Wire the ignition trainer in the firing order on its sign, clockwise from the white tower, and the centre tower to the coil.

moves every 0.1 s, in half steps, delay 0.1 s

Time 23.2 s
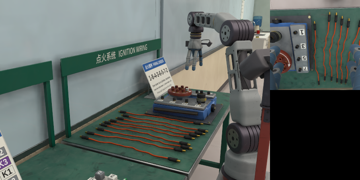C515 R581572638500600500455500411126t518426647i518574647m482574647r482426647e605522547

hold
R488502505501500502500t500504500i500496500m500496500r500504500
R468506514501500504500t500507500i500493500m500493500r500507500
R448518525504500507500t500510500i500490500m500490500r500510500
R433532533505498512500t500510500i500490500m500490500r500510500
R420548539506498516500t500509500i500490500m500490500r500510500
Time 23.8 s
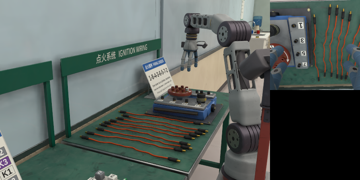C515 R572574641496600502455500411114t518435647i518565647m482565647r482435647e603523550

R410562545508498519500t500507500i500489500m500489500r500511500
R404568544510498521500t500505500i500489500m500489500r500511500
R402570546510500521500t500505500i500489500m500489500r500511500
R404574547510500521500t500506500i500489500m500489500r500511500
R405576546510498521500t500507500i500489500m500489500r500511500
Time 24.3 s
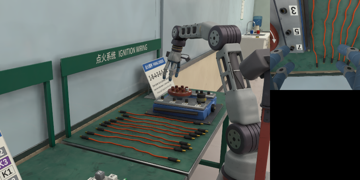C515 R547591653479597508457498410087t518446647i518549647m482549647r482451647e596527559

R405576543508498519500t500508500i500489500m500489500r500511500
R407576544508500519500t500509500i500489500m500489500r500511500
R405576546508500519500t500509500i500488500m500488500r500512500
R407578544511498519500t500509500i500488500m500488500r500512500
R405578543511498519500t500509500i500488500m500488500r500512500
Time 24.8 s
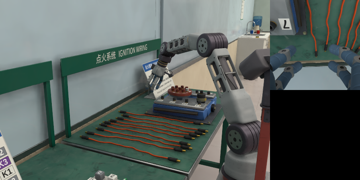C515 R521612665463592514458497409058t518459647i518532647m482532647r482467647e586536571

R405576543511500519500t500510500i500494500m500494500r500506500
R405578543511500519500t500510500i500494500m500494500r500506500
R409576540511500519500t500511500
R417570535511500519500t500506500
R429562531510500515500t500506500
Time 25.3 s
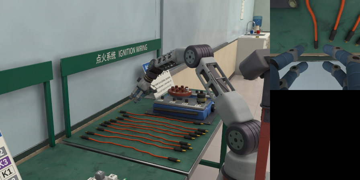C515 R496632676448583522459498409032t518474647i518522647m482522647r482478647e575551583

R447552524509500511500t500504499i500495498m500495498r500505498
R460544518505500506500i500500499m500500499r500500499
R476528512t500501500i500501500m500501500r500499500
R491514505501500502500
hold
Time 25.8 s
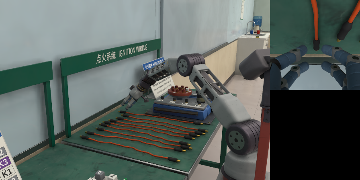C515 R484643681443578526459500409026t518479647i518521646m482521646r482479646e567562590

hold
R498502501500500503500
R490512501502500509500
R483526501506500513500
R481532505506500510500
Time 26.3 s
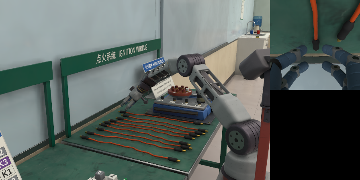C515 R483645681439575527459500409027t518478647i518521647m482521647r482479647e567562590

R482528507504500507500t500502500i500498500m500498500r500502500
R484524506t500506500i500495500m500495500r500505500
R488518505
R494508502t500506500i500495500m500495500r500505500
Rt500506500i500495500m500495500r500505500
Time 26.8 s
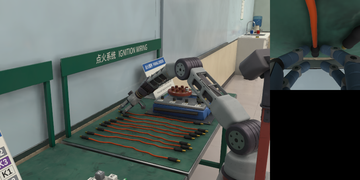C515 R479651683436571528459500409018t518484647i518517647m482517647r482483647e565567592

Rt500506500i500495500m500495500r500505500
Rt500501500i500499500m500495500r500505500
Rt500500499m500495500r500505500
Rm500495500r500505500
Rm500495500r500505500
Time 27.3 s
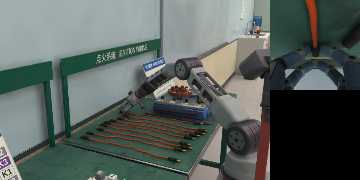C515 R479651683436571528459500409015t518486647i518516647m482510647r482490647e565567592

Rm500494500r500506500
Rt500508497i500488496m500490495r500510495
Rt500522490i500470485m500473483r500527483
Rt500532480i500455469m500460467r500540467
Rt500534478i500453465m500458464r500542464
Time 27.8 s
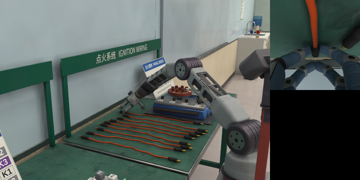C515 R479651683436571528459500409011t518488646i518515646m482505646r482495646e565567592

Ri500453465
hold
R500500500500502500500
R504486499496506501500
R512470498490512503500t500530481i500455468m500461468r500539468
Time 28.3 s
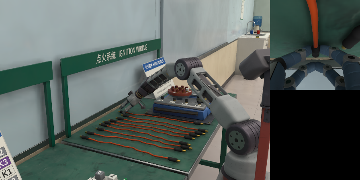C515 R479651683436571529458499409010t518489646i518515646m482504645r482496645e565567592

R523458496481522508500t500525487i500461477m500467477r500533477
R530454493473532512500t500519491i500469484m500474484r500526484
R539450491466540516500t500515494i500474488m500479489r500521489
R546448490462544517500t500516493
R550448492457546518500t500518491i500472486m500477486r500523486
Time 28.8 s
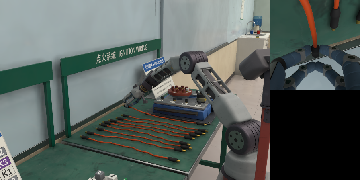C515 R486639681437572529437474427011t518487647i518514646m482505646r482495646e570559588

R552448490456546519500t500517492i500475488m500479488r500521488
R555448491457546518500
R555448491456544516500
R556448492453544516500
R559446495453544516500
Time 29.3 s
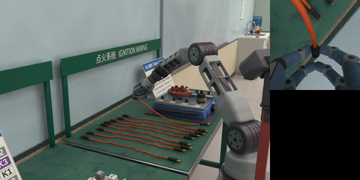C515 R501625678437573527422442475011t518487647i518514646m482505646r482495646e579548583

R563444497452542514500
R564446498452542514500
R565446503453542513500
R570446506454542510500
R576452512454542510500
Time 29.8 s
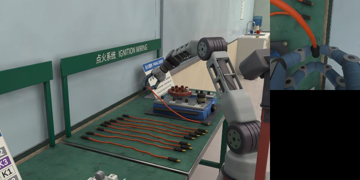C515 R518610678437575520432434533011t518487647i518514646m482505646r482495646e589542579

R578456518455544512500
R582464526458546512500
R585470533461548509500
R592480541464548510500
R594488544466550513500
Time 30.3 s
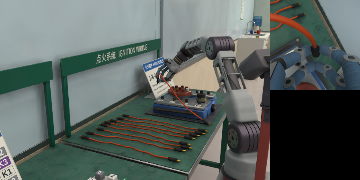C515 R540600684437576517463451579011t518487647i518514646m482505646r482495646e598541582

R599496543468550514500
R600500541469548513500
R603506539468544514500
R601506536469542516500
R594508531470540514500
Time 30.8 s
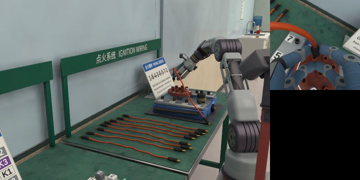C515 R567600696436573522507477597011t518487647i518514646m482505646r482495646e610545587

R582508526475534513500
R566514523479526512500
R550516518484518509500
R527510511491510505500
R508504504
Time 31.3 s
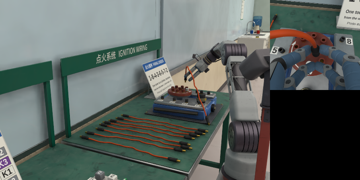C515 R585603702434571524533499594011t518487647i518514646m482505646r482495646e619550593

hold
hold
hold
hold
hold
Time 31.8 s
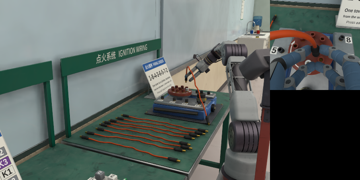C515 R586603702434571524533499594011t518487647i518514646m482505646r482495646e620551593

R505508509495500497500
R509516516489500496500
R508522519489500496500
R507522515492500496500
R504524507
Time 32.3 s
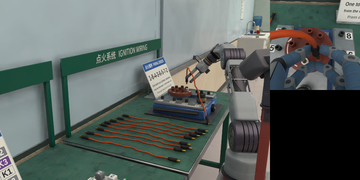C515 R587606705436574520533504594011t518487647i518514646m482505646r482495646e620557598

R501524502
R500522500
R500522500
R500520500
R500518500t501519491i499473487m500476486r500524486
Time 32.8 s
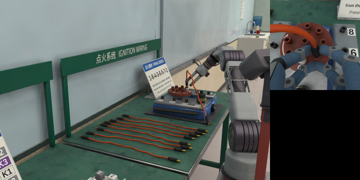C515 R587612706436574519533505594011t518487647i518514646m482505646r482495646e620559600

R500518500t500523488i499469483m500472482r500528482
Rt500526486i499465480m500468478r500532478
Rt500529482i499461475m500464473r500536473
Rt500532480i499457471m500461469r500539469
Rt500534477i499454466m500458464r500542464
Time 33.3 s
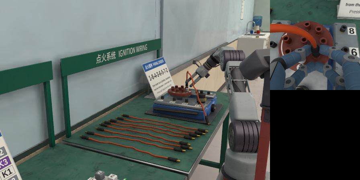C515 R588614706436574519533504594010t519488646i518514646m482505645r482495645e620559600

hold
Ri499454467
Rt499533478
R499510498
R497518497
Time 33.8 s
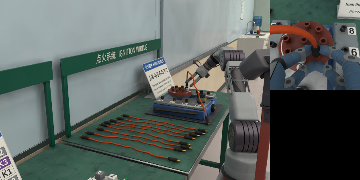C515 R588614706436574519533504594010t519489646i518514646m482504645r482496645e620559600

R496524498497500500500
R496528498
R496530498
hold
hold
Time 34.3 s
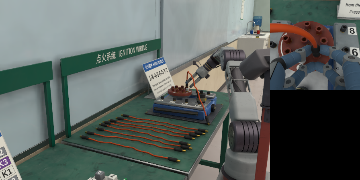C515 R587614706435573520534504594010t519489645i518514645m482504645r482496645e621559600

R497522500
R497518500
R496524498
R496532498
R496536498
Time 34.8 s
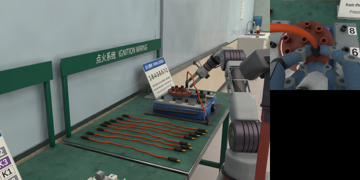C515 R587614706435573520534504594010t518489645i518514645m482504645r482496645e621559600

R496536498
hold
hold
hold
R497512497
R497496497
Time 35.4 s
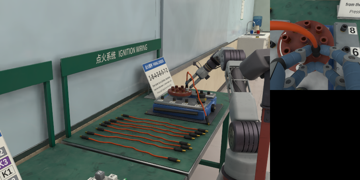C515 R587616706435573520534504594010t519489645i518515645m482504645r482496645e621559600

R497494497
hold
R499496498
hold
hold
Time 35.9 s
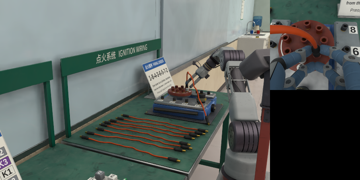C515 R587615706436574519534505594010t518489645i518515646m482504645r482496645e620559600

R499500498t501526485i500462477m500466476r500534476
R499502498t500509496i500485495m500487494r500513494
Rt500499500i500500501m500499500r500501500
Rm500501500r500499500
R499500498i500500499
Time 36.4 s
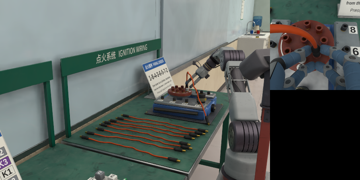C515 R587615706436574519534505594013t518487646i518516647m482506646r482494646e620559600

R499496498t500500499i500500499m500500499r500500499
R508484494t500497500i500501499m500502499r500498499
R519472489500502497500t500492500i500505499m500508500r500492500
R532466476498508494500t500491501i500507499m500513501r500487501
R537468461495514488500t500494501i500506500m500512501r500488501
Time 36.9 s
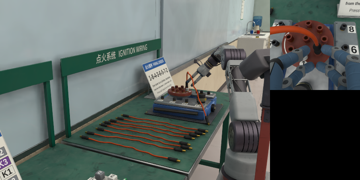C515 R590611704437575519535505594022t518482646i518520646m482511645r482489645e621557599

R540478442494522484500t500498501i500502501
R537492429492526481500i500498500
R534500419489530478500i500497500
R527504414489530478500m500501500r500499500
R521506410489528481500
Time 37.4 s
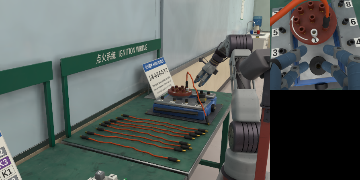C515 R601608686455586526556504583029t518478647i518523646m482521646r482479646e620539580

R516512408489526483500
R515514406491524484500
R515518406491522484500
R515522406491520486500
R511530407494522490500
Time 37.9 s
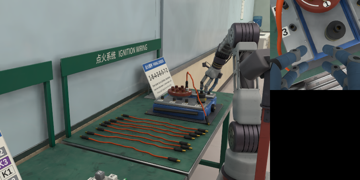C515 R606612661475593527574500567028t518478647i518522646m482521646r482479646e616525557

R505536410497522490500
R498542413497522490500
R492546416497522490500
R487550419498522491500
R484554428496522493500
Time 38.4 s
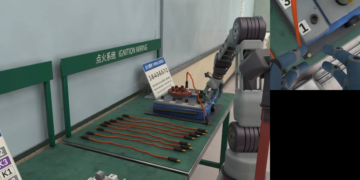C515 R606623638489595528586495551028t518478647i518522646m482521646r482479646e613519538

R482554442498520494500
R485550460499514496500
R490544479499508498500
R495528491499504498500
hold
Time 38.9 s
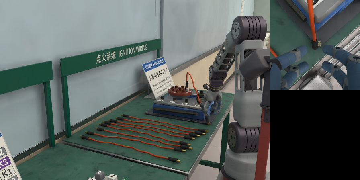C515 R603636626497596528592492539028t518478647i518522646m482521646r482479646e612518534

hold
hold
R501516507
R500534513503498500500
R499540514
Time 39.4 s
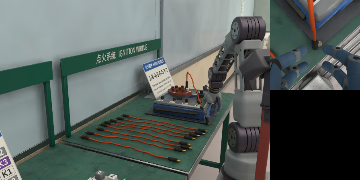C515 R603639627497596528592491539028t518478647i518522646m482521646r482479646e611518536

R499536511t501502500m500499500r500501500
R499530508t501505500i500496500m500496500r500504500
R501522507t500505500
R501512504t500505500m500496500r500504500
Rt500505500i500496500m500496500r500504500
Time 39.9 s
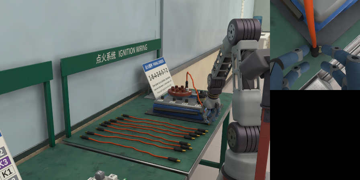C515 R603647630497596529592491539020t518483647i518519646m482518646r482482646e611520544

Rt500505500i500496500m500496500r500504500
Rt500505500m500496500r500504500
Rt500500499i500501500m500496500r500504500
Rm500496500r500504500
Rm500495500r500504500
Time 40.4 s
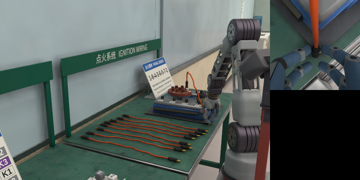C515 R603647630497596529592491539016t518486647i518518647m482513646r482487646e611521545

Rm500495500r500505500
Rm500495500r500505500
Rt500499500m500495500r500505500
Ri500499500m500499500r500501500
Rt500513495i500479492m500482490r500518490
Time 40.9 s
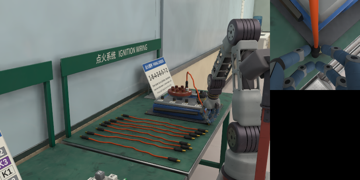C515 R603647630497596529592491539017t518485646i518519647m482507647r482493647e611521545

Rt500527486i500462479m500465475r500535475
Rt500500501i500499500m500499500r500502500
Rt500513494i500482492m500481490r500519490
Rt500525485i500465479m500465475r500535475
Rt500534477i500456468m500456462r500544462
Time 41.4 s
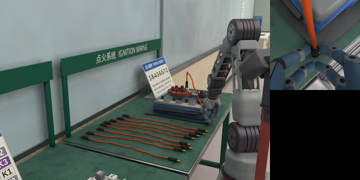C515 R603647630497596529592491539012t519487646i518515646m482505646r482495646e611521545

Rt500532479m500457463r500543463
Ri500456469
Rr500543464
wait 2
R500478500
R501454504500498500500
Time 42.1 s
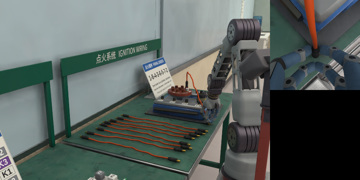C515 R603647630497596529592491539010t519488645i518515645m482504645r482496645e611521545

R507430515500494503500
R514418530500492503500
R525416555500486506500
R533426582499478508500
R534438602501474510500
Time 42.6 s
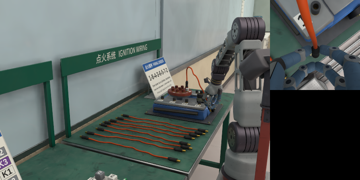C515 R607627639491595529588494547010t519488645i518515645m482504645r482496645e612519538

R529448612503472513500
R525456617504472517500
R525462617508472519500
R525468617512472524500
R528472615516472526500
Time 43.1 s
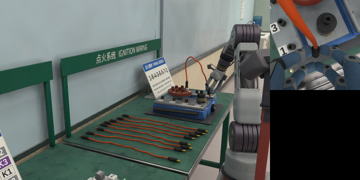C515 R614614669470591527573504569010t519488645i518515645m482504645r482496645e619527560

R530478613519470526500
R529482609522470523500
R528492599522474520500
R524498587521478519500
R520514567517484514500
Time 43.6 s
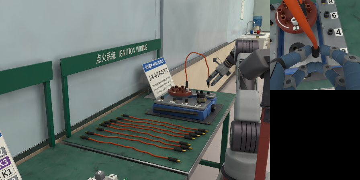C515 R620609697444577530551503586010t519488645i518515645m482504645r482496645e631545586

R516524547512490508500
R509516524507496505500
R502506509
R498500501
hold
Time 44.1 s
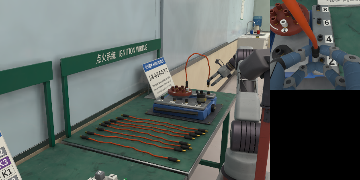C515 R623612706437571532545500589010t519489645i518515645m482504645r482496645e637557596

hold
R506506508
R512514514502500499500
R513522515
R509522514
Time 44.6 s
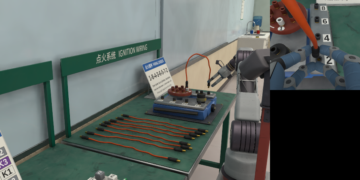C515 R624614708438571532545499589010t519488645i518515645m482504645r482496645e637559597

R505524509
R503524503
R502522499
R500520500
R500518500
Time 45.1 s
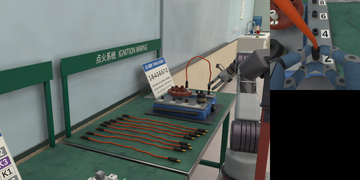C515 R625620709438571532545499589010t519488645i518515645m482504645r482496645e638563599

R500516500
R500510500
R500510500499500498500
hold
hold
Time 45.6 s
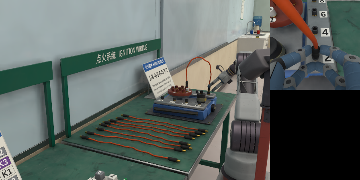C515 R626622709438571533545498589010t519489645i518515645m482504645r482496645e638563599

R497514500
R496522498
R495526497
R496528498
hold
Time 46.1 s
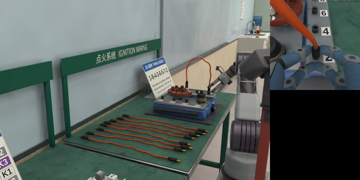C515 R625624709438571533545498589010t519489645i518515645m482504645r482496645e638563599

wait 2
R497518500
R496516501
R494524500
R494532500
R494534500
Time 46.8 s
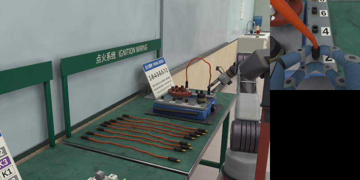C515 R625624709438571534545498589010t519489645i518515644m482504645r482496645e638563599

R493530498
hold
hold
hold
R496512498
R497496500
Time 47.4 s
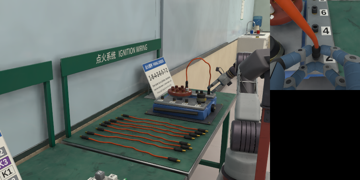C515 R625625709438570534545497589010t519490644i518515645m482504645r482496645e638563599

R497494500
R497496500499500498500
hold
hold
R497500500t500516492i500474488m500475485r500525485
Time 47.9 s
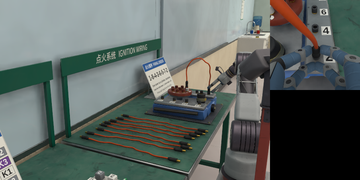C515 R625624709438572533546499589010t519489644i518515645m482504645r482496645e638563599

R497502500t501500500i500499500m500499500r500501500
Rt500499500i500500501m500501500r500499500
Ri500501500
R497500500t500500499m500500499r500500499
R500494497t500499499
R508484491t500495500i500503499m500504499r500496499
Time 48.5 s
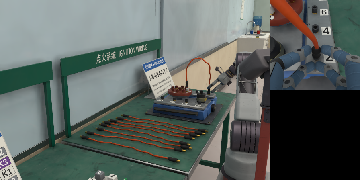C515 R625624709438572533545499589015t519487645i518518646m482507646r482493646e638563599

R516474481497500497500t500491502i500507500m500510501r500490501
R519468463494498492500i500508500m500513501r500487501
R516468445493498488500i500505501m500511501r500489501
R509476424487496482500t500499501i500501501
R499490409484496477500i500498500
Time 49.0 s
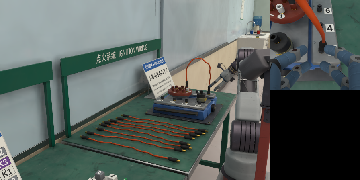C515 R628618702442576530545499589031t519479646i518526646m482518646r482482646e638555594

R489500397480496473500i500497500
R480506386477496470500i500497500
R469510382475496467500i500497500
R459510383475498467500
R446508386477500467500
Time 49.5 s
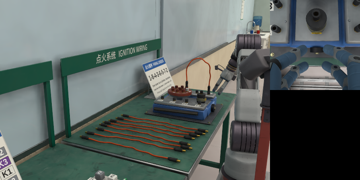C515 R625618673462592513542505590028t519479647i518523646m482521646r482479646e628537576

R437508388482502466500
R434508388484502466500
R436510389486500468500
R439512387486500470500
R442512384487500472500
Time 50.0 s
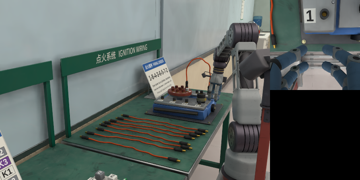C515 R611621642492600498545505589027t519479647i518522646m482521646r482479646e614524555

R445512384488500473500
R445512384488500473500
R443514383488500476500
R445512382489500478500
R446512383490500479500
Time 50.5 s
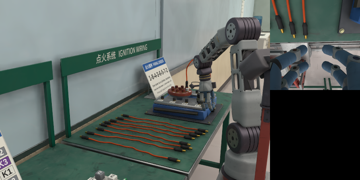C515 R596625610517598488546503589027t519479647i518522646m482521646r482479646e607519537

R445512384490500482500
R444512387490502485500
R449510389490502485500
R454508402491502486500
R460506416494502490500
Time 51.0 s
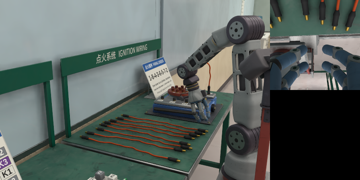C515 R583628579535592481547501588027t519479647i518522646m482521646r482479646e606517526

R467506433495502494500
R477504451
R488502473497502500500
hold
hold
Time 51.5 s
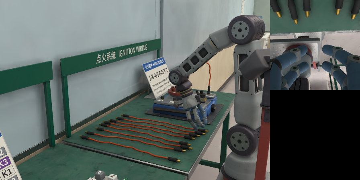C515 R576629563540589478547500588027t519479647i518522646m482521646r482479646e605517523

hold
B500498500
B500490500
B500479500
B500468500
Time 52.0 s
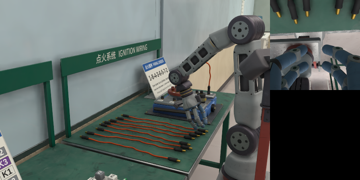C515 R577629564540589478548501588027t519479647i518522646m482521646r482479646e606517524

B500459500
B500451500
B500444500
B500438500
B500434500
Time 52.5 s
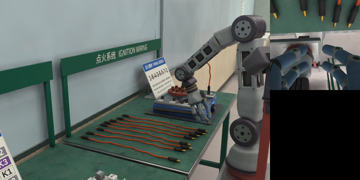C515 R587629584540589478548501588027t519479647i518522646m482521646r482479646e616517545

B500432500
B500432500
B500434500
B500438500
B500443500
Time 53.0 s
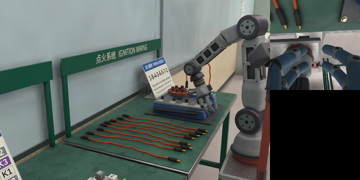C515 R603629617540589478548501588027t519479647i518522646m482521646r482479646e633517577

R499500498 B500450500
B500458500
B500467500
B500477500
B500488500
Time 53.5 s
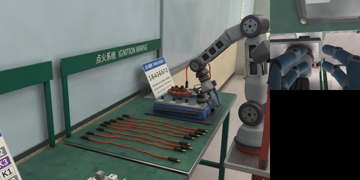C515 R615629639540589478548501588027t519479647i518522646m482521646r482479646e644517600

hold
hold
hold
hold
hold
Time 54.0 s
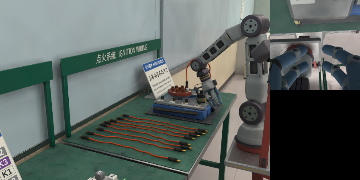C515 R616629642540589478548501588027t519479647i518522646m482521646r482479646e645517602

R487484497499500498500
R471470490497500497500
R448478473495500494500
R433496454491500492500
R417514439488500489500
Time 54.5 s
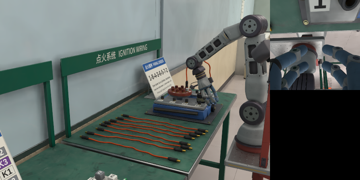C515 R608625638543587475548502588027t519479647i518522646m482521646r482479646e644517603

R411524428488500486500
R411538426489500483500
R417548429489500483500
R432552437490500479500
R452550446493502480500
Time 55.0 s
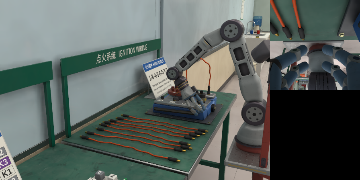C515 R586633619555577468547503588027t519479647i518522646m482521646r482479646e621523610

R479546460497502487500
R501540473499502493500
R507524486
hold
hold
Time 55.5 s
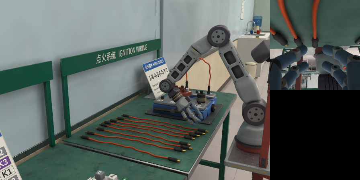C515 R583642611562571466548500588027t519479647i518522646m482521646r482479646e605529611

hold
R510514497
R522528492500498503500
R526532491
R522530492501500502500t500502500i500499500m500499500r500501500
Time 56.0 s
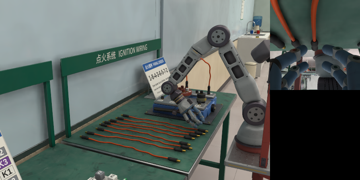C515 R586646610561571466548500588027t519479647i518522646m482521646r482479646e605529611

R516526491t500505500i500496500m500495500r500505500
R512518493
R506510498t500505500i500496500m500495500r500505500
R502504499t500505500i500496500m500495500r500505500
Rt500505500i500496500m500495500r500505500
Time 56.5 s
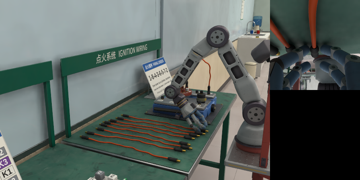C515 R589651608561572467548500588018t518483647i518518646m482516646r482484646e604530611

Rt500505500i500496500m500495500r500505500
Rt500500499i500501500m500495500r500505500
Rt500500499m500495500r500505500
Rm500495500r500505500
Rm500495500r500505500
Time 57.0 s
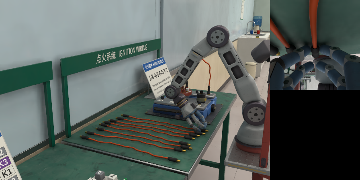C515 R589651608561572467548500588015t518485646i518516646m482509647r482491647e604530611

Rt500505498i500493498m500492497r500508497
Rt500519491i500474487m500475484r500525484
Rt500530482i500459474m500461469r500539469
Rt500531481i500458471m500460467r500540467
Rt501524487i500465480m500467477r500532477
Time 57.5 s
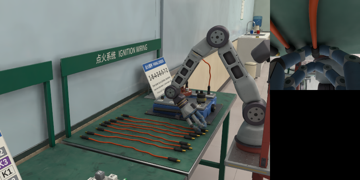C515 R589651608561572467548500588010t518488645i518514645m482505645r482495645e604530611

Rt501518492i500473487m500475485r500525485
R500498503501500502500t500514494i500479491m500480489r500520489
R498484510501500507500t500516493i500476489m500478487r500522487
R497468521500500513500t500515493i500477490m500479488r500521488
R494454539504500523500i500478490m500480488r500520488
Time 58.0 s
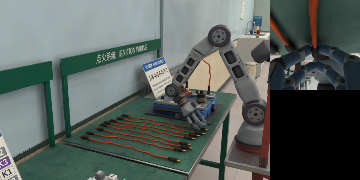C515 R589649610559574467548501588011t518487646i518515645m482505645r482495645e606529611

R489448556506500535500
R488440573509498545500
R484438584510498552500
R485438588511500553500t500518491i500473487m500475485r500525485
R487440590512500555500t500522489i500469483m500471481r500529481
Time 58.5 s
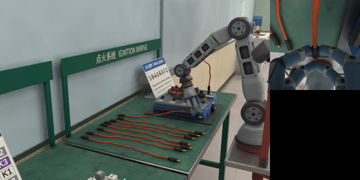C515 R585635628526592472545514588011t518487646i518515645m482505645r482495645e630520608

R487440590517500554500t500525486i500465479m500467477r500533477
R485440588519500554500t500528483i500461475m500463472r500536472
R487442590523502552500t500530481i500458471m500460468r500539468
R488446591524506550500t500531480i500456469m500459466r500541466
R486452595523506549500i500456468
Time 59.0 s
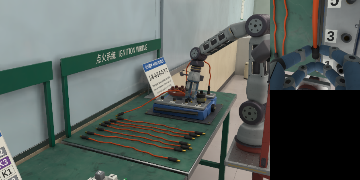C515 R580619653478597488537520591010t518488645i518514645m482505645r482495645e650517598

R486454598523506546500
R487458600522508542500
R490460594522510539500
R496462579525512533500
R503464560530514527500
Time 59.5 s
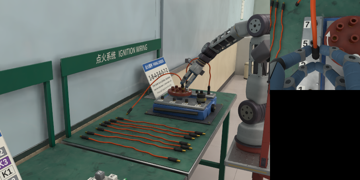C515 R575606679442581509537516592010t518488645i518514645m482505645r482496645e652516597

R508478535530516517500
R510494515523514509500
R507500502514508504500t500526485i500461475m500464473r500535473
Rt500520490i500469483m500471481r500528482
Rt500514494i500477489m500479488r500520488
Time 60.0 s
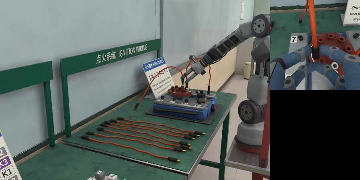C515 R577602686436570531545502589010t518488645i518514645m482505645r482495645e655516591

Rt501513494i500478490m500480489r500520489
hold
hold
hold
R499500498
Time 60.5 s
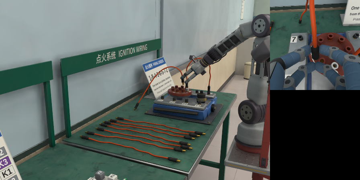C515 R577602686436570531545502589011t519487646i518514645m482505645r482495645e655516591

hold
hold
hold
hold
R506510508505500506500
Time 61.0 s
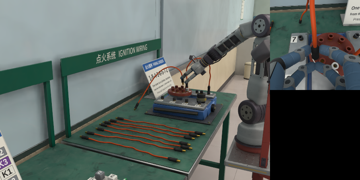C515 R577602686436570530545502589011t519487646i518514645m482505645r482495645e655516591

R511520517509500514500
R514526520509502514500
R512528514509502511500
R506528508505500506500
R503528503
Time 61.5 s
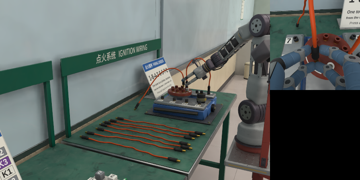C515 R579608690430562535545501589011t519487646i518514645m482505645r482495645e653516595

R500526500
R500520500
R500518500
R502518499
Rt499518491i501473486m500475485r500525485
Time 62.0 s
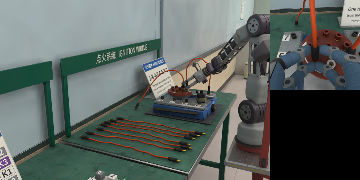C515 R579613690429561536545501589011t519487646i518514645m482505645r482495645e652516599

Rt499522489i501469483m500471481r500529481
Rt499525487i501465479m500467477r500533477
Rt500528484i501461475m500464472r500537472
Rt500530481i501458471m500461468r500540468
Rt500531480i501456469m500459466r500541466
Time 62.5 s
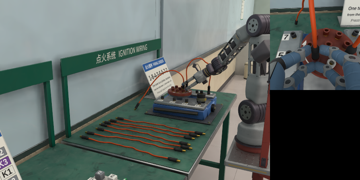C515 R579614690429561536545501589010t519488646i518514645m482504645r482495645e651516599

Ri501456469
R500508500t499534478i501453464m500456461r500544461
R497514500t499535475i501451460m500455457r500545457
R497522497t499536475i501450459m500454456r500546456
R497528497i501450459
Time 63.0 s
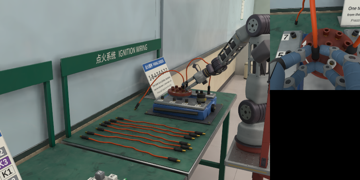C515 R579614690429561536545500589010t518489645i518514645m482504645r482496644e651517600

R499532498t500536474i500450460
R497530500
hold
R499524498
hold
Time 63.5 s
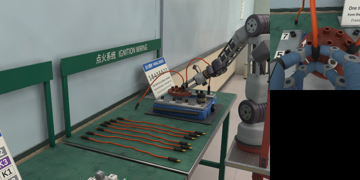C515 R579616690428560536545500589009t519489644i518514645m482504645r482496644e651517601

R499520498
R499508498
R500496500
R500494500
hold
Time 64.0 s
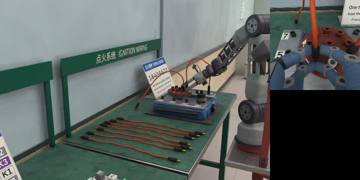C515 R579616690429561536545500589009t519489645i518514645m482504645r482496644e651517600

hold
R500500500t500528482i500459472m500462469r500538469
R500502500t500510495i500484493m500485492r500515492
Rt500499500i500500501m500499500r500501500
Rm500501500r500499500
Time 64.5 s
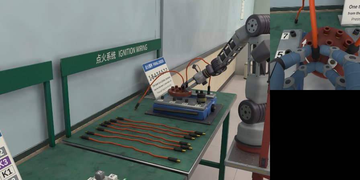C515 R579616690429561535545501589011t519488645i518515645m482505645r482495645e651517600

R499500498i500501500
R499496498t500500499m500500499r500500499
R508486494501498502500t500498500i500501499m500501499r500499499
R515478487503494503500t500492500i500506499m500508500r500492500
R515472472507484505500t500491501i500507500m500513501r500487501
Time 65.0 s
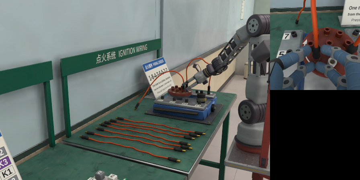C515 R580614689429561535544500590016t519486645i518518646m482508645r482492645e652516599

R508470462511472507500t500494502i500506501
R489474459517462504500i500502501m500508501r500492501
R471480462521456500500t500500501i500499501r500496501
R450482466525454495500i500497500
R437484472528452492500
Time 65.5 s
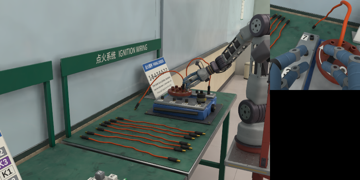C515 R577607679419555520515488598030t519478647i518524646m482520646r482479646e653516594

R431486477529452491500m500501500
R431488483528454490500
R425490485528452490500
R420492486531450490500
R419494490534446490500
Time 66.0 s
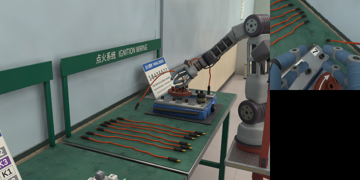C515 R558603672420560499470463588027t519478647i518522646m482521646r482479647e649517602

R418494493536444490500
R417498497535444492500
R418500499536444493500
R422504503536442493500
R426506505536442493500
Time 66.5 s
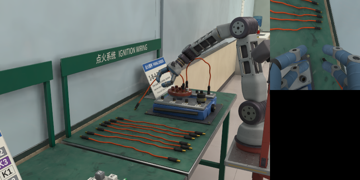C515 R536603670432570481430444544027t519478647i518522646m482521646r482479647e637520615

R431510508536442493500
R437512512535440494500
R442516515535440494500
R446518517536440493500
R452520517536440493500
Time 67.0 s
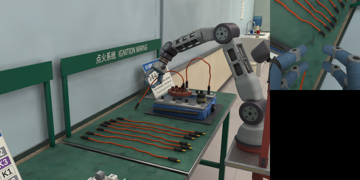C515 R520607673450582473419444481027t519478647i518522646m482521646r482479647e619527627

R456524522535440492500
R460524523534440490500
R462526524532440489500
R465528524531438487500
R468532527528438484500
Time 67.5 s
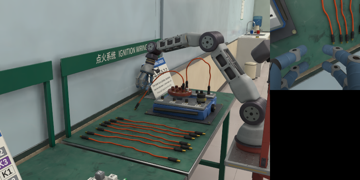C515 R509613679472594479443466425027t519478647i518522646m482521646r482479647e602539635

R469532529526438484500
R472534529524438482500
R475534529526438481500
R476536528524440479500
R475534526523440478500
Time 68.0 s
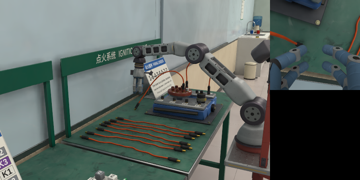C515 R502622687497600493493493400027t519478647i518522646m482521646r482479647e585555640

R475536526520442478500
R478536521519450479500
R480536517517458483500
R486538512515470490500
R495540509510482494500
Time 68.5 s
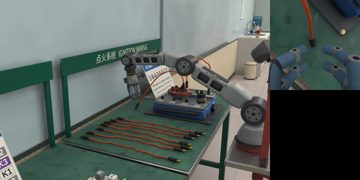C515 R497632693514598513539507408027t519478647i518522646m482521646r482479647e572572640

R498524504
R498510501
hold
hold
R503518503502500499500
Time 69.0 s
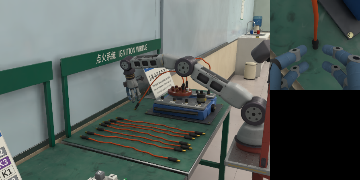C515 R496636694515597517543509410027t519478647i518522646m482521646r482479647e571573639

R507534505
R508542506500498497500
R506536508t500502500i500499500m500499500r500502500
R504532505t500505500i500496500m500496500r500505500
R504520502t500505500
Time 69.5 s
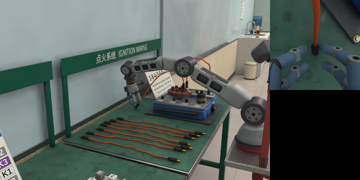C515 R498645696516597518544509411026t519479647i518521646m482521646r482480647e570574640

R503510500t500505500i500496500m500496500r500505500
Rt500505500i500496500m500496500r500505500
Rt500505500i500496500m500496500r500505500
Rt500503500i500499500m500496500r500505500
Rt500500499i500501500m500496500r500505500
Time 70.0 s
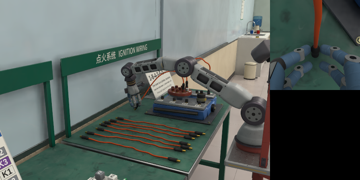C515 R498647696516597518544509411015t519486647i518517647m482515646r482487647e571574640

R500502500t500499499m500496500r500505500
Rm500496501r500505500
Rm500496500r500505500
Rm500495500r500504500
Rm500494500
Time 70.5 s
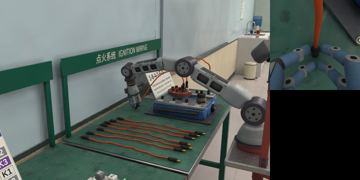C515 R498647696516597518544509411017t519485646i518518647m482510647r482494647e571574640

Rt500506498i500490497m500490496r500510495
Rt500520491i500471486m500472483r500528482
Rt500531482i500457472m500459467r500542466
Rt500533479i500455468m500457463r500545461
hold
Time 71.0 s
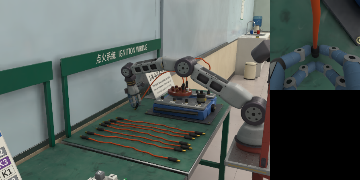C515 R498647696516597518544509411010t519488646i518514645m482505646r482496646e571574640

R501496502
R511482507500502497500
R523468512502504493500
R542458522504504489500
R561452532504506486500
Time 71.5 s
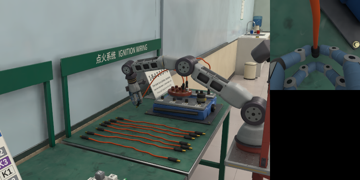C515 R502643698520596519543509410010t519488645i518514645m482505646r482497646e571573641

R583446543505508481500
R595446548506510476500
R602446550508510475500
R605446553508508475500
R605446553507508474500
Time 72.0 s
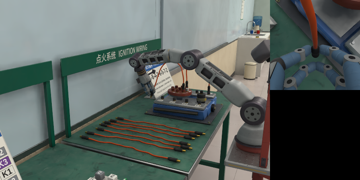C515 R526628710539590522538506408010t519488645i518514645m482506646r482497646e579564644

R605448553505508475500
R603450554505508475500
R602452556503506476500
R590462555500504479500
R579470551501504483500
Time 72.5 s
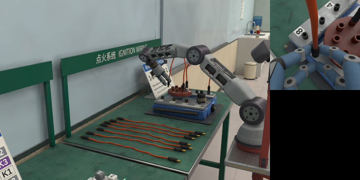C515 R554614725558578522533502406010t519488645i518514645m482506646r482497646e589559649

R560486541501504486500
R543498529502502490500
R521506516
hold
hold
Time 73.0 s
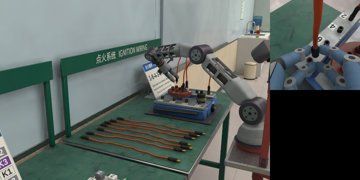C515 R567612733565572521531500405010t519488645i518514645m482505646r482497646e593558654

hold
R494508508
R489516517
R490524519498500501500
R493524514
R496526508
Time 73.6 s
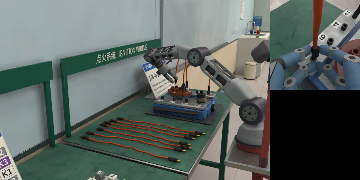C515 R565615736565573521531500405010t519488645i518514645m482505646r482497646e591563657

R497526503
R498522501
R499520498
R500518500
R500518500
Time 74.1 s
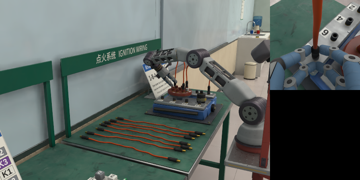C515 R564621737565573521531500405010t519488645i518514645m482505645r482497646e590565658

hold
hold
R500506500500500503500
hold
hold
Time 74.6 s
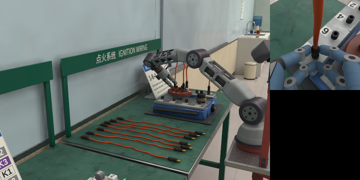C515 R564623737565573521531501405010t519488645i518514645m482505646r482497646e590565658

R503514500t499535477i501453465m500454459r500546457
R503522500t499537474i501451461m500453455r500548453
R503528500t499537473i501450460m500452453r500548451
R504534499i500450459
R503532500
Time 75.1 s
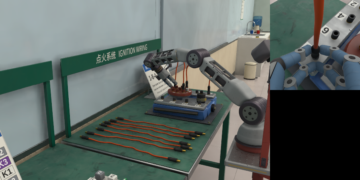C515 R565624737565573522531501405009t519489645i518514645m482505645r482497645e590565658

hold
R503524500
hold
R503522500
R501508502
R500496500
R500494500
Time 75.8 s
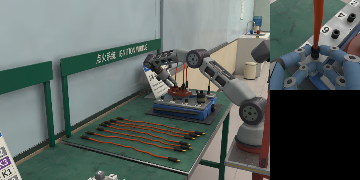C515 R565625737565573522531501405009t519489644i518514644m482505645r482497645e590565658

hold
hold
R500500500t500520489i500470484m500470481r500530480
R500502500t501500500i500499500m500499500r500501500
Rt500499500i500500501m500500501r500500501
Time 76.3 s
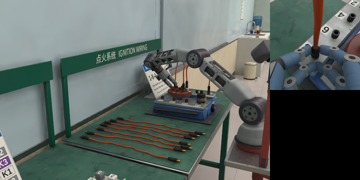C515 R565625737564573521531501405010t519488645i518514645m482506646r482497646e591565658

Rm500500499r500500499
R500500500t499500499i500500499m500500499r500500499
R500496500i500500499
R491484495t500496499i500504499m500504499r500496499
R478474490503500503500t500491501i500509500m500510500r500490500
R462474474505502512500t500490502i500509501m500512501r500486501
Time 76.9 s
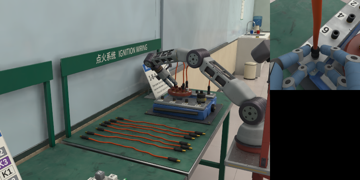C515 R564623737564574521531501405016t518485645i518517645m482509646r482493646e590565658

R451476460510506521500t500495502i500505501m500510501r500488501
R441486445513508531500t500500501i500500501
R435500435514510538500i500498501
R428510424512514542500t500502500i500497500r500498500
R423516418510518543500
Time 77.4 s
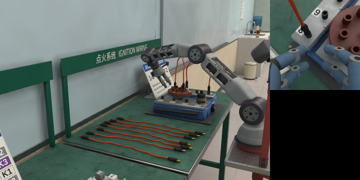C515 R550619725548584525524515404030t519477647i518524646m482521647r482480647e591555648

R422518414512518545500
R424522415513516544500i500499500
R426524416516516544500
R426526416516516544500
R427524413512514545500
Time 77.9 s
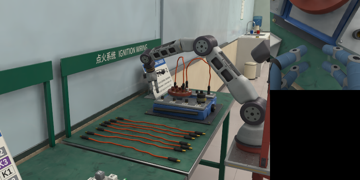C515 R528625703517593532499532405027t519479646i518522646m482521647r482478647e595543633

R427526413507512546500
R428524411503512544500
R425526411498512544500
R424526410493512545500
R425524411492510546500
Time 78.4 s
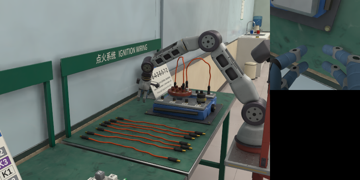C515 R508632679483591537473532409027t519479646i518522646m482521647r482478647e597536620

R425526414488508544500
R429528419485508541500
R436526431488506536500
R447524443490504529500
R459524461491502521500
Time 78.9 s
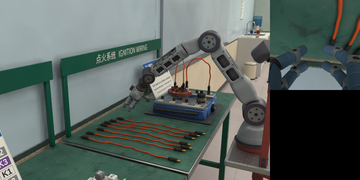C515 R488638656453582532457510410027t519479646i518522646m482521647r482478647e594536613

R471520478493502514500
R485512489496500508500
R495504497
hold
hold
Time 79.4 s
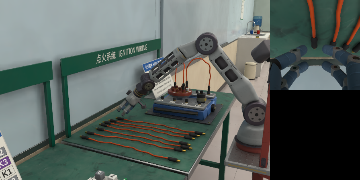C515 R481642650444578528455500411027t519479646i518522646m482521647r482478647e590539612

hold
hold
hold
R501500502
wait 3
R493514504499500498500
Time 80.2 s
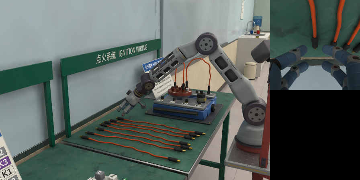C515 R481642651444578528455500411027t519479646i518522646m482521647r482478647e591539612

R485530507497502497500
R482538510
R484532509t500501500i500499500m500498500r500502500
R487526506t500505500i500496500m500495500r500505500
R488518505r500505500
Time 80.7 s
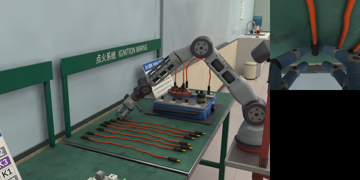C515 R477650652445579528454500411026t519479646i518521646m482520647r482479647e585543614

R494510502t500505500i500496500m500495500r500505500
Rt500505500i500496500m500495500r500505500
Ri500496500m500495500r500505500
Rt500505500i500496500m500495500r500505500
Rt500499500i500501500m500495500r500505500
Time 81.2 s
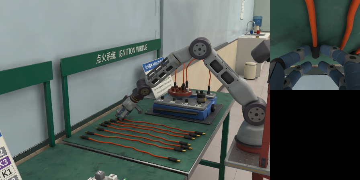C515 R476651653445579528454500411015t518486647i518517647m482513647r482487647e583545615

Rt500499500i500501500m500495500r500505500
Rm500495500r500505500
Rm500495500r500506500
Rt500507498i500490497m500491496r500510496
Rt500521490i500472486m500473483r500527483
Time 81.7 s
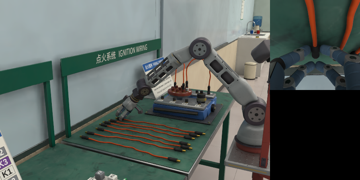C515 R476651653445579528455500411015t518485647i518517646m482507647r482493647e583545615

Rt500532481i500457472m500460467r500540467
Rt500534478i500455467m500458463r500542463
Rt500529483i500460474m500463472r500537472
Rt500522488i500467482m500470480r500530480
R500498500t501516493i500475489m500478488r500522488
R503482500498504501500t501515493i500477489m500479488r500521488
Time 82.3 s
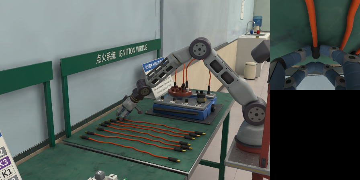C515 R476651653445579528454500411010t518488646i518515646m482505645r482495645e583545615

R506464500493510504500i500476489
R517452501482520507500
R527450504474532509500
R539448506465544511500
R548450507458550509500
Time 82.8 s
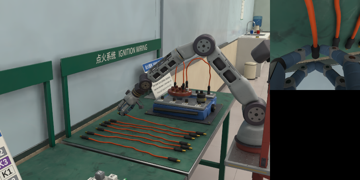C515 R480642653445579527442487419011t519488646i518515646m482505646r482495646e589540614

R557446509454552505500
R566446510455550499500
R573446512452548496500t499520491i500471486m500474484r500526484
R575448515449544498500t499519491i500473486m500475485r500525485
R575456518449544504500t500520490i500472485m500474484r500526484
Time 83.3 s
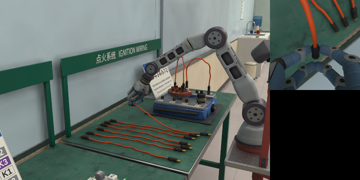C515 R496628655453587516415461465011t519488646i518515646m482505645r482495646e604531614

R574464519450542508500t500523488i500467482m500470480r500530480
R569474520449542511500i500468483m500471481r500529481
R568480521449542517500t500519491i500473487m500475485r500525485
R569486523450542518500t500516492i500477489m500479488r500521488
R573486525452542517500
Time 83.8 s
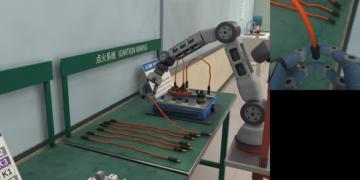C515 R515619660447585494417449522011t518488646i518514646m482505645r482495646e619524617

R582486526453544516500
R590484526453546516500
R596484527455546512500
R600486528460546508500
R601484527465544506500t501518491i500474488m500476486r500524486
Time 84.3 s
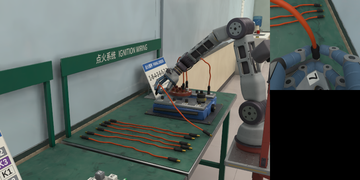C515 R537615667431570485444460572011t518488646i518515646m482505646r482495646e634520616

R600484526471542503500t501517492i500477489m500478488r500521488
R595484522474540501500t501520490i500472486m500474484r500526484
R588484520479536500500t500523488i500468482m500470480r500530480
R582486520482532500500t500527485i500463478m500466475r500534475
R581486521484532500500t500529482i500460474m500462471r500537471
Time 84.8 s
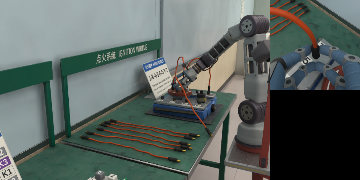C515 R563610674424565496478481596011t518488646i518514646m482505645r482495646e647517606

R583484521486534502500t500529483i500461475m500463472r500536472
R588482520486534502500t500529482i500460473m500463471r500537471
R590484523486536502500t500526485i500463478m500466476r500533476
R586484527486536502500t501529483i500460474m500463472r500537472
R564486535488532505500t501532480i500456470m500459467r500540467
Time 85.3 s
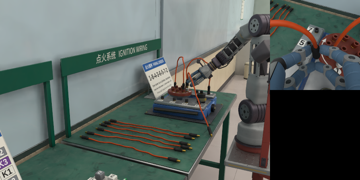C515 R587606680424564511510495599010t518488646i518514646m482505645r482495645e653516595

R539488546493528504500t501533478i500455467m500458464r500542464
R502494556496520501500t500531480i500457470m500460468r500539468
R476498559499514498500t500525485i500464478m500466476r500533476
R465502558t500519490i500471485m500474484r500526484
R469500550t500517492i500474488m500477487r500523487
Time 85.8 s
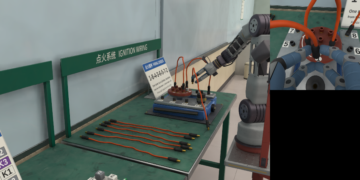C515 R593603693426563523532502595010t518488646i518514646m482505645r482495645e653516598

R482500531501502502500t500517492i500475488r500522487
Rt500516493i500477490m500479488r500521488
Ri500477489
hold
hold
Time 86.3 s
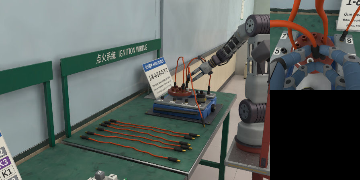C515 R589603700427563525533501594011t518487646i518514646m482505645r482495646e651517604

hold
hold
R499500498
hold
hold
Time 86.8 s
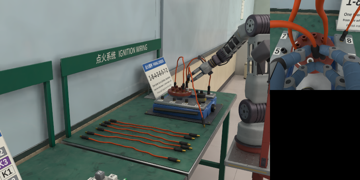C515 R589603700426563525533501594011t518487646i518514646m482505645r482495646e651517604

hold
R498508491494500500500
R496516483492500499500
R496522483493500501500
R497524487494500500500
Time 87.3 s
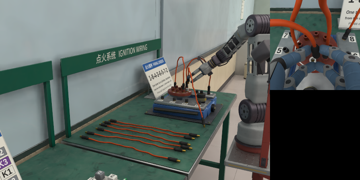C515 R589605698427564523533504594011t518487646i518514646m482505645r482495646e651517604

R499526493
R499524496
R500522500
R500522500
R500520500
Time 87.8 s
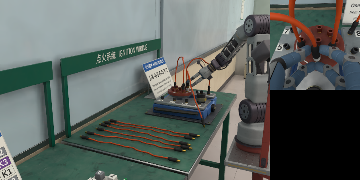C515 R588611696427565522533506594011t518487646i518514646m482505645r482495646e651517607

R500522500t500521489i499473487m500474484r500526484
R500522500t500524487i500468483m500470480r500530480
Rt500527484i500464478m500466475r500534475
Rt500530482i500460474m500462471r500537471
Rt500532479i500457470m500459466r500541466
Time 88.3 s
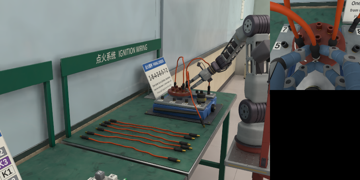C515 R588614696427564522533506594010t519488646i518514645m482505645r482495645e650517609

Rt500533478i500455468m500458464r500542464
hold
hold
R499512498
R497522497t499537474i500451460m500454457r500546457
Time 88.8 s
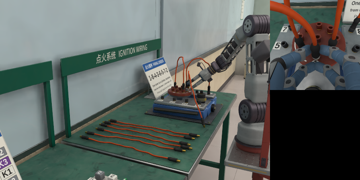C515 R588614696427564522533506594010t519488646i518514645m482504645r482496645e650517609

R497528497t499538473i500450459m500453455r500547455
R496530498t499538472m500453454r500547454
R499520498
R499520498
hold
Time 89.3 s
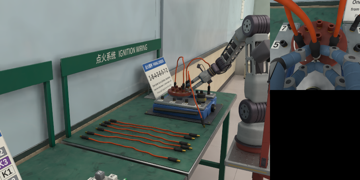C515 R588617696426563522533506594009t519489645i518514644m482504645r482496645e650518610

hold
hold
R499510498
R500502500t499530481i500458472m500461468r500539468
R500502500t500511495i500483494m500484492r500516492
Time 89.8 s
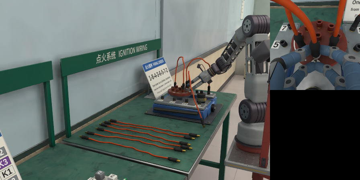C515 R588617696426564522533506594009t519489645i518514645m482504645r482496645e650518610

Rt501500500i500499500m500499500r500501500
Rt501500500i500501500m500501500r500499500
hold
Rt500500499m500500499r500500499
Rt499498499i500502500m500501499r500499499
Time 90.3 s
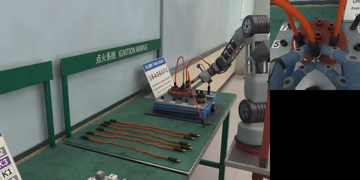C515 R588617696427564522533506594014t520486646i518516645m482507646r482493646e650518610

Rt499494499i500507500m500508500r500492500
Rt499491500i500511501m500513501r500487501
Rt499491500i500511501m500512501r500488501
Rt499493501i500508501m500508501r500492501
Ri500502501
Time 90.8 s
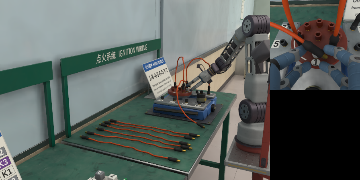C515 R588617696427565522533506594034t518476646i518526646m482517646r482482646e650518610

Rt500498500i500496500m500502500r500498500
Rt501500500
Ri500495500m500501500
Rt500505499i500493498m500493498r500507498
Rt500520493i500473489m500473488r500528488
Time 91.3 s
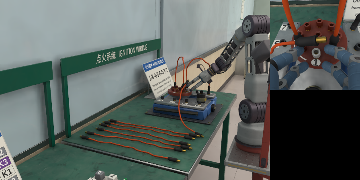C515 R588617696427565522533506594036t518473646i518525646m482521646r482479646e650518610

Rt500534484i500456474m500456472r500545472
Rt500535480i500455468m500457468r500543468
Rt500487506i500520509m500517506r500483506
Rm500518507r500482507
Rt500487506i500522509m500518506r500482506
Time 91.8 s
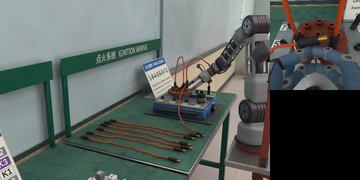C515 R588617696427565522533506594000t518491641i518501638m482505640r482495641e650518610

Rt500492503
Rt500495502i500504501
Rm500501500r500499500
hold
R500498500t501499500
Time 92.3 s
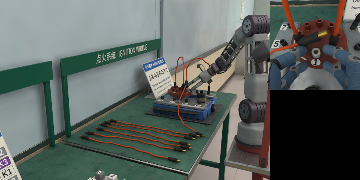C515 R588617696427565522533506594029t518477647i518522647m482523646r482477647e650518610

R498494501t501500500i500499500m500499500r500501500
R498488501
R498486501
R500486503
Rt500501500
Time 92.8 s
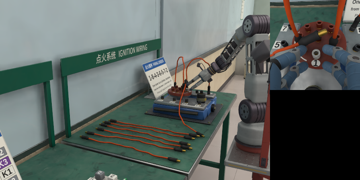C515 R588615696427565522533506594028t519477647i518522647m482522646r482478646e650517609

hold
hold
hold
hold
hold
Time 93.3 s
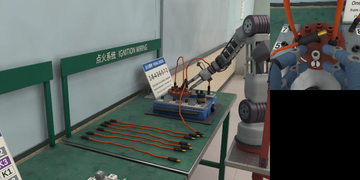C515 R588614696427565522533506594028t519478647i518522647m482522646r482478646e650517609

R512492493
R526482484
R530476477503498500500
R528476474504494502500
R527472470506492500500
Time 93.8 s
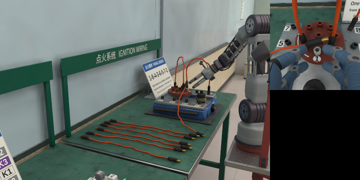C515 R592611693427564522533506594027t519478647i518522647m482522646r482478646e652517603

R523472468506492500500
R523472468503494500500
R522476471500494500500
R523484481497492503500
R524494491495490504500
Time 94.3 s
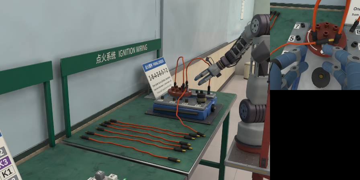C515 R599603685425563519527503596027t519478647i518522647m482522646r482478646e653516592

R527494495498498501500
R526492494505508496500
R515494493
hold
hold
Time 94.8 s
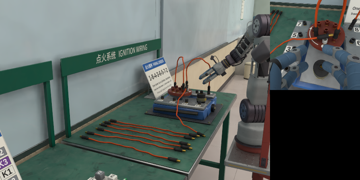C515 R605602683425563520527502596027t519478647i518522647m482522646r482478646e653517588

hold
R503502487492498496500
R504504473482494494500
R499512467470490489500
R490522466459486482500
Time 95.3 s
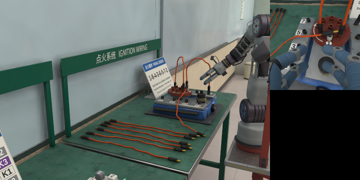C515 R606602679427567512524510596027t519478647i518522647m482522646r482478646e653517588

R478530456454490473500
R471536441453494466500
R466540429461500460500
R465540425468504456500
R467538421473508455500
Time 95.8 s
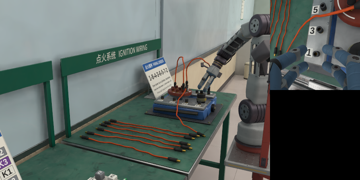C515 R600611665446582481526538589027t519478647i518522647m482522646r482478646e653516595

R467538421475510455500
R466538416478510456500
R465538415475510455500
R465540415473514455500
R466542413473516452500
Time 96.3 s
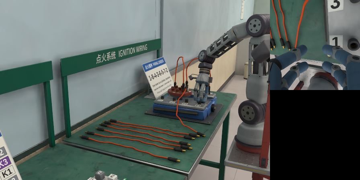C515 R592623640485591462552540575027t519478647i518522647m482522646r482478646e651516598

R468540412474516451500
R466540413479516450500
R466540413483516449500
R468540415487514448500
R474538423491512452500
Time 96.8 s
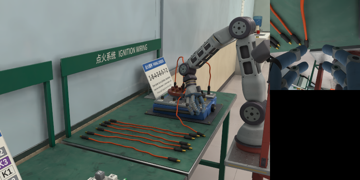C515 R584634616520581445577522560027t519478647i518522647m482522646r482478646e633519610

R480536433493510461500
R490532448497508474500
R496530461499506483500
R500518479499502490500
hold
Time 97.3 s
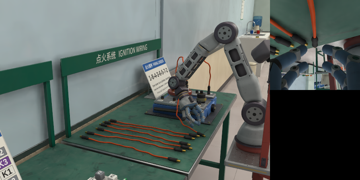C515 R581642601538571441584500554027t519478647i518522647m482522646r482478646e614525613

hold
hold
R509514492501502502500
R516528484503502503500
R516532481
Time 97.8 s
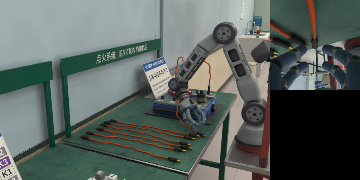C515 R582644599537571441585500553027t519478647i518522647m482522646r482478646e613526613

R513530484t500503500i500498500r500501500
R510524487t500506500i500495500m500496501r500505500
R507518489i500495500
R504510492t500506500i500495500m500496500r500505500
Rt500506500i500495500m500494500r500505500
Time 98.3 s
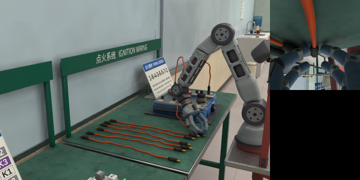C515 R585651596537572441585500553018t519484647i518517647m482519647r482482647e610527613

Rt500506500i500495500m500494500r500505500
R501502502t500500499i500499500r500505500
Rt500500499m500494500r500505500
Ri500500499m500494499r500505500
Rm500494500r500505500
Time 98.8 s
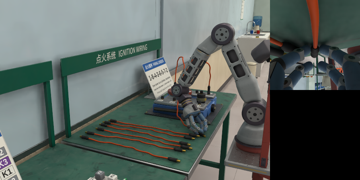C515 R585651595537572441585500553015t518485647i518516647m482512647r482489647e611527613

Rm500494500r500505500
Ri500499500m500497500r500503500
Rt500514494i500480492m500482490r500518490
Rt500527486i500463479m500466476r500534476
Rt500530482i500458473m500462470r500538470
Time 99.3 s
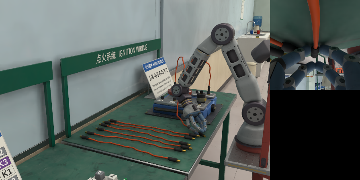C515 R585651596537572441585500553012t518487646i518515646m482505646r482494646e610527613

Rt500524487i500466480m500469479r500531479
Rt500517492i500474487m500478486r500522487
Rt500515493i500477489m500480488r500520489
R499498498
R497482497
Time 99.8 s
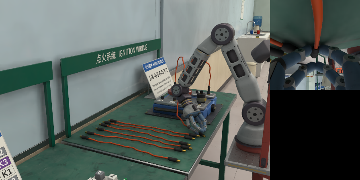C515 R585651596537572441585500553010t518488646i518514646m482505645r482495645e610527613

R495462494
R487444485
R477432475
R465428461
R458430449t500517492i500474487m500477487r500522487
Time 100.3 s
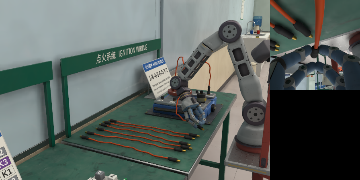C515 R581638591537572441585500553011t518488646i518514646m482505645r482495645e618523608

R451436439500500500500t500520489i500469483m500473482r500527483
R447444434t500524487i500465479m500469478r500531479
R442452431t500527484i500461475m500465474r500535474
R441458430t500529482i500458471m500462470r500538470
R441464427t500532479i500455466m500459465r500541465
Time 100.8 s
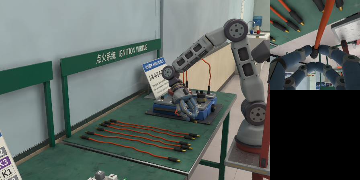C515 R569624576537573442585500553010t518488646i518514646m482505645r482495645e621522600

R440468425
R437470425
R438472424t500531480i500454466
R438476424
R438478424t500529482i500457469m500461469r500538469
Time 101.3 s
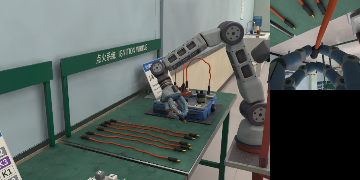C515 R551614554537573442584500554009t518489645i518514646m482505645r482496645e613524594

R441482430i500456468m500461468r500539469
R449486436t500531480i500454465m500459465r500540466
R458488447t500529482i500456469m500461469r500538469
R465490459t500526485i500460473m500465473r500535474
R479496476t500520490i500467481m500472482r500528482
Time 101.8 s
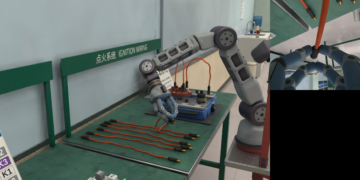C515 R537610537537572442584500554009t519489645i518514646m482505645r482496645e602530587

Rt500514494i500475488m500480489r500520489
R500498500t500513494i500476488
Rt500514494r500520489
hold
hold
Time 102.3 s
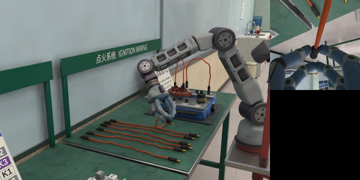C515 R536609535537572442585500553011t519487646i518514646m482505645r482495645e600531586

hold
hold
R505486512498494504500
R511470525498488510500
R519460547497478515500
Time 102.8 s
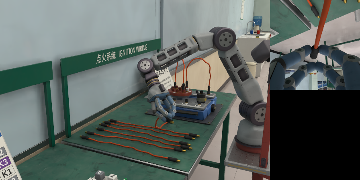C515 R536607536537573442583502556011t519487646i518514646m482505645r482495645e601531586

R528462565497470521500
R538460583493462526500
R544462593492456528500t500517492i500474487m500477487r500522487
R548464601493454526500t500521490i500470483m500473483r500527483
R552468602495454525500t500524487i500465479m500469479r500531479
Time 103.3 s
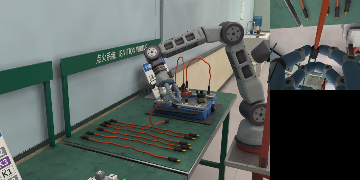C515 R546597557538578450559522578010t519487646i518514646m482505645r482495645e612525592

R558470606492456522500t500527484i500461474m500465474r500534474
R560472606493460519500t500529482i500458470m500462470r500538470
R563472606496462517500t499532479i500455465m500459465r500541465
R569476607496464514500r500540466
R570480608497468513500t500531480
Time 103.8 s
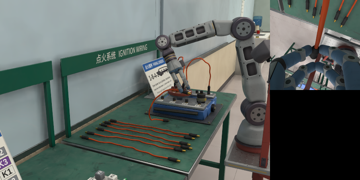C515 R561589586539582459521536591009t518489645i518514646m482505645r482496644e627520598

R572482607497472513500
R573484609499476511500
R573488609500480513500
R571494610502484514500
R569498610503488519500
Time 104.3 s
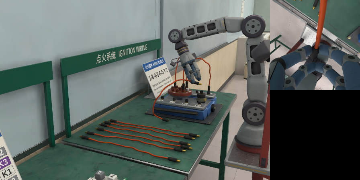C515 R581585615536586465496539592009t519489645i518514646m482505645r482496644e642517599

R564502611505494522500
R561506610508498528500
R552512608508502535500
R546518605511506541500
R535522601512510545500
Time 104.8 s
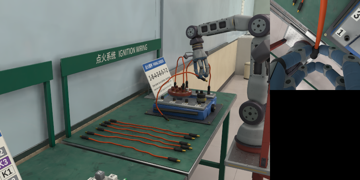C515 R596587644513594469484533593009t519489645i518514646m482505645r482496644e652516596

R529526596510512549500
R520530593511516553500
R515532586511518553500
R510532578513520552500
R507532570511520551500
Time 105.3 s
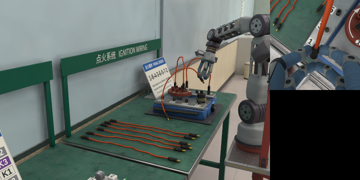C515 R600594668465591479485517597009t519489645i518514646m482505645r482496644e653516594

R505528559510520543500
R501524548511522538500
R498518535514522532500
R496514529516524528500t499528483i501458470m500462470r500537471
R494508518520526520500t499523488i501464477m500468478r500531478
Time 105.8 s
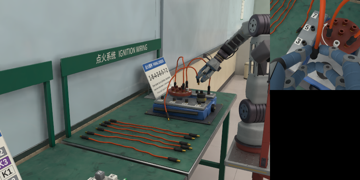C515 R600600682432574498500503600009t519489645i518514646m482505645r482496644e653516598

R493504511522528513500t500517492i501471484m500475485r500524485
R489504517519528505500i501471484
R482504531516528500500t500517492i501472485m500476486r500523486
R471502543507524499500t500516492i501474486m500477487r500522487
R464500551503520500500t500520490i501469482m500473483r500527483
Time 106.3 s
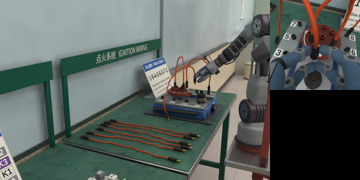C515 R596601689430566527525488596010t518488646i518514646m482505645r482495645e654516590

R464502554500514500500t500519490i501470483m500474483r500526484
R469500547t500517492i501474486m500477486r500522487
R480500530501502502500t500516492i501475487m500478487r500521488
R493498511t500515493i501477488m500480488r500520489
Ri501477488
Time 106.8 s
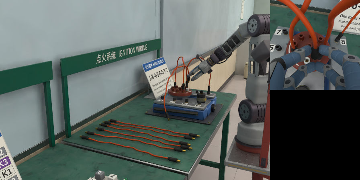C515 R589602700432566532533488594010t518487646i518514646m482505645r482495645e652516599

R500500500i501477488
hold
hold
hold
hold
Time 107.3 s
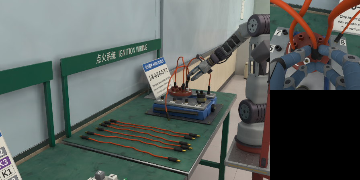C515 R589602700432566533533488594010t518487646i518513646m482505645r482495645e652516599

hold
hold
hold
hold
hold
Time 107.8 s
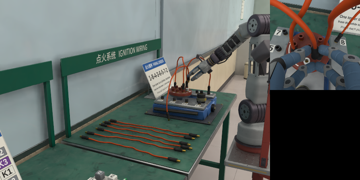C515 R589602700432566533533488594010t518487646i518513645m482505645r482495645e652516599

R496508493493500504500
R493518485488500507500
R491524484488500507500
R491526486490500506500
R495528491
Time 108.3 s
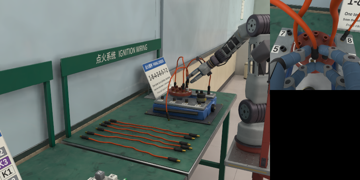C515 R587605698429565528533496594010t518487646i518513645m482505645r482495645e652517601

R500528497
R500524500
R500522500
R500518500
R500516500
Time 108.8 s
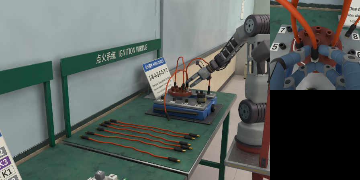C515 R587612697429565527533498594010t518487646i518513645m482505645r482495645e651517605

R500514500t501519490i499473486m500475485r500524485
Rt501523488i499468482m500471481r500529481
Rt500526485i499464478m500467476r500533477
Rt500529483i499461474m500463472r500536473
Rt500531480i499457470m500460468r500539468
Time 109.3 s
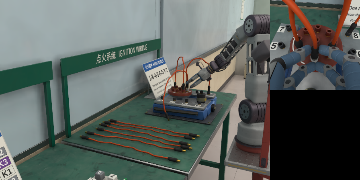C515 R587613697429565527534498594010t519488646i518513645m482505645r482496645e650517606

Rt500532479i500456468m500459466r500540466
R499508498t500535476i500453463m500456461r500543461
R499514498t500537474i500450459m500454457r500545457
R497522497i500450458m500454456
R497528497
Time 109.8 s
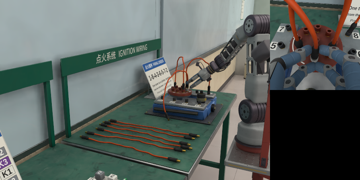C515 R587614697428564527534497594009t519489645i518514645m482505644r482496644e650517606

R496534495t499537473
hold
hold
R497522500
hold
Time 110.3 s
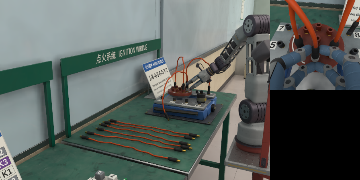C515 R587615697428564528534497594009t519489645i518514645m482505644r482496644e650517607

R497520500
R497508500
R500496500
R500496500
hold
R500500500t500535475i500452462m500456459r500544460
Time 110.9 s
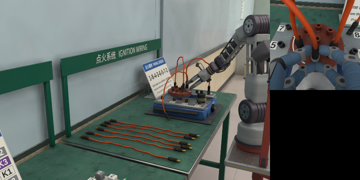C515 R587615697429565527534498594009t519489645i518514645m482505644r482496644e650517607

Rt500531481i500457471m500461468r500539469
Rt500524487i500465480m500468478r500532478
R498502501t500509496i500487495m500488494r500512494
R498504501t500500499i500499500m500499500r500501500
Ri500501500m500500499r500500499
Rt500500499m500500499r500500499
Rm500500499r500500499
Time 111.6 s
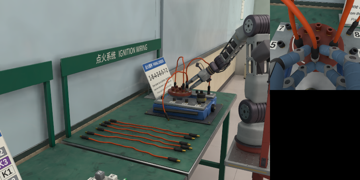C515 R587615697429565527534498594014t519486645i518515646m482507646r482494645e650517607

R502496499t500498500i500501500m500501500r500498500
R509492495t500493501i500506500m500508501r500492501
R518488490t499490501i500509500m500512501r500487501
R524482485502498499500t500494501i500507500m500512501r500488501
R527476480503494497500t500498501i500503501r500492501
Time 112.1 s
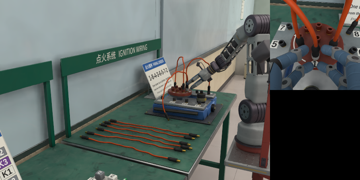C515 R589613696429565527534498594025t519480646i518521646m482513646r482487645e651517605

R528472477507490496500t500501501i500499501r500496501
R525470477509488495500t500501500
R523470475509486495500i500497500m500501500
R522470476507488496500i500498500r500499500
R520474478503490497500
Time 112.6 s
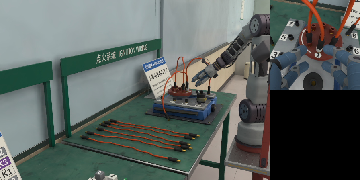C515 R596606689429566525525491596028t519478647i518523647m482521646r482479647e653516594

R519482482498492501500
R508502491500498500500
R497522497503502497500
R494520500
hold
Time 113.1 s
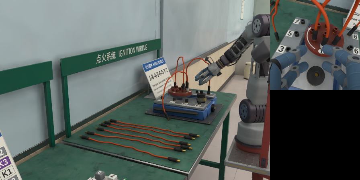C515 R599604686429566523520488597027t519478646i518521647m482521646r482479647e654516590

hold
hold
R503490497494498500500
R506482495486496499500
R494490492479498494500
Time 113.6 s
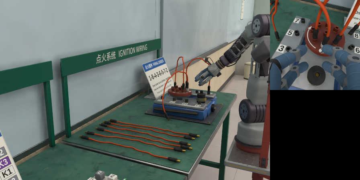C515 R599604685429567521520491598027t519478646i518521647m482521646r482478647e654516590

R477502491476500487500
R466508484479502481500
R462510480486506478500
R458512475491510474500
R456514472494514471500
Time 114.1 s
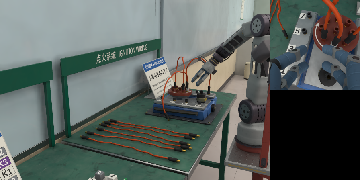C515 R593605682439578510521504598027t519478646i518521647m482521646r482478647e654516592

R452516467498516473500
R451518463499516474500
R448520460502516477500
R448524457503516482500
R448530450504518486500
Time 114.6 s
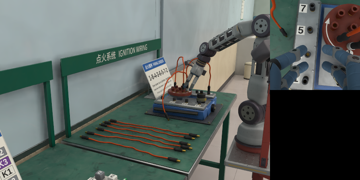C515 R580611671463592516536498593027t519478646i518521647m482521646r482478647e655516592

R445536447504518489500
R444540445505518491500
R446544446505516493500
R449544446507516496500
R451544447509516498500
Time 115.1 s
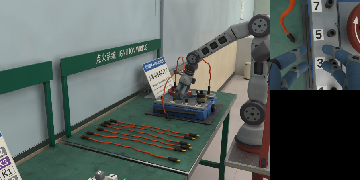C515 R566621657476594526549489586027t519478646i518521647m482521646r482478647e651516596

R449544449509516498500
R452546452509516498500
R455544459509514498500
R462542467507512499500
R472538479504508499500
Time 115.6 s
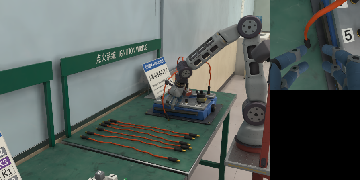C515 R553633645482591537560480577027t519478646i518521647m482521646r482478647e637518600

R480532488504506499500
R489520496
hold
hold
hold
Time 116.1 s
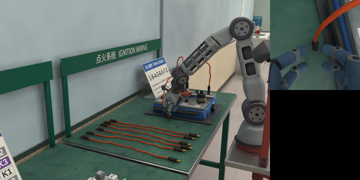C515 R549639643485590540563478575027t519478646i518521647m482521646r482478647e628520601

R500514506
R498530510501498502500
R496534514
R496530514t500501500i500498500m500499500r500502500
R496524511t500505500i500495500m500496500r500505500
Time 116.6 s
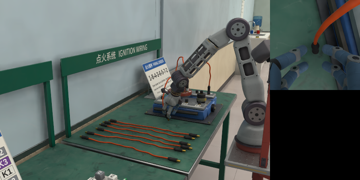C515 R549644645484590540562478575027t519478646i518521647m482521646r482478647e624521602

R498518507
R498508504t500505500i500495500m500496500r500505500
Rt500505500i500495500m500496500r500505500
R500500500t500505500i500495500m500496500r500505500
Rt500499500i500500499m500496500r500505500
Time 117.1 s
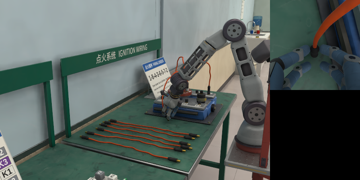C515 R548647647483590540562478575015t519485647i518516647m482516646r482485647e621522604

Rt500499500i500500499m500496500r500505500
Rm500496500r500505500
Rm500496500r500505500
Rm500495500r500505500
Rm500495500r500505500
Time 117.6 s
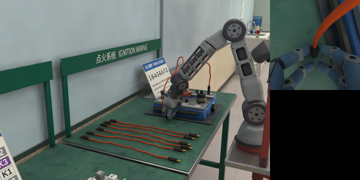C515 R548647647483590540562478575016t519484647i518516646m482511646r482492647e621522604

Rm500495500r500503500
Rt500502499i500499500m500499499r500502499
Rt500516493i500480491m500480489r500520488
Rt500528485i500463478m500464475r500537473
Rt500534478i500454466m500456463r500544461
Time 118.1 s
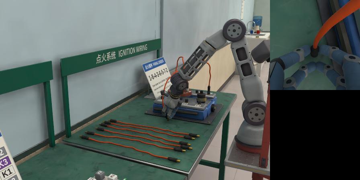C515 R548647647483590540562478575013t519486646i518515646m482507646r482495646e621522604

Rt500533479i500455467m500457464r500543462
R500498500r500543463
R503484500t500532480
R507468502497498500500
R515456506494494500500
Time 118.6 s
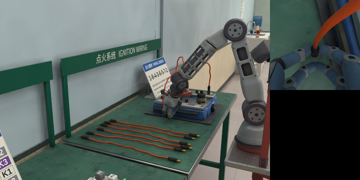C515 R549645647483590540562478575010t519488645i518514645m482506645r482497645e622522604

R523452509492490499500
R532446513487488497500
R538446515485484497500
R544448518486480499500
R547450518484478500500
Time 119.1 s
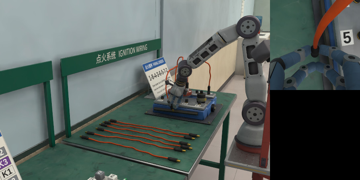C515 R556632649481594528553486584010t519488645i518514645m482506645r482497645e637518601

R547452518484478500500
R546454521484474503500
R548458523485472504500
R549458524487470506500
R549460524486468509500
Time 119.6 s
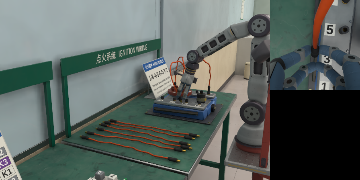C515 R569619654473596510532500595010t519488645i518514645m482506645r482497645e651516596

R549464527488466513500
R553468529490466516500
R557470530493466519500
R559476529495466522500
R555482525498464525500
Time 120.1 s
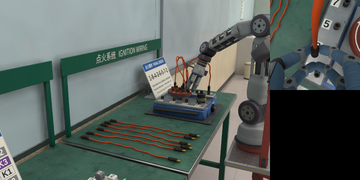C515 R583610661459591490501511599010t519488645i518514645m482506645r482497645e654516593

R547490518503462529500
R539498512506462529500
R531504505508464528500
R525510502509468526500
R520520499510476521500
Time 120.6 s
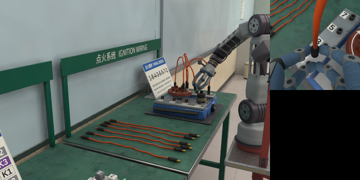C515 R593608665442578477466503594010t519488645i518514645m482506645r482497645e652516597

R516526494506484513500
R509518495502492506500
hold
R500500500500500500500
hold
R502502499
R508508494498500501500
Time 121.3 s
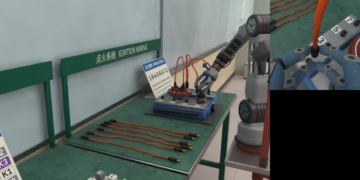C515 R596612664438574474457496590010t519488645i518514645m482506645r482497645e652517601

R514516488
R515522487500500503500
R514526488
R508528494
R503526497
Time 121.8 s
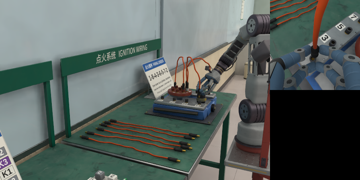C515 R599616661437573473457496590010t519488645i518514645m482506645r482497645e652517602

R502524499
R500522500
R498518501
R500516500
R500514500
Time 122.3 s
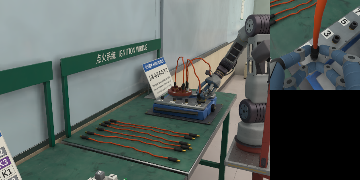C515 R599622661437573473457496590010t519488645i518514645m482506645r482497645e651517605

hold
hold
R499514498t499536476i501451460m500453457r500547455
R499522496t499536475i501450458m500453455r500547453
R499526496i501450458
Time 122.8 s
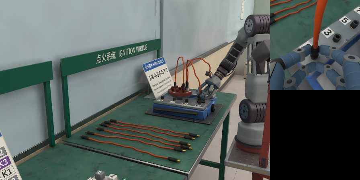C515 R599624661436572473457496590010t519488645i518514645m482506645r482497645e651517607

R499530496t499537474i500450459m500452454r500547453
R497524497
hold
hold
hold
R497506500
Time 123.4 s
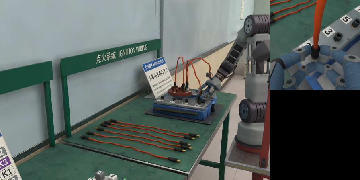C515 R600625660435571473457495590009t520489644i518514644m482506645r482497645e651517608

R497494500
R497494500
hold
hold
hold
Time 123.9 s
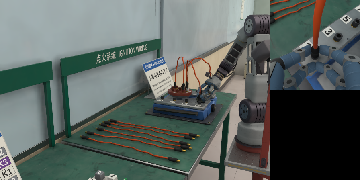C515 R599625660437573473457496590009t518488645i518514645m482506645r482497645e651517607

R500500500t500520490i500470484m500471482r500529481
R500502500t501500500i500499500m500499500r500501500
Rt500499500i500500501m500500501r500500501
Rm500500499r500500499
R499500498t499500500i500500499m500500499r500500499
R500494500i500500499
R508482504500498500500t500496500i500504499m500504500r500496500
R518468506499496498500t500490500i500508500m500510500r500490500
R526452507500492497500t500490501m500512501r500486501
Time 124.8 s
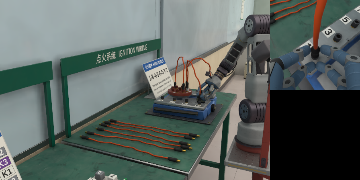C515 R600623661437573473457496590016t518485645i518517646m482509646r482494646e651517606

R531440505500484494500t500495501i500504501r500488501
R531434500498474491500t500500501i500500501
R525432492498468488500t500502500i500498501r500496500
R516428481498460488500t500502500
R505424472497454490500m500501500
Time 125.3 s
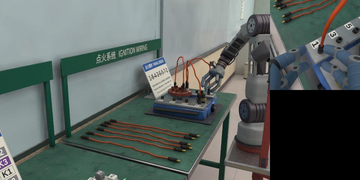C515 R608607661447576462441499581030t518477646i518523647m482520647r482479647e652517601

R488420458497452490500i500499500
R468418443497454490500
R446426439501462492500
R431440443508472494500
R420458452515482496500
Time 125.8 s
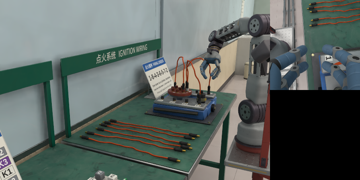C515 R603586648475580446414507551027t518479646i518522647m482521647r482478647e653516596

R412476464519488497500
R400500477524492503500
R390522490530494511500
R393544501533492517500
R404558507534490521500
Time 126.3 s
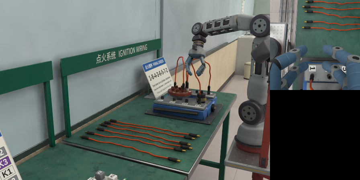C515 R579583639481590461409499540027t518479646i518522647m482521647r482478647e653516594

R414570512531488524500
R421574514530486527500
R423584517529484528500
R425588516532480528500
R426592518532478528500
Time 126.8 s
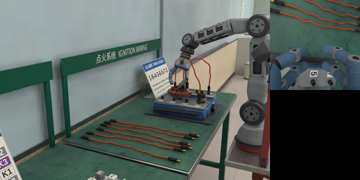C515 R555600642465592483408470524027t518479646i518522647m482521647r482478647e649517598

R430590517533480530500
R436588517530482527500
R443580514529482522500
R452570514527484519500
R459560513523488515500
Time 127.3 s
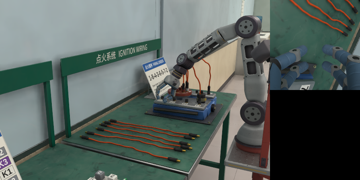C515 R536623646446584498416446494027t518479646i518522647m482521647r482478647e637518605

R466550513519492513500
R474542509516494510500
R480534507512494508500
R481526505509496505500
R483518504507496505500
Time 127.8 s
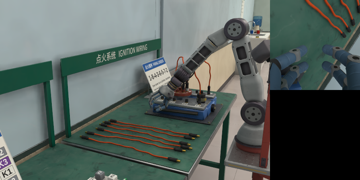C515 R526635648437577506424439478027t518479646i518522647m482521647r482478647e625521611

R484512500505496503500
R490508501
hold
hold
hold
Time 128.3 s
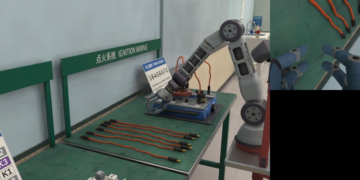C515 R523638649435576507426439474027t518479646i518522647m482521647r482478647e621523612

R500496500
R502484499e502484499
R502466499e503468497
R503452500e507458496
R501448502e510458494
R502452499e507460496
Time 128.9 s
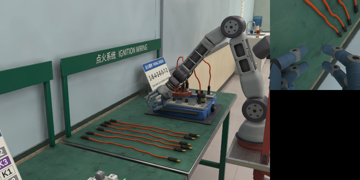C515 R523632649435576507426439474027t518479646i518522647m482521647r482478647e623517612

R500458500e503462497
R500460500e502462499
R498458501e502462499
R497464500e498464501
R496480501e493474504
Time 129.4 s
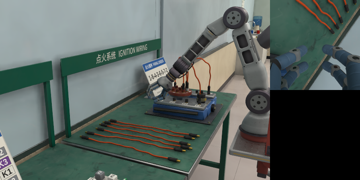C515 R524619649435576507426439474027t518479646i518522647m482521647r482478647e624507611

hold
hold
hold
hold
hold
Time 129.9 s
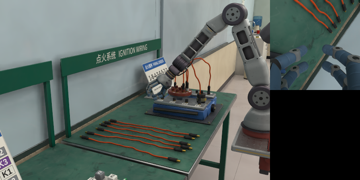C515 R523617649435576507426439474027t518479646i518522647m482521647r482478647e623503612

R492492494
R483484489502498499500
R474482485507494496500
R469484485512490495500
R463492484514488491500
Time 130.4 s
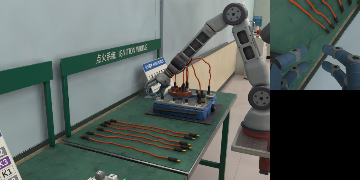C515 R520614647436576508425440471027t518479646i518522647m482521647r482478647e623503610

R461502488517484489500
R460508489517484489500
R460510492515486487500
R452516493515486487500
R448522494517486486500
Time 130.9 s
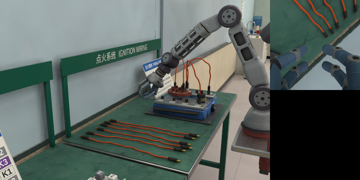C515 R510615644442581511425453453027t518479646i518522647m482521647r482478647e615506609

R444528492521488488500
R444530492524488491500
R450532493523488493500
R458530494523490496500
R465526496523492499500
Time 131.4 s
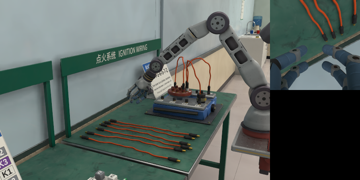C515 R496622642449584520427471438027t518479646i518522647m482521647r482478647e601514609

R469524497524492501500
R472522495523490502500
R472522495523490502500
R471524496524490501500
R469528497527488501500
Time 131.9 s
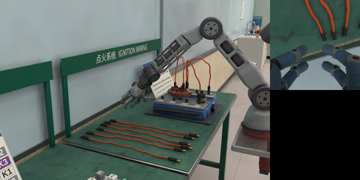C515 R487629641447578533433485427027t518479646i518522647m482521647r482478647e592520606

R463532497527484501500
R458534496525478502500
R460534499517474501500
R466530503506472500500
R474528506498478501500
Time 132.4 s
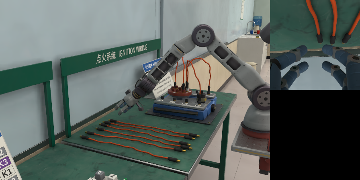C515 R477637640440570539447502415027t518479646i518522647m482521647r482478647e582529605

R482526507496486501500
R488514505497492500500
hold
hold
hold
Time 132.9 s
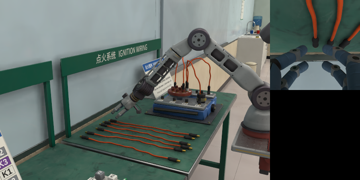C515 R472642641436570530457500410027t518479646i518522647m482521647r482478647e579533609

R491514505499500498500
R482528510497500497500
R479534512
R481528508t500501500i500498500m500498500r500502500
R484524506t500504500i500495500m500495500r500505500
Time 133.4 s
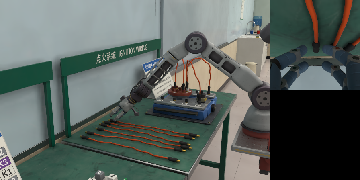C515 R469648643437571530457500410027t518479646i518522647m482521647r482478647e576537610

R488518505i500495500r500505500
R493508504t500504500i500495500m500495500r500505500
Rt500504500i500495500m500495500r500505500
Rt500504500i500495500m500495500r500505500
Rt500504500i500495500m500495500r500505500
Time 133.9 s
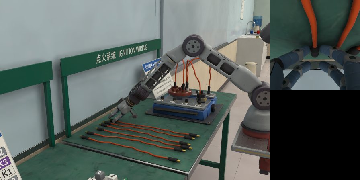C515 R467651644436571530457500410017t518484646i518516647m482515647r482484647e574541611

Rt500499500i500499500m500495500r500505500
Rm500495500r500505500
Rm500495500r500505500
Rm500494500r500506500
Rt500507498i500489496m500491496r500509496
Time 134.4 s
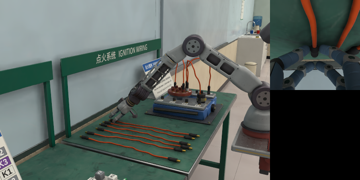C515 R467651644436571530457499410016t518483647i518516647m482508647r482492647e574541611

Rt500521490i500470484m500473483r500527483
Rt500531482i500456470m500460467r500540467
Rt500531481i500457469m500460467r500540467
Rt500525486i500464477m500467476r500533476
Rt500518491i500472485m500475484r500525484
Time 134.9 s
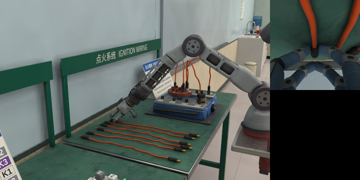C515 R467651644436571530457500410010t518487645i518513646m482504645r482495645e574541611

R500498500t500514494i500477489m500480489r500520489
R503486500499502498500
R507472502497506500500m500480488
R517452504493514504500
R531438508485524507500
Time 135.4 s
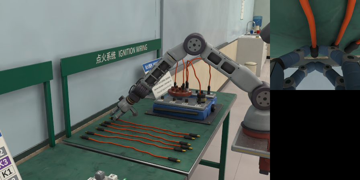C515 R468647644437572531454498411011t518486646i518513646m482505645r482495645e575539611

R547424513478534511500
R558422516473544512500
R564422517469550513500
R567428517468552514500t500518492i500475487m500477486r500523486
R568432519469554513500t500521490i500470484m500473483r500527483
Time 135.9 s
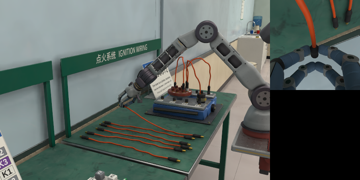C515 R482627648442573536427473437011t518486646i518513646m482505645r482495645e588524609

R568432516469554513500t500518492i500475488m500477487r500523487
R566434513468554511500t500521490i500470484m500473483r500527483
R566436510466556510500t500524487i500466479m500469478r500531478
R566440507465556508500t500527484i500462475m500465474r500535474
R568440506465556506500t500530482i500458471m500462470r500538470
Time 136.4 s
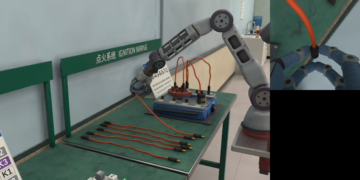C515 R500609652453579540412453491011t518486646i518513646m482505645r482495645e606511606

R568442503466556503500t500532479i500455466m500459465r500541465
R571444498463554500500t501532480
R577448492459552498500i500455467
R582454489456550495500m500459466
R588460483455544493500
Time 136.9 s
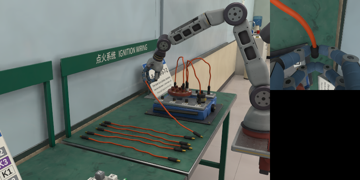C515 R521595651470591530423459549010t519487645i518513646m482504645r482496645e621503604

R594466481454536495500
R601470478452530496500
R607478475450524500500
R612482474451520504500
R613488476453516506500
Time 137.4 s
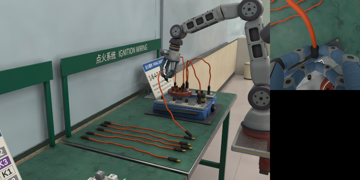C515 R548587644477597495442490581010t519487645i518513646m482504645r482496645e638498603

R614494480455514509500
R613496486459512511500
R607498491463512512500
R595504495468512511500
R586506503474514509500
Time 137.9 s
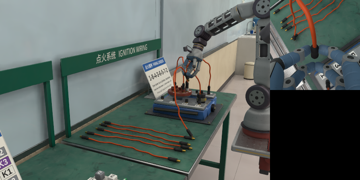C515 R577585639464586464452516586010t519487645i518513646m482504645r482496645e655495596

R580508511481516508500
R579512522485520507500
R578518534491526508500t499529482i500457470m500461469r500538469
R569522551500534506500t499530482i500456469m500461468r500539468
R558524566507542502500t500531481i500455467m500459466r500541466
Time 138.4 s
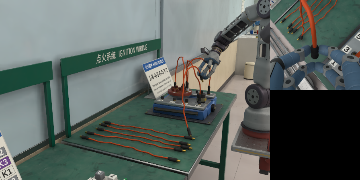C515 R598588645449577461468525591010t518487645i518513646m482505645r482495645e659495591

R542528577514546501500
R528530583518546503500
R517532585522548505500
R510534586524548506500
R504534580522544508500
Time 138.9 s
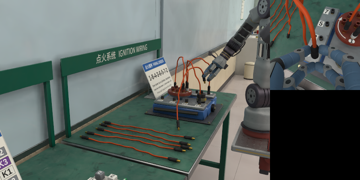C515 R606595667436577497508511599010t518487645i518513646m482504645r482496645e659495591

R501536570519536507500
R501534551516526507500
R502532537511518504500
R501520520505510503500
Rt500527485i500460474m500464473r500535473
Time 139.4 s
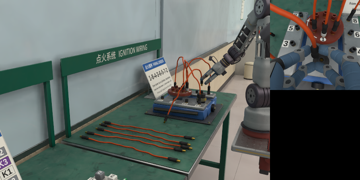C515 R607604682434572524533499594010t518487645i518513646m482504645r482496645e658495598

Rt500521489i500468481m500471481r500528481
Rt500515493i500476488m500479488r500521488
Rt500514494i500477489m500480489r500520489
hold
hold
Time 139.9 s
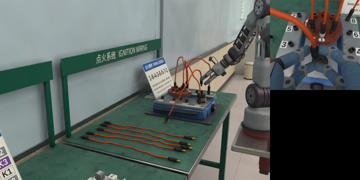C515 R606604683434571524533499594011t518486646i518513646m482505645r482495645e658495599

hold
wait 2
R501502502
R505508509498500504500
R509516516496500508500
R510522518496500508500
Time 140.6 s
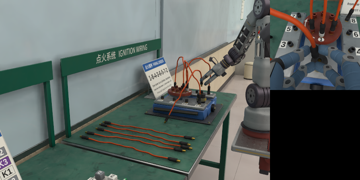C515 R607605684433570524533500594011t518485646i518513646m482505645r482495645e658496600

R509526514496500508500
R505526509
R503526503
R502524499t501516493
R500522500t501520491i500473486m500475485r500525485
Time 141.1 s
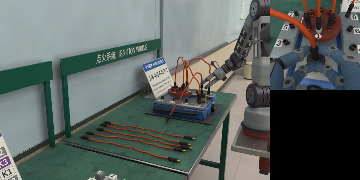C515 R608612686429567522533503594011t518485646i518513646m482505645r482495645e658497611

R499518498t500516493i500478490m500480489r500520489
R499516498t500518492i500475488m500478487r500522487
R500514500t500521489i500471484m500473483r500527483
R500510500499500498500t500524487i500466480m500469479r500531479
Rt500528484i500463476m500465474r500535474
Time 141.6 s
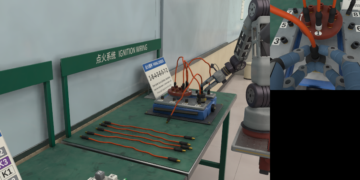C515 R608615686429567523533503594011t519486646i518512646m482505645r482495645e657498615

Rt500530482i500459472m500462470r500538470
Rt500533479i500456467m500459465r500541465
Ri500456468r500541466
Rm500459466
Rt500535477i500453463m500456461r500544461
R497512500t499537474i500450459m500455457r500546457
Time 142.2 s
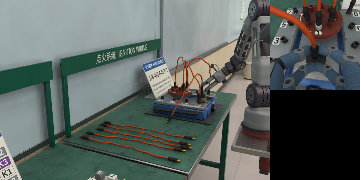C515 R608615686429567523533503594010t519487645i518513645m482504645r482495645e657498615

R496520498i500450458m500454456r500546456
R497526497
R497530497
R496528498
hold
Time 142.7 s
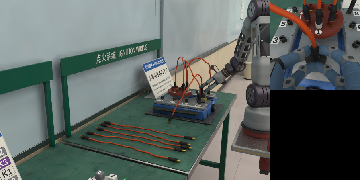C515 R608617686429566523533503594009t518487644i518513645m482504644r482496644e657498618

hold
R499506498
R499494498
R499494498
Rt501536475i500449457
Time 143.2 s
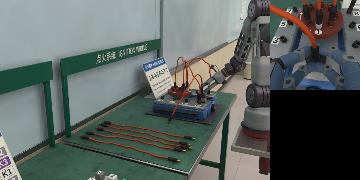C515 R608617686429567523533503594009t518487644i518513645m482504644r482496644e657498617

hold
R500496500
Rt500529483i500458471m500462470r500538470
R500498500t500511495i500483493m500485492r500515492
R500500500t500499500i500499500m500499500r500501500
R500502500i500501500m500501500r500499500
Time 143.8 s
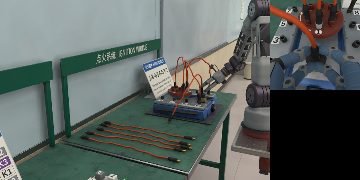C515 R608616686430568522533503594011t518486645i518513646m482505645r482495645e657498616

hold
R499500498t500500499m500500499r500500499
R502494499t500498499i500501499m500501499r500499499
R506486495502498499500t500493500i500506500m500508500r500492500
R511476491500494497500t500492501i500507500m500512501r500488501
R513466481500486494500t500494502m500512502r500488502
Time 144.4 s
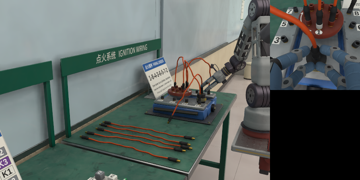C515 R609615686430568522533503594019t518482644i518517646m482509645r482491645e657498615

R512460474501480492500i500502500m500508501
R510456468501474489500t501500501r500496501
R506454466503468487500t501502500i500499500m500502500r500498500
R503452461503462487500
R500452456501458489500m500501500
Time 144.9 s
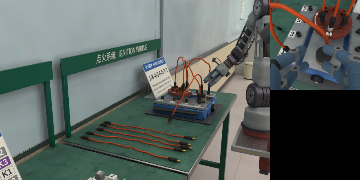C515 R612605678433573509513500599029t519477646i518522646m482520646r482479647e658496602

R496450451501452489500
R493446448502446490500
R489444444504440492500
R482446442505434493500
R472450442506432495500
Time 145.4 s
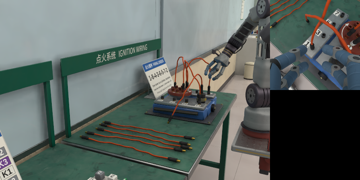C515 R611591664442580482467497594027t519478646i518522646m482521646r482479646e659495593

R464456444507432496500
R453466448509432498500
R446474454510434499500
R439484462512438498500
R435494469513444497500
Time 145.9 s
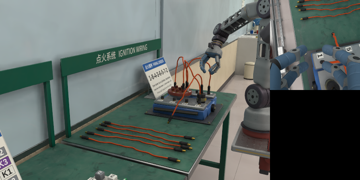C515 R601580649465585460418493557027t519478646i518522646m482521646r482479646e659495592

R425508477512446498500
R418516483510448499500
R411526491506450500500
R408534496503452503500
R412546504500458506500
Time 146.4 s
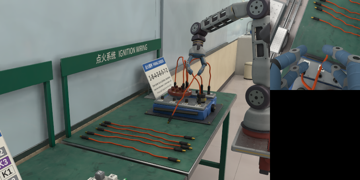C515 R581582642489589457401491509027t519478646i518522646m482521646r482479646e649496603

R421552506498462510500
R430560510495462512500
R435568510496460514500
R444576511497458513500
R452576509499456511500
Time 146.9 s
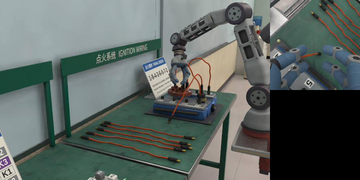C515 R561597644499588452406483470027t519478646i518522646m482521646r482479646e627504618

R457580508499454511500
R461582507499452511500
R464584504501452510500
R467582504501454510500
R473578502499456508500
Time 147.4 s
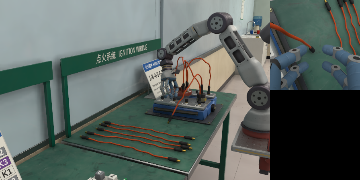C515 R550619646512588453429474434027t519478646i518522646m482521646r482479646e608515628

R479572500497462505500
R485560494498472504500
R492548494500480503500
R498526494
hold
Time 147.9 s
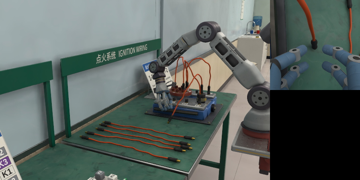C515 R545637645521588457455470416027t519478646i518522646m482521646r482479646e596526632

hold
hold
R505516493500498500500
R507532486499498498500
R509536482499498498500
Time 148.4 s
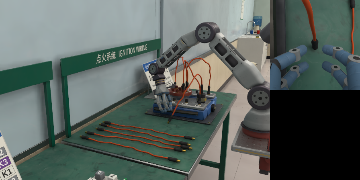C515 R545639644522588458456470415027t519478646i518522646m482521646r482479646e595527632

R508532485t500501500m500499500r500501500
R507526486t500504500i500496500m500496500r500505500
R505520491
R503510495t500504500m500496500r500505500
Rt500504500i500496500m500496500r500505500
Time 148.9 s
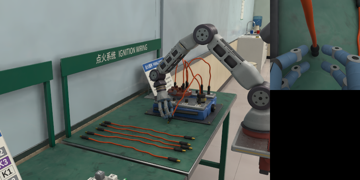C515 R547647641523588457457470415022t519481646i518519646m482519646r482482647e593529632

Rt500504500i500496500m500496500r500505500
Rt500504500m500496500r500505500
Rt500499500i500501500m500496500r500505500
Rm500496500r500505500
Rm500496500r500505500
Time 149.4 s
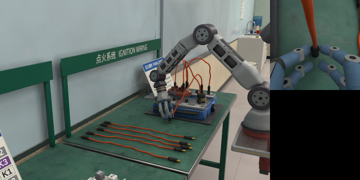C515 R547648640523588457457470415016t519485647i518517647m482513646r482489647e593529632

Rm500496500r500505500
Rm500495500r500504500
Rm500495500r500503500
Rm500495500
Rt500513495i500482493m500482491r500519490
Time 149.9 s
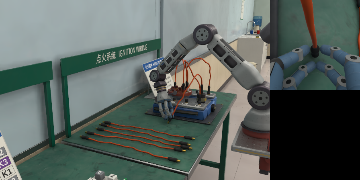C515 R547648640523588457457470415018t519484646i518518646m482508647r482494647e593529632

Rt500501500i500499500m500498499r500502499
Rt500502499i500496499m500493497r500508497
Rt500516493i500478490m500474485r500526485
Rt500528484i500461475m500459469r500541468
Rt500533479i500456468m500454460r500545459
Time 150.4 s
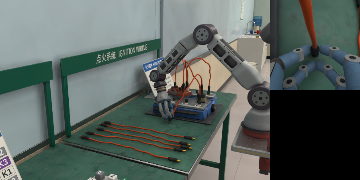C515 R547648640523588457457470415013t519486646i518514646m482506647r482495647e593529632

Ri500457469m500455461r500545460
Rt499531480
Rt499531481
hold
hold
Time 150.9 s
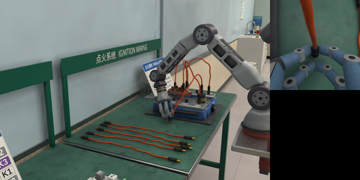C515 R547648640523588457457470415010t518488645i518514645m482505646r482496646e593529632

R502482506500498497500
R504462515502494496500
R507444530503490495500
R510436546505484491500
R516426562506478485500
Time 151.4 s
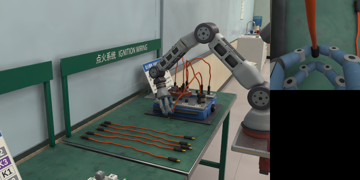C515 R548641644527588460459472413010t518488645i518514645m482505646r482496646e595527631

R521420574507474484500
R525420583509474482500
R527422587510474481500
R526430593513474481500
R527434597514474483500
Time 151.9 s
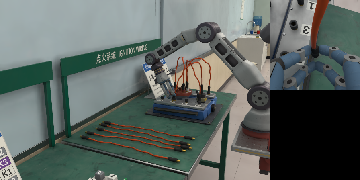C515 R554620664546585474476484404010t518488645i518514645m482505646r482496646e597526634

R527442595513474481500
R529448591511476483500
R535458583510478484500
R539468572510480484500
R536488556507484486500
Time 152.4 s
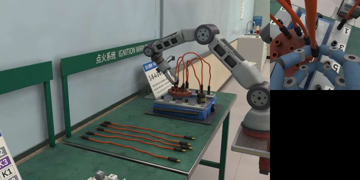C515 R563604690562578495497497400010t518488645i518514645m482505646r482496646e597529639

R532500541504488489500
R519504523
hold
hold
hold
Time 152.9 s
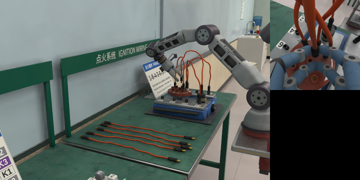C515 R569603699568573503505500400010t518488645i518514645m482505646r482496646e598530641

hold
hold
R498508510
R494516518
R494524521498500501500
R494524515
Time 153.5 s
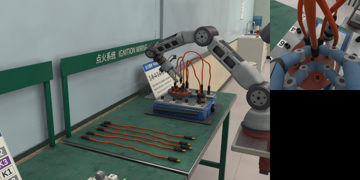C515 R568605702568573503505500400010t518488645i518514645m482505646r482496646e597532642

R496526508
R498526501
R500524500i499457469
R498522501i499457469
R500518500i499457469
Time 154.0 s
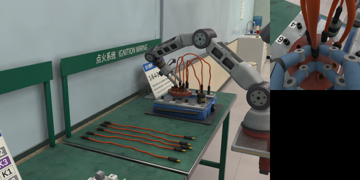C515 R568612703568573503505499400010t518488645i518514645m482505646r482496646e595535645

R500516500i499457469
R500514500i499457469
Ri499457469
Ri499457470
Ri499457470
R502506499t500533478i499454464m500452456r500547455
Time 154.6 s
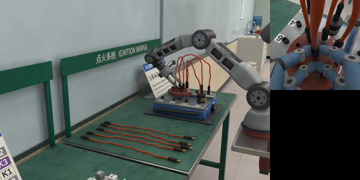C515 R568614703568573503505499400010t519488645i518514645m482505646r482496646e594536645

R504514499t500535476i499451461m500450452r500549451
R504522499t500536475i499451460m500450451r500549450
R506526500i499451460r500550450
R504530499
R506526500
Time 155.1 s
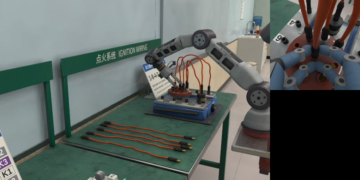C515 R568615703568573503505500400009t520488644i518514644m482505646r482496646e594537645

hold
hold
R503508500
R501496502
R501494502
hold
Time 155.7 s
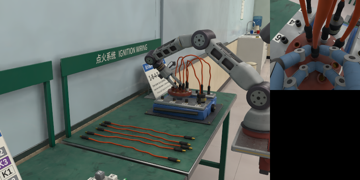C515 R568615703568573503505499400009t519488644i518514644m482505646r482496646e594537645

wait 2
R500498500t500520489i500470484m500469480r500531479
R500500500t501500500i500499500m500499500r500501500
Rt500499500i500500501m500500501r500500501
Rm500500499r500500499
Rt499500500i500500499m500500499r500500499
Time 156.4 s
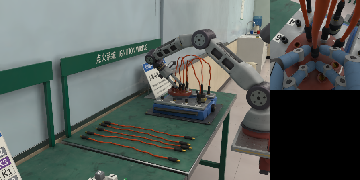C515 R568615703568573503505499400014t519486645i518516646m482507647r482494648e594536645

R500496500i500500499
R490486498503502500500t500496500i500504499m500504499r500497499
R478476492506506500500t500490501i500508501m500510500r500491500
R467476483514516498500t500490501i500509501m500513500r500487500
R461480473521524498500t500494501i500505501r500488500
R461488463529532497500t500499501i500501501r500492500
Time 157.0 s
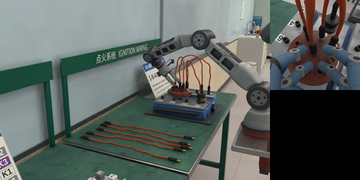C515 R564611702568573503499505400029t519477646i518523646m482515646r482487647e593537644

R461496454534536497500t500502500i500498500
R467502442537540498500i500497500
R475506430540544498500t500502500m500501500
R486514421539546496500
R495522416537548495500
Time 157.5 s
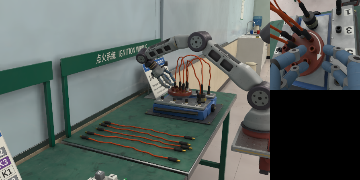C515 R555610688571571502467536413028t519478646i518522646m482521646r482479646e587538638

R499524418537550495500
R500524422540550495500
R502524425541548496500
R502522425541548496500
R504522426540550498500
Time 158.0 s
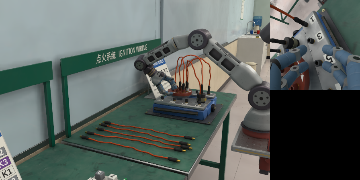C515 R555616666573568496439563453027t519478646i518522646m482522646r482479647e585535630

R502522428541550496500
R504522426541550496500
R502524428541550496500
R505520428543550495500
R504520426542550494500
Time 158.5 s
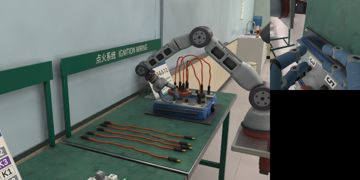C515 R555622646572569489432573511027t519478646i518522646m482522646r482479647e586531622

R504522426542550494500
R504524426540552492500
R504522426540552492500
R503522429540552492500
R505522428540550492500
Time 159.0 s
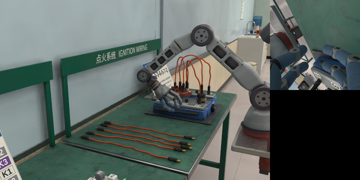C515 R557628626570569483455561565027t519478646i518522646m482522646r482479647e585528615

R505524425541550489500
R505524425539552488500
R506524427539552488500
R506524427538552489500
R506526430537550488500
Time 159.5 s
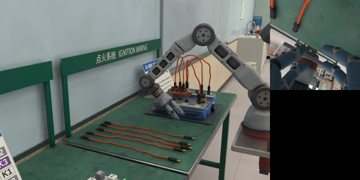C515 R558634606567570477499532595027t519478646i518522646m482522646r482479647e584527607

R507524437531544487500
R506522445527538488500
R508522457522530492500
R510520468516520494500
R507512484507512496500
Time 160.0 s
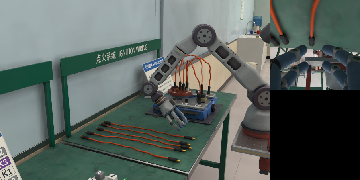C515 R560641589565570471537503593027t519478646i518522646m482522646r482479647e583528600

hold
R500500500
hold
R502502499
R509514495500498503500
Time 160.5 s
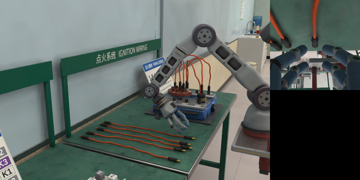C515 R561643587565570470542500591027t519478646i518522646m482522646r482479647e583528600

R519526492501498504500
R522530489
R521530490t500501500m500499500r500502500
R516526491t500505500i500496500m500495500r500505500
R513518494
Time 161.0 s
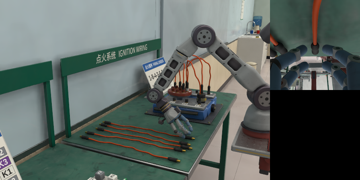C515 R566649585563572471541500591027t519479646i518521646m482521646r482479647e582528599

R507510496t500505500r500505500
Rt500505500i500496500m500495500r500505500
Rr500505500
Rt500505500i500496500m500495500r500505500
Rt500505500i500499500m500495500r500505500
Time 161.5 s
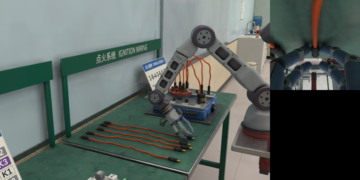C515 R567651584563572471541500591016t518485647i518517646m482514646r482487647e581529598

Rt500500499i500501500m500495500r500505500
Rt500499499m500495500r500505500
Rm500495500r500505500
Rm500495500r500504500
Rt500506498i500492498m500491496r500509496
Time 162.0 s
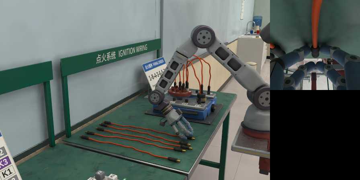C515 R567651584563572471541500591016t518485646i518517646m482508647r482493647e581529598

Rt500520491i500473487m500474483r500527483
Rt500531482i500458473m500460468r500540467
Rt500532479i500455468m500458464r500543462
Rt500532479r500543463
Ri500455468m500458465
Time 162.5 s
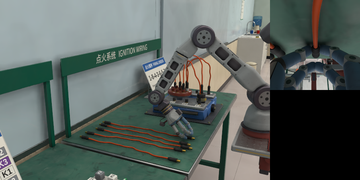C515 R567651584563572471541500591010t518489645i518515645m482505645r482496645e581529598

Rt501525486i500461476m500464474r500537473
R498498501t501519490i500469483m500471481r500530480
R498486507493494501500t500513494i500477490m500479489r500522488
R499472514486486502500
R499464524477476504500t500514494
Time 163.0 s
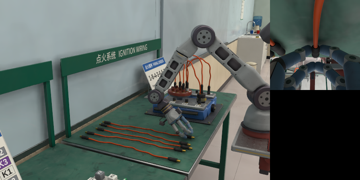C515 R567649585564571471538503592011t518488645i518515645m482505645r482495646e582529599

R500462534468466506500
R500462544461458507500
R500462550455454506500
R498462554451452507500t500517492i500475488m500476486r500525485
R498464557450452506500t500521490i500471485m500472482r500529481
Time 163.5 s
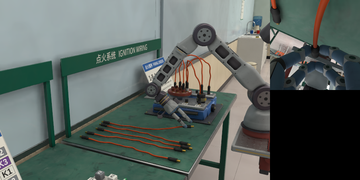C515 R567639596570565471504537593011t519487646i518515645m482505646r482495646e584527603

R499464561450452506500t500524487i500466481m500468478r500533477
R499464564451452507500t500527484i500462476m500464473r500537472
R500464565453452506500t500526486i500463478m500465475r500536474
R499466567453452506500t500526485i500462477m500464474r500537473
R498466569453452506500t500529482i500459472m500461469r500540468
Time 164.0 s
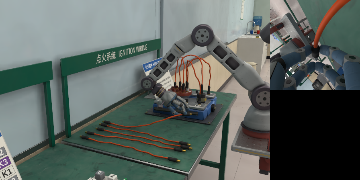C515 R566629613579557476465572560010t519488645i518515645m482505645r482496646e584528610

R498466569453452506500t500531480i500455468m500458465r500543463
R498466569454452505500
R498466569454452505500
R498466569454452505500
R499468567453450506500
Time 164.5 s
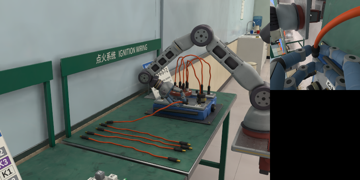C515 R566619632583554488446584505010t519489645i518515645m482505645r482496645e585529616

R499468567453450506500
R499468567454452505500t499529482i501457471m500460468r500540467
R499470567454452505500t499526485i501461475m500464473r500537472
R500470565453452506500i501460475m500463472r500538471
R499472567453452506500t500521489i501466481m500469479r500532478
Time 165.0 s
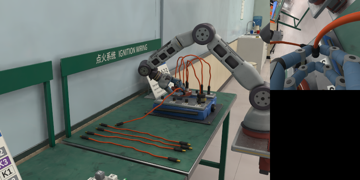C515 R566611651583556502453571447010t518489645i518515645m482505645r482496645e588527620

R497474568453452506500t500515493i501475488m500476487r500524486
R498476569454452505500t500514494i501477489m500479488r500522487
R500478571454454505500i501477489
R498480572453454506500i501477489r500522487
R498484572455454506500
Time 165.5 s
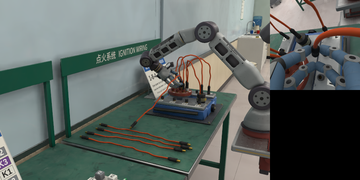C515 R565605668578562510479540411011t518488646i518515645m482506646r482496646e593525624

R497486568460458505500
R497492562464462504500
R498498551471470503500
R498504538479478502500
R498504523488486502500
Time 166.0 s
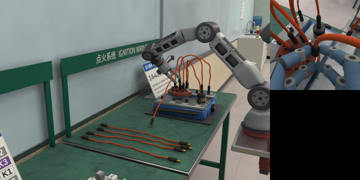C515 R564602686570570513514504401011t518488646i518515645m482506646r482496646e595526631

hold
hold
hold
hold
R496506508495500507500
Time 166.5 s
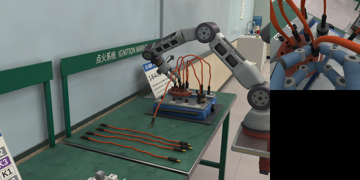C515 R564603688569571514519501402011t518488646i518515645m482506646r482496646e595526632

R494512518489500515500
R495518519487500516500
R496520514492500512500
R496520508496500508500
R500518503
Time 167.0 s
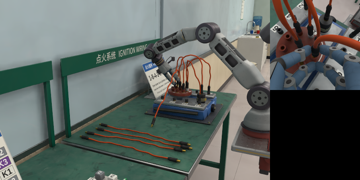C515 R562607691562578508519496402011t518488646i518515645m482506646r482496646e597527635

R500520500
R500520500
R500520500
R500516500
R500510500t500517492i501475488m500476486r500524485
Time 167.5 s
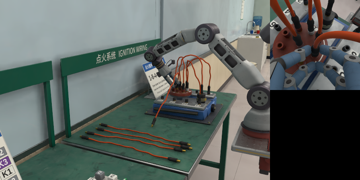C515 R562612692561579508519496402011t518488646i518515645m482506646r482496646e596528636

Rt500520489i501470484m500472482r500529481
Rt500524487i501466481m500467478r500533477
Rt500526484i501462476m500464473r500536472
R500506500t499532478i501454466m500457462r500544461
R502514499t499536474i501450459m500453455r500547454
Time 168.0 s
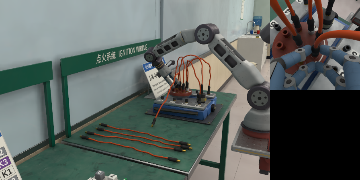C515 R562612692561578508519496402010t519489645i518515645m482505645r482496645e596528636

R504520499i501449458m500453455r500547453
R504524499i501449458m500453455
R504524499t500535476i501449458
R502524499t500535475
R502522499
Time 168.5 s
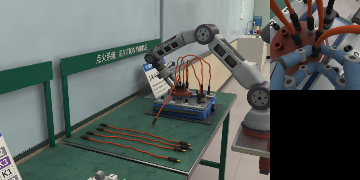C515 R563614692562578509519496402009t519490644i518516645m482505645r482496645e596529637

hold
hold
hold
hold
hold
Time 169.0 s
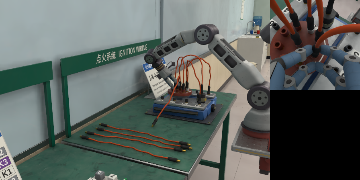C515 R563615692562578509519496402009t520490644i518516645m482505645r482496645e595529637

hold
R501516502
R500512503
R500518503
R500526503
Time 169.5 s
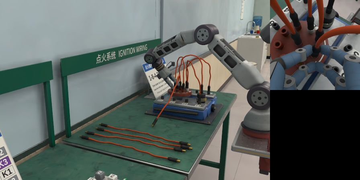C515 R563614692562578508519496402009t520490644i518516645m482505645r482496645e595529637

R501528502
R503526503
hold
hold
hold
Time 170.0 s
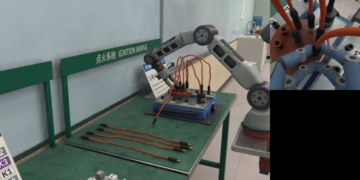C515 R562616692562578508519496402009t520491644i518516645m482505645r482496645e595530637

hold
hold
R501508502
R498496501
R500494503
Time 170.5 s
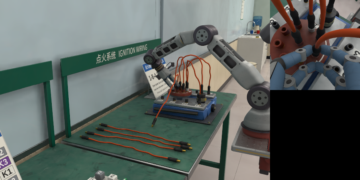C515 R562615692562578508519495402009t519491644i518516645m482505645r482496645e594530637

hold
hold
hold
R498498501500500500500
Rt500519490i500469484m500471482r500529481
R498502501t500501500i500499500m500499500r500501500
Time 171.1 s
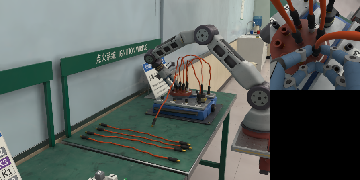C515 R562615692561579508518495402009t519490644i518516645m482505645r482496645e595530637

Rt500499500i500500501m500500501r500500501
Ri500499500m500500499r500500499
Rt500499499i500499499m500500499r500500499
R503498500i500499499m500500499
R495494497t500495500i500503499m500504499r500496499
R481488493498502501500t500489501i500507500m500511500r500490500
R462492485495508504500t499489502i500508500m500513501r500487501
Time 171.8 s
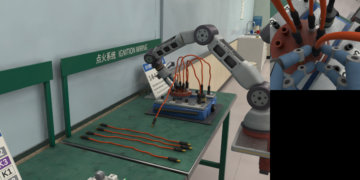C515 R562615692561579508519495402017t519487644i518519646m482508645r482493646e595530637

R445502475492512506500t499494502i500504501r500489501
R431514461488516507500t500499501i500500501
R423524449484520509500t500502500i500498500r500497500
R423534434481524508500t500502500i500497500
R428538417477524507500i500497500m500501500r500499500
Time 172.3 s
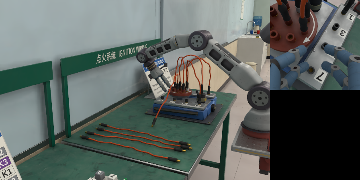C515 R546616683557582494507487401031t519478646i518525647m482520646r482480646e587539638

R432540403477524507500
R438544395478524508500
R442544394478522511500
R445546397480522514500
R449546405482522513500
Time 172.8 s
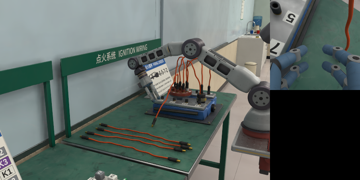C515 R528627657547581466488468406027t518479646i518522647m482521646r482479646e578548636

R459544414485518510500
R473542431488514507500
R487534448491510505500
R494526468494506502500
R498512486
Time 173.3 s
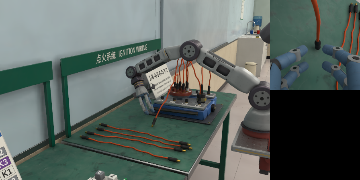C515 R519638636535579450478455413027t518479646i518522647m482521646r482479646e575550631

hold
hold
hold
hold
R507514489498498501500
R513528481497498500500
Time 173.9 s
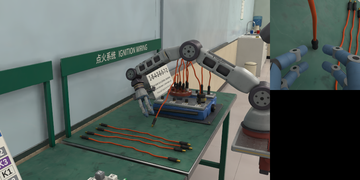C515 R518640634534579449477454414027t518479646i518522647m482521646r482479646e575550631

R515532477499498498500
R513530481t500501500i500498500m500499500r500501500
R510524484t500504500i500495500m500496500r500505500
R509518489i500495500
R505508493t500504500i500495500m500496500r500505500
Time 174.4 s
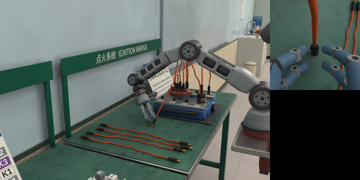C515 R522647629535578449478453414024t518480646i518520647m482520646r482480647e574550629

Rt500504500i500495500m500496500r500505500
Rt500504500i500495500m500496500r500505500
Rt500504500i500494500m500496500r500505500
Rt500499500i500500499m500496500r500505500
Ri500500499m500496500r500505500
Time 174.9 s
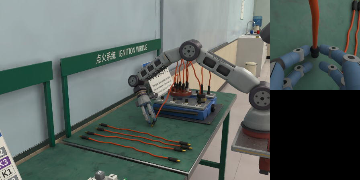C515 R522648628535578449478453414014t518485647i518515648m482514646r482487647e574549629

Rm500496500r500505500
Rm500495500r500505500
Rr500505500
Rm500495500r500503500
Rt500501500i500499500m500499500
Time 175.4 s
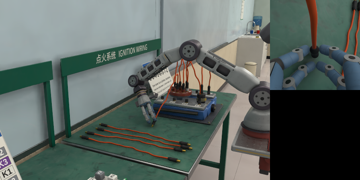C515 R522648628535578449478453414016t518483647i518515647m482509646r482493647e574549629

Rt500514494i500480491m500481490r500520489
Rt500527486i500463478m500465475r500536474
Rt500534478i500454465m500455462r500545460
Rt500533479i500455466r500543461
R500498503i500456467m500457465r500543463
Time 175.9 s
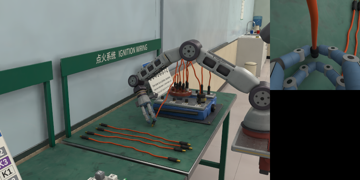C515 R522648628535578449478453414010t518487645i518513645m482506645r482497646e574549629

R501482507502502499500t500532481i500455467
R503464519504506499500
R507448539509514498500
R512442561513522497500
R517438582517528496500
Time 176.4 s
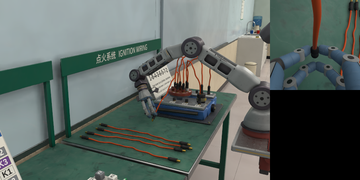C515 R523640634532580450471458414010t518487645i518513645m482506645r482497646e577545630

R519438597520534493500
R521440605522538495500
R523444608522538495500
R525444610520538496500
R522448610520540496500
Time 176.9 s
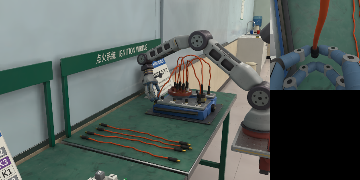C515 R528624661521588457442475422010t518487645i518513645m482506645r482497646e588537638

R525446610520538496500
R525448610519538497500
R526446609520538499500
R526446609520536499500
R528446607520536499500
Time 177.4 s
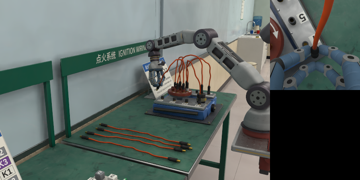C515 R534610692509594468417489445010t518487645i518513646m482506645r482497646e597536648

R530448610518536500500
R532446609520536502500
R535450607520534502500
R538450604518534503500
R542454603515536503500
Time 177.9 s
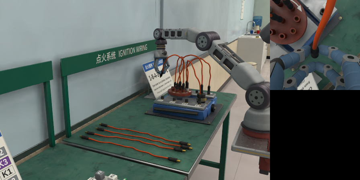C515 R543595721500599484404495474010t518487645i518513645m482506645r482497646e603540658

R544462593514534504500
R547470584514532504500
R553478573511534507500
R559490568506538508500
R568500553502540509500
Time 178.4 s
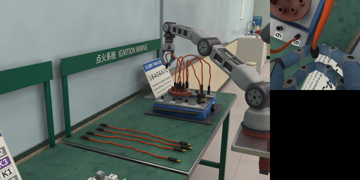C515 R555587745492600496400492506010t518487645i518513645m482506645r482497646e609550670

R572516539496540511500
R579520520492542515500
R581532503486544517500
R582536483481546518500
R581542471476546521500
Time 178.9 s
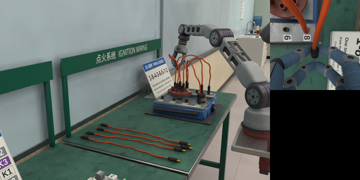C515 R575593751478597494412483545010t518487645i518513645m482506645r482497646e625537669

R577542458472544523500
R576542447468544524500
R571540438465542524500
R565540437462540524500
R559536440463534521500
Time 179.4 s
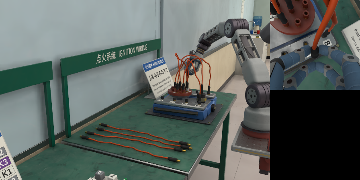C515 R595603738453586482443485581010t518487645i518513646m482506645r482497646e643523661

R550536445467528517500
R538536455475522513500
R529530466481514511500
R516518481488506505500
R505506493
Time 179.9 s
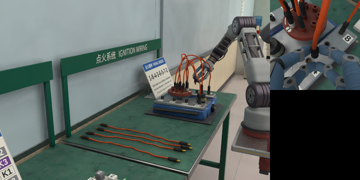C515 R605612726437573474463501593010t518487645i518513645m482506645r482497646e653520659

hold
R500500500
hold
hold
hold
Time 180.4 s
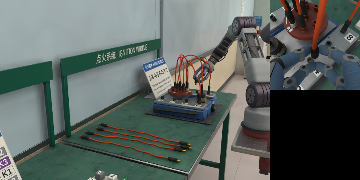C515 R605612725437574474463501593010t518487645i518513645m482506645r482497646e653520660

hold
hold
R505508493500500503500
R510518484501500504500
R511524483502500506500
R508524488
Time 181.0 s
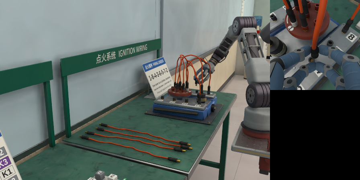C515 R606614724436573474463501593010t518487645i518513645m482506645r482497646e654520659

R505526493
R503526497
R502524499
R500522500
R498518501
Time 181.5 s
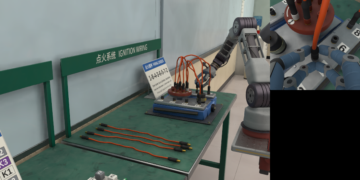C515 R608621722435572475463499593010t518487645i518513645m482506645r482497646e654521661

R500516500
R500516500500500500500
Ri500455466
hold
hold
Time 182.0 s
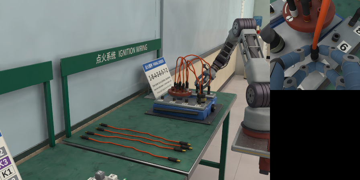C515 R608623722435571474463499593010t519487645i518513645m482506645r482497646e654522663

R497514497t499536476i500450457m500453456r500547453
R498522494t499537475i500449455m500452454r500548451
R498528494t499537474m500452453r500548450
R499532496t500538473i500449456
R497530497i500450457
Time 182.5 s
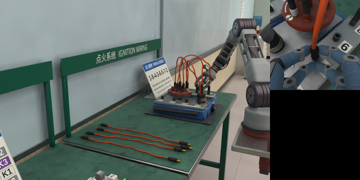C515 R607625722434571475463499593009t519487645i518512644m482506645r482497645e654523663

hold
R496524495
hold
R496520495
R497508497
R496496498
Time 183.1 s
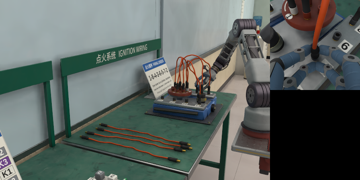C515 R608625722434570475463499593009t520488644i518513645m482506645r482497645e655523663

R496494498
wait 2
R499500498t500521489i500469483m500470481r500530480
R499502498t501500500i500499500m500499500r500501500
Rt500499500i500500501m500500501r500500501
Rm500500499r500500499
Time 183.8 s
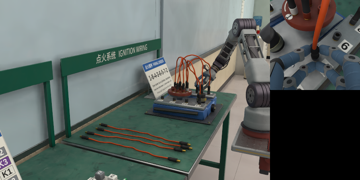C515 R608625722435571475463499593012t519486645i518514645m482507646r482495646e654523663

R497500500t499500500i500499500m500500499r500500499
R500494500t500499500i500499499
R507480505502498499500t500495500i500503499m500504500r500496500
R512466514504496499500t500490500i500507499m500510500r500490500
R509452529512490495500t500492501i500507500m500512500r500487500
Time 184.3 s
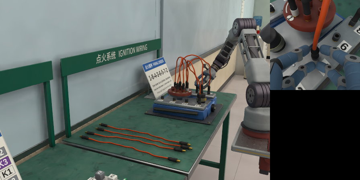C515 R608622722435572474462499593018t519482645i518517646m482510646r482493646e654522662

R498444541519482492500i500504501m500510501r500488500
R480444551526476491500t500500501i500500501
R467450554529472488500t499502501i500499501
R451454557532466486500
R439452561535462486500r500499500
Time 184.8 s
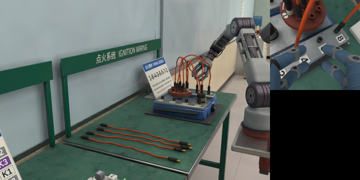C515 R605608735447582479443484581028t519477646i518522647m482521647r482480646e651521661

R427450562537460485500t500501500
R417446557540458482500
R403444550540456482500
R399442541538458483500
R394446526537460485500
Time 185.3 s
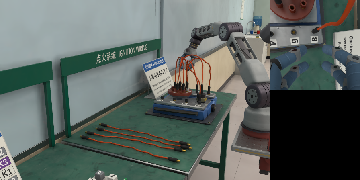C515 R583594750466594493415473544027t518478647i518521647m482521647r482479646e636528665

R393448509535462486500
R396460491531466487500
R401470476528470487500
R404486458525472487500
R406500441522472486500
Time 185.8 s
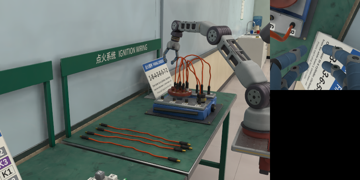C515 R556583749478597512403478506027t518478647i518521647m482521647r482479646e619533662

R412518420518470485500
R416532406515472487500
R422542395512474490500
R427548391512474493500
R429550390512474495500
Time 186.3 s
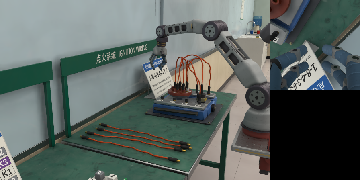C515 R533591726485596522403490478027t518478647i518521647m482521647r482479646e609525646

R431552390509474498500
R431554390508476501500
R431554390508476504500
R430552389508476506500
R430552392509476508500
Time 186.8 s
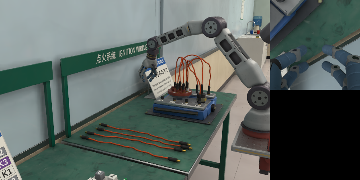C515 R514605696480594528411494456027t518478647i518521647m482521647r482479646e604519630

R430550392512476508500
R430552392511476509500
R427550391512474511500
R427550394513474512500
R425550396513476512500
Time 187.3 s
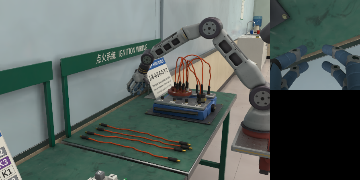C515 R495619667465588532424493436027t518478647i518521647m482521647r482479646e596520618

R427550397515478511500
R428548401516478513500
R431546406514480514500
R435546413513480512500
R437542419515482511500
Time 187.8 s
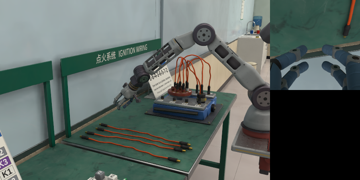C515 R475631640449579535439495421027t518478647i518521647m482521647r482479646e585527607

R443540433513486510500
R450536443512488508500
R458534459509490508500
R467528473505492506500
R481516490503496503500
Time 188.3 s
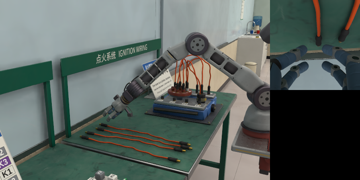C515 R462641625439571536449499414027t518478647i518521647m482521647r482479646e574537598

hold
R499500498
hold
R498502501
R492514506499500498500
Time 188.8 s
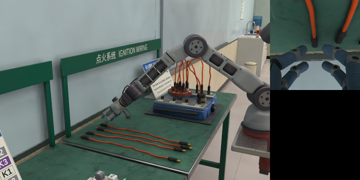C515 R460643624438570536450500414027t518478647i518521647m482521647r482479646e572540597

R485528510499500496500
R482534513
R482528510499498498500t500502500i500498500m500498500r500501500
R486522509t500505500i500495500m500495500r500504500
R491516508t500505500i500495500
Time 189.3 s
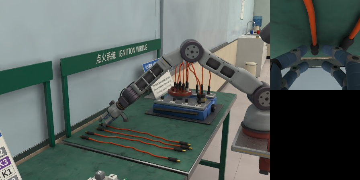C515 R456650626440572535450500413025t518479647i518520647m482520647r482479646e569546599

R494510505t500505500i500495500m500495500r500504501
Rt500505500i500495500m500495500r500504500
Rt500505500i500495500m500495500r500505500
Rt500500499i500499500m500495500r500505500
Rt500499500m500495500r500505500
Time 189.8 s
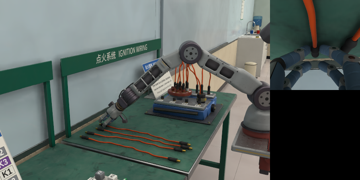C515 R455651627439572534450500413014t518485647i518516647m482513647r482486647e567548600

Rm500495500r500505500
Rm500495500r500505500
Rm500495500r500505500
Rm500496500r500505500
Rt500508497i500489496m500490495r500509496
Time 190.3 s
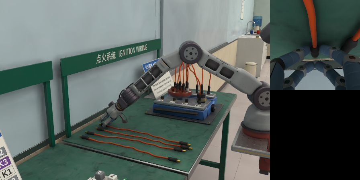C515 R455651627439572534450500413016t518484647i518516647m482507647r482492647e567548600

Rt500522490i500471485m500473483r500527483
Rt500532480i500457470m500459466r500540467
R500502500t500534478i500454466m500457462r500543463
Rm500457463r500542464
R503500500t500530482i500457471m500460468r500539469
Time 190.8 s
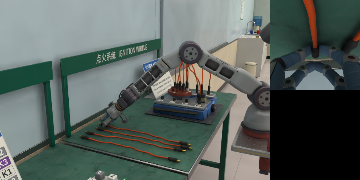C515 R455651627440572534450500413010t518488645i518514646m482504645r482495645e567548600

R510486502503502497500t501524487i500464479m500467477r500533478
R522470508505502493500t501518491i500471485m500474484r500525485
R541458515507502486500t500515494i500476489m500479488r500521489
R562454524508504478500r500521488
R580450530508504469500t500518492i500473487m500476486r500524486
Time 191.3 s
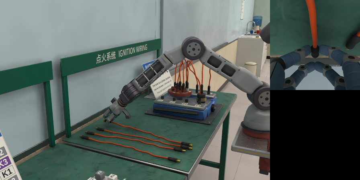C515 R462645630445575538449507414011t518487646i518514646m482504646r482494646e571543599

R593450536509504464500t500522489i500469484m500471482r500528482
R602452540505502459500t500525486i500465479m500467477r500532477
R602454540501502455500t500528483i500461475m500464472r500536473
R600458544496500451500t500531481i500458471m500460468r500539469
R597460544490498451500t500533478i500454466m500457463r500542464
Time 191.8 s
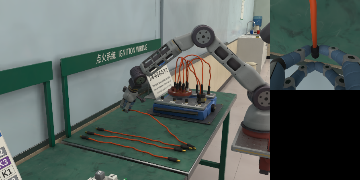C515 R488632640475587543454528416010t518487646i518514646m482504645r482495645e582529602

R600460547484498450500t500533479r500542465
R598460545480496449500m500458464
R600460547477494448500
R598458548476492450500
R599460550474490451500
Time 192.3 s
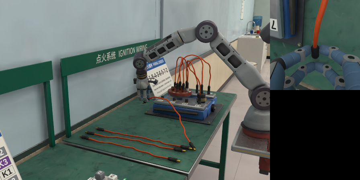C515 R516622651515595528473531409010t518488646i518514646m482504645r482495645e589524610

R601462551472490451500
R600466554472490451500
R597472557472490451500
R591480552471490454500
R580488548475492458500
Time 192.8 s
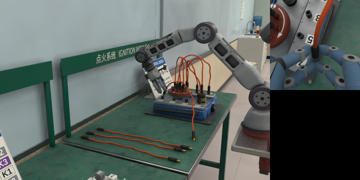C515 R543613665553585507492513401010t518488646i518514646m482504645r482495645e591526622

R563498541482492466500
R547508534485494473500
R525506518t500530481i500456469m500460467r500540468
R508502506498500494500t500525487i500463478m500466476r500533477
Rt500519491i500471485m500474484r500526484
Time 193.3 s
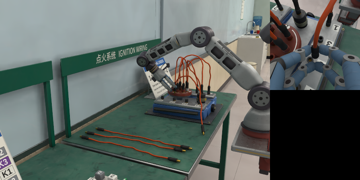C515 R556612672570571500499501400010t518488646i518514646m482504645r482495645e589532631

R498502501t500515494i500476489m500479488r500521489
Rr500521488
Rt500516493
hold
R500502500
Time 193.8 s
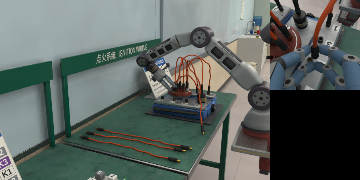C515 R556612673571571500499501400011t518487646i518514646m482504646r482494646e589532631

hold
hold
hold
R498508510500500494500
R500518518498500488500
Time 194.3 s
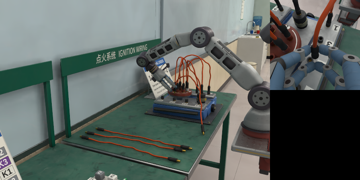C515 R556612673571571500499501400011t518487646i518514646m482504646r482494646e588532631

R498526520497500487500
R500526516499500490500
R499528508500500494500
R501526504
R500524500
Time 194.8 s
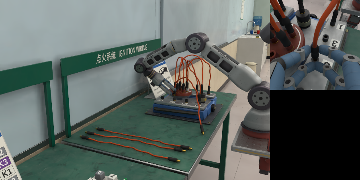C515 R556619677577564499499500400011t518487646i518514646m482504646r482494646e584540635

R500522500
R500518500
R500518500t500518491i500474487m500476486r500524486
Rt500522489i500469483m500471482r500528482
Rt500525486i500465479m500467477r500532478
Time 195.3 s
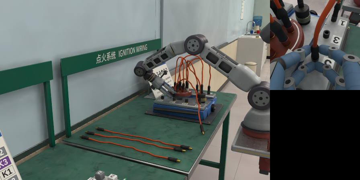C515 R556624677577564499499500400011t519487646i518514646m482504646r482494646e582543636

Rt500528484i500461475m500464473r500536473
Rt500530481i500457470m500460468r500539469
R503508500t500536475i500451460m500454457r500545458
R503514500t499538472i500448455m500452452r500547454
R506522500i500448454r500548453
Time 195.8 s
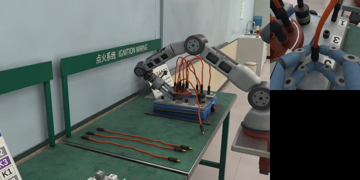C515 R556624677577564499499500400010t519488645i518514646m482504645r482495645e582543636

R506528500t499537473
R506532500t499537473i500447455
R504532499
hold
hold
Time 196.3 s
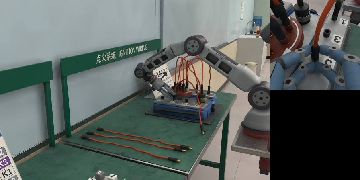C515 R556626677577563499499500400009t519489644i518514645m482504645r482495645e581544636

R503510500
R500498500
R501496502
hold
R500498500t500535476i500451461m500455458r500545459
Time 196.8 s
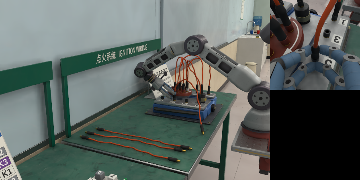C515 R556625677577564499499500400009t518489645i518514646m482504645r482495645e582543636

Rt501538473i500448455m500452452r500548453
Rt500534478i500452463m500456460r500544461
Rt500532480i500454466m500458464r500542465
R500500500t500517492i500473487m500475485r500524486
R500502500t500501500i500499500m500499500r500501500
R500504500t500500499i500500501m500499500r500501500
Rt500500499i500500499m500500499r500500499
Rt500500499i500500499m500500499
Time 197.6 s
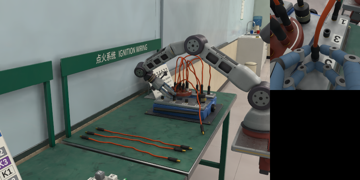C515 R556625677577564499499500400013t518486646i518516647m482505646r482493646e582543636

R501498502i500500499m500500499r500500499
R496490498t500496500i500504500m500504500r500496500
R486480493500498500500t500490501i500507500m500511500r500489501
R480474480496492501500t500489501i500507500m500514501r500488501
R482472457488486502500t500494501i500503500r500490501
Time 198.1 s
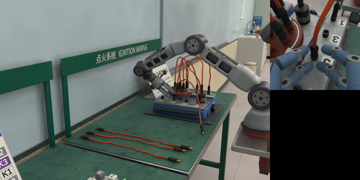C515 R554622676577564500500500400025t519480646i518521646m482512646r482486646e582543635

R492476434484480503500t500499501
R501490418480476504500t500502500i500498500m500503500
R512502406473474505500t500503500
R522510395468474506500t500502500
R531518391464478510500
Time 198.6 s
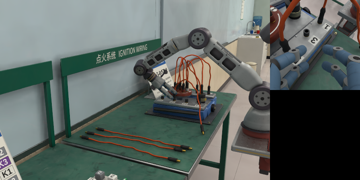C515 R555620655574567503521481404028t519478646i518522646m482521647r482479647e584533624

R535526389459480511500
R536532391459480511500
R538538393461480512500
R542540397459480513500
R545542402461480512500
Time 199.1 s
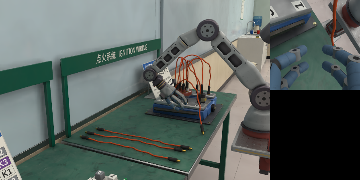C515 R564628626568573492542453423027t519478646i518521646m482521647r482479647e591522612

R545542410465482511500
R542540426471486509500
R539536447478492505500
R534534463487496503500
R524526479493498501500
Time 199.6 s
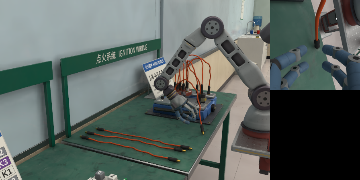C515 R576639606564575481555438444027t519478646i518521646m482521647r482479647e594518606

hold
hold
hold
hold
R513514497
R523528493
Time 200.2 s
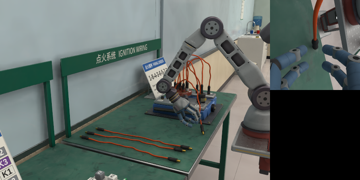C515 R578641604564574480556437446027t519478646i518521646m482521647r482479647e593519605

R528530492500498500500
R525526492t500501500m500498500r500502500
R519522495t500504500i500496500m500495500r500505500
R515518496t500504500r500505500
Rt500504500m500495500r500505500
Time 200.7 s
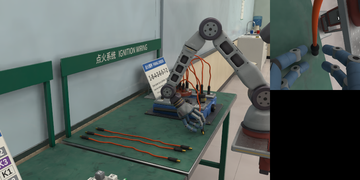C515 R584648602564574481556437446025t519480646i518521646m482520647r482481647e592520605

Rt500504500i500496500m500495500r500505500
R500500500t500504500i500496500m500495500r500505500
Rt500504500m500495500r500505500
Rt500499500i500501500m500495500r500505500
Rm500495500r500505500
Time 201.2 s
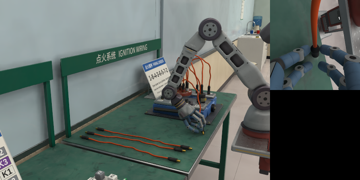C515 R585649602564574481556437446016t519485647i518517647m482512647r482488647e591521605

Rm500495500r500506500
Rm500495500r500505500
Rt500507498i500491497m500491496r500509496
Rt500521491i500471486m500473483r500527483
Rt500501500i500499500m500497499r500503499
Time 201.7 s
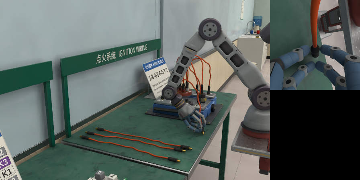C515 R585649602564574481556438446016t519484646i518517646m482507647r482494647e591521605

Rt500513494i500481491m500479489r500522488
Rt500525486i500465479m500464475r500537474
Rt500533478i500455467m500455461r500545460
Rt500532480i500456469m500456462r500545461
Rm500456462
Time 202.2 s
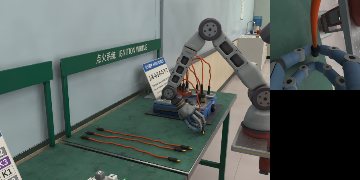C515 R585649602564574481556438446010t519487645i518514645m482505646r482496646e591521605

R500496500t500525486i500463477m500462472r500539471
R497480503500502500500t500520490i500470484m500468480r500532479
R492458506500504503500t500513494i500479490m500476487r500524486
R480436517498506507500
R466422531496510511500t500514494r500524486
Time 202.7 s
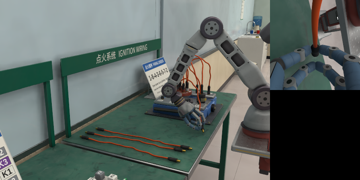C515 R584645602563575480556438445011t519487645i518514645m482505646r482496646e594518605

R448414547496516514500
R434412558497518515500
R427418569500520516500t500519491i500474487m500471482r500529482
R424426577503520513500t500522489i500470484m500467478r500533478
R422436584509520505500t500525486i500466479m500463473r500537473
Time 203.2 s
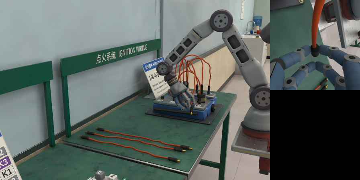C515 R569623615549582470556444438011t519487646i518514645m482506646r482496646e607511610

R421448590519518497500t500528484i500462476m500460469r500540469
R426460596529514491500t500530481i500458471m500457464r500543463
R435472599538512486500t500531480i500457469m500455462r500544461
R443484603545508485500r500545461
R448492606551506489500
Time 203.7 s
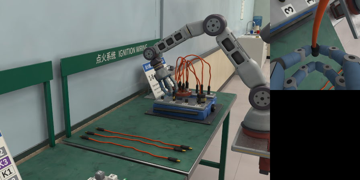C515 R550609640547586480544458421009t519488645i518514645m482505646r482496646e599517618

R456496610553504497500
R466498615552504506500
R484496621544506512500
R503494625536510514500
R531488623523518509500
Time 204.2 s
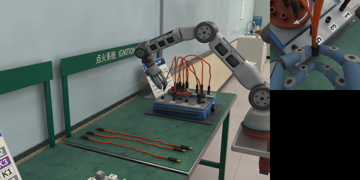C515 R539607671547587515537496407009t519488645i518514645m482505646r482496646e592525623

R552484615513524500500
R567482601504528489500t500528483i500459472m500458466r500543465
R571482584498530479500t500523488i500465480m500464475r500536474
R568488571495530475500t500517492i500473487m500471482r500529482
R560492559495526475500t500518491i500472485m500469481r500531480
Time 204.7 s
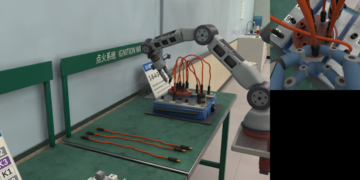C515 R553603700554583513516505401010t519488645i518514645m482505646r482496646e594531638

R548502548495520478500t500522488i500467481m500465476r500535475
R535512539496514483500t500519490i500471485m500469480r500531480
R520510520499508490500t500518491i500473486m500470481r500530481
Rt500514494i500479490m500476486r500524486
hold
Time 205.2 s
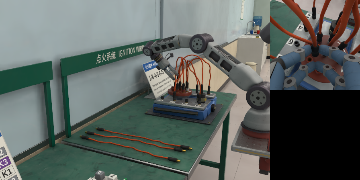C515 R565603711568573499499500400010t519488645i518514645m482505646r482496646e593543651

hold
R500500500
R500502503
R496508511500500497500
R493518519500500494500
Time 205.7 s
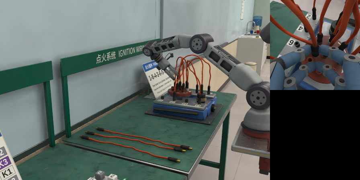C515 R565603712568573500499500400011t519487646i518514645m482505646r482495646e593543650

R493524519500500494500
R494526515500500494500
R496526508
R498528504
R500522500
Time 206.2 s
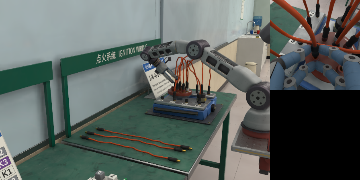C515 R564609715572570499499501400011t519487646i518514645m482505646r482495646e589551654

R500522500
R502518499
R500520500t499517492i501477489m500473484r500527484
Rt499521489i501473486m500469480r500531479
Rt499523487i501470483m500465475r500535475
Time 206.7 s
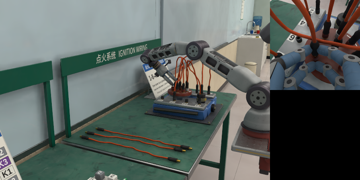C515 R564614715572570500499501400008t519488646i518512644m482505646r482495646e588553655

R500506500t500525485i501466479m500461471r500539470
Rt500527483i501462475m500458466r500542465
R500508500t500529481i501459470m500455461r500545460
R503514500r500545461
R504522502t500528482i501458470
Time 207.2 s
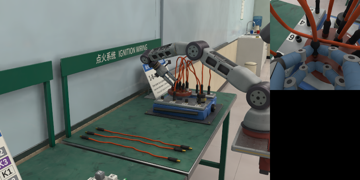C515 R564615715572570500499501400005t519491644i518512644m482505646r482496646e588553655

R506526500m500456462
R504526499t500522486i500465474m500456462
R503526497m500457463r500546460
R503526497t500492506i500506505m500501502r500502500
Rt499494506i500504505m500502502
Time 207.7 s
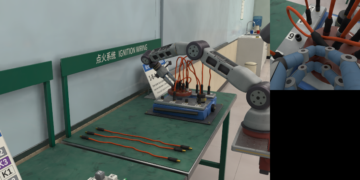C515 R564616716571571499499501400000t519496641i518505642m482501645r482493647e589553655

Rt499496504i500502503
R498502501500500500500t500502501i500498501
Rt500505500i500496501
R502502499r500507497
Rt500514493i500481490m500483491r500527486
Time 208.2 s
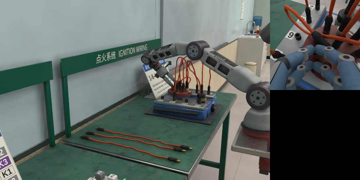C515 R563617716570571499498500400000t518493647i518507647m482501645r482490649e589553655

Rt500524485i500467478m500472480r500539474
Rt500529481i500462470m500466472r500544466
Rt500526482i500464472m500468474r500542468
R502472499t500519488i500472481m500477483r500534477
R501434502t500512492i500481488m500486490r500525485
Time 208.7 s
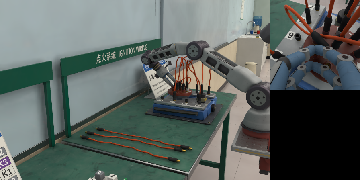C515 R564616715570571499498500400000t518496646i518505646m482499643r482491648e589553655

R502430506t500505496i500491495m500495496r500515492
R503462513500500497500t500499499i500500499m500503500r500505497
R504482517
R503488519502500496500r500504497
R503490513r500504498
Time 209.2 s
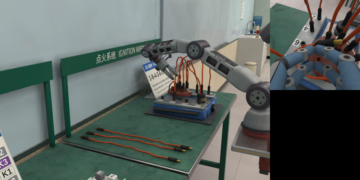C515 R564604718571570499499501400000t518493645i518506645m482505644r482493647e590552655

hold
Rt500496501i500504502m500508502r500497501
Rt500499501i500501502m500505502r500498501
Rt500499501
Rt500496500i500504500m500505500r500495500
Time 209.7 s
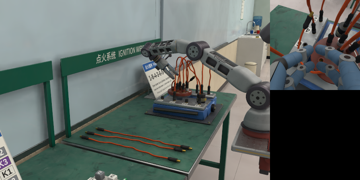C515 R565603719572569500499501400002t518491646i518508647m482510646r482491647e589554656

R494494500507502502500t500493500i500508499m500507500r500491499
R487486497516502507500t500490500i500511499m500509500r500489499
R485482492529502512500t500490500i500512500m500510501r500489500
R490484488537506516500
R490488485542508519500m500504500
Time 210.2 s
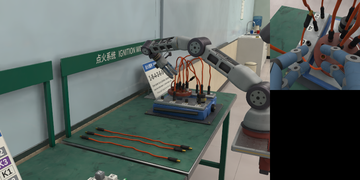C515 R562601719568573510496516401024t518480646i518519646m482520646r482480647e590548653

R490494482545510522500m500501500r500499500
R489494478544518521500
R487494475541528521500t500501500i500499500
R484496474527536514500
R482496473512544505500m500499500r500501500
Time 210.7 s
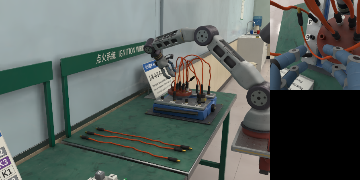C515 R559599714558577528474550417028t518478646i518522647m482523646r482477647e596531641

R482502476503548500500
R486502478503548500500
R492502481505548503500
R494504484511546507500
R497504487515546508500
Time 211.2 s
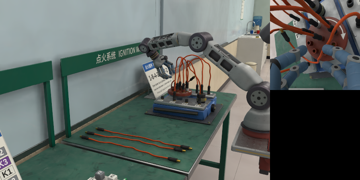C515 R556599707563578506440553440027t518479646i518522647m482522646r482478647e591540645

R498506488514548507500
R504510489507542505500
R508518491503532503500
R508514494500520500500
hold
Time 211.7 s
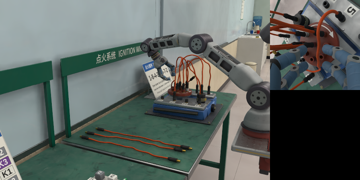C515 R556602703559580490421554470027t518479646i518522647m482522646r482478647e591543649

R502502499500502500500
hold
R500500500
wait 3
R501500502
hold
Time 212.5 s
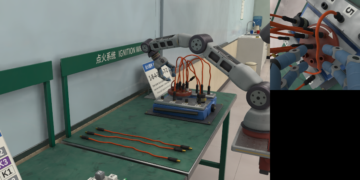C515 R556602703559580489421554471027t518479646i518522647m482522646r482478647e591543649

hold
hold
R504516499507498499500
R509530498512498498500
R512532498510498497500
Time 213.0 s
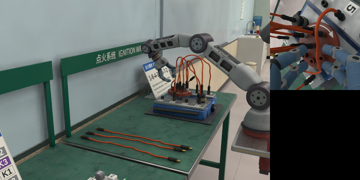C515 R557605703559580492421555472027t518479646i518522647m482522646r482478647e592542649

R516530500i500498500m500499500r500502500
R514524498503498500500t500504500i500495500m500496500r500505500
R513516500i500495500r500505500
R507508499i500495500m500496500r500505500
Rt500504501i500495500m500496501r500505500
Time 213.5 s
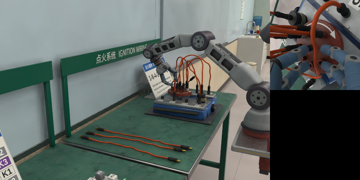C515 R561611703560580496422557474020t518482646i518517647m482519646r482482647e593539647

Ri500495500m500496501r500505500
Rt500504500i500495500m500495500r500505500
Rt500506500i500495500m500494500r500505500
Rt500506500i500495500m500494500r500505500
Rt500505500i500495500m500494500r500505500
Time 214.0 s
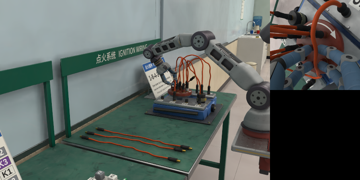C515 R561611703560580496422557474006t518488647i518511647m482512647r482489647e594538647

Rt500505500i500494500m500494500r500506500
Rt500505500i500494500m500493499r500507499
Rt500505500i500494500m500491499r500508499
Rt500506499i500494499m500495498r500504498
Rt500504498i500495498m500492497r500507497
Rt500508496i500488495m500486494r500514494
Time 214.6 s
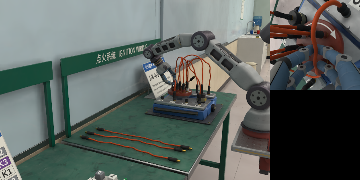C515 R561611703560580496422557474000t518494648i518506649m482510649r482490649e594538647

Rt500511495i500483492m500481492r500519492
Rt500513494i500480490m500478490r500522490
hold
hold
hold
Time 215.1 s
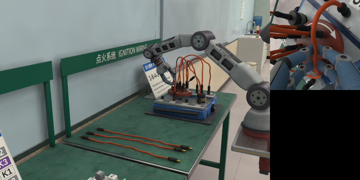C515 R561611703560580496422557474000t518495647i518505648m482509649r482491648e594538647

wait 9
R486498499500494500500
R472494495500486500500
R463488487503480500500
R459480482506480500500
R459474477507482502500
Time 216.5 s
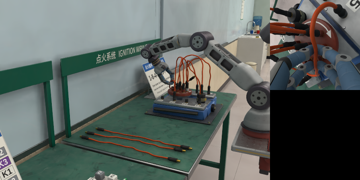C515 R556610702560580501425557467000t518495647i518505648m482509649r482491648e591539645

R461472470507484502500
R463470463507484502500
R465476459507482502500
R468480456506478500500
R469488453503472500500
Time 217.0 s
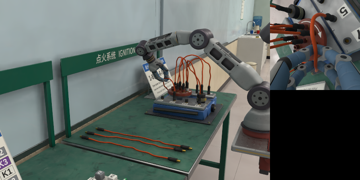C515 R546603694557580516430558459000t518495647i518505648m482509649r482492648e589534635

R469496450500462500500
R476498450500454500500
R483500452500446500500
R491498452500442500500
R497498456498438501500
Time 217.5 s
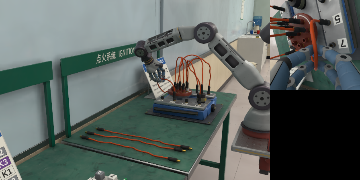C515 R539601682547580538450559437000t518495647i518505648m482509649r482492648e592524622

R501498460497434500500
R503500466499432498500
R504504471499432496500
R505504472498432494500
R507504474498432494500
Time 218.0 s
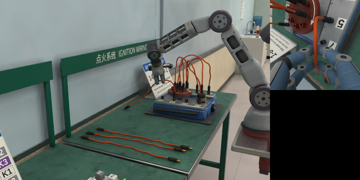C515 R538601672518580557497559419000t518495647i518505648m482510649r482492648e607510609

R506504476499434493500
R506506479501440492500
R505508481501448492500
R506506485500458494500
R504504492500474497500
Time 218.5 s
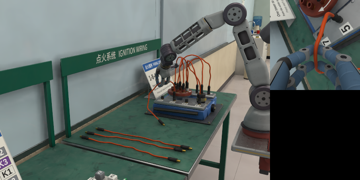C515 R538603666489580559546557432000t518495647i518505648m482510649r482492648e621503604

hold
hold
hold
Ri500482490m500479490r500520490
Rt500506496i500490493m500486493r500512493
Rt500493498i500505497m500501496r500498497
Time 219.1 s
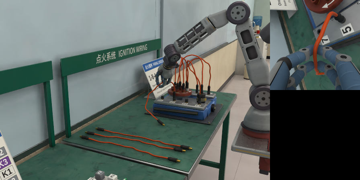C515 R539604665483580558554556438000t518495647i518505648m482510649r482492648e624502604

Rt500485500i500515499m500511498r500488499
Rt500485500i500516500m500513499r500486499
Rm500512500
Rt500496500m500505500r500494500
Ri500502500r500499500
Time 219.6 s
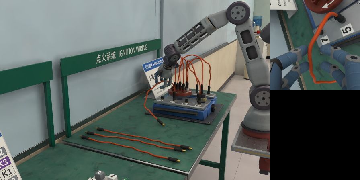C515 R539604665484580558554556437024t518480646i518520646m482520646r482480646e624502604

R499498498
R501488489
R503476476
R506464466
R505460462
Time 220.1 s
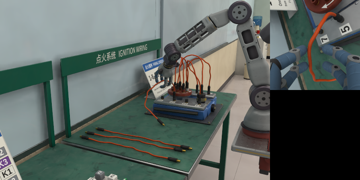C515 R539601663484580558554556437027t518478647i518521646m482522646r482478646e626501602

R505458462
R505460462
R506466466
R504472473
R501484486
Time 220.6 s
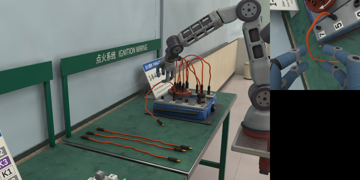C515 R541590653483580558554557437027t518478647i518521646m482522646r482478646e633498598

hold
hold
R500500500
R500500497500502500500
R499502490501510502500
R499504483502520506500
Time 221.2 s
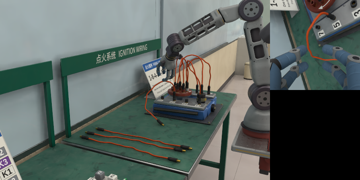C515 R541588651484580558553556437027t518478647i518521646m482522646r482478646e635498597

R497506481503532510500
R496506483506542513500
R494510487509552516500
R497510490511560519500
R496510493515562521500
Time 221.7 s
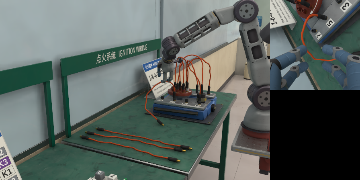C515 R540590646496576565525563427027t518478647i518521646m482522646r482478646e627500596

R496508493518562524500
R494510492519562526500
R495512494519562526500
R495514494522560526500
R495512494522560526500
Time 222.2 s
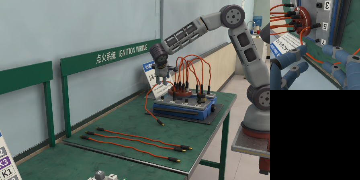C515 R540592645520567571469573440027t518478647i518521646m482522646r482478646e611507595

R495516494523560528500
R495518494523560528500
R494520492525562526500
R491522495525562526500
R491526495522562526500
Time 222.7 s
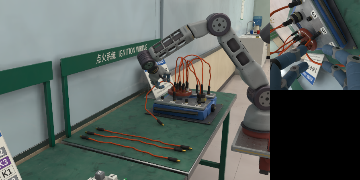C515 R539596643544560567428568486027t518478647i518521646m482522646r482478646e596516596

R492528494522562526500
R492534494521562524500
R491538492521562524500
R489542493521562524500
R489544493521564524500
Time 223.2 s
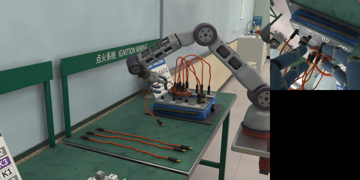C515 R537605640563561547423547543027t518478647i518521646m482522646r482478646e583528601

R489546493519564526500
R489546493519562526500
R489546493521562524500
R491544495522562523500
R491542495523562525500
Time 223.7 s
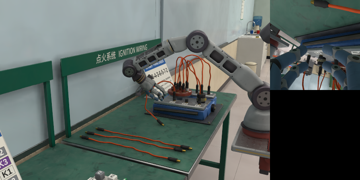C515 R534617637568570520454520587027t518478647i518521646m482522646r482478646e577536608

R492540494523562525500
R495536494525562523500
R496532495525562523500
R496528495524562522500
R496528495522562523500
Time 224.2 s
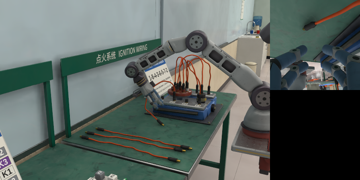C515 R532628635557582500509494599027t518478647i518521646m482522646r482478646e579535614

R497528497521562522500
R499524496520562520500
R500524497517556517500
R502520496513548515500
R502520496509536511500
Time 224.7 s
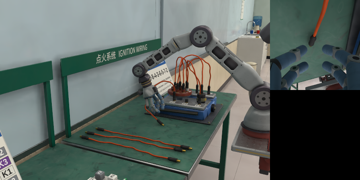C515 R531635634538592489562483576027t518478647i518521646m482522646r482478646e585529616

R503518497506526508500
R502512499504514505500
hold
R500500500
hold
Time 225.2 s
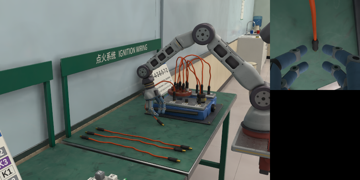C515 R531639633530595487578484561027t518478647i518521646m482522646r482478646e587527616

R502502499
R504512499
R509524498499502498500
R512532495
R512532495
R509528495
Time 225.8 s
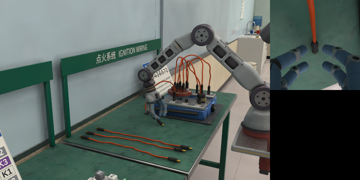C515 R533644632530594487578484560027t518478647i518521646m482522646r482478646e586528617

R507524496t500502500i500499500m500499500
R506520498t500505500i500495500m500496500r500504500
R506516498t500505500
Rt500505500i500495500m500496500
Rt500505500i500495500m500496500r500504500
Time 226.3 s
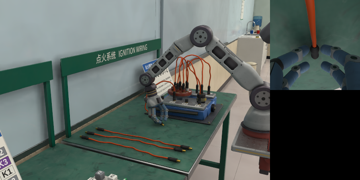C515 R535650632530594487578484560019t518483647i518518647m482519646r482481646e585530617

Rt500505500i500495500m500496500r500504500
Rt500500499i500500499m500496501
Rt500499499i500500499m500496500r500504500
Rm500495500r500504500
Rm500494500r500504500
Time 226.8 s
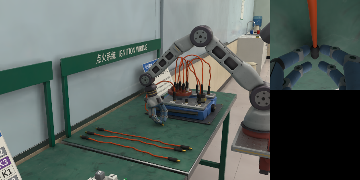C515 R535650632530594487578484560017t518484646i518517646m482513647r482486646e585530617

Rr500504500
Rm500495500r500504500
Rm500495499r500504500
Rr500504500
Rm500497500r500504500
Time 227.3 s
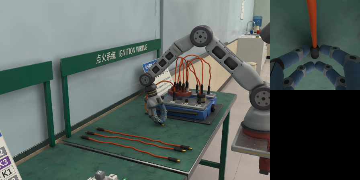C515 R535650632530594487578484560017t518484646i518517646m482506647r482492647e585530617

Rt500507498i500490497m500490496r500510496
Rt500520491i500471486m500472483r500528483
Rt500531482i500457472m500458466r500541467
Rt500533479i500456468m500456462r500543463
Rt500533479
hold
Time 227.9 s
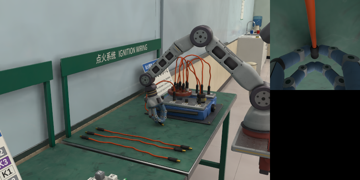C515 R535650632530594487578484560010t518487645i518513645m482504646r482495645e585530617

Ri500456468
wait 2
R504480502498496501500
R509456505498492501500
R517434511497484503500
R526422515494474502500
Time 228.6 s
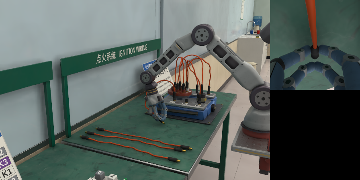C515 R536645632530595487576485563010t518487645i518513645m482504646r482495645e587527617

R536404522490466503500
R545396525488458505500
R550394528488454505500
R551396530490454503500
R553398532490452503500
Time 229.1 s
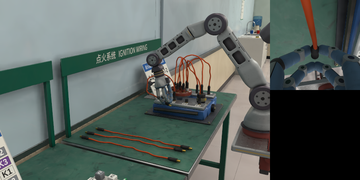C515 R546620638530595489552494585010t518487645i518513645m482504646r482495645e603514615

R553398532487450503500
R553400532487450503500
R552402534488452502500
R552402534488452502500
R551404536487450500500
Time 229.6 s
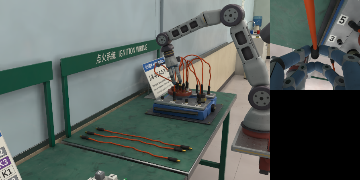C515 R561593647530595492509505599010t518487645i518513645m482504646r482495645e621504611

R551408536487450500500
R545416535489454499500
R541424533490456501500
R537432534492458499500
R535434539490456498500
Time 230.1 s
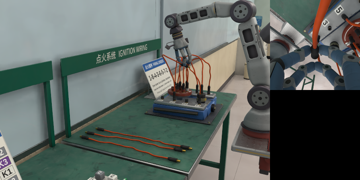C515 R573569656532595495466516593010t518487645i518513645m482504646r482495645e633500609

R532436544489452496500
R527438551488446495500
R521446556489442493500
R509462563488440492500
R497478568487438488500
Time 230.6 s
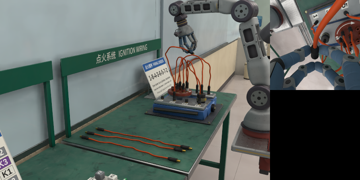C515 R581552669535594501429526565010t518487645i518513645m482504646r482495645e634500611

R482498572486436486500
R474510572487438485500
R464522572486438483500
R457532570486438480500
R456542569485440479500
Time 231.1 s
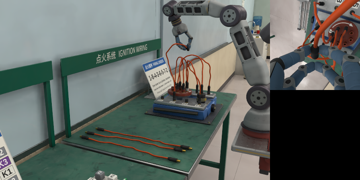C515 R577552688543589512410542513010t518487645i518513645m482504646r482495645e622506622

R456546563482442479500
R458548559482446479500
R460548552481450477500
R465548545481452477500
R469548541479454478500
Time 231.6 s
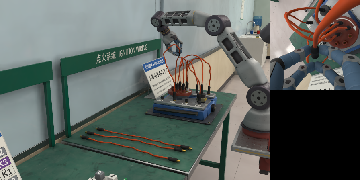C515 R565563705552583522427556461010t518487645i518513645m482504646r482495645e607519633

R474548538478454477500
R474554535474454475500
R479552528470452473500
R485554526468452472500
R491554521466452471500
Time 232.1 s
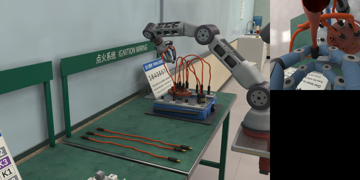C515 R558577715559576528466555423010t518487645i518513645m482504646r482495645e596531640

R497556515461452470500
R505554509459454469500
R509556505457456471500
R514554501461462475500
R515552496464466478500
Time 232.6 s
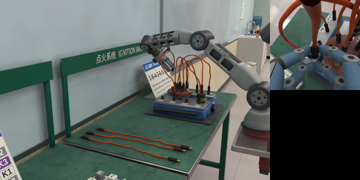C515 R559592719567569529516525404010t518487645i518513645m482504646r482495645e591538644

R515548493472474482500
R514544491481484487500
R508528494491492495500
hold
hold
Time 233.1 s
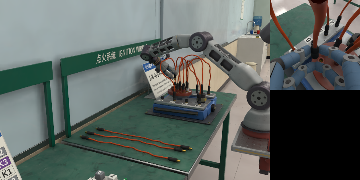C515 R562603718571565528537499407010t518487645i518513645m482504646r482495645e591540645

hold
R500500500
hold
hold
hold
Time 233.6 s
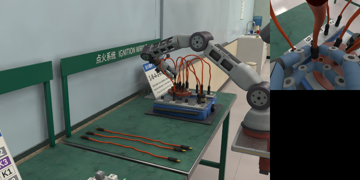C515 R562603717570565528537499407010t518487645i518513645m482504646r482495645e591539645

R505508491500500497500
R510518484
R511522483500500497500
R510524487
R505526491
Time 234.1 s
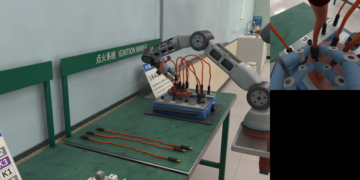C515 R564607715572564528537498407010t518487645i518513645m482504646r482495645e591538643

R502526496
R500524500
R500522503
R501518502
R500516500
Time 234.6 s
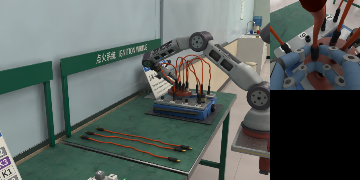C515 R565613714572564527537498407010t519487645i518513645m482504646r482495645e590539644

R499514498
R500512500
hold
hold
hold
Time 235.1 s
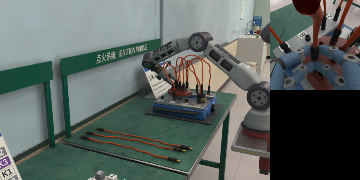C515 R565614714572564528537499407010t519487645i518513645m482504646r482495645e590540644

hold
hold
R501514502
R503522500t500536475i500451459m500452453r500547455
R504528499t499537474i500450457m500452451r500548453
R504534499t499537473
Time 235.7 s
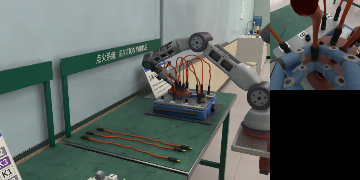C515 R565615714572564528537499407010t519488645i518513645m482503645r482495645e590540644

R503534500m500452451r500549452
R503534500
hold
hold
R501528502
R500524503
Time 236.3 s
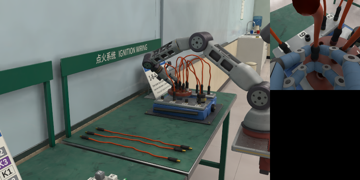C515 R565615714572564528537499407009t519488644i518514645m482503645r482494645e590540644

R498526504
R498528504
R498532504
hold
R500534503
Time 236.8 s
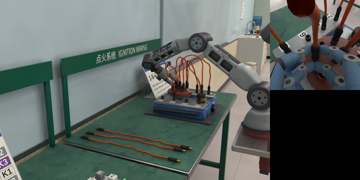C515 R565615715572563528537499407009t519488644i518514645m482503645r482494645e590541645

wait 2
R498532501
hold
R497526503
R496522501
R498524501
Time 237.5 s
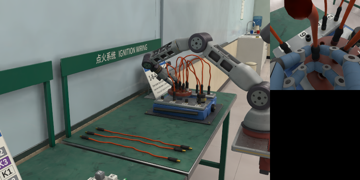C515 R565615715572563527537498407009t518488644i518514645m482503645r482494645e589541645

R501528502
R502530499
R502532496
R502534496
R499534496
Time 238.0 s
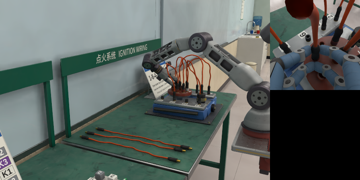C515 R565615714572564528537499407009t518488644i518514645m482502645r482494645e590541645

hold
R497534497
R497534500
R496534501
R495534504
R495534504
R495532504
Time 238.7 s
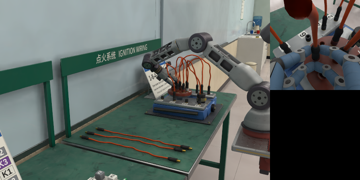C515 R565615715572563528537499407009t518488644i518514645m482503645r482494645e589541645

R497532505
R498532504
R498532501
R500532500
R500532497
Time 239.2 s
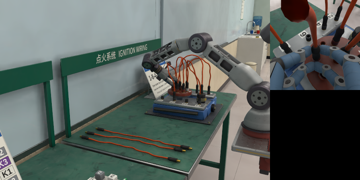C515 R565615715572564527537498407010t518489644i518514645m482502645r482494645e589541645

hold
hold
R499532498
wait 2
R499528496
R499524496
R500526494
R502532493
R502534493
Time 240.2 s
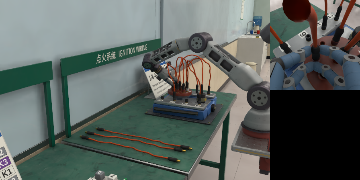C515 R565615715572564528537499407009t518489644i518514645m482501644r482493646e590541645

R502536493
Ri500449457m500455453r500551451
R502538493
hold
Rm500458458r500553449
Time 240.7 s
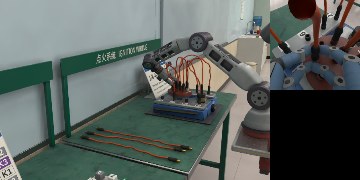C515 R565616714571564528537499407009t518489644i518514645m482498642r482491647e590540644

hold
hold
R497514497
R495496497
R496492495
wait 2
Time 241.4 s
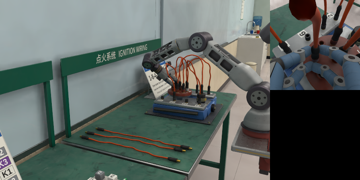C515 R565615714571564527537498407010t518488644i518514645m482499642r482491647e590540644

hold
R497498497t501521489i500469483m500474482r500533479
R497500497t501500500i500499500m500499500r500501500
Rt500499500i500500501m500500501r500500501
Ri500500499m500501500r500501500
R499498498t499500499i500500499r500502499
R497496500i500500499m500502500r500502498
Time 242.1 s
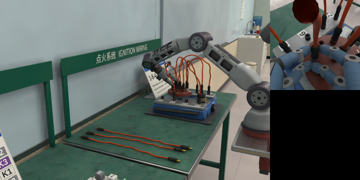C515 R564615714572564527537499407015t518485645i518516646m482499643r482487649e590540644

R487490500503500500500t500496499i500504499m500506500r500498498
R474484506504500502500t501491501i500507500m500513502r500493498
R459486516507500505500t501491502i500507500m500518503r500491499
R447492527509500511500t501495502i500504501m500515503
R439498527512500514500t500499501i500500501m500510502
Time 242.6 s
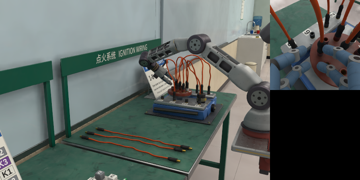C515 R558612716570565530537503407030t518477646i518523646m482514645r482481647e588543644

R437504527514500517500t500501501i500498501m500505501
R429512521515502521500t500502501
R421516512518504527500t500502500
R416522490517504533500t500501500m500501500
R414524466518506537500
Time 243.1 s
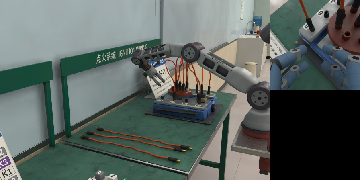C515 R538615721557573537532522408027t518478647i518522647m482521646r482479647e581554646

R416524440518508543500
R420526421515508545500
R427522407512508545500
R432524400509508545500
R439522397508510543500
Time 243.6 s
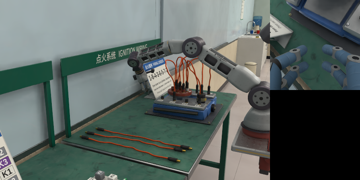C515 R516622702529584545512544411027t518478647i518521647m482521646r482479647e579546634

R442522394505510543500
R444524390504508541500
R447520390502508540500
R447522390501508541500
R450522391499506543500
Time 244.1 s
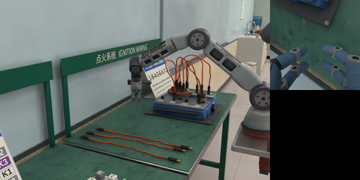C515 R500628673499588548486548413027t518478647i518521647m482521646r482479647e582534618

R450522393499504543500
R445522400498504544500
R439522402492504543500
R433520402487502540500
R429520400486502536500
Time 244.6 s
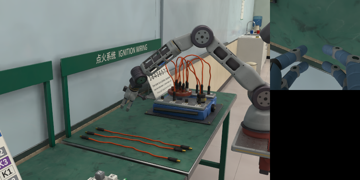C515 R484634645467583546466535413027t518478647i518521647m482521646r482479647e582529605

R429522400484502534500
R433522402485502531500
R437518407483502530500
R442518418485502526500
R452518433487502522500
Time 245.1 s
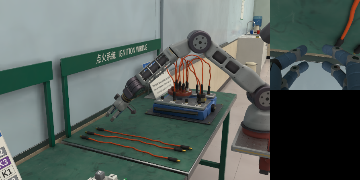C515 R465639619445576536457511410027t518478647i518521647m482521646r482479647e576535595

R460518450490502516500
R470514468493502511500
R483510483497500505500
hold
R500500500498500501500
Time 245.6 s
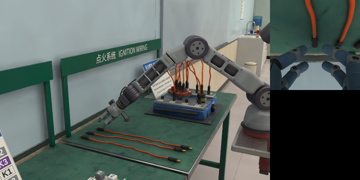C515 R457642609438572532455501411027t518478647i518521647m482521646r482479647e572541590

hold
hold
R492514506
R483530511
R480536514
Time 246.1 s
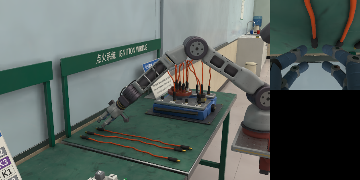C515 R456644609438572531455500411027t518478647i518521647m482521646r482479647e571541591

R482528510t500502500i500498500m500499500r500502500
R485524507t500505500i500495500m500496500r500505500
R488518505t500505500i500495500r500505500
R494508502t500505500i500494500m500496500r500505500
Rt500505500i500494500m500496500r500505500
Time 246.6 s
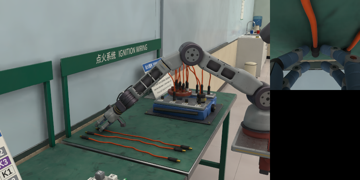C515 R452651612438572531455500411018t518483647i518517647m482518646r482483647e567549592

R500502500t500505500i500495500m500496500r500505500
Rt500501500i500499500m500496501r500505500
Rt500500499m500496500r500505500
Rm500495500r500505500
Rm500494500r500506500
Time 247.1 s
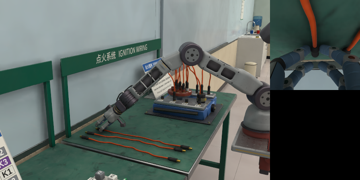C515 R452651612437572531455500411015t518485647i518516647m482513647r482490647e567549592

Rm500495500r500506500
Rm500495500
Rt500507498i500489496m500491496r500509496
Rt500520490i500470484m500473483r500527482
Rt500531481i500456469m500459467r500540466
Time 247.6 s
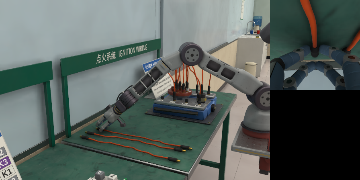C515 R452651612437572531455500411013t518486646i518515647m482507647r482495647e567549592

Rt500532481i500456469m500459467r500541466
Rt500525486i500463477m500466476r500534475
R501498502502500499500t500518491i500471485m500474484r500526484
R507486505502500496500t500514494i500476489m500479488r500521488
R515472511505500493500
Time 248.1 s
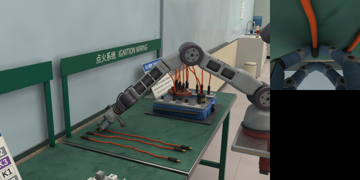C515 R452651612438572532455501411011t518487645i518514646m482506645r482496645e567549592

R532462523508500488500
R548460533513500481500
R564456545515500474500
R573456553514500467500t500518491i500474487m500476486r500523485
R579456557513498463500
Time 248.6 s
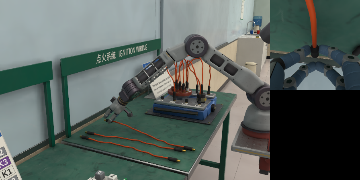C515 R465640621450577539457517411011t518486646i518513646m482506646r482496646e573539594

R582458557509496458500t500521489i500469483m500472482r500528481
R581458560505496456500t500524487i500465479m500467478r500532477
R579462559501494455500t500527485i500461475m500464474r500536473
R578462562499492452500t500530482i500458471m500461469r500539469
R580464564496492451500t500532479i500454466m500458465r500542464
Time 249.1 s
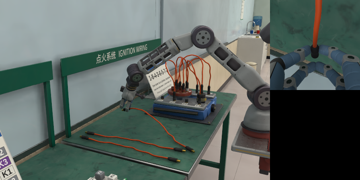C515 R487630636480589542472536411010t518487646i518513646m482506645r482497645e581529600

R580464564492490450500
R578466565489488449500
R578468568489488449500t500531480
R579468569486488449500
R579470569484486450500
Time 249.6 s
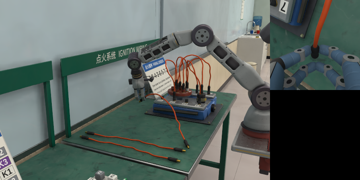C515 R509621653518592534499535406010t518488645i518514646m482506645r482497645e584528610

R578470571484484450500
R578472571482484450500
R576474569480486451500
R568478563483488454500
R558484556485488460500
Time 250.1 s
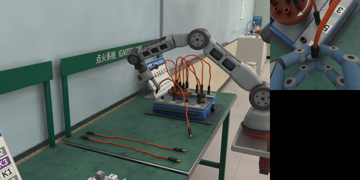C515 R531613671552582524523513404010t518488645i518514646m482506645r482497645e583534622

R543498545489490468500
R528508534492492475500
R514510520t500529482i500456469m500460468r500539467
Rt500523487i500463477m500466477r500533476
Rt500518492i500470485m500474485r500526484
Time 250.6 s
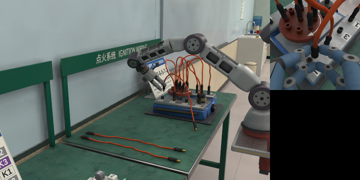C515 R540612681567571522531499405010t518488645i518514646m482506645r482497645e580541629

Rt500514494i500476488m500479488r500521488
hold
R500500500499500498500i500476488
hold
hold
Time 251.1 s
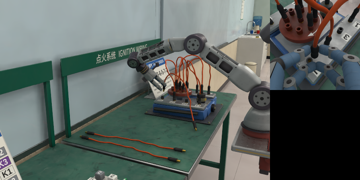C515 R540612680568570522531499405011t518487646i518514646m482506645r482496645e580541629

hold
R494508508499500496500
R490518516498500491500
R489526517499500490500
R493526514501500492500
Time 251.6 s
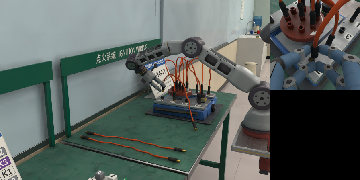C515 R539615683571568521531497405011t518487646i518514646m482506645r482496645e577545631

R495528507
R500526503
R500522500
R500522500
R500520500
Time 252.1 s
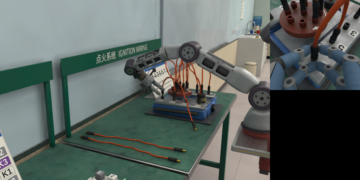C515 R538621684572566521531497405011t518487646i518514646m482506645r482496645e574552632

R500516500
R500514500t500519491i500471485m500474484r500526484
Rt500522489i500467481m500469480r500530480
Rt500525486i500463477m500465476r500534475
Rt499528484i500459473m500462472r500537471
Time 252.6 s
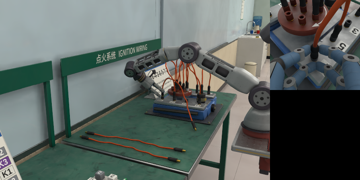C515 R538624684573565521531497405011t519487646i518513646m482506645r482497645e574553633

Rt499531481i500456468m500459467r500540466
R500506500t499535477i500451460m500454459r500545458
R503512500t500537473i500449455m500452454r500547453
R504520502i500448454m500452453r500547452
R506528500
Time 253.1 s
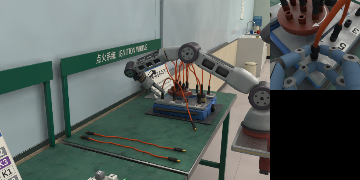C515 R538624684573565522531497405009t519489644i518514646m482505645r482497645e574553633

R506532500t499536474
R504530502
hold
hold
hold
R501522504
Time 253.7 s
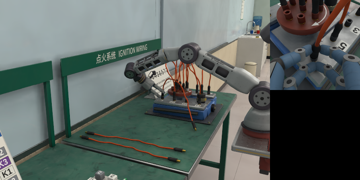C515 R538625684573565522531497405009t520490643i518515646m482505645r482497645e573554633

R499520508
R501522510
R502528512
R502524509
R502526509
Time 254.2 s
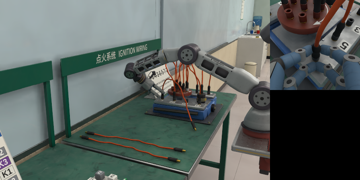C515 R538626685573565521531497405009t519490643i518516646m482505645r482497645e573555633

R501526507
R499526508
hold
R501524507t499532477
hold
hold
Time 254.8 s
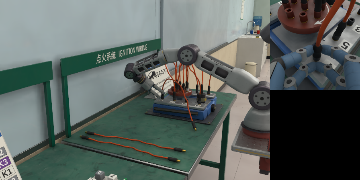C515 R538626685573565521530496405009t520492642i518517646m482505645r482497645e573556634

R498508507
R497496505
R498496507
hold
R497498505
hold
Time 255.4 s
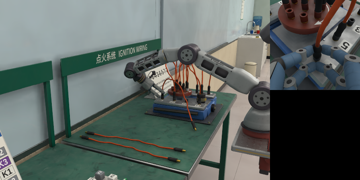C515 R538626686573565521530496405009t519492642i518517646m482505645r482497645e573555634

Rt500526484i500453469m500460468r500540467
R497502505t500509496i500481493m500484492r500516492
Rt500499500i500499500m500499500r500501500
R498504504i500499500m500501500r500499500
Ri500499499
R500500503t500499500i500498499m500500499r500500499
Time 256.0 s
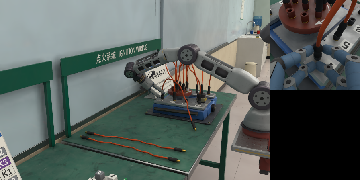C515 R538626686572566521531496405014t519491643i518521647m482508646r482495646e573555634

R498494501t500497500i500500499m500501499r500499499
R492484494503502503500t500491502i500503499m500508500r500492500
R486472483508508504500t500490503i500503499m500512501r500488501
R486468468516516507500t500491503m500511501r500487501
R488470455522524510500i500501500r500490501
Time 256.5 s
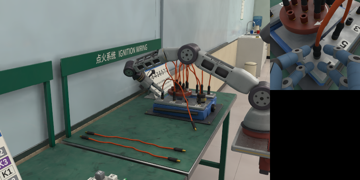C515 R536623685572566521528500404024t519483644i518524647m482514646r482488646e573555633

R496472446526530512500t500498501i500498500
R502478443530536514500i500497500m500502500
R508480438536542514500i500497500
R510482434538546518500
R515486430540550516500
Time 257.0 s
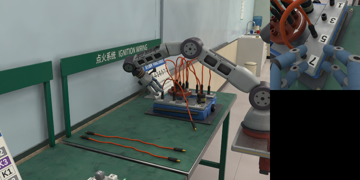C515 R535616670570569518498527404028t519479646i518523646m482521646r482479647e576545626

R518488428540554516500
R519494432540558516500
R523492437538560515500
R525498443536562512500
R529502447533564511500
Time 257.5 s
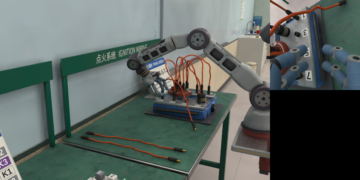C515 R540613652566574511449555433027t519479646i518522646m482522646r482479647e582532617

R531508453532566510500
R535510460532568507500
R535516468531570505500
R536516472531570505500
R536516475531568505500
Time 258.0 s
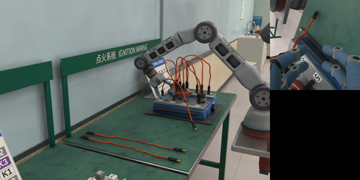C515 R549616639562579494421561493027t519479646i518522646m482522646r482479647e590524616

R535514473531566505500
R532514473534568506500
R531512474534568506500
R529510476534566506500
R528508474534566506500
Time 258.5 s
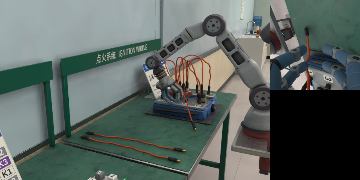C515 R558620632550585484435549558027t519479646i518522646m482522646r482479647e601515614

R526508475531564505500
R525508477529562507500
R522508479528560505500
R519506479525556502500
R517508480523554502500
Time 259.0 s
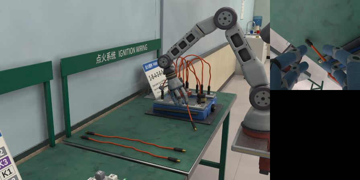C515 R564623625535592484480524595027t519479646i518522646m482522646r482479647e613507609

R520508480524554503500
R520508480524554503500
R519510482522556505500
R519510482522558505500
R520510480522560505500
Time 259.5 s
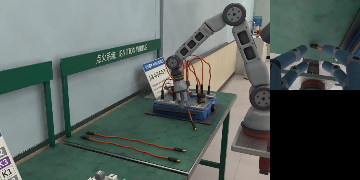C515 R569625620525596489530503595027t519479646i518522646m482522646r482479647e621503605

R519512482522560505500
R520514483521560503500
R520516483519560505500
R520518483519558507500
R518520485516554507500
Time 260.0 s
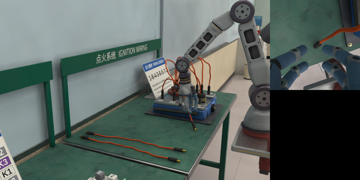C515 R574629616517598497576489564027t519479646i518522646m482522646r482479647e628500600

R517526486515550506500
R514530491511538504500
R510532494508526504500
R506520498504514502500
R503508497
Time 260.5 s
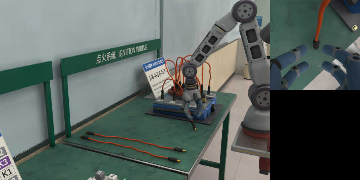C515 R578636613512599503595488528027t519479646i518522646m482522646r482479647e628500598

R500500500
hold
R500502500
R503518500501498502500
R508534501503496500500
R508538501
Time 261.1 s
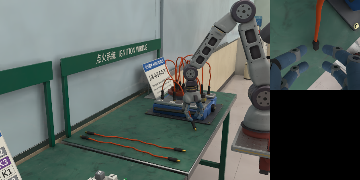C515 R579638613512599504596488527027t519479646i518522646m482522646r482479647e627500599

R506536500t499501500i500499500m500499500r500502500
R504530502501500502500t499504500i500495500m500495500r500505500
R504522502t500504500r500505500
R503512500t500504500i500495500m500495500r500505500
Rt500504500i500495500m500495500r500505500
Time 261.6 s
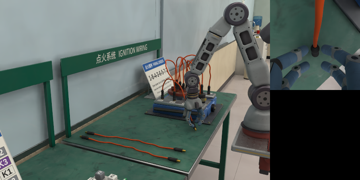C515 R580647613511599505595488528021t518482646i518518646m482518646r482482647e620503600

Rt500504500i500495500m500495500r500505500
Rt500502500i500498500m500495500r500505500
Rt500499500i500501500m500495500r500505500
Rm500495500r500505500
Rm500495500r500506500
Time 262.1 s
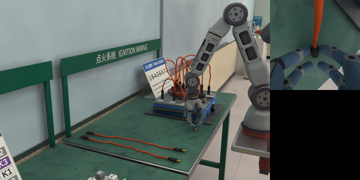C515 R580648613511599506595488528016t518484647i518516647m482512647r482489647e619503600

Rm500495500r500506500
Rt500501500i500498500m500497500r500502500
Rt500514494i500479491m500482490r500519489
Rt500502500i500498500m500498500r500502499
Rt500506497i500490496m500490495r500511495
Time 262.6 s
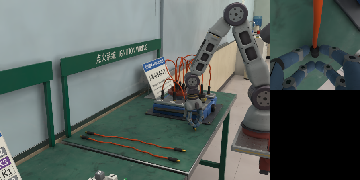C515 R580648613511599505595488528014t518485646i518515647m482506646r482494647e619503600

Rt500519491i500472485m500472483r500529483
Rt500531482i500457470m500457466r500543466
Rt500533480i500454466m500455462r500545461
R500496500
R501480502
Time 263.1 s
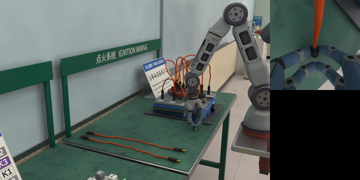C515 R580648613511599505595488528010t518487645i518513646m482505646r482496646e619503600

R504458505497496500500
R512436511496490498500
R520422517493482498500
R532412528492474499500
R541410539489466499500
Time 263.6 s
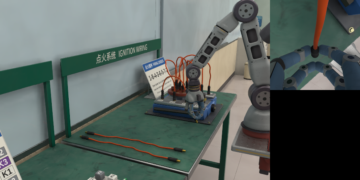C515 R583635615511599503593488535010t518487645i518513646m482505646r482496646e633499599

R547414547486460499500
R551422551485458497500
R553426557485458497500
R552428558486458499500
R550432560489460499500
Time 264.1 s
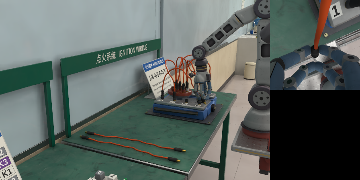C515 R595612628512599494575495566010t518487645i518513646m482505646r482496646e655495594

R546438561490464501500
R542442562492468499500
R540442563492470499500
R539444569493470501500
R542444575494468502500
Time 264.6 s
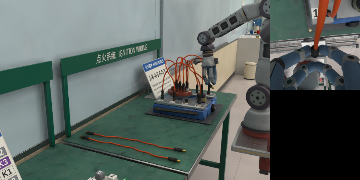C515 R607595644513598489550503587010t518487645i518513646m482505646r482496646e660495590

R541440583497468503500
R542440593498468504500
R541444599501466507500
R539450603502466509500
R535460607506466510500
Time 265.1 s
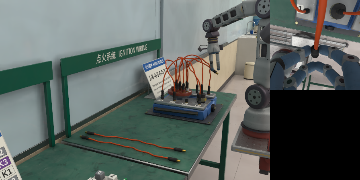C515 R619579667512599489522508597010t518487645i518513646m482505646r482496646e657495594

R529470606510466515500
R524480600513468518500
R517488595514470517500
R512498595515466518500
R505508595515464521500
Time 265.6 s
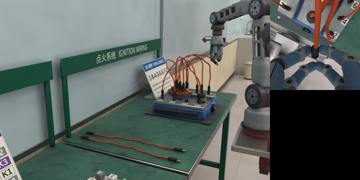C515 R626572695500600499492501600010t518487645i518513646m482505646r482496646e654496606

R494520599511460522500
R482528596508456522500
R467540588502452521500
R453548578497450521500
R438556566486450517500
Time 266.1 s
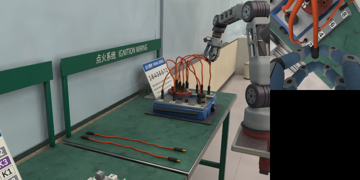C515 R622577720479598502456488589010t518487645i518513646m482505646r482496646e652501627

R429556549479452515500
R425554535473456515500
R428550524472460513500
R435546516473466512500
R442540509475472511500
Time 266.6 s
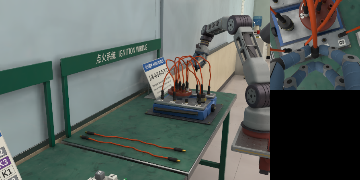C515 R603592732470591472423495564010t518487645i518513646m482505646r482496646e644520659

R449534504476476509500
R450534500478478508500
R454528486478478511500
R458524472479478510500
R465514456482482507500
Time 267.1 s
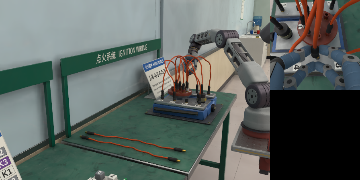C515 R589601731473580446411499545010t518487645i518513646m482505646r482496646e634540675

R474508444487484506500
R481502440491490505500
R486502449497496503500
R493500470500498500500
R498500488
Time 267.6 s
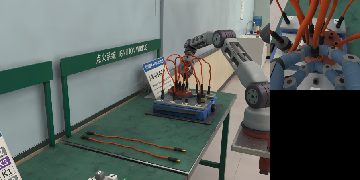C515 R583603717476572435406499534010t518487645i518513646m482505646r482496646e630538671

hold
hold
R492508506
R485516513
R483524514
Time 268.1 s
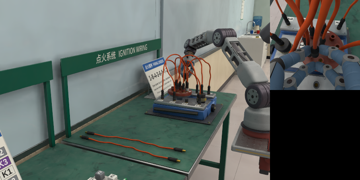C515 R582603716477573435406499533010t518487645i518513646m482505646r482496646e629537671

R488524510
R492526506
R497526503
R500524500502500499500
R502520499
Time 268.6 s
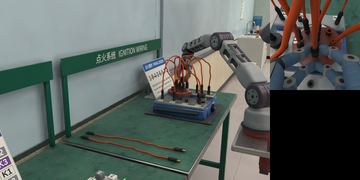C515 R579610719477572435406499533010t518487645i518513646m482505646r482496646e627542674

R499518498
R500518500
R500516500
hold
hold
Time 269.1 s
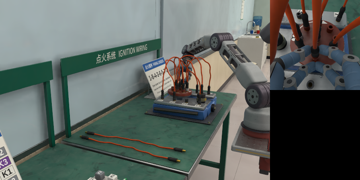C515 R579614719477573435406499533010t518488645i518513646m482505646r482496646e627543675

R500514497t500534477i500451461m500453457r500547456
R500524494t500537474i500449456m500451452r500549451
R500530494i500449455m500451450r500549449
R500534494t500536474i500448455
R502532496
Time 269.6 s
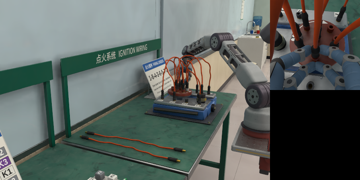C515 R579615718476572435406499533009t519489644i518514645m482505646r482496646e627543675

Ri500448456
hold
hold
R500508497
R500496500
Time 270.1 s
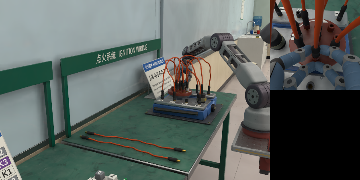C515 R579616718476572435406499533009t519489644i518514645m482505645r482496646e627544675

R500494500
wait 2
R500500500t500529483i500456470m500458466r500542465
Rt500510495i500482493m500483491r500517491
R500502500t500499500i500499500m500499500r500501500
Ri500501500m500501500r500499500
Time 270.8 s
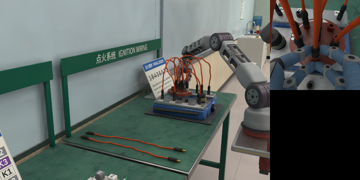C515 R579615719477573436406499533011t519488644i518515646m482506646r482496646e627543675

R500500497
R500496500t500500499m500500499r500500499
R503490510t500498499i500501499m500501499r500499499
R508484519t500492501i500506500m500507500r500493500
R515478527502504499500t500489502i500508500m500512500r500489500
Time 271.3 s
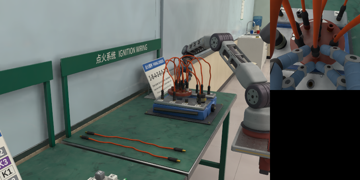C515 R580614720477573436406500533016t519485644i518517646m482508646r482493646e627543675

R517472533504506499500t500492502i500505500m500512500r500487500
R519466531504510499500t500497501i500501500m500508500r500490500
R517466530506512498500i500498500
R520464530506510498500t500502501m500502501
R520466530507506499500
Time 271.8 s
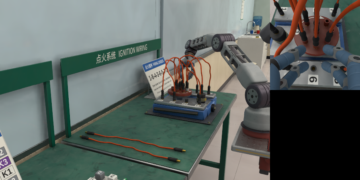C515 R584606728474576441408500540030t519476646i518522646m482520646r482479646e630544677

R518474527514506498500t500502500
R514484522521506498500
R511492519515500496500
R507502518502496493500
R502506512498496494500
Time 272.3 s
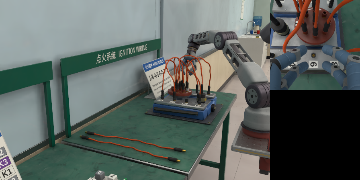C515 R588601735474583450410497542027t519479646i518521646m482522647r482479646e633542676

hold
hold
hold
R502478490502504499500
R506458479502506496500
R518440469503510495500
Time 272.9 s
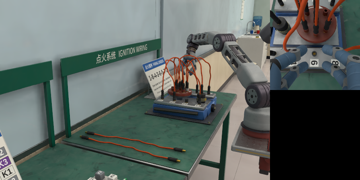C515 R588601736476583449409499542027t519479646i518521646m482522647r482479646e633543677

R527438464504512492500
R542428457505514491500
R547428453505514491500
R554420446505514491500
R556420440507512489500
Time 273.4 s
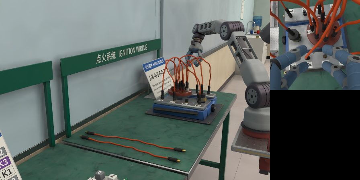C515 R597582725476587456415504552027t519479646i518521646m482522647r482479646e639524662

R554422434507506489500
R547428429508498491500
R537442419508484491500
R528456409509472489500
R514478405510464487500
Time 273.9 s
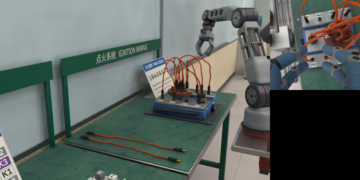C515 R611563706484591463416507554027t519479646i518521646m482522647r482479646e646507639

R507494403511462483500
R505508397516468479500
R507512390522478476500
R491520387526484481500
R471530388527486488500
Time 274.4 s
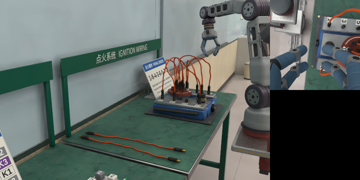C515 R614562679509596475406516529027t519479646i518521646m482522647r482479646e650497610

R449538396525486495500
R431544409521484500500
R419546422516480507500
R414546431512478511500
R407546439510478512500
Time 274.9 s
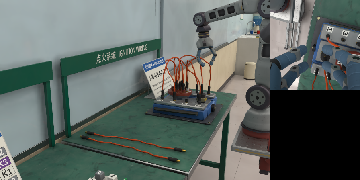C515 R600573654515599499403515518027t519479646i518521646m482522647r482479646e660495591

R401546442509478514500
R396548444509476514500
R391550448507472515500
R388552451507470515500
R386552452509472516500
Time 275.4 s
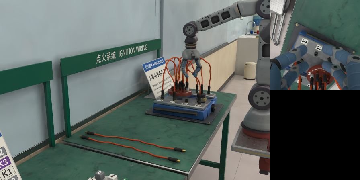C515 R574585638503599511400503496027t519479646i518521646m482522647r482479646e654495594

R383552454509472516500
R383552457509470516500
R383552460509470516500
R381552461510470515500
R381552461510470515500
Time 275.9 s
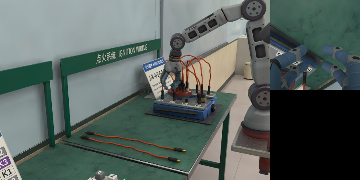C515 R543599626486597518405492470027t519479646i518521646m482522647r482479646e636498597

R380552463513470515500
R381552464513470515500
R381554464514470514500
R381554467514470514500
R379554468514470514500
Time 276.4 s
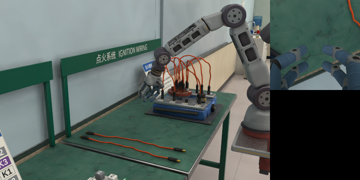C515 R512613615469592523419486443027t519479646i518521646m482522647r482479646e612506595

R379554468517472514500
R382554469517472514500
R381554470519474513500
R382554471520474515500
R383554473520474515500
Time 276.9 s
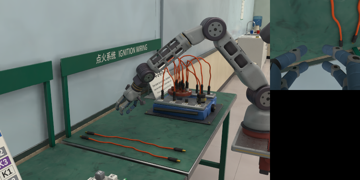C515 R480626605452584526438489422027t519479646i518521646m482522647r482479646e589522591

R389552476519476513500
R398548481519480510500
R413542487516484510500
R431534493512488508500
R448528497509492505500
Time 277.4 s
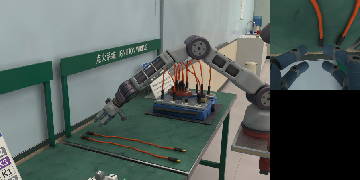C515 R453639597439574528456497410027t519479646i518521646m482522647r482479646e571542586

R470516502505496503500
R490506503503498503500
hold
hold
hold
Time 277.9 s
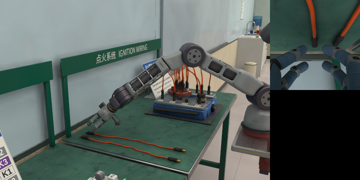C515 R445642596436571528460500408027t519479646i518521646m482522647r482479646e567549585

hold
R491514505499500498500
R484528509
R479536510
R481530508t500501500i500499500m500498499r500501500
R484524509t500504500i500496500m500494499r500504500
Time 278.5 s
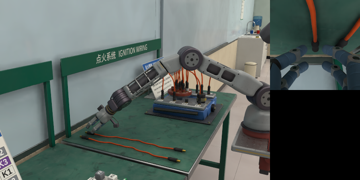C515 R443647598436572528460500408027t519479646i518521646m482522647r482479646e564554586

R488516505m500495500
R494508502t500504500i500496500m500496500r500504500
Rt500504500i500496500m500496500r500504500
Rt500504500i500496500m500495500r500504500
R500502500t500504500i500496500r500504500
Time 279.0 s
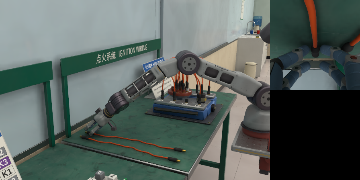C515 R440651599436572528460500408017t519483646i518517646m482516646r482483646e562559587

Rt500502500i500501500m500496500r500504500
Rt500499500i500501500m500495500r500504500
Rm500495500r500504500
Rm500495500r500505500
Rm500495500
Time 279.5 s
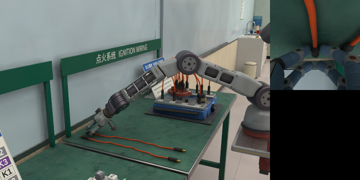C515 R440651599436572528460500408016t519485646i518516646m482509647r482489646e562559586

Rr500505500
Rm500499500r500502500
Rt500513495i500481493m500482490r500518491
Rt500526486i500464479m500465475r500534476
Rt500534478i500454466m500456461r500544462
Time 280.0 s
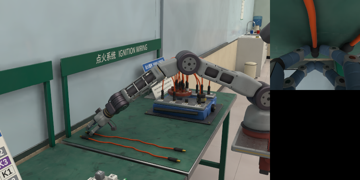C515 R440651599436572528460500408012t518486646i518514646m482505646r482494646e562559587

R501498502500500497500t500530481i500459471m500460467r500540468
R509486508502500496500t500524487i500466479m500467476r500533477
R520470517502500493500t500517492i500473486m500474484r500525485
R537460534505500488500t500514494i500478490m500478488r500521488
R554456549509498479500
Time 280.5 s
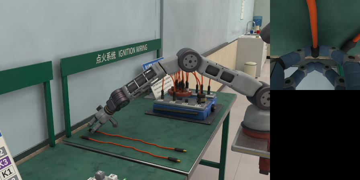C515 R443647601439574529460503408011t518487645i518514646m482504645r482494645e563556587

R570452561511498473500
R580452571510496468500t500519491i500473486m500473483r500526484
R585454580507496465500t500522488i500469482m500469479r500530480
R587454581506494461500t500526486i500465478m500465475r500534476
R587458581503492461500t500528483i500461474m500462470r500538471
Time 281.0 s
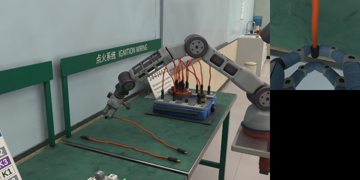C515 R464635620459585534467521408011t518487645i518514646m482504645r482494645e572540595

R587460581499492459500t500531481i500457470m500459466r500541467
R586462584498490457500t500532480i500456468m500458464r500542465
R585462583495488457500m500458463
R586464584492486457500i500455467
R586464584492486457500
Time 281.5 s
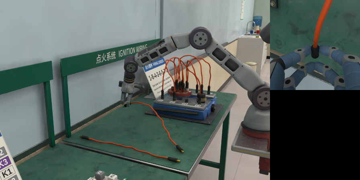C515 R488625642490595530486528405010t519488645i518514645m482503645r482495645e580531606

R588462586492484457500
R585462585491484458500
R583462590491484458500
R580462592491482458500
R575462596491480461500
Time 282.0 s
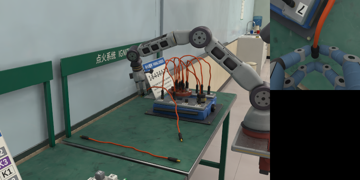C515 R512615664522595523510521403010t519488645i518514645m482503645r482495645e584531618

R571464600492480462500
R561468595493482464500
R552470590493484467500
R543474582494484471500
R538478573496486477500
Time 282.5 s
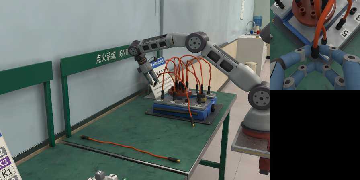C515 R529605690547586521531506405010t519488645i518514645m482503645r482495645e583539631

R539486562499494480500
R545492554500502482500
R550498544503512482500
R555500537504520483500
R559504536504522483500
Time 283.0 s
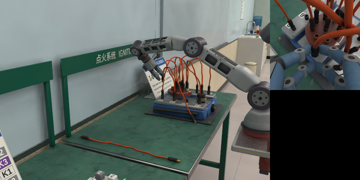C515 R541602704561576520530500405010t519488645i518514645m482503645r482495645e582547641

R561502535504520486500
R558502532502512490500
R552502527t500529482i500458470m500460467r500540468
R531500515500502500500t500524488i500464479m500466476r500534477
Rt500518492i500472485m500474483r500526484
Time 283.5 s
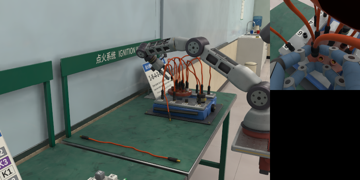C515 R556603713570570514519500402010t519488645i518514645m482503645r482494645e586547647

R500500500500500500500t499514494i500477489m500479488r500521488
hold
hold
hold
hold
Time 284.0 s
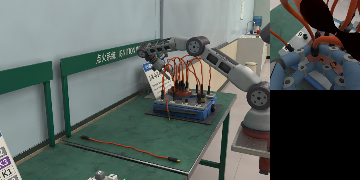C515 R557603713570570513519500402011t518487646i518514646m482504645r482494645e587546647

R498508488498500504500
R498516479496500508500
R499520477496500508500
R499524483495500507500
R498526491
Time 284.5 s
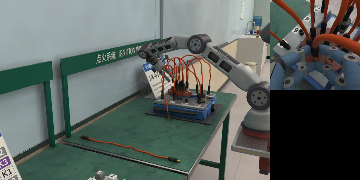C515 R556606709567574512519499402011t518487646i518514646m482504645r482494645e589543646

R500524497
R500522500
R501520502
R500520500
R500516500
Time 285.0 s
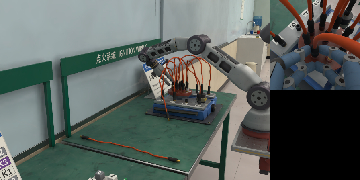C515 R556612708566574511519498402011t518487646i518514646m482504645r482494645e588544646

R500514500t500519491i500473486m500474483r500526484
Rt500522489i500468482m500469479r500531480
Rt500525486i500464478m500465475r500535476
Rt500528484i500461474m500462471r500538472
R500506500t500535477i500453463m500455459r500545460
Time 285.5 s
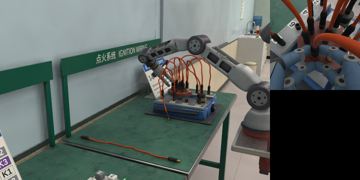C515 R556614708566574511519498402010t519487645i518514645m482504645r482494645e588544646

R503514500t500537474i500450457m500453453r500548454
R503520500t499537473i500449456m500452452r500548453
R506526500
R506532500i500449457
R504530499t499536474
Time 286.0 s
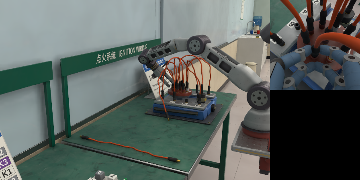C515 R557615708566574512519499402009t519489644i518514645m482503645r482495645e588544646

hold
R503524500
hold
R503520500
R500508500
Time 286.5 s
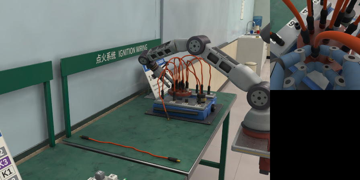C515 R557616708567574512519499402009t519489644i518514645m482503645r482495645e588545646

R500496500
R500494500
hold
hold
hold
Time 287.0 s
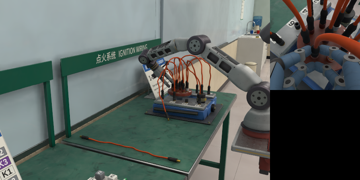C515 R557615708566574511519498402009t518488644i518514645m482503645r482495645e588544646

hold
R500500500t500521489i500469483m500470480r500530481
R500502500t501500500i500499500m500499500r500501500
Rt500499500i500500501m500500501r500500501
Rm500500499r500500499
R500500500t499500499i500500499m500500499r500500499
R498496501i500500499
R490492498t500496500i500504499m500504500r500496500
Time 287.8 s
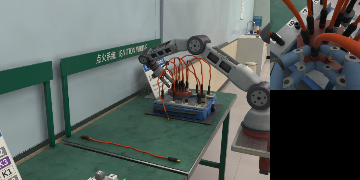C515 R557615708566574511519498402015t518485645i518517646m482506646r482492646e588544646

R481488495t500491501i500507500m500510500r500490500
R468482493t500491502i500507501m500514501r500488501
R464478491501498502500i500504501
R461478488501490504500t500499501i500500501r500494501
R462476485500484506500i500498500m500504500
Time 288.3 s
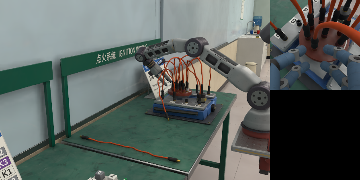C515 R550611707565575512520499402031t518476646i518523647m482519647r482481646e585547645

R463478484498482507500t500502500m500502500
R464478486499480508500
R464476486499482508500
R463476484500486506500
R462478485498492504500
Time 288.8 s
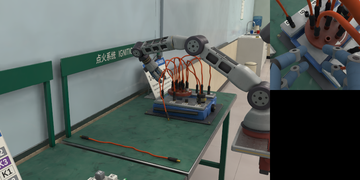C515 R539604703557579522536500407027t518478646i518522647m482521647r482479647e584544640

R463478484500496503500
R467480486
R471482488
R485490494
R496496498
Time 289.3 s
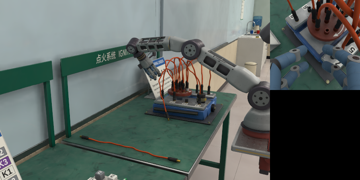C515 R530599699555580523539500408027t518478646i518522647m482521647r482479647e579549638

hold
hold
R496506480497498497500
R491516455495494494500
R492534434491490489500
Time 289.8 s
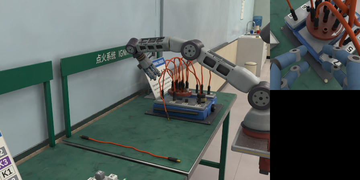C515 R530600696556580523540498408027t518478646i518522647m482521647r482479647e578550637

R495550423487486488500
R496564412481484484500
R498570405479482481500
R501578402476480481500
R504580402476478484500
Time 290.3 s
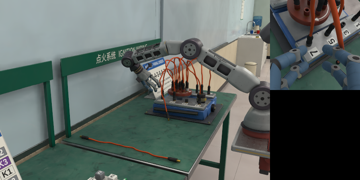C515 R529615673564574520551479417027t518478646i518522647m482521647r482479647e575547628

R506576411477480485500
R510572421480482485500
R511566433481484487500
R514562439483486489500
R519552458485488492500
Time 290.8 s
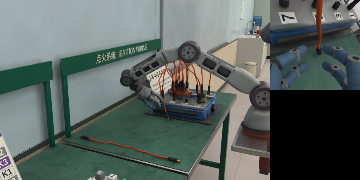C515 R532633653570569519560458431027t518478646i518522647m482521647r482479647e570550618

R521540475491492495500
R514522488
hold
hold
hold
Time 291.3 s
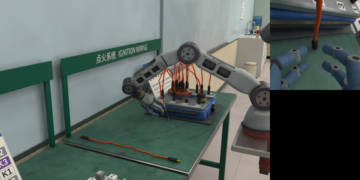C515 R535642647572567518561451438027t518478646i518522647m482521647r482479647e569551615

R513512503500498500500
R525524505
R529528507500498497500
R528526508t500501500i500498500m500498500r500502500
R524522506t500504500i500495500m500495500r500505500
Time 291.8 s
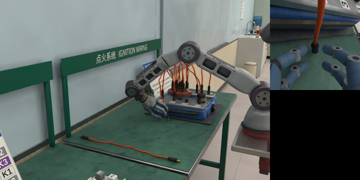C515 R540646648572566519562450439027t518478646i518522647m482521647r482479647e569550616

R517514504m500495500
R508508504t500504500i500495500m500495500r500506500
Rt500504500i500495500m500495500r500506500
R500500500t500504500i500495500m500495500r500506500
Rt500502500i500501500m500495500r500506500
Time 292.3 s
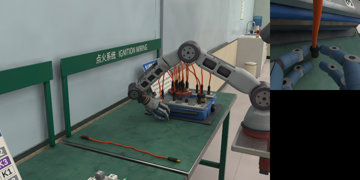C515 R543649649573566520562450439016t518484646i518516647m482515647r482486647e570550617

Rt500499500m500494500r500506500
Rm500494500r500506500
Rm500494500r500506500
Rt500501500i500498499m500498499r500502499
Rt500515494i500478491m500481489r500520489
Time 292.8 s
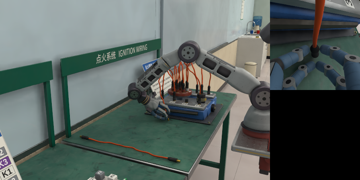C515 R543649649572566520562450439018t518483647i518517647m482508647r482494647e570550617

Rt500501500i500498500m500497499r500502499
Rt500506498i500492497m500490496r500510496
Rt500520491i500474486m500472484r500528483
Rt500532481i500458471m500458467r500542466
Rt500533479i500456468m500456462r500545461
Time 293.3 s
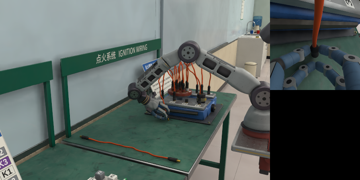C515 R543649649572566520562450439011t518486646i518514646m482505646r482496646e570550617

R500496500t501533479i500456467m500456462
R498478504501500502500t501532480
R496456508501500504500t500526485i500461475m500461471r500539470
R488434520503502510500t500521489i500468482m500468479r500533478
R481416534509506516500t500515493i500477489m500476486r500525485
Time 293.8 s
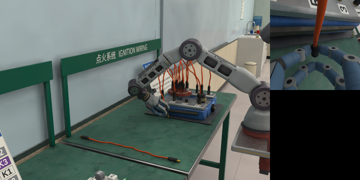C515 R542643650571568520563452439010t518488645i518513645m482505646r482496646e571547617

R474404553512508524500t500514494i500478490m500477487r500524486
R470400570514510530500
R467402582517514533500
R470404585519516531500
R474408587520516530500
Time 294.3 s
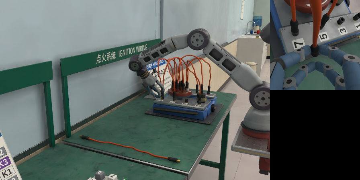C515 R534617667554581523565477428011t518487646i518514646m482506646r482496646e582534621

R480412588522518529500
R487420584522520526500t500517492i500475488m500474485r500527484
R492424577521520522500i500476489m500475486r500526485
R498428575521522522500t500515493i500478489m500476486r500524486
R502430580521526522500t500517492i500475488m500474485r500527484
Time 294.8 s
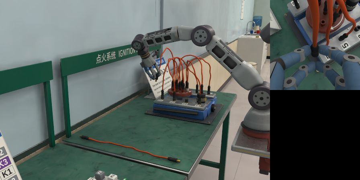C515 R530595690539587531553507415011t518487646i518513646m482506646r482496646e589530627

R508428584521530524500t500516493i500476489m500475486r500526485
R514430588520534527500t500515493i500477489m500476486r500524486
R522434586519536529500
R526446580516538528500t500517492i500475488m500474485r500527484
R530456576512540529500t500516492i500476488m500475485r500526484
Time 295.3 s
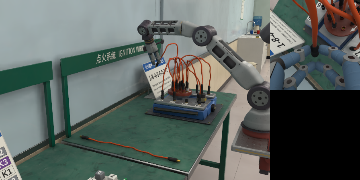C515 R533577712527589536520531407011t518487646i518513646m482506646r482496646e593531636

R533462574506544532500t500517492i500475488m500474485r500527484
R541472573501548536500t500515493i500478489m500476486r500524486
R546482571498552538500t500517492i500475488m500474485r500527484
R551490567494554539500t501520490i500470484m500469481r500531480
R551500564487556540500t501524487i500466480m500465476r500535475
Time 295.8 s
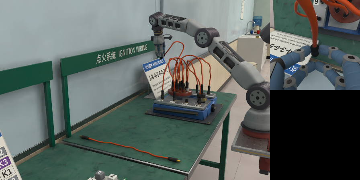C515 R543569732512595529467531411011t518487646i518513646m482505646r482496646e599535649

R553508557481556540500t500527485i500462476m500462472r500539471
R554514551476556536500t500530482i500459472m500459467r500542466
R553518544473554533500t500532479i500456467m500456462r500545461
R550526541472550529500
R548524533469548526500
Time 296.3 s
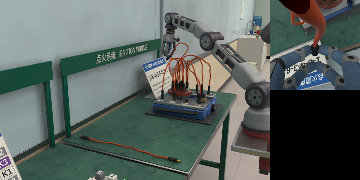C515 R556572745489599508422497438009t519488645i518513646m482505646r482496646e610541664

R546530530468548524500t500531480
R546530527466546521500
R546530521463544518500
R542542519460544515500
R544536512459546513500
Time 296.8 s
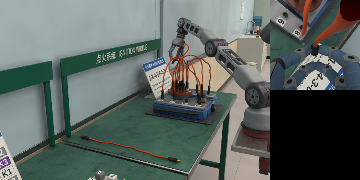C515 R568580752469594486407467483009t519488645i518513646m482505646r482496646e621552678

R545544510457546510500
R547548503452546509500
R545552494449546504500
R541558484446546501500
R537560469448544494500
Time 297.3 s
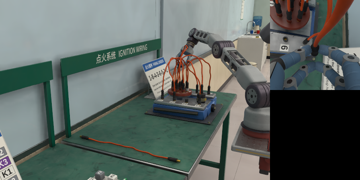C515 R579593752452580464414466539009t519488645i518513646m482505646r482496646e633556684

R531560456451542492500t499531481i501455466
R522560448458536488500
R519556445467528486500
R512550448477518488500
R509542461485512492500
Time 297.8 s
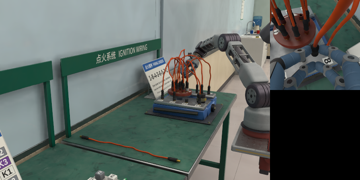C515 R586608739445568453432496573009t518488645i518513646m482505646r482496646e640545680

R503526479492506494500
R502510493t500526485i501461473m500461470r500539469
Rt500521489i501467480m500467477r500534476
Rt500515493i501475487m500474485r500526484
Rt500513495i501477489m500476487r500524486
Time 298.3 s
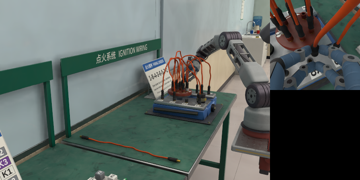C515 R587613735445568451435502576010t518488645i518513646m482505646r482496646e641542678

R500500500t500514494i501477488
R506508495506500500500i501477489
R514516488510500499500i501477489
R515518487510500499500i501477489
R512524490509500498500i501477489
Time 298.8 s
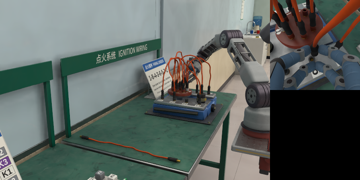C515 R588615734445570454435498576011t518486646i518513646m482506646r482496646e641539676

R509526495i501477489
R503526500503500500500i501477489
R500524500i501477489
R500520500i501477489
R500518500i501477489
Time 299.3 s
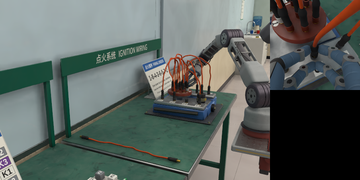C515 R590621733445572457435496576011t518486646i518513646m482506646r482496646e642538675

R500518500t500517492i501475487m500473484r500527484
R499516498t500520490i501470483m500469480r500531479
Rt500523488i501466479m500465476r500535475
Rt499526485i501462475m500461471r500539470
Rt499529483i501459471m500458466r500542465
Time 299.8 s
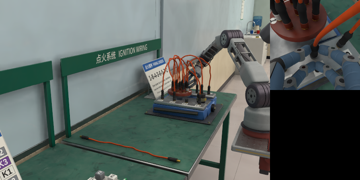C515 R590623733445571457435496576009t519487645i518513645m482505646r482496646e642539676

Rt499531480i501456466m500455461r500545460
Ri501456467
R499508498t500534477i501452461m500453455r500548454
R500514497t500536475i501450457m500451451r500550450
R499522496i501450456m500450450r500550449
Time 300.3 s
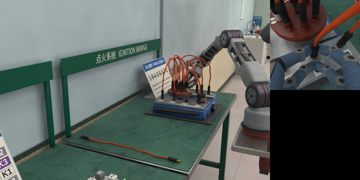C515 R590623733445571457435496576008t519489644i518513645m482505646r482496646e642539676

R498530494i501449455r500550448
R496534493t499536474i500450457
hold
R498528494
hold
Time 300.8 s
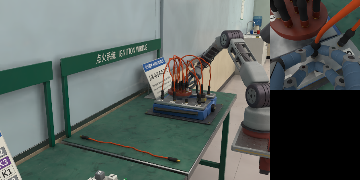C515 R590625733444571457435495576005t519491642i518513645m482505646r482496646e642540677

Rt499533477
R495522494
R497512497
R499502498t499526484i500458471m500458465r500543464
R499502498t500510495i500483493m500483491r500517491
R499502498t500500499i500500501m500499500r500501500
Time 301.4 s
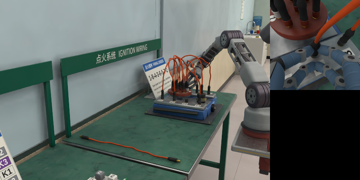C515 R590625733444571457435496576006t519491643i518513645m482505646r482496646e642540677

Rt500500499m500501500r500499500
Ri500500499
Rt500500499i500500499m500500499r500500499
Rt500498500i500502499m500501499r500499499
Rt500491502i500507500m500507500r500493500
Rt500486504i500509501m500511500r500489500
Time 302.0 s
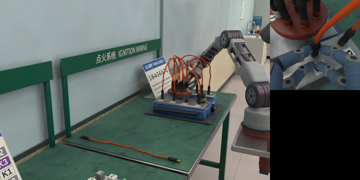C515 R590625733445572457435496576013t519488642i518517645m482508646r482493647e642540676

Rt500489503i500509501m500512500r500487500
R500500500t500495502i500503501m500509500r500490500
Ri500499501
Rt500501501
Rt500502500i500497500
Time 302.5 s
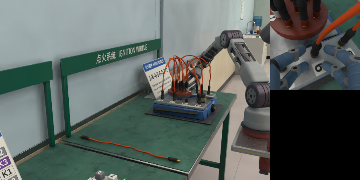C515 R590625733445572457435496576032t519476646i518524647m482521646r482479647e642540676

hold
R497496500
R497492500
R496490498
R497490500
R499494498
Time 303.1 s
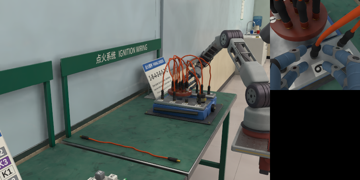C515 R590624733445572457435496576028t519478646i518522647m482522646r482479647e642539676

hold
R500500500
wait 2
R498500501
R497498503i500498500m500499500r500502500
Rt500504500i500495500m500496500r500505500
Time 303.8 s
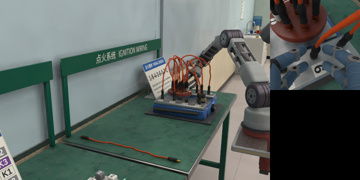C515 R589623733445572457435496576028t519478646i518522647m482522646r482479647e642539676

Rr500505500
Rt500504500i500495500m500496500r500505500
Rt500504500i500495500m500496500r500505500
Rt500504500i500499500m500496500r500505500
Rt500504501i500501500m500496501r500505500
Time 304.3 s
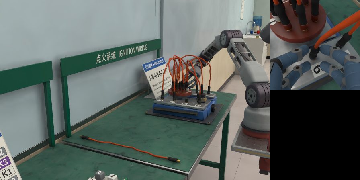C515 R589623733445572457435496576018t519483646i518517647m482517646r482484647e642539676

Rt500501501i500501500m500496501r500505500
Rt500499500m500495500r500505500
Rm500494500r500505500
Rm500494500r500506500
Rm500494500
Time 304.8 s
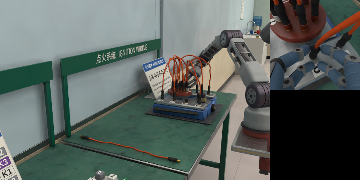C515 R589623733445572457435496576018t519484647i518518647m482511647r482492647e642539676

Rt500507497i500489496m500490495r500509495
Rt500520491i500470486m500473483r500527483
Rt500531482i500456471m500460467r500540467
Rt500533479i500454466m500457463r500543463
hold
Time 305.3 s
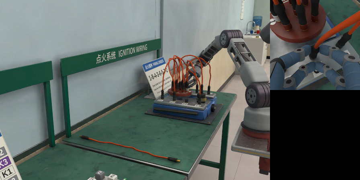C515 R589623733445572457435496576011t519487645i518514646m482505645r482496645e642539676

Rm500458465
hold
Rt500526485i500460474m500463472r500537472
Rt500521490i500467482m500470481r500530480
Rt500514494i500475488m500478487r500522487
Ri500476489m500479488r500521488
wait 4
Rt500519491i500472485m500474484r500526484
Rt500522489i500467482m500469480r500530480
Rt500525486i500463477m500465475r500534475
hold
Rt500527484i500460473m500462471r500537471
R503500497t500529482i500457470m500460468r500540468
R505502496t500524487i500463478m500466476r500534476
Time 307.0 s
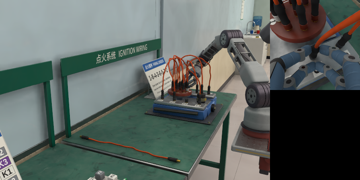C515 R589623733445572457435496576011t519488645i518515646m482505645r482496645e642539676

R503508495t500519491i500468483m500471482r500529482
R500514494t500523487i500463477m500466476r500534476
R500520494t499527484i500458472m500461470r500538470
R500526494t499531481i500454467m500457465r500542464
R499530496t499534477i500451461m500454458r500545458
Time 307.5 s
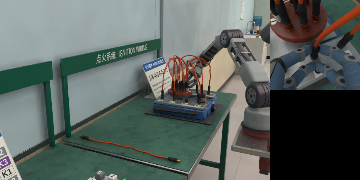C515 R589623732445571457435495576010t519488645i518514646m482505645r482496645e642539676

R499532496t499536473i500449456m500452452r500548451
Rt499535475i500449457r500548452
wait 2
R496518495
R495514497
R493522495
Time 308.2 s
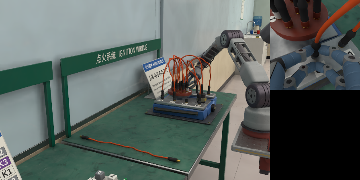C515 R590625732444571457435495576006t519491643i518513644m482505645r482497645e642539676

R492530494
R492534494
R492536496
R490534498
hold
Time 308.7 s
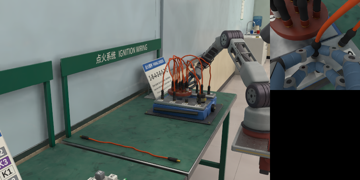C515 R590626733444570457435495576005t519492642i518513644m482505645r482497645e642540677

R489528493t500531479i500450458
R492528494
R494528492500500494500
R494526490
R494526487
R496526485
hold
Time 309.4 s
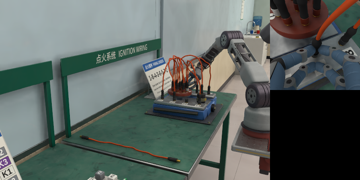C515 R590627733444570457435495576004t519494641i518514645m482505645r482497645e643540677

R493526485
hold
R491526486
R488526489
R487526490
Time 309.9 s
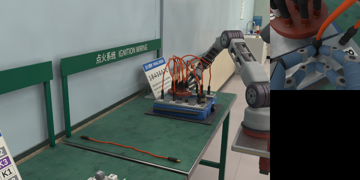C515 R591627732443570457436495577004t519495641i518515645m482505645r482497645e643540677

hold
R489526491
hold
R489526491
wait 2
R493514495
R499502498t499523485i500457471m500459467r500540467
R499500498t500509496i500483494m500484492r500516492
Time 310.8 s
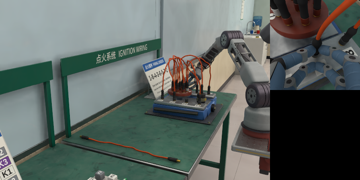C515 R591626733444570457435495576004t519494641i518514645m482505645r482497645e643540677

Rt501499500i500501500m500499500r500501500
Rm500501500r500499500
Rt501498500i500502500
Rt500498500i500501500m500500499r500500499
Rt500496501i500503500m500501499r500499499
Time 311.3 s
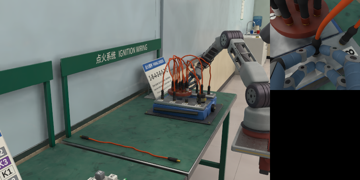C515 R591626733445571457435496576006t519494641i518516645m482508646r482494646e642540677

Rt500488503i500508500m500508500r500492500
Rt500483505i500510501m500512501r500488501
Rt499485504i500507501m500511501r500487501
Rt499494503i500502501m500508501r500491501
Rt499500501
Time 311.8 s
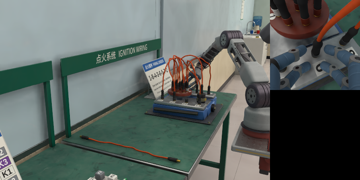C515 R590626732445572457435496576033t519476646i518525646m482519646r482482646e642540677

Rt500503500i500498500m500502500
Rt500502500i500497500
Rr500499500
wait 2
R497494500
R496486501
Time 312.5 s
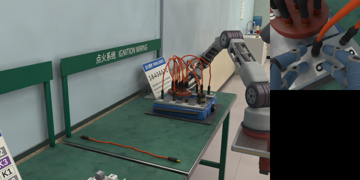C515 R590626733445572457435496576027t518478646i518522646m482521647r482479647e642540677

R494484500
R494486500
R497490500
hold
hold
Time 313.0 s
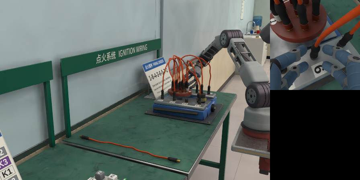C515 R589623733445572457435496576027t518478646i518522646m482521647r482479647e642539676

hold
R500498500
R498494501t500501500i500499500m500498500r500502500
Rt500505500i500495500m500495500r500505500
hold
Rt500505500m500495500r500505500
Rt500505500i500495500m500495500r500505500
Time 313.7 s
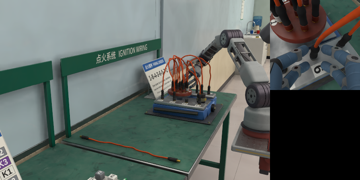C515 R589622733445572457435496576020t518482646i518519646m482518647r482482647e642539676

Rt500504500m500495500r500505500
Rt500504500i500501500m500495500r500505500
Rt500499500i500501500m500495500r500505500
Rt500499500m500495500r500505500
Rm500495500r500505500
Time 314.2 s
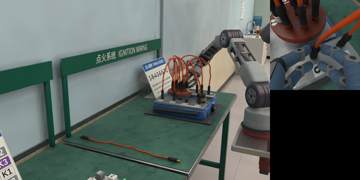C515 R589622733445572457435496576015t518486647i518518647m482511647r482489647e642539676

Rm500495500r500505500
Rt500507497i500489496m500491495r500509495
Rt500521490i500470485m500473483r500527483
Rt500531481i500457471m500460468r500540468
Rt500532479i500455467m500458464r500542464
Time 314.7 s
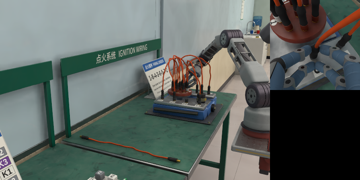C515 R589622733445572457435496576011t518488646i518515646m482505645r482495645e642539676

Rt500532479
Rt500531480m500459465r500541465
Rm500459466
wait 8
R502502496t500535475i500450459m500454457r500546457
R503506495t500536473i500449457m500453454r500547454
R503514495i500449456
R500524494t500534476i500450459m500455457r500545457
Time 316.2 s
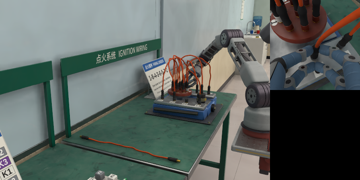C515 R589622732445572457435496576008t518491644i518514645m482504644r482496645e642538675

R499534493t500532478i500451461m500455459r500545459
R501540492t500533477
R501540492
hold
Ri500450461m500455457r500546457
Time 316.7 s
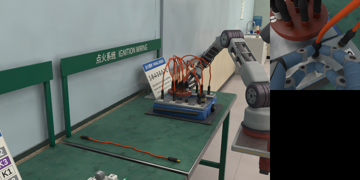C515 R590625732444571457435495576005t519494642i518515644m482504645r482496645e642539676

hold
Rt499531478i500449459m500453455r500547455
R495520491t499532477i500448458m500453454r500547454
R497516490
R495522488
R493530488
R494534487
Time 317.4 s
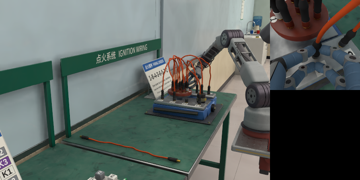C515 R590625732444571457436495576005t519494642i518515645m482504644r482496645e643539676

R496536485
R496534485
hold
R494524487t500527480i500447456
R493522488
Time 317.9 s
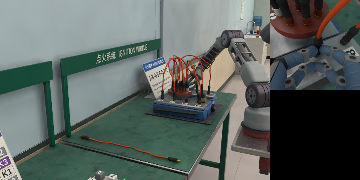C515 R591627732443570457436495577002t518498640i518516646m482504644r482496645e643539676

R491522489
R491522492
R488522492
R486522493
hold
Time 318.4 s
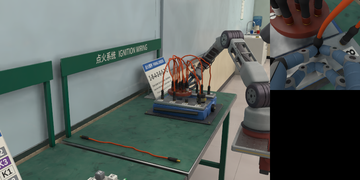C515 R591627732444570457435495576002t519497641i518515646m482504644r482496645e643540677

R485520492
hold
R485520489
R487520488
R488520486
hold
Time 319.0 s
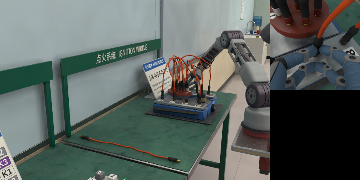C515 R591627732444570457435495576002t519497641i518515645m482504644r482496645e643540677

R490522488
hold
hold
R495510494
R499502498i500448457m500454455r500546455
R499500498t500518489i500457471m500464471r500536471
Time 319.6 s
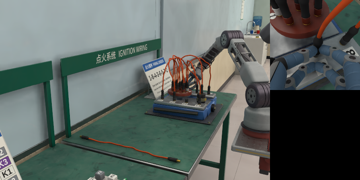C515 R591627732444571457435495576002t519497641i518515646m482504644r482496645e643540677

Rt500499500i500482492m500491493r500509493
Rt500484505i500504501m500514502r500486502
Rt500481505i500508501m500517502r500483502
Rt500480505i500510502
Rt500492501i500509501
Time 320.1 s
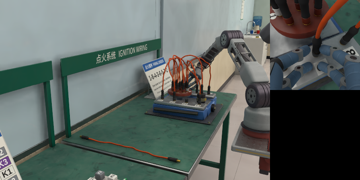C515 R591627732445571457435496576021t518481646i518518646m482516646r482484646e642540677

Rt500499500
Rt500503500i500501500
Rt500502500i500498500
Ri500497500
R497494503
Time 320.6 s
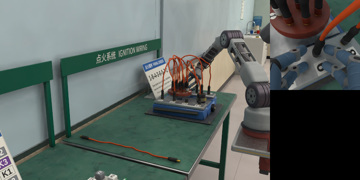C515 R591627732445572457435496576029t518478647i518523647m482522646r482479646e642540677

R494486502
R493482501
R493484501
R496490501
hold
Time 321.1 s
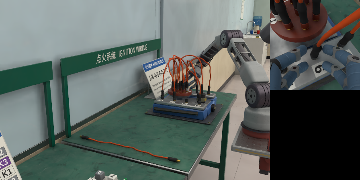C515 R589623733445572457435496576028t518478647i518522647m482522646r482479646e642539676

hold
hold
R500496503
R498494504t500502500i500498500m500499500r500501500
R498496504t500505500i500495500m500495500r500505500
Ri500495500
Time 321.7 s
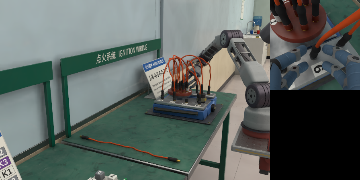C515 R589622733445572457435496576027t518479647i518522647m482522646r482479646e642539676

Rt500505500i500495500m500495500r500505500
Rt500505500i500494500m500495500r500505500
Rt500505500i500499500m500495500r500505500
Rt500505500m500495500r500505500
Rt500500499m500495500r500505500
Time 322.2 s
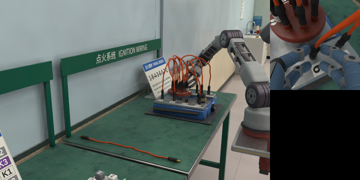C515 R589622733445572457435496576015t518486647i518517647m482514646r482486647e642539676

Rt500499499m500495500r500505500
Rm500495500r500505500
Rm500495500r500505500
Ri500498499m500497500r500503500
Rt500513495i500479491m500482490r500518490
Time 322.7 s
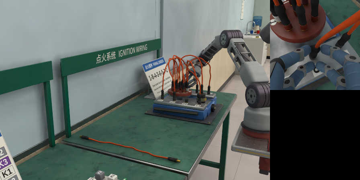C515 R589622733445572457435496576016t518486646i518518647m482508647r482492647e642539676

Rt500523489i500465481m500469479r500531479
Rt500519491i500470485m500474483r500526483
Rt500519490i500470484m500473483r500527483
Rt500520490i500469484
Ri500468483m500472482r500528482
Rt500521489i500467482m500471481r500529481
Ri500466481m500470480r500530480
Rt500522488r500531479
Rt500523488i500465480m500469479
Rt500523487i500464479m500468478r500532478
Rt500524487i500463478m500467477r500533477
Rt500525486i500462477m500466476r500534476
Rm500466475r500535475
Rt500526485i500461475m500465474r500535474
Ri500460475m500464474r500536474
Rt500527484i500459474m500464473r500537473
Rt500531480i500455468m500459466r500541466
R502502496t500533477i500452463m500456461r500544461
R505504493t500534476i500451461m500455459r500545459
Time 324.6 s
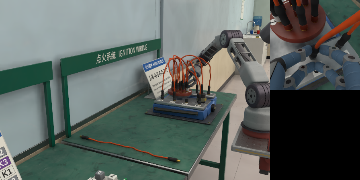C515 R589622733445572457435496576010t518489645i518514646m482505645r482496645e642539676

R505512493t500536474i500448457m500454455r500547455
R502524493t500536473i500447454m500453453r500548452
R501532492i500447455
R501536492r500547453
R501536492
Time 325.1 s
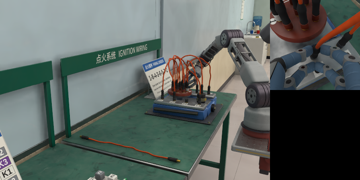C515 R589623733444571457435495576009t518491644i518516645m482504645r482496645e642539676

hold
hold
hold
R499510498
R498496501
R497494500
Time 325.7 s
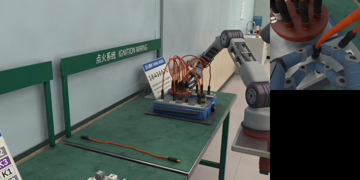C515 R590624732444571457435495576009t519491643i518516645m482504645r482496645e642539676

hold
R500498500t501531479i500450463m500457461r500544461
Rt501526484i500456471m500462470r500538470
Rt500526485i500456472m500463471r500537471
hold
R500498500
R500496500
hold
Rt501528483m500462470r500539470
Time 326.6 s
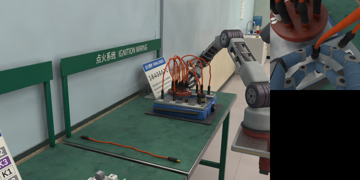C515 R590624732446572457435496576010t518490645i518516646m482505645r482496645e642539676

Rt501529482i500455471m500461469r500539469
Rt501530481i500455469m500460468r500540467
Rt500530480i499454468m500459466r500541466
Rt500516492i500473488m500476486r500524486
R500500500t499500500i500499500m500499500r500501500
R500502500t500499500i500501500m500501500r500499500
hold
Rt501500499i500500499m500500499r500500499
R500498500t500500499
R504490502t500495500i500504500m500504500r500496500
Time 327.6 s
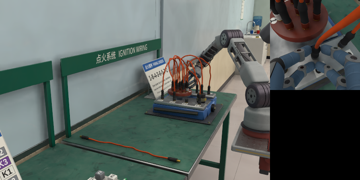C515 R590624732445572457435496576015t518487645i518518647m482507646r482493646e642539676

R511476509t500490501i500508500m500511501r500489501
R514462522506496500500i500507500m500513501r500487501
R511452535511492501500t500495501i500503500
R505446546516486500500t500500501i500499500r500494500
R495444556523480499500t500501501i500497500m500503500
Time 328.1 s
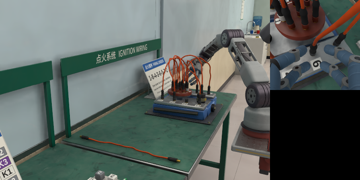C515 R592616737446573458433493574031t518478646i518525646m482519646r482482647e643538676

R481446561533472499500i500497500
R468448564538466499500
R454450560541462499500
R442452549544458500500
R450462531536466499500
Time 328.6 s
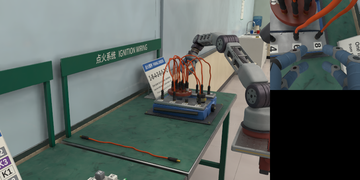C515 R586602753457585469416475548027t518479647i518522646m482521646r482479646e637548681

R475482513517482499500
hold
hold
hold
R464482504520482499500
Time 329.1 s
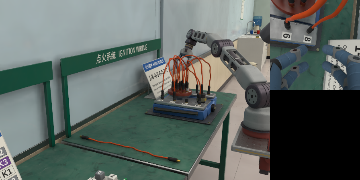C515 R580597757462590476409470529027t518479647i518522646m482521646r482479646e631554683

R430464504537460498500
R410456489542452494500
R414464478539454493500
R416466466535456494500
R424474459529460494500
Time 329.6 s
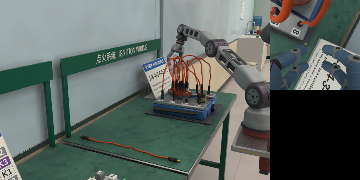C515 R563590755470595491405470491027t518479647i518522646m482521646r482479646e621551677

R426480450526462491500
R428484443525464492500
R428490430524462491500
R429494421522460489500
R428500409519460489500
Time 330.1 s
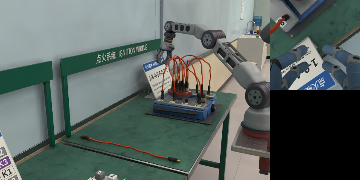C515 R544585742478597506414484451027t518479647i518522646m482521646r482479646e611537661

R432508403517462489500
R437514397514464488500
R439520397512468490500
R442524394511470491500
R444530393508474494500
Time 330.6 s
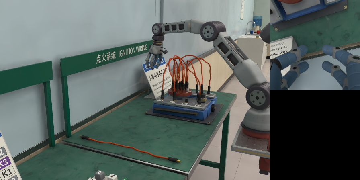C515 R528587718484598514434500425027t518479647i518522646m482521646r482479646e605525642

R444532390507478496500
R443534389507480499500
R441538390507484502500
R441540393505486503500
R440540391505488506500
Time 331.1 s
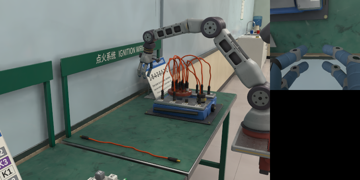C515 R511597686484597519453510412027t518479647i518522646m482521646r482479646e601519627

R438540392504492507500
R438542392505494509500
R438542395506494510500
R435542395505496512500
R434542396504498515500
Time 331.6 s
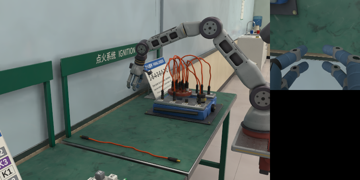C515 R494607657476594523459512410027t518479647i518522646m482521646r482479646e595520614

R435544398504498515500
R435542398504498515500
R433544399504500517500
R432542400504502517500
R430544402504502517500
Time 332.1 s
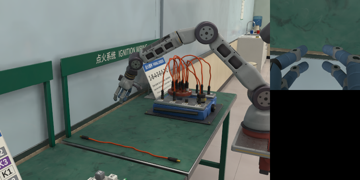C515 R476619630463589527458510410027t518479647i518522646m482521646r482479646e585525602

R430544402504502520500
R433544402504502520500
R433544405503502519500
R431544409503502519500
R434544412503502519500
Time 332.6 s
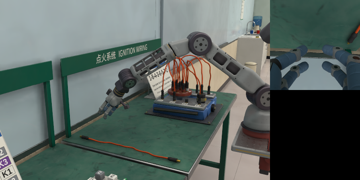C515 R458631603450581531455506411027t518479647i518522646m482521646r482479646e574538588

R442540421503502519500
R449536436501502517500
R459530454500502513500
R467526470501500507500
R481514484501500504500
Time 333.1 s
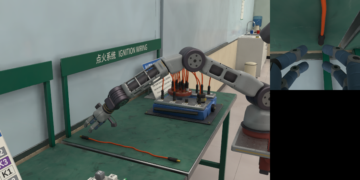C515 R443641584440572534452501412027t518479647i518522646m482521646r482479646e565555577

hold
hold
hold
R493514504499500498500
R485530507
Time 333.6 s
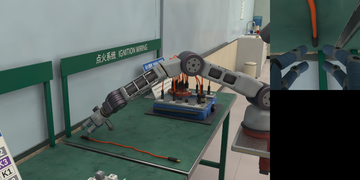C515 R440642582438571534452500412027t518479647i518522646m482521646r482479646e563558576

R481536511499498498500
R482528510t500502500i500499500m500499500r500501500
R485522507t500505500i500496500m500496500r500504500
R491518505t500505500
R495508504t500505500i500496500m500496500r500504500
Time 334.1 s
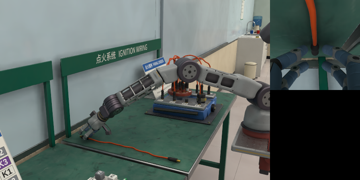C515 R436650584439572533453500412024t518481647i518521646m482521646r482480646e560566577

Rt500505500i500496500m500496500r500505500
R500502500t500505500i500496500m500496500
Rt500503500i500496500m500496500r500505500
Rt500499500i500501500m500495500r500505500
Rt500499499i500501500r500505500
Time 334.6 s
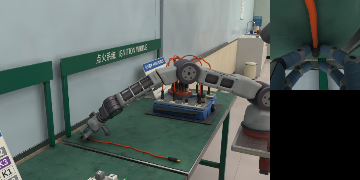C515 R435651585439572533453500412014t518486647i518517647m482515646r482486646e559568577

Rm500495500r500505500
Rm500495500r500505500
Rm500495500r500505500
Rm500495500r500504500
Rt500506498i500491497m500491496r500509496
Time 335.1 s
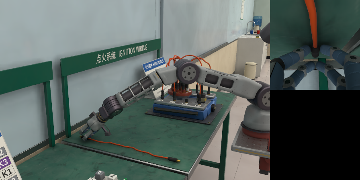C515 R435651585439572533453500412016t518485646i518517646m482508647r482493647e559568577

Rt500520490i500472486m500473483r500527483
Rt500530482i500457472m500460468r500540467
Rt500526485i500463477m500465474r500536473
R500498503t500519491i500471485m500473483r500527482
R508486509502500496500t500514494i500479490m500480488r500521488
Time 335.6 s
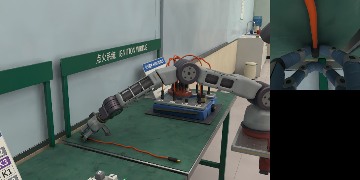C515 R435651585439572533453500412010t518488645i518514645m482505645r482496645e559568577

R518472521504500492500
R534462537504500486500
R546460555506500479500
R562460571508498472500
R571462581507498468500t500519491i500474487m500474485r500525484
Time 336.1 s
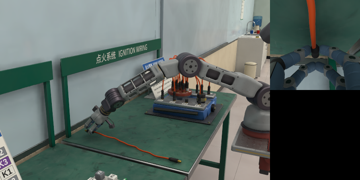C515 R442644593446576535453508412011t518487646i518514645m482506645r482496645e562559581

R578462586504496465500t500522488i500469483m500470480r500530480
R578464586500496463500t500525486i500465479m500466476r500534476
R579466588499496462500t500528483i500461475m500463472r500537471
R580470589499494462500t500530481i500458471m500460468r500540467
R582474591499490464500t500531480i500456468m500458465r500541464
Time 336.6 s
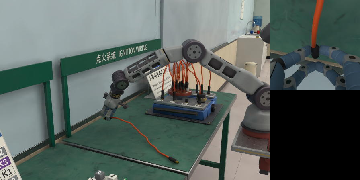C515 R463635615471588536462524411010t518488645i518514645m482505645r482496645e569544593

R583476592501488467500
R583478592507488471500r500541465
R584478591511486473500
R584478594512484474500
R583476595509486474500
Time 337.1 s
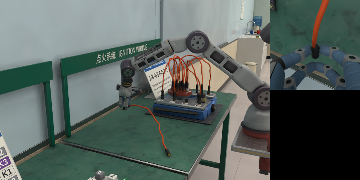C515 R486629640492592538481536409010t518488645i518514645m482505645r482496645e577535604

R581474594505488472500
R579472593501488470500
R576468593497490469500
R574468594493492467500t500528484i500459473m500462470r500538470
R573464593489494465500t500525486i500463477m500465475r500535474
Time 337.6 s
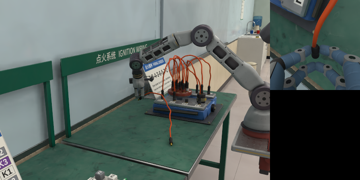C515 R508621666511591541502541409010t518488645i518514645m482505645r482496645e585529615

R569462591485496463500t500528484i500459473m500462470r500538470
R562462583482498463500t500525486i500463477m500465475r500535474
R556466579482500466500t500528484i500459473m500462470r500538470
R551468570484500469500t500531481i500456469m500458466r500541465
R546472561484500472500
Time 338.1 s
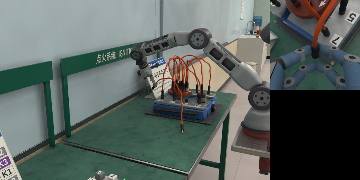C515 R527611689538588529516524404010t518488645i518514645m482505645r482496645e585535630

R538476552484502474500
R536480546486502478500t500530481i500456468
R538480536486502478500
R542482525486504478500
R545490510490510479500
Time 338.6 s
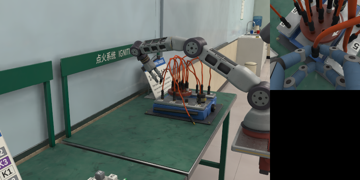C515 R538604702558580516519506402010t518488645i518514645m482505645r482496645e582548641

R550492494497516481500
R551496480501516486500
R548500470499514490500
R544500468500508494500
R536502472500504497500
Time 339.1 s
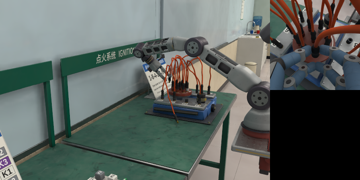C515 R551602699570571505507500400010t518488645i518514645m482505645r482496645e585545643

R521498482
hold
R500500500
Rt500526485i500461476m500464473r500536473
Rt500520490i500469483m500471481r500529481
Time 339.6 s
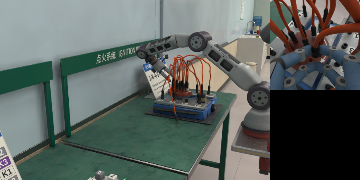C515 R556603696571570504505501400010t518488645i518514645m482505645r482496645e588539641

Rt500514494i500477490m500479488r500521488
R501502502t500519491i500471485m500473483r500527483
R499508508497500500500t500523488i500466481m500468479r500532478
R497516515t500522488i500467481m500469479r500531479
R497524518497500500500t500516492i500475488m500477487r500523486
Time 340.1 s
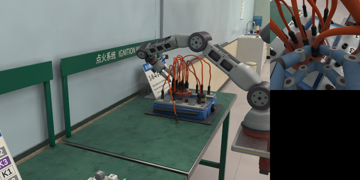C515 R556603696571570504505500400011t518488645i518515646m482505645r482496645e588540642

R497526515t500514494i500478490m500479489r500521488
R498526510
R500526503
R500522500
R500520500
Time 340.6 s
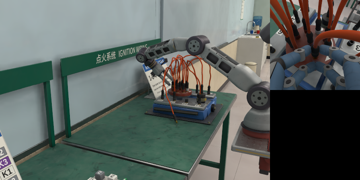C515 R556610699571570503505499400011t518487646i518515646m482506645r482496645e586545644

R500518500
R500516500
R500514500t500518491i500473486m500474484r500526484
Rt500522488i500468482m500470480r500530480
R502506499498500501500t500525486i500464479m500466476r500534476
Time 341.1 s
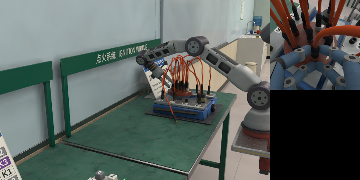C515 R556614699571570503505499400011t519487646i518515646m482506645r482496645e586546645

Rt500528483i500460474m500462471r500537471
Rt499534477i500452463m500455460r500545459
R503512500t499537473i500449457m500453454r500547453
R504520499m500453453
R504528499i500449456
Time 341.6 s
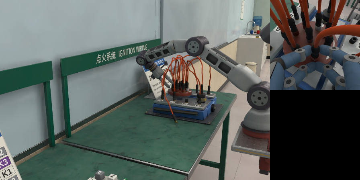C515 R556614699571570503505498400010t519489644i518515645m482505645r482496645e586546645

R504532499i500448457r500547453
R504530499i500448457m500453454
hold
R504524499
hold
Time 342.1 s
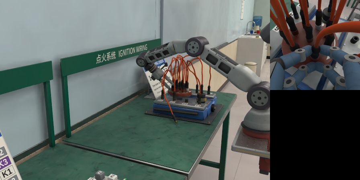C515 R556616699572570503505499400009t519490644i518515645m482505645r482496645e585546645

hold
hold
R502508499
R500496500
R500494500
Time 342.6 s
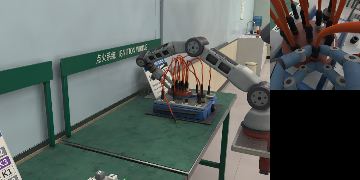C515 R556615699572570503505498400009t518490644i518515645m482505645r482496645e585547645

hold
hold
R500498500t500520489i500468483m500471481r500530480
R500502500t501500500i500499500m500499500r500501500
Rt500499500i500500501m500500501r500500501
Ri500501500m500500499r500500499
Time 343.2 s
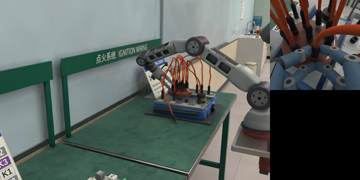C515 R556615699571570502505498400012t518488645i518516646m482506646r482495646e586546645

R500500500t500500499m500499499r500500499
R500496500i500500499m500500499r500500499
R490490501t500496500i500503500m500504500r500496500
R479486502t500490501i500507499m500510500r500490500
R471482506500496500500t500490502i500508500m500512501r500487501
R469474510501494504500t500494502i500504500m500510501r500489501
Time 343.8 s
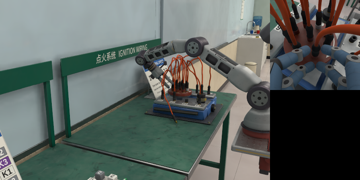C515 R554614700571570502505498400021t518483645i518520646m482511645r482490646e585548645

R469470513501490507500t500499501i500500501m500506501r500493501
R469470516501486510500t500502500i500498500
R470468517502486509500t500502500i500497500m500502500
R471468519502488509500i500498500
R473472520502492512500
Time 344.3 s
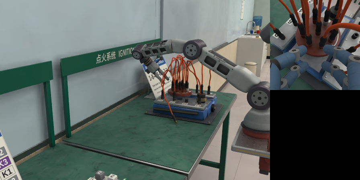C515 R545606703566575510515500401029t518478646i518523646m482521647r482479647e582550645

R476474521500496516500
R483484514499498524500
R491494508498498528500
R488498505495500522500
R480506507493502511500
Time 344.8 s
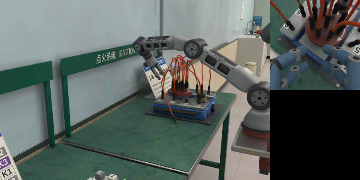C515 R540601707553584512519502402027t518479646i518522646m482521646r482479647e585548645

R485504504495502504500
R496500501
hold
hold
R492492481
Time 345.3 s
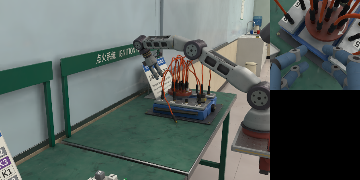C515 R537601708547588509518500402027t518479646i518522646m482521646r482479647e584551647

R481484459498498501500
R471484438497496503500
R468492425493494504500
R465500412490490503500
R467506408487488503500
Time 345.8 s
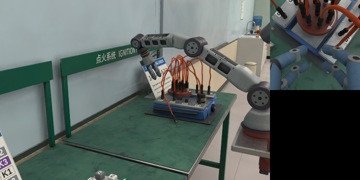C515 R532599698545589508520499402027t518479646i518522646m482521646r482479647e583546641

R467514405483488501500
R471520404480488498500
R479526403478488495500
R487530404474486493500
R499538402471484493500
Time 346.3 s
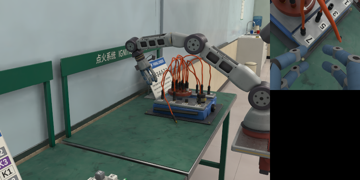C515 R524603670545589499532483407027t518479646i518522646m482521646r482479647e580541630

R510546397469482492500
R517552396468484490500
R517556399467484489500
R518552412471486490500
R519548426477490491500
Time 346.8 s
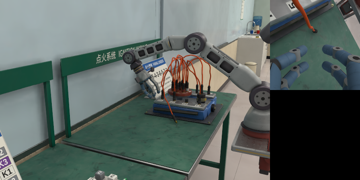C515 R526615642554582482543455422027t518479646i518522646m482521646r482479647e578539622

R520540446482494494500
R519534466489498496500
R513518484
hold
R500500500
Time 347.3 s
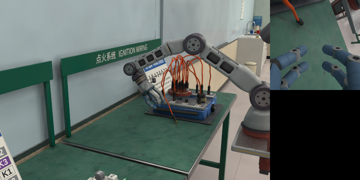C515 R531625629560576475544443431027t518479646i518522646m482521646r482479647e577540619

hold
R503502500500498500500
R511506504501496504500
R521512506505494512500
R528514508510490521500
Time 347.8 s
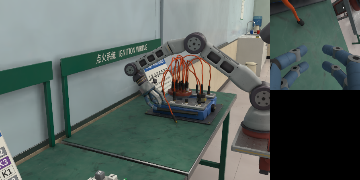C515 R533626630558578476547444431027t518479646i518522646m482521646r482479647e577539618

R531516508513486528500
R532514507517482536500
R532514507519478539500
R535514507521476540500
R536518509521476540500
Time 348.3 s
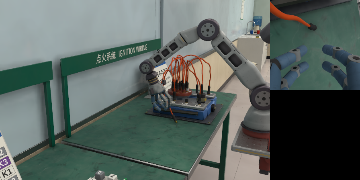C515 R541631632535594496570471435027t518479646i518522646m482521646r482479647e592522613

R536516509518480534500
R533518509513484528500
R524520506508488522500
R512520505506490516500
R504514502
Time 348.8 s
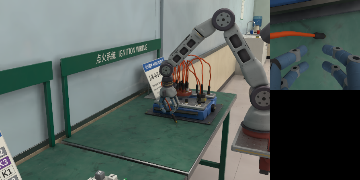C515 R548636635508599511583499445027t518479646i518522646m482521646r482479647e608509608

hold
hold
hold
R498506501503490479500
R496514501507480455500
R496522501508476441500
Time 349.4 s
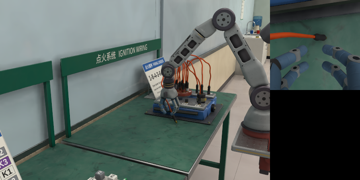C515 R549637635511599513586497449027t518479646i518522646m482521646r482479647e607510608

R500522500508474438500
R503528503507472437500
R507530505508474441500
R514532507506482458500
R518528509505490478500t500501500i500499500m500499500r500502500
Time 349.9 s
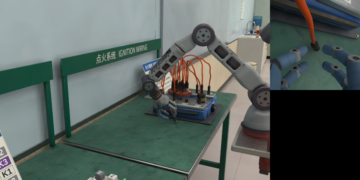C515 R550644636556578528582452468027t518479646i518522646m482521646r482479647e582530606

R518522509501496492500t500504500i500496500m500496500r500505500
R514516507r500505500
R508508504t500504500i500496500m500496500r500505500
Rt500504500i500496500m500496500r500505500
Rt500504500i500496500m500496500r500505500
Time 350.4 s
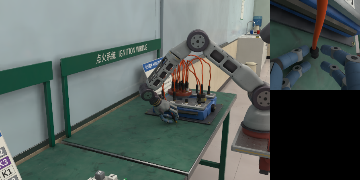C515 R554649638563571532578445470019t518483646i518518646m482518646r482484647e578535607

Rt500504500i500496500m500496500r500505500
Rt500499500i500501500m500495500r500506500
Ri500501500r500506500
Rm500495500r500506500
Rm500495500r500505500
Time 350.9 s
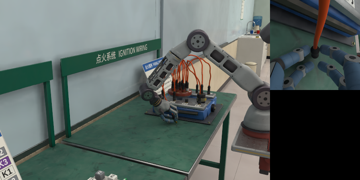C515 R554649638563571532578445470017t518484647i518517647m482512646r482491647e578535607

Rm500495500
Rm500495500
Rt500506498i500490497m500491496r500511495
Rt500520491i500471485m500473483r500529481
Rt500501500i500498500m500497499r500504499
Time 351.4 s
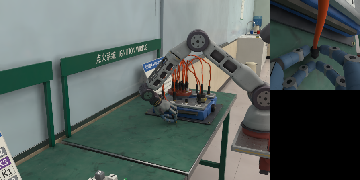C515 R554649638563571532578445470016t518484646i518516646m482507647r482495647e578535607

Rt500513494i500481491m500478488r500522487
Rt500526486i500465479m500463474r500537472
Rt500534478i500456467m500454461r500546459
Rt500533479i500457468m500455462
R501498502r500545460
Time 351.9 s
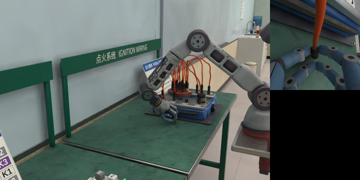C515 R554649638563571532578445470010t518487645i518513645m482505646r482497646e578535607

R504480505504504502500t500531480i500456468
R508460509508508504500
R517442517514518507500
R528432527522528510500
R539422537532538513500
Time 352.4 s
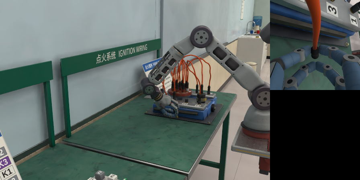C515 R557639641563571531577451459010t518487645i518513645m482505646r482497646e582530608

R546420545537544516500
R550420550538546518500
R552422553540544516500
R549430553536538514500
R546442548532532513500
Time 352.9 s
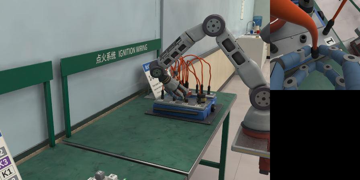C515 R569618654564571530557483420010t518487645i518513645m482505646r482497646e598516611

R535466541523526509500
R524488532518518506500
R511498519
R502498506503502500500
hold
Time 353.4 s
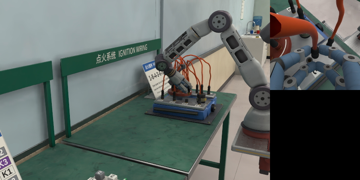C515 R576612662564570531543500410010t518487645i518513645m482505646r482497646e606512614

hold
R496508508
R493516516500500503500
R491524518498500504500
R493524514
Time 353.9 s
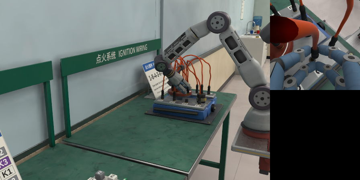C515 R575614664564571531543500410010t518487645i518513645m482505646r482497646e605513615

R496526508
R500524503
R500524500
R500520500
R500518500
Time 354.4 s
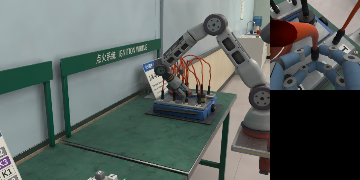C515 R574621666563571530543500410010t518487645i518513645m482505646r482497646e602516617

R500516500
R500514500
R500510500498500501500
hold
hold
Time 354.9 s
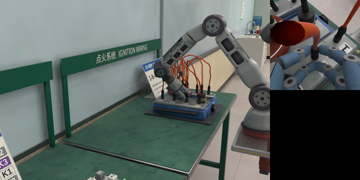C515 R574623666563571530543500410010t518488645i518513645m482505646r482497646e600517618

R503512500t500534477i500452462m500452456r500548454
R506522500t500536475i500450458m500450452r500550449
R506528500t500536474i500450457m500450450r500550448
R504530502t499536474
R504526502
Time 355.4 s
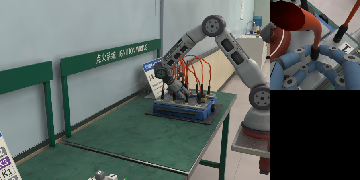C515 R575625666563571531543500410009t520488644i518513645m482505646r482497646e600517618

R504522499
hold
hold
R503508500
R500496500
R500494500
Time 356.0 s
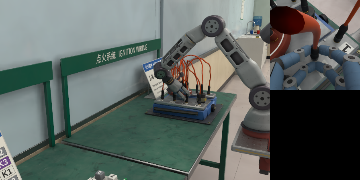C515 R575625666564571530543500410009t519488644i518513645m482505646r482497646e599518618

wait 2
R500500500t500529482i500458471m500458466r500543464
R500502500t500511495i500483493m500483491r500518491
Rt500499500i500499500m500499500r500501500
Ri500501500m500501500r500499500
R500500500
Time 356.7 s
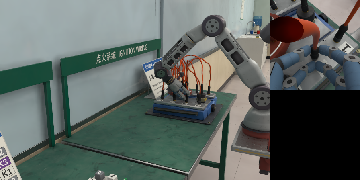C515 R575624666563572530543500410013t518485645i518514645m482507647r482495647e600517618

R500496500t500500499m500500499r500500499
R494486492t500498500i500502500m500501499r500499499
R486478483502498499500t500492500i500507500m500507499r500493499
R480476467504496499500t500490502i500508501m500511501r500489500
R479476450506494498500t500493502i500505501m500512501r500487500
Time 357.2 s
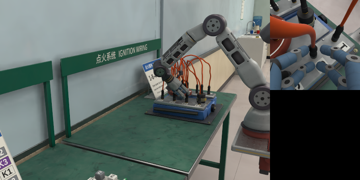C515 R573621663563571531544500410023t518480645i518519645m482511646r482491646e601516617

R483478436506494498500r500490501
R485482429506494498500t500501500i500499500r500494500
R491476421t500502500i500499500
R499468418t500499500i500502500m500504500r500495500
R510454429496506501500t500495500i500506500m500507500r500493500
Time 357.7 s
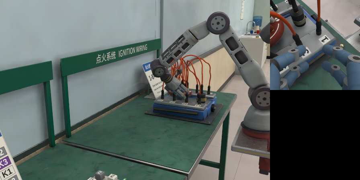C515 R569615645562569538548504413029t518476646i518522646m482521647r482479647e601513606

R518450443491510502500t500491500i500510500m500510500r500490500
R516454457493508504500t500489500i500512500m500511500r500489500
R509468464494504502500t500489500i500512500m500512500r500488500
R503482479t500489500i500512500m500512500r500488500
R500494494499502498500t500489500i500512500m500512500r500488500
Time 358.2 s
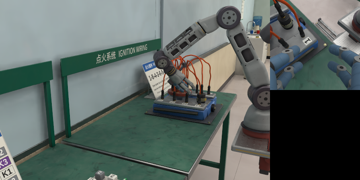C515 R572604631562572531544500410056t518463646i518535646m482535647r482465647e611507600

Rt500489500i500512500m500512500r500488500
Rt500489500i500512500m500512500r500488500
Rm500509500r500491500
hold
hold
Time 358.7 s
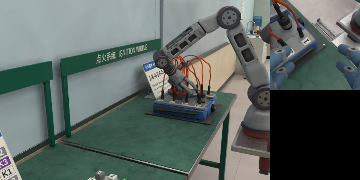C515 R572604631563571530543500410088t518448646i518551647m482551647r482448647e611507600

Ri500501500
hold
hold
hold
hold
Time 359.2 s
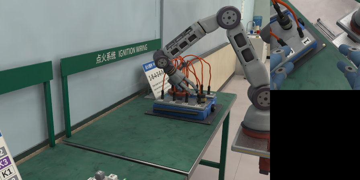C515 R572604631563571530543500410089t518447646i518553647m482553647r482447647e611507600

hold
hold
hold
hold
hold
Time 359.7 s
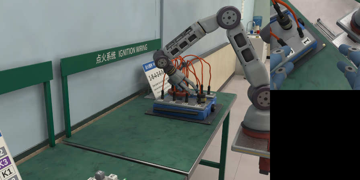C515 R572604631563571530543500410089t518447646i518553647m482553647r482447647e611507600

done
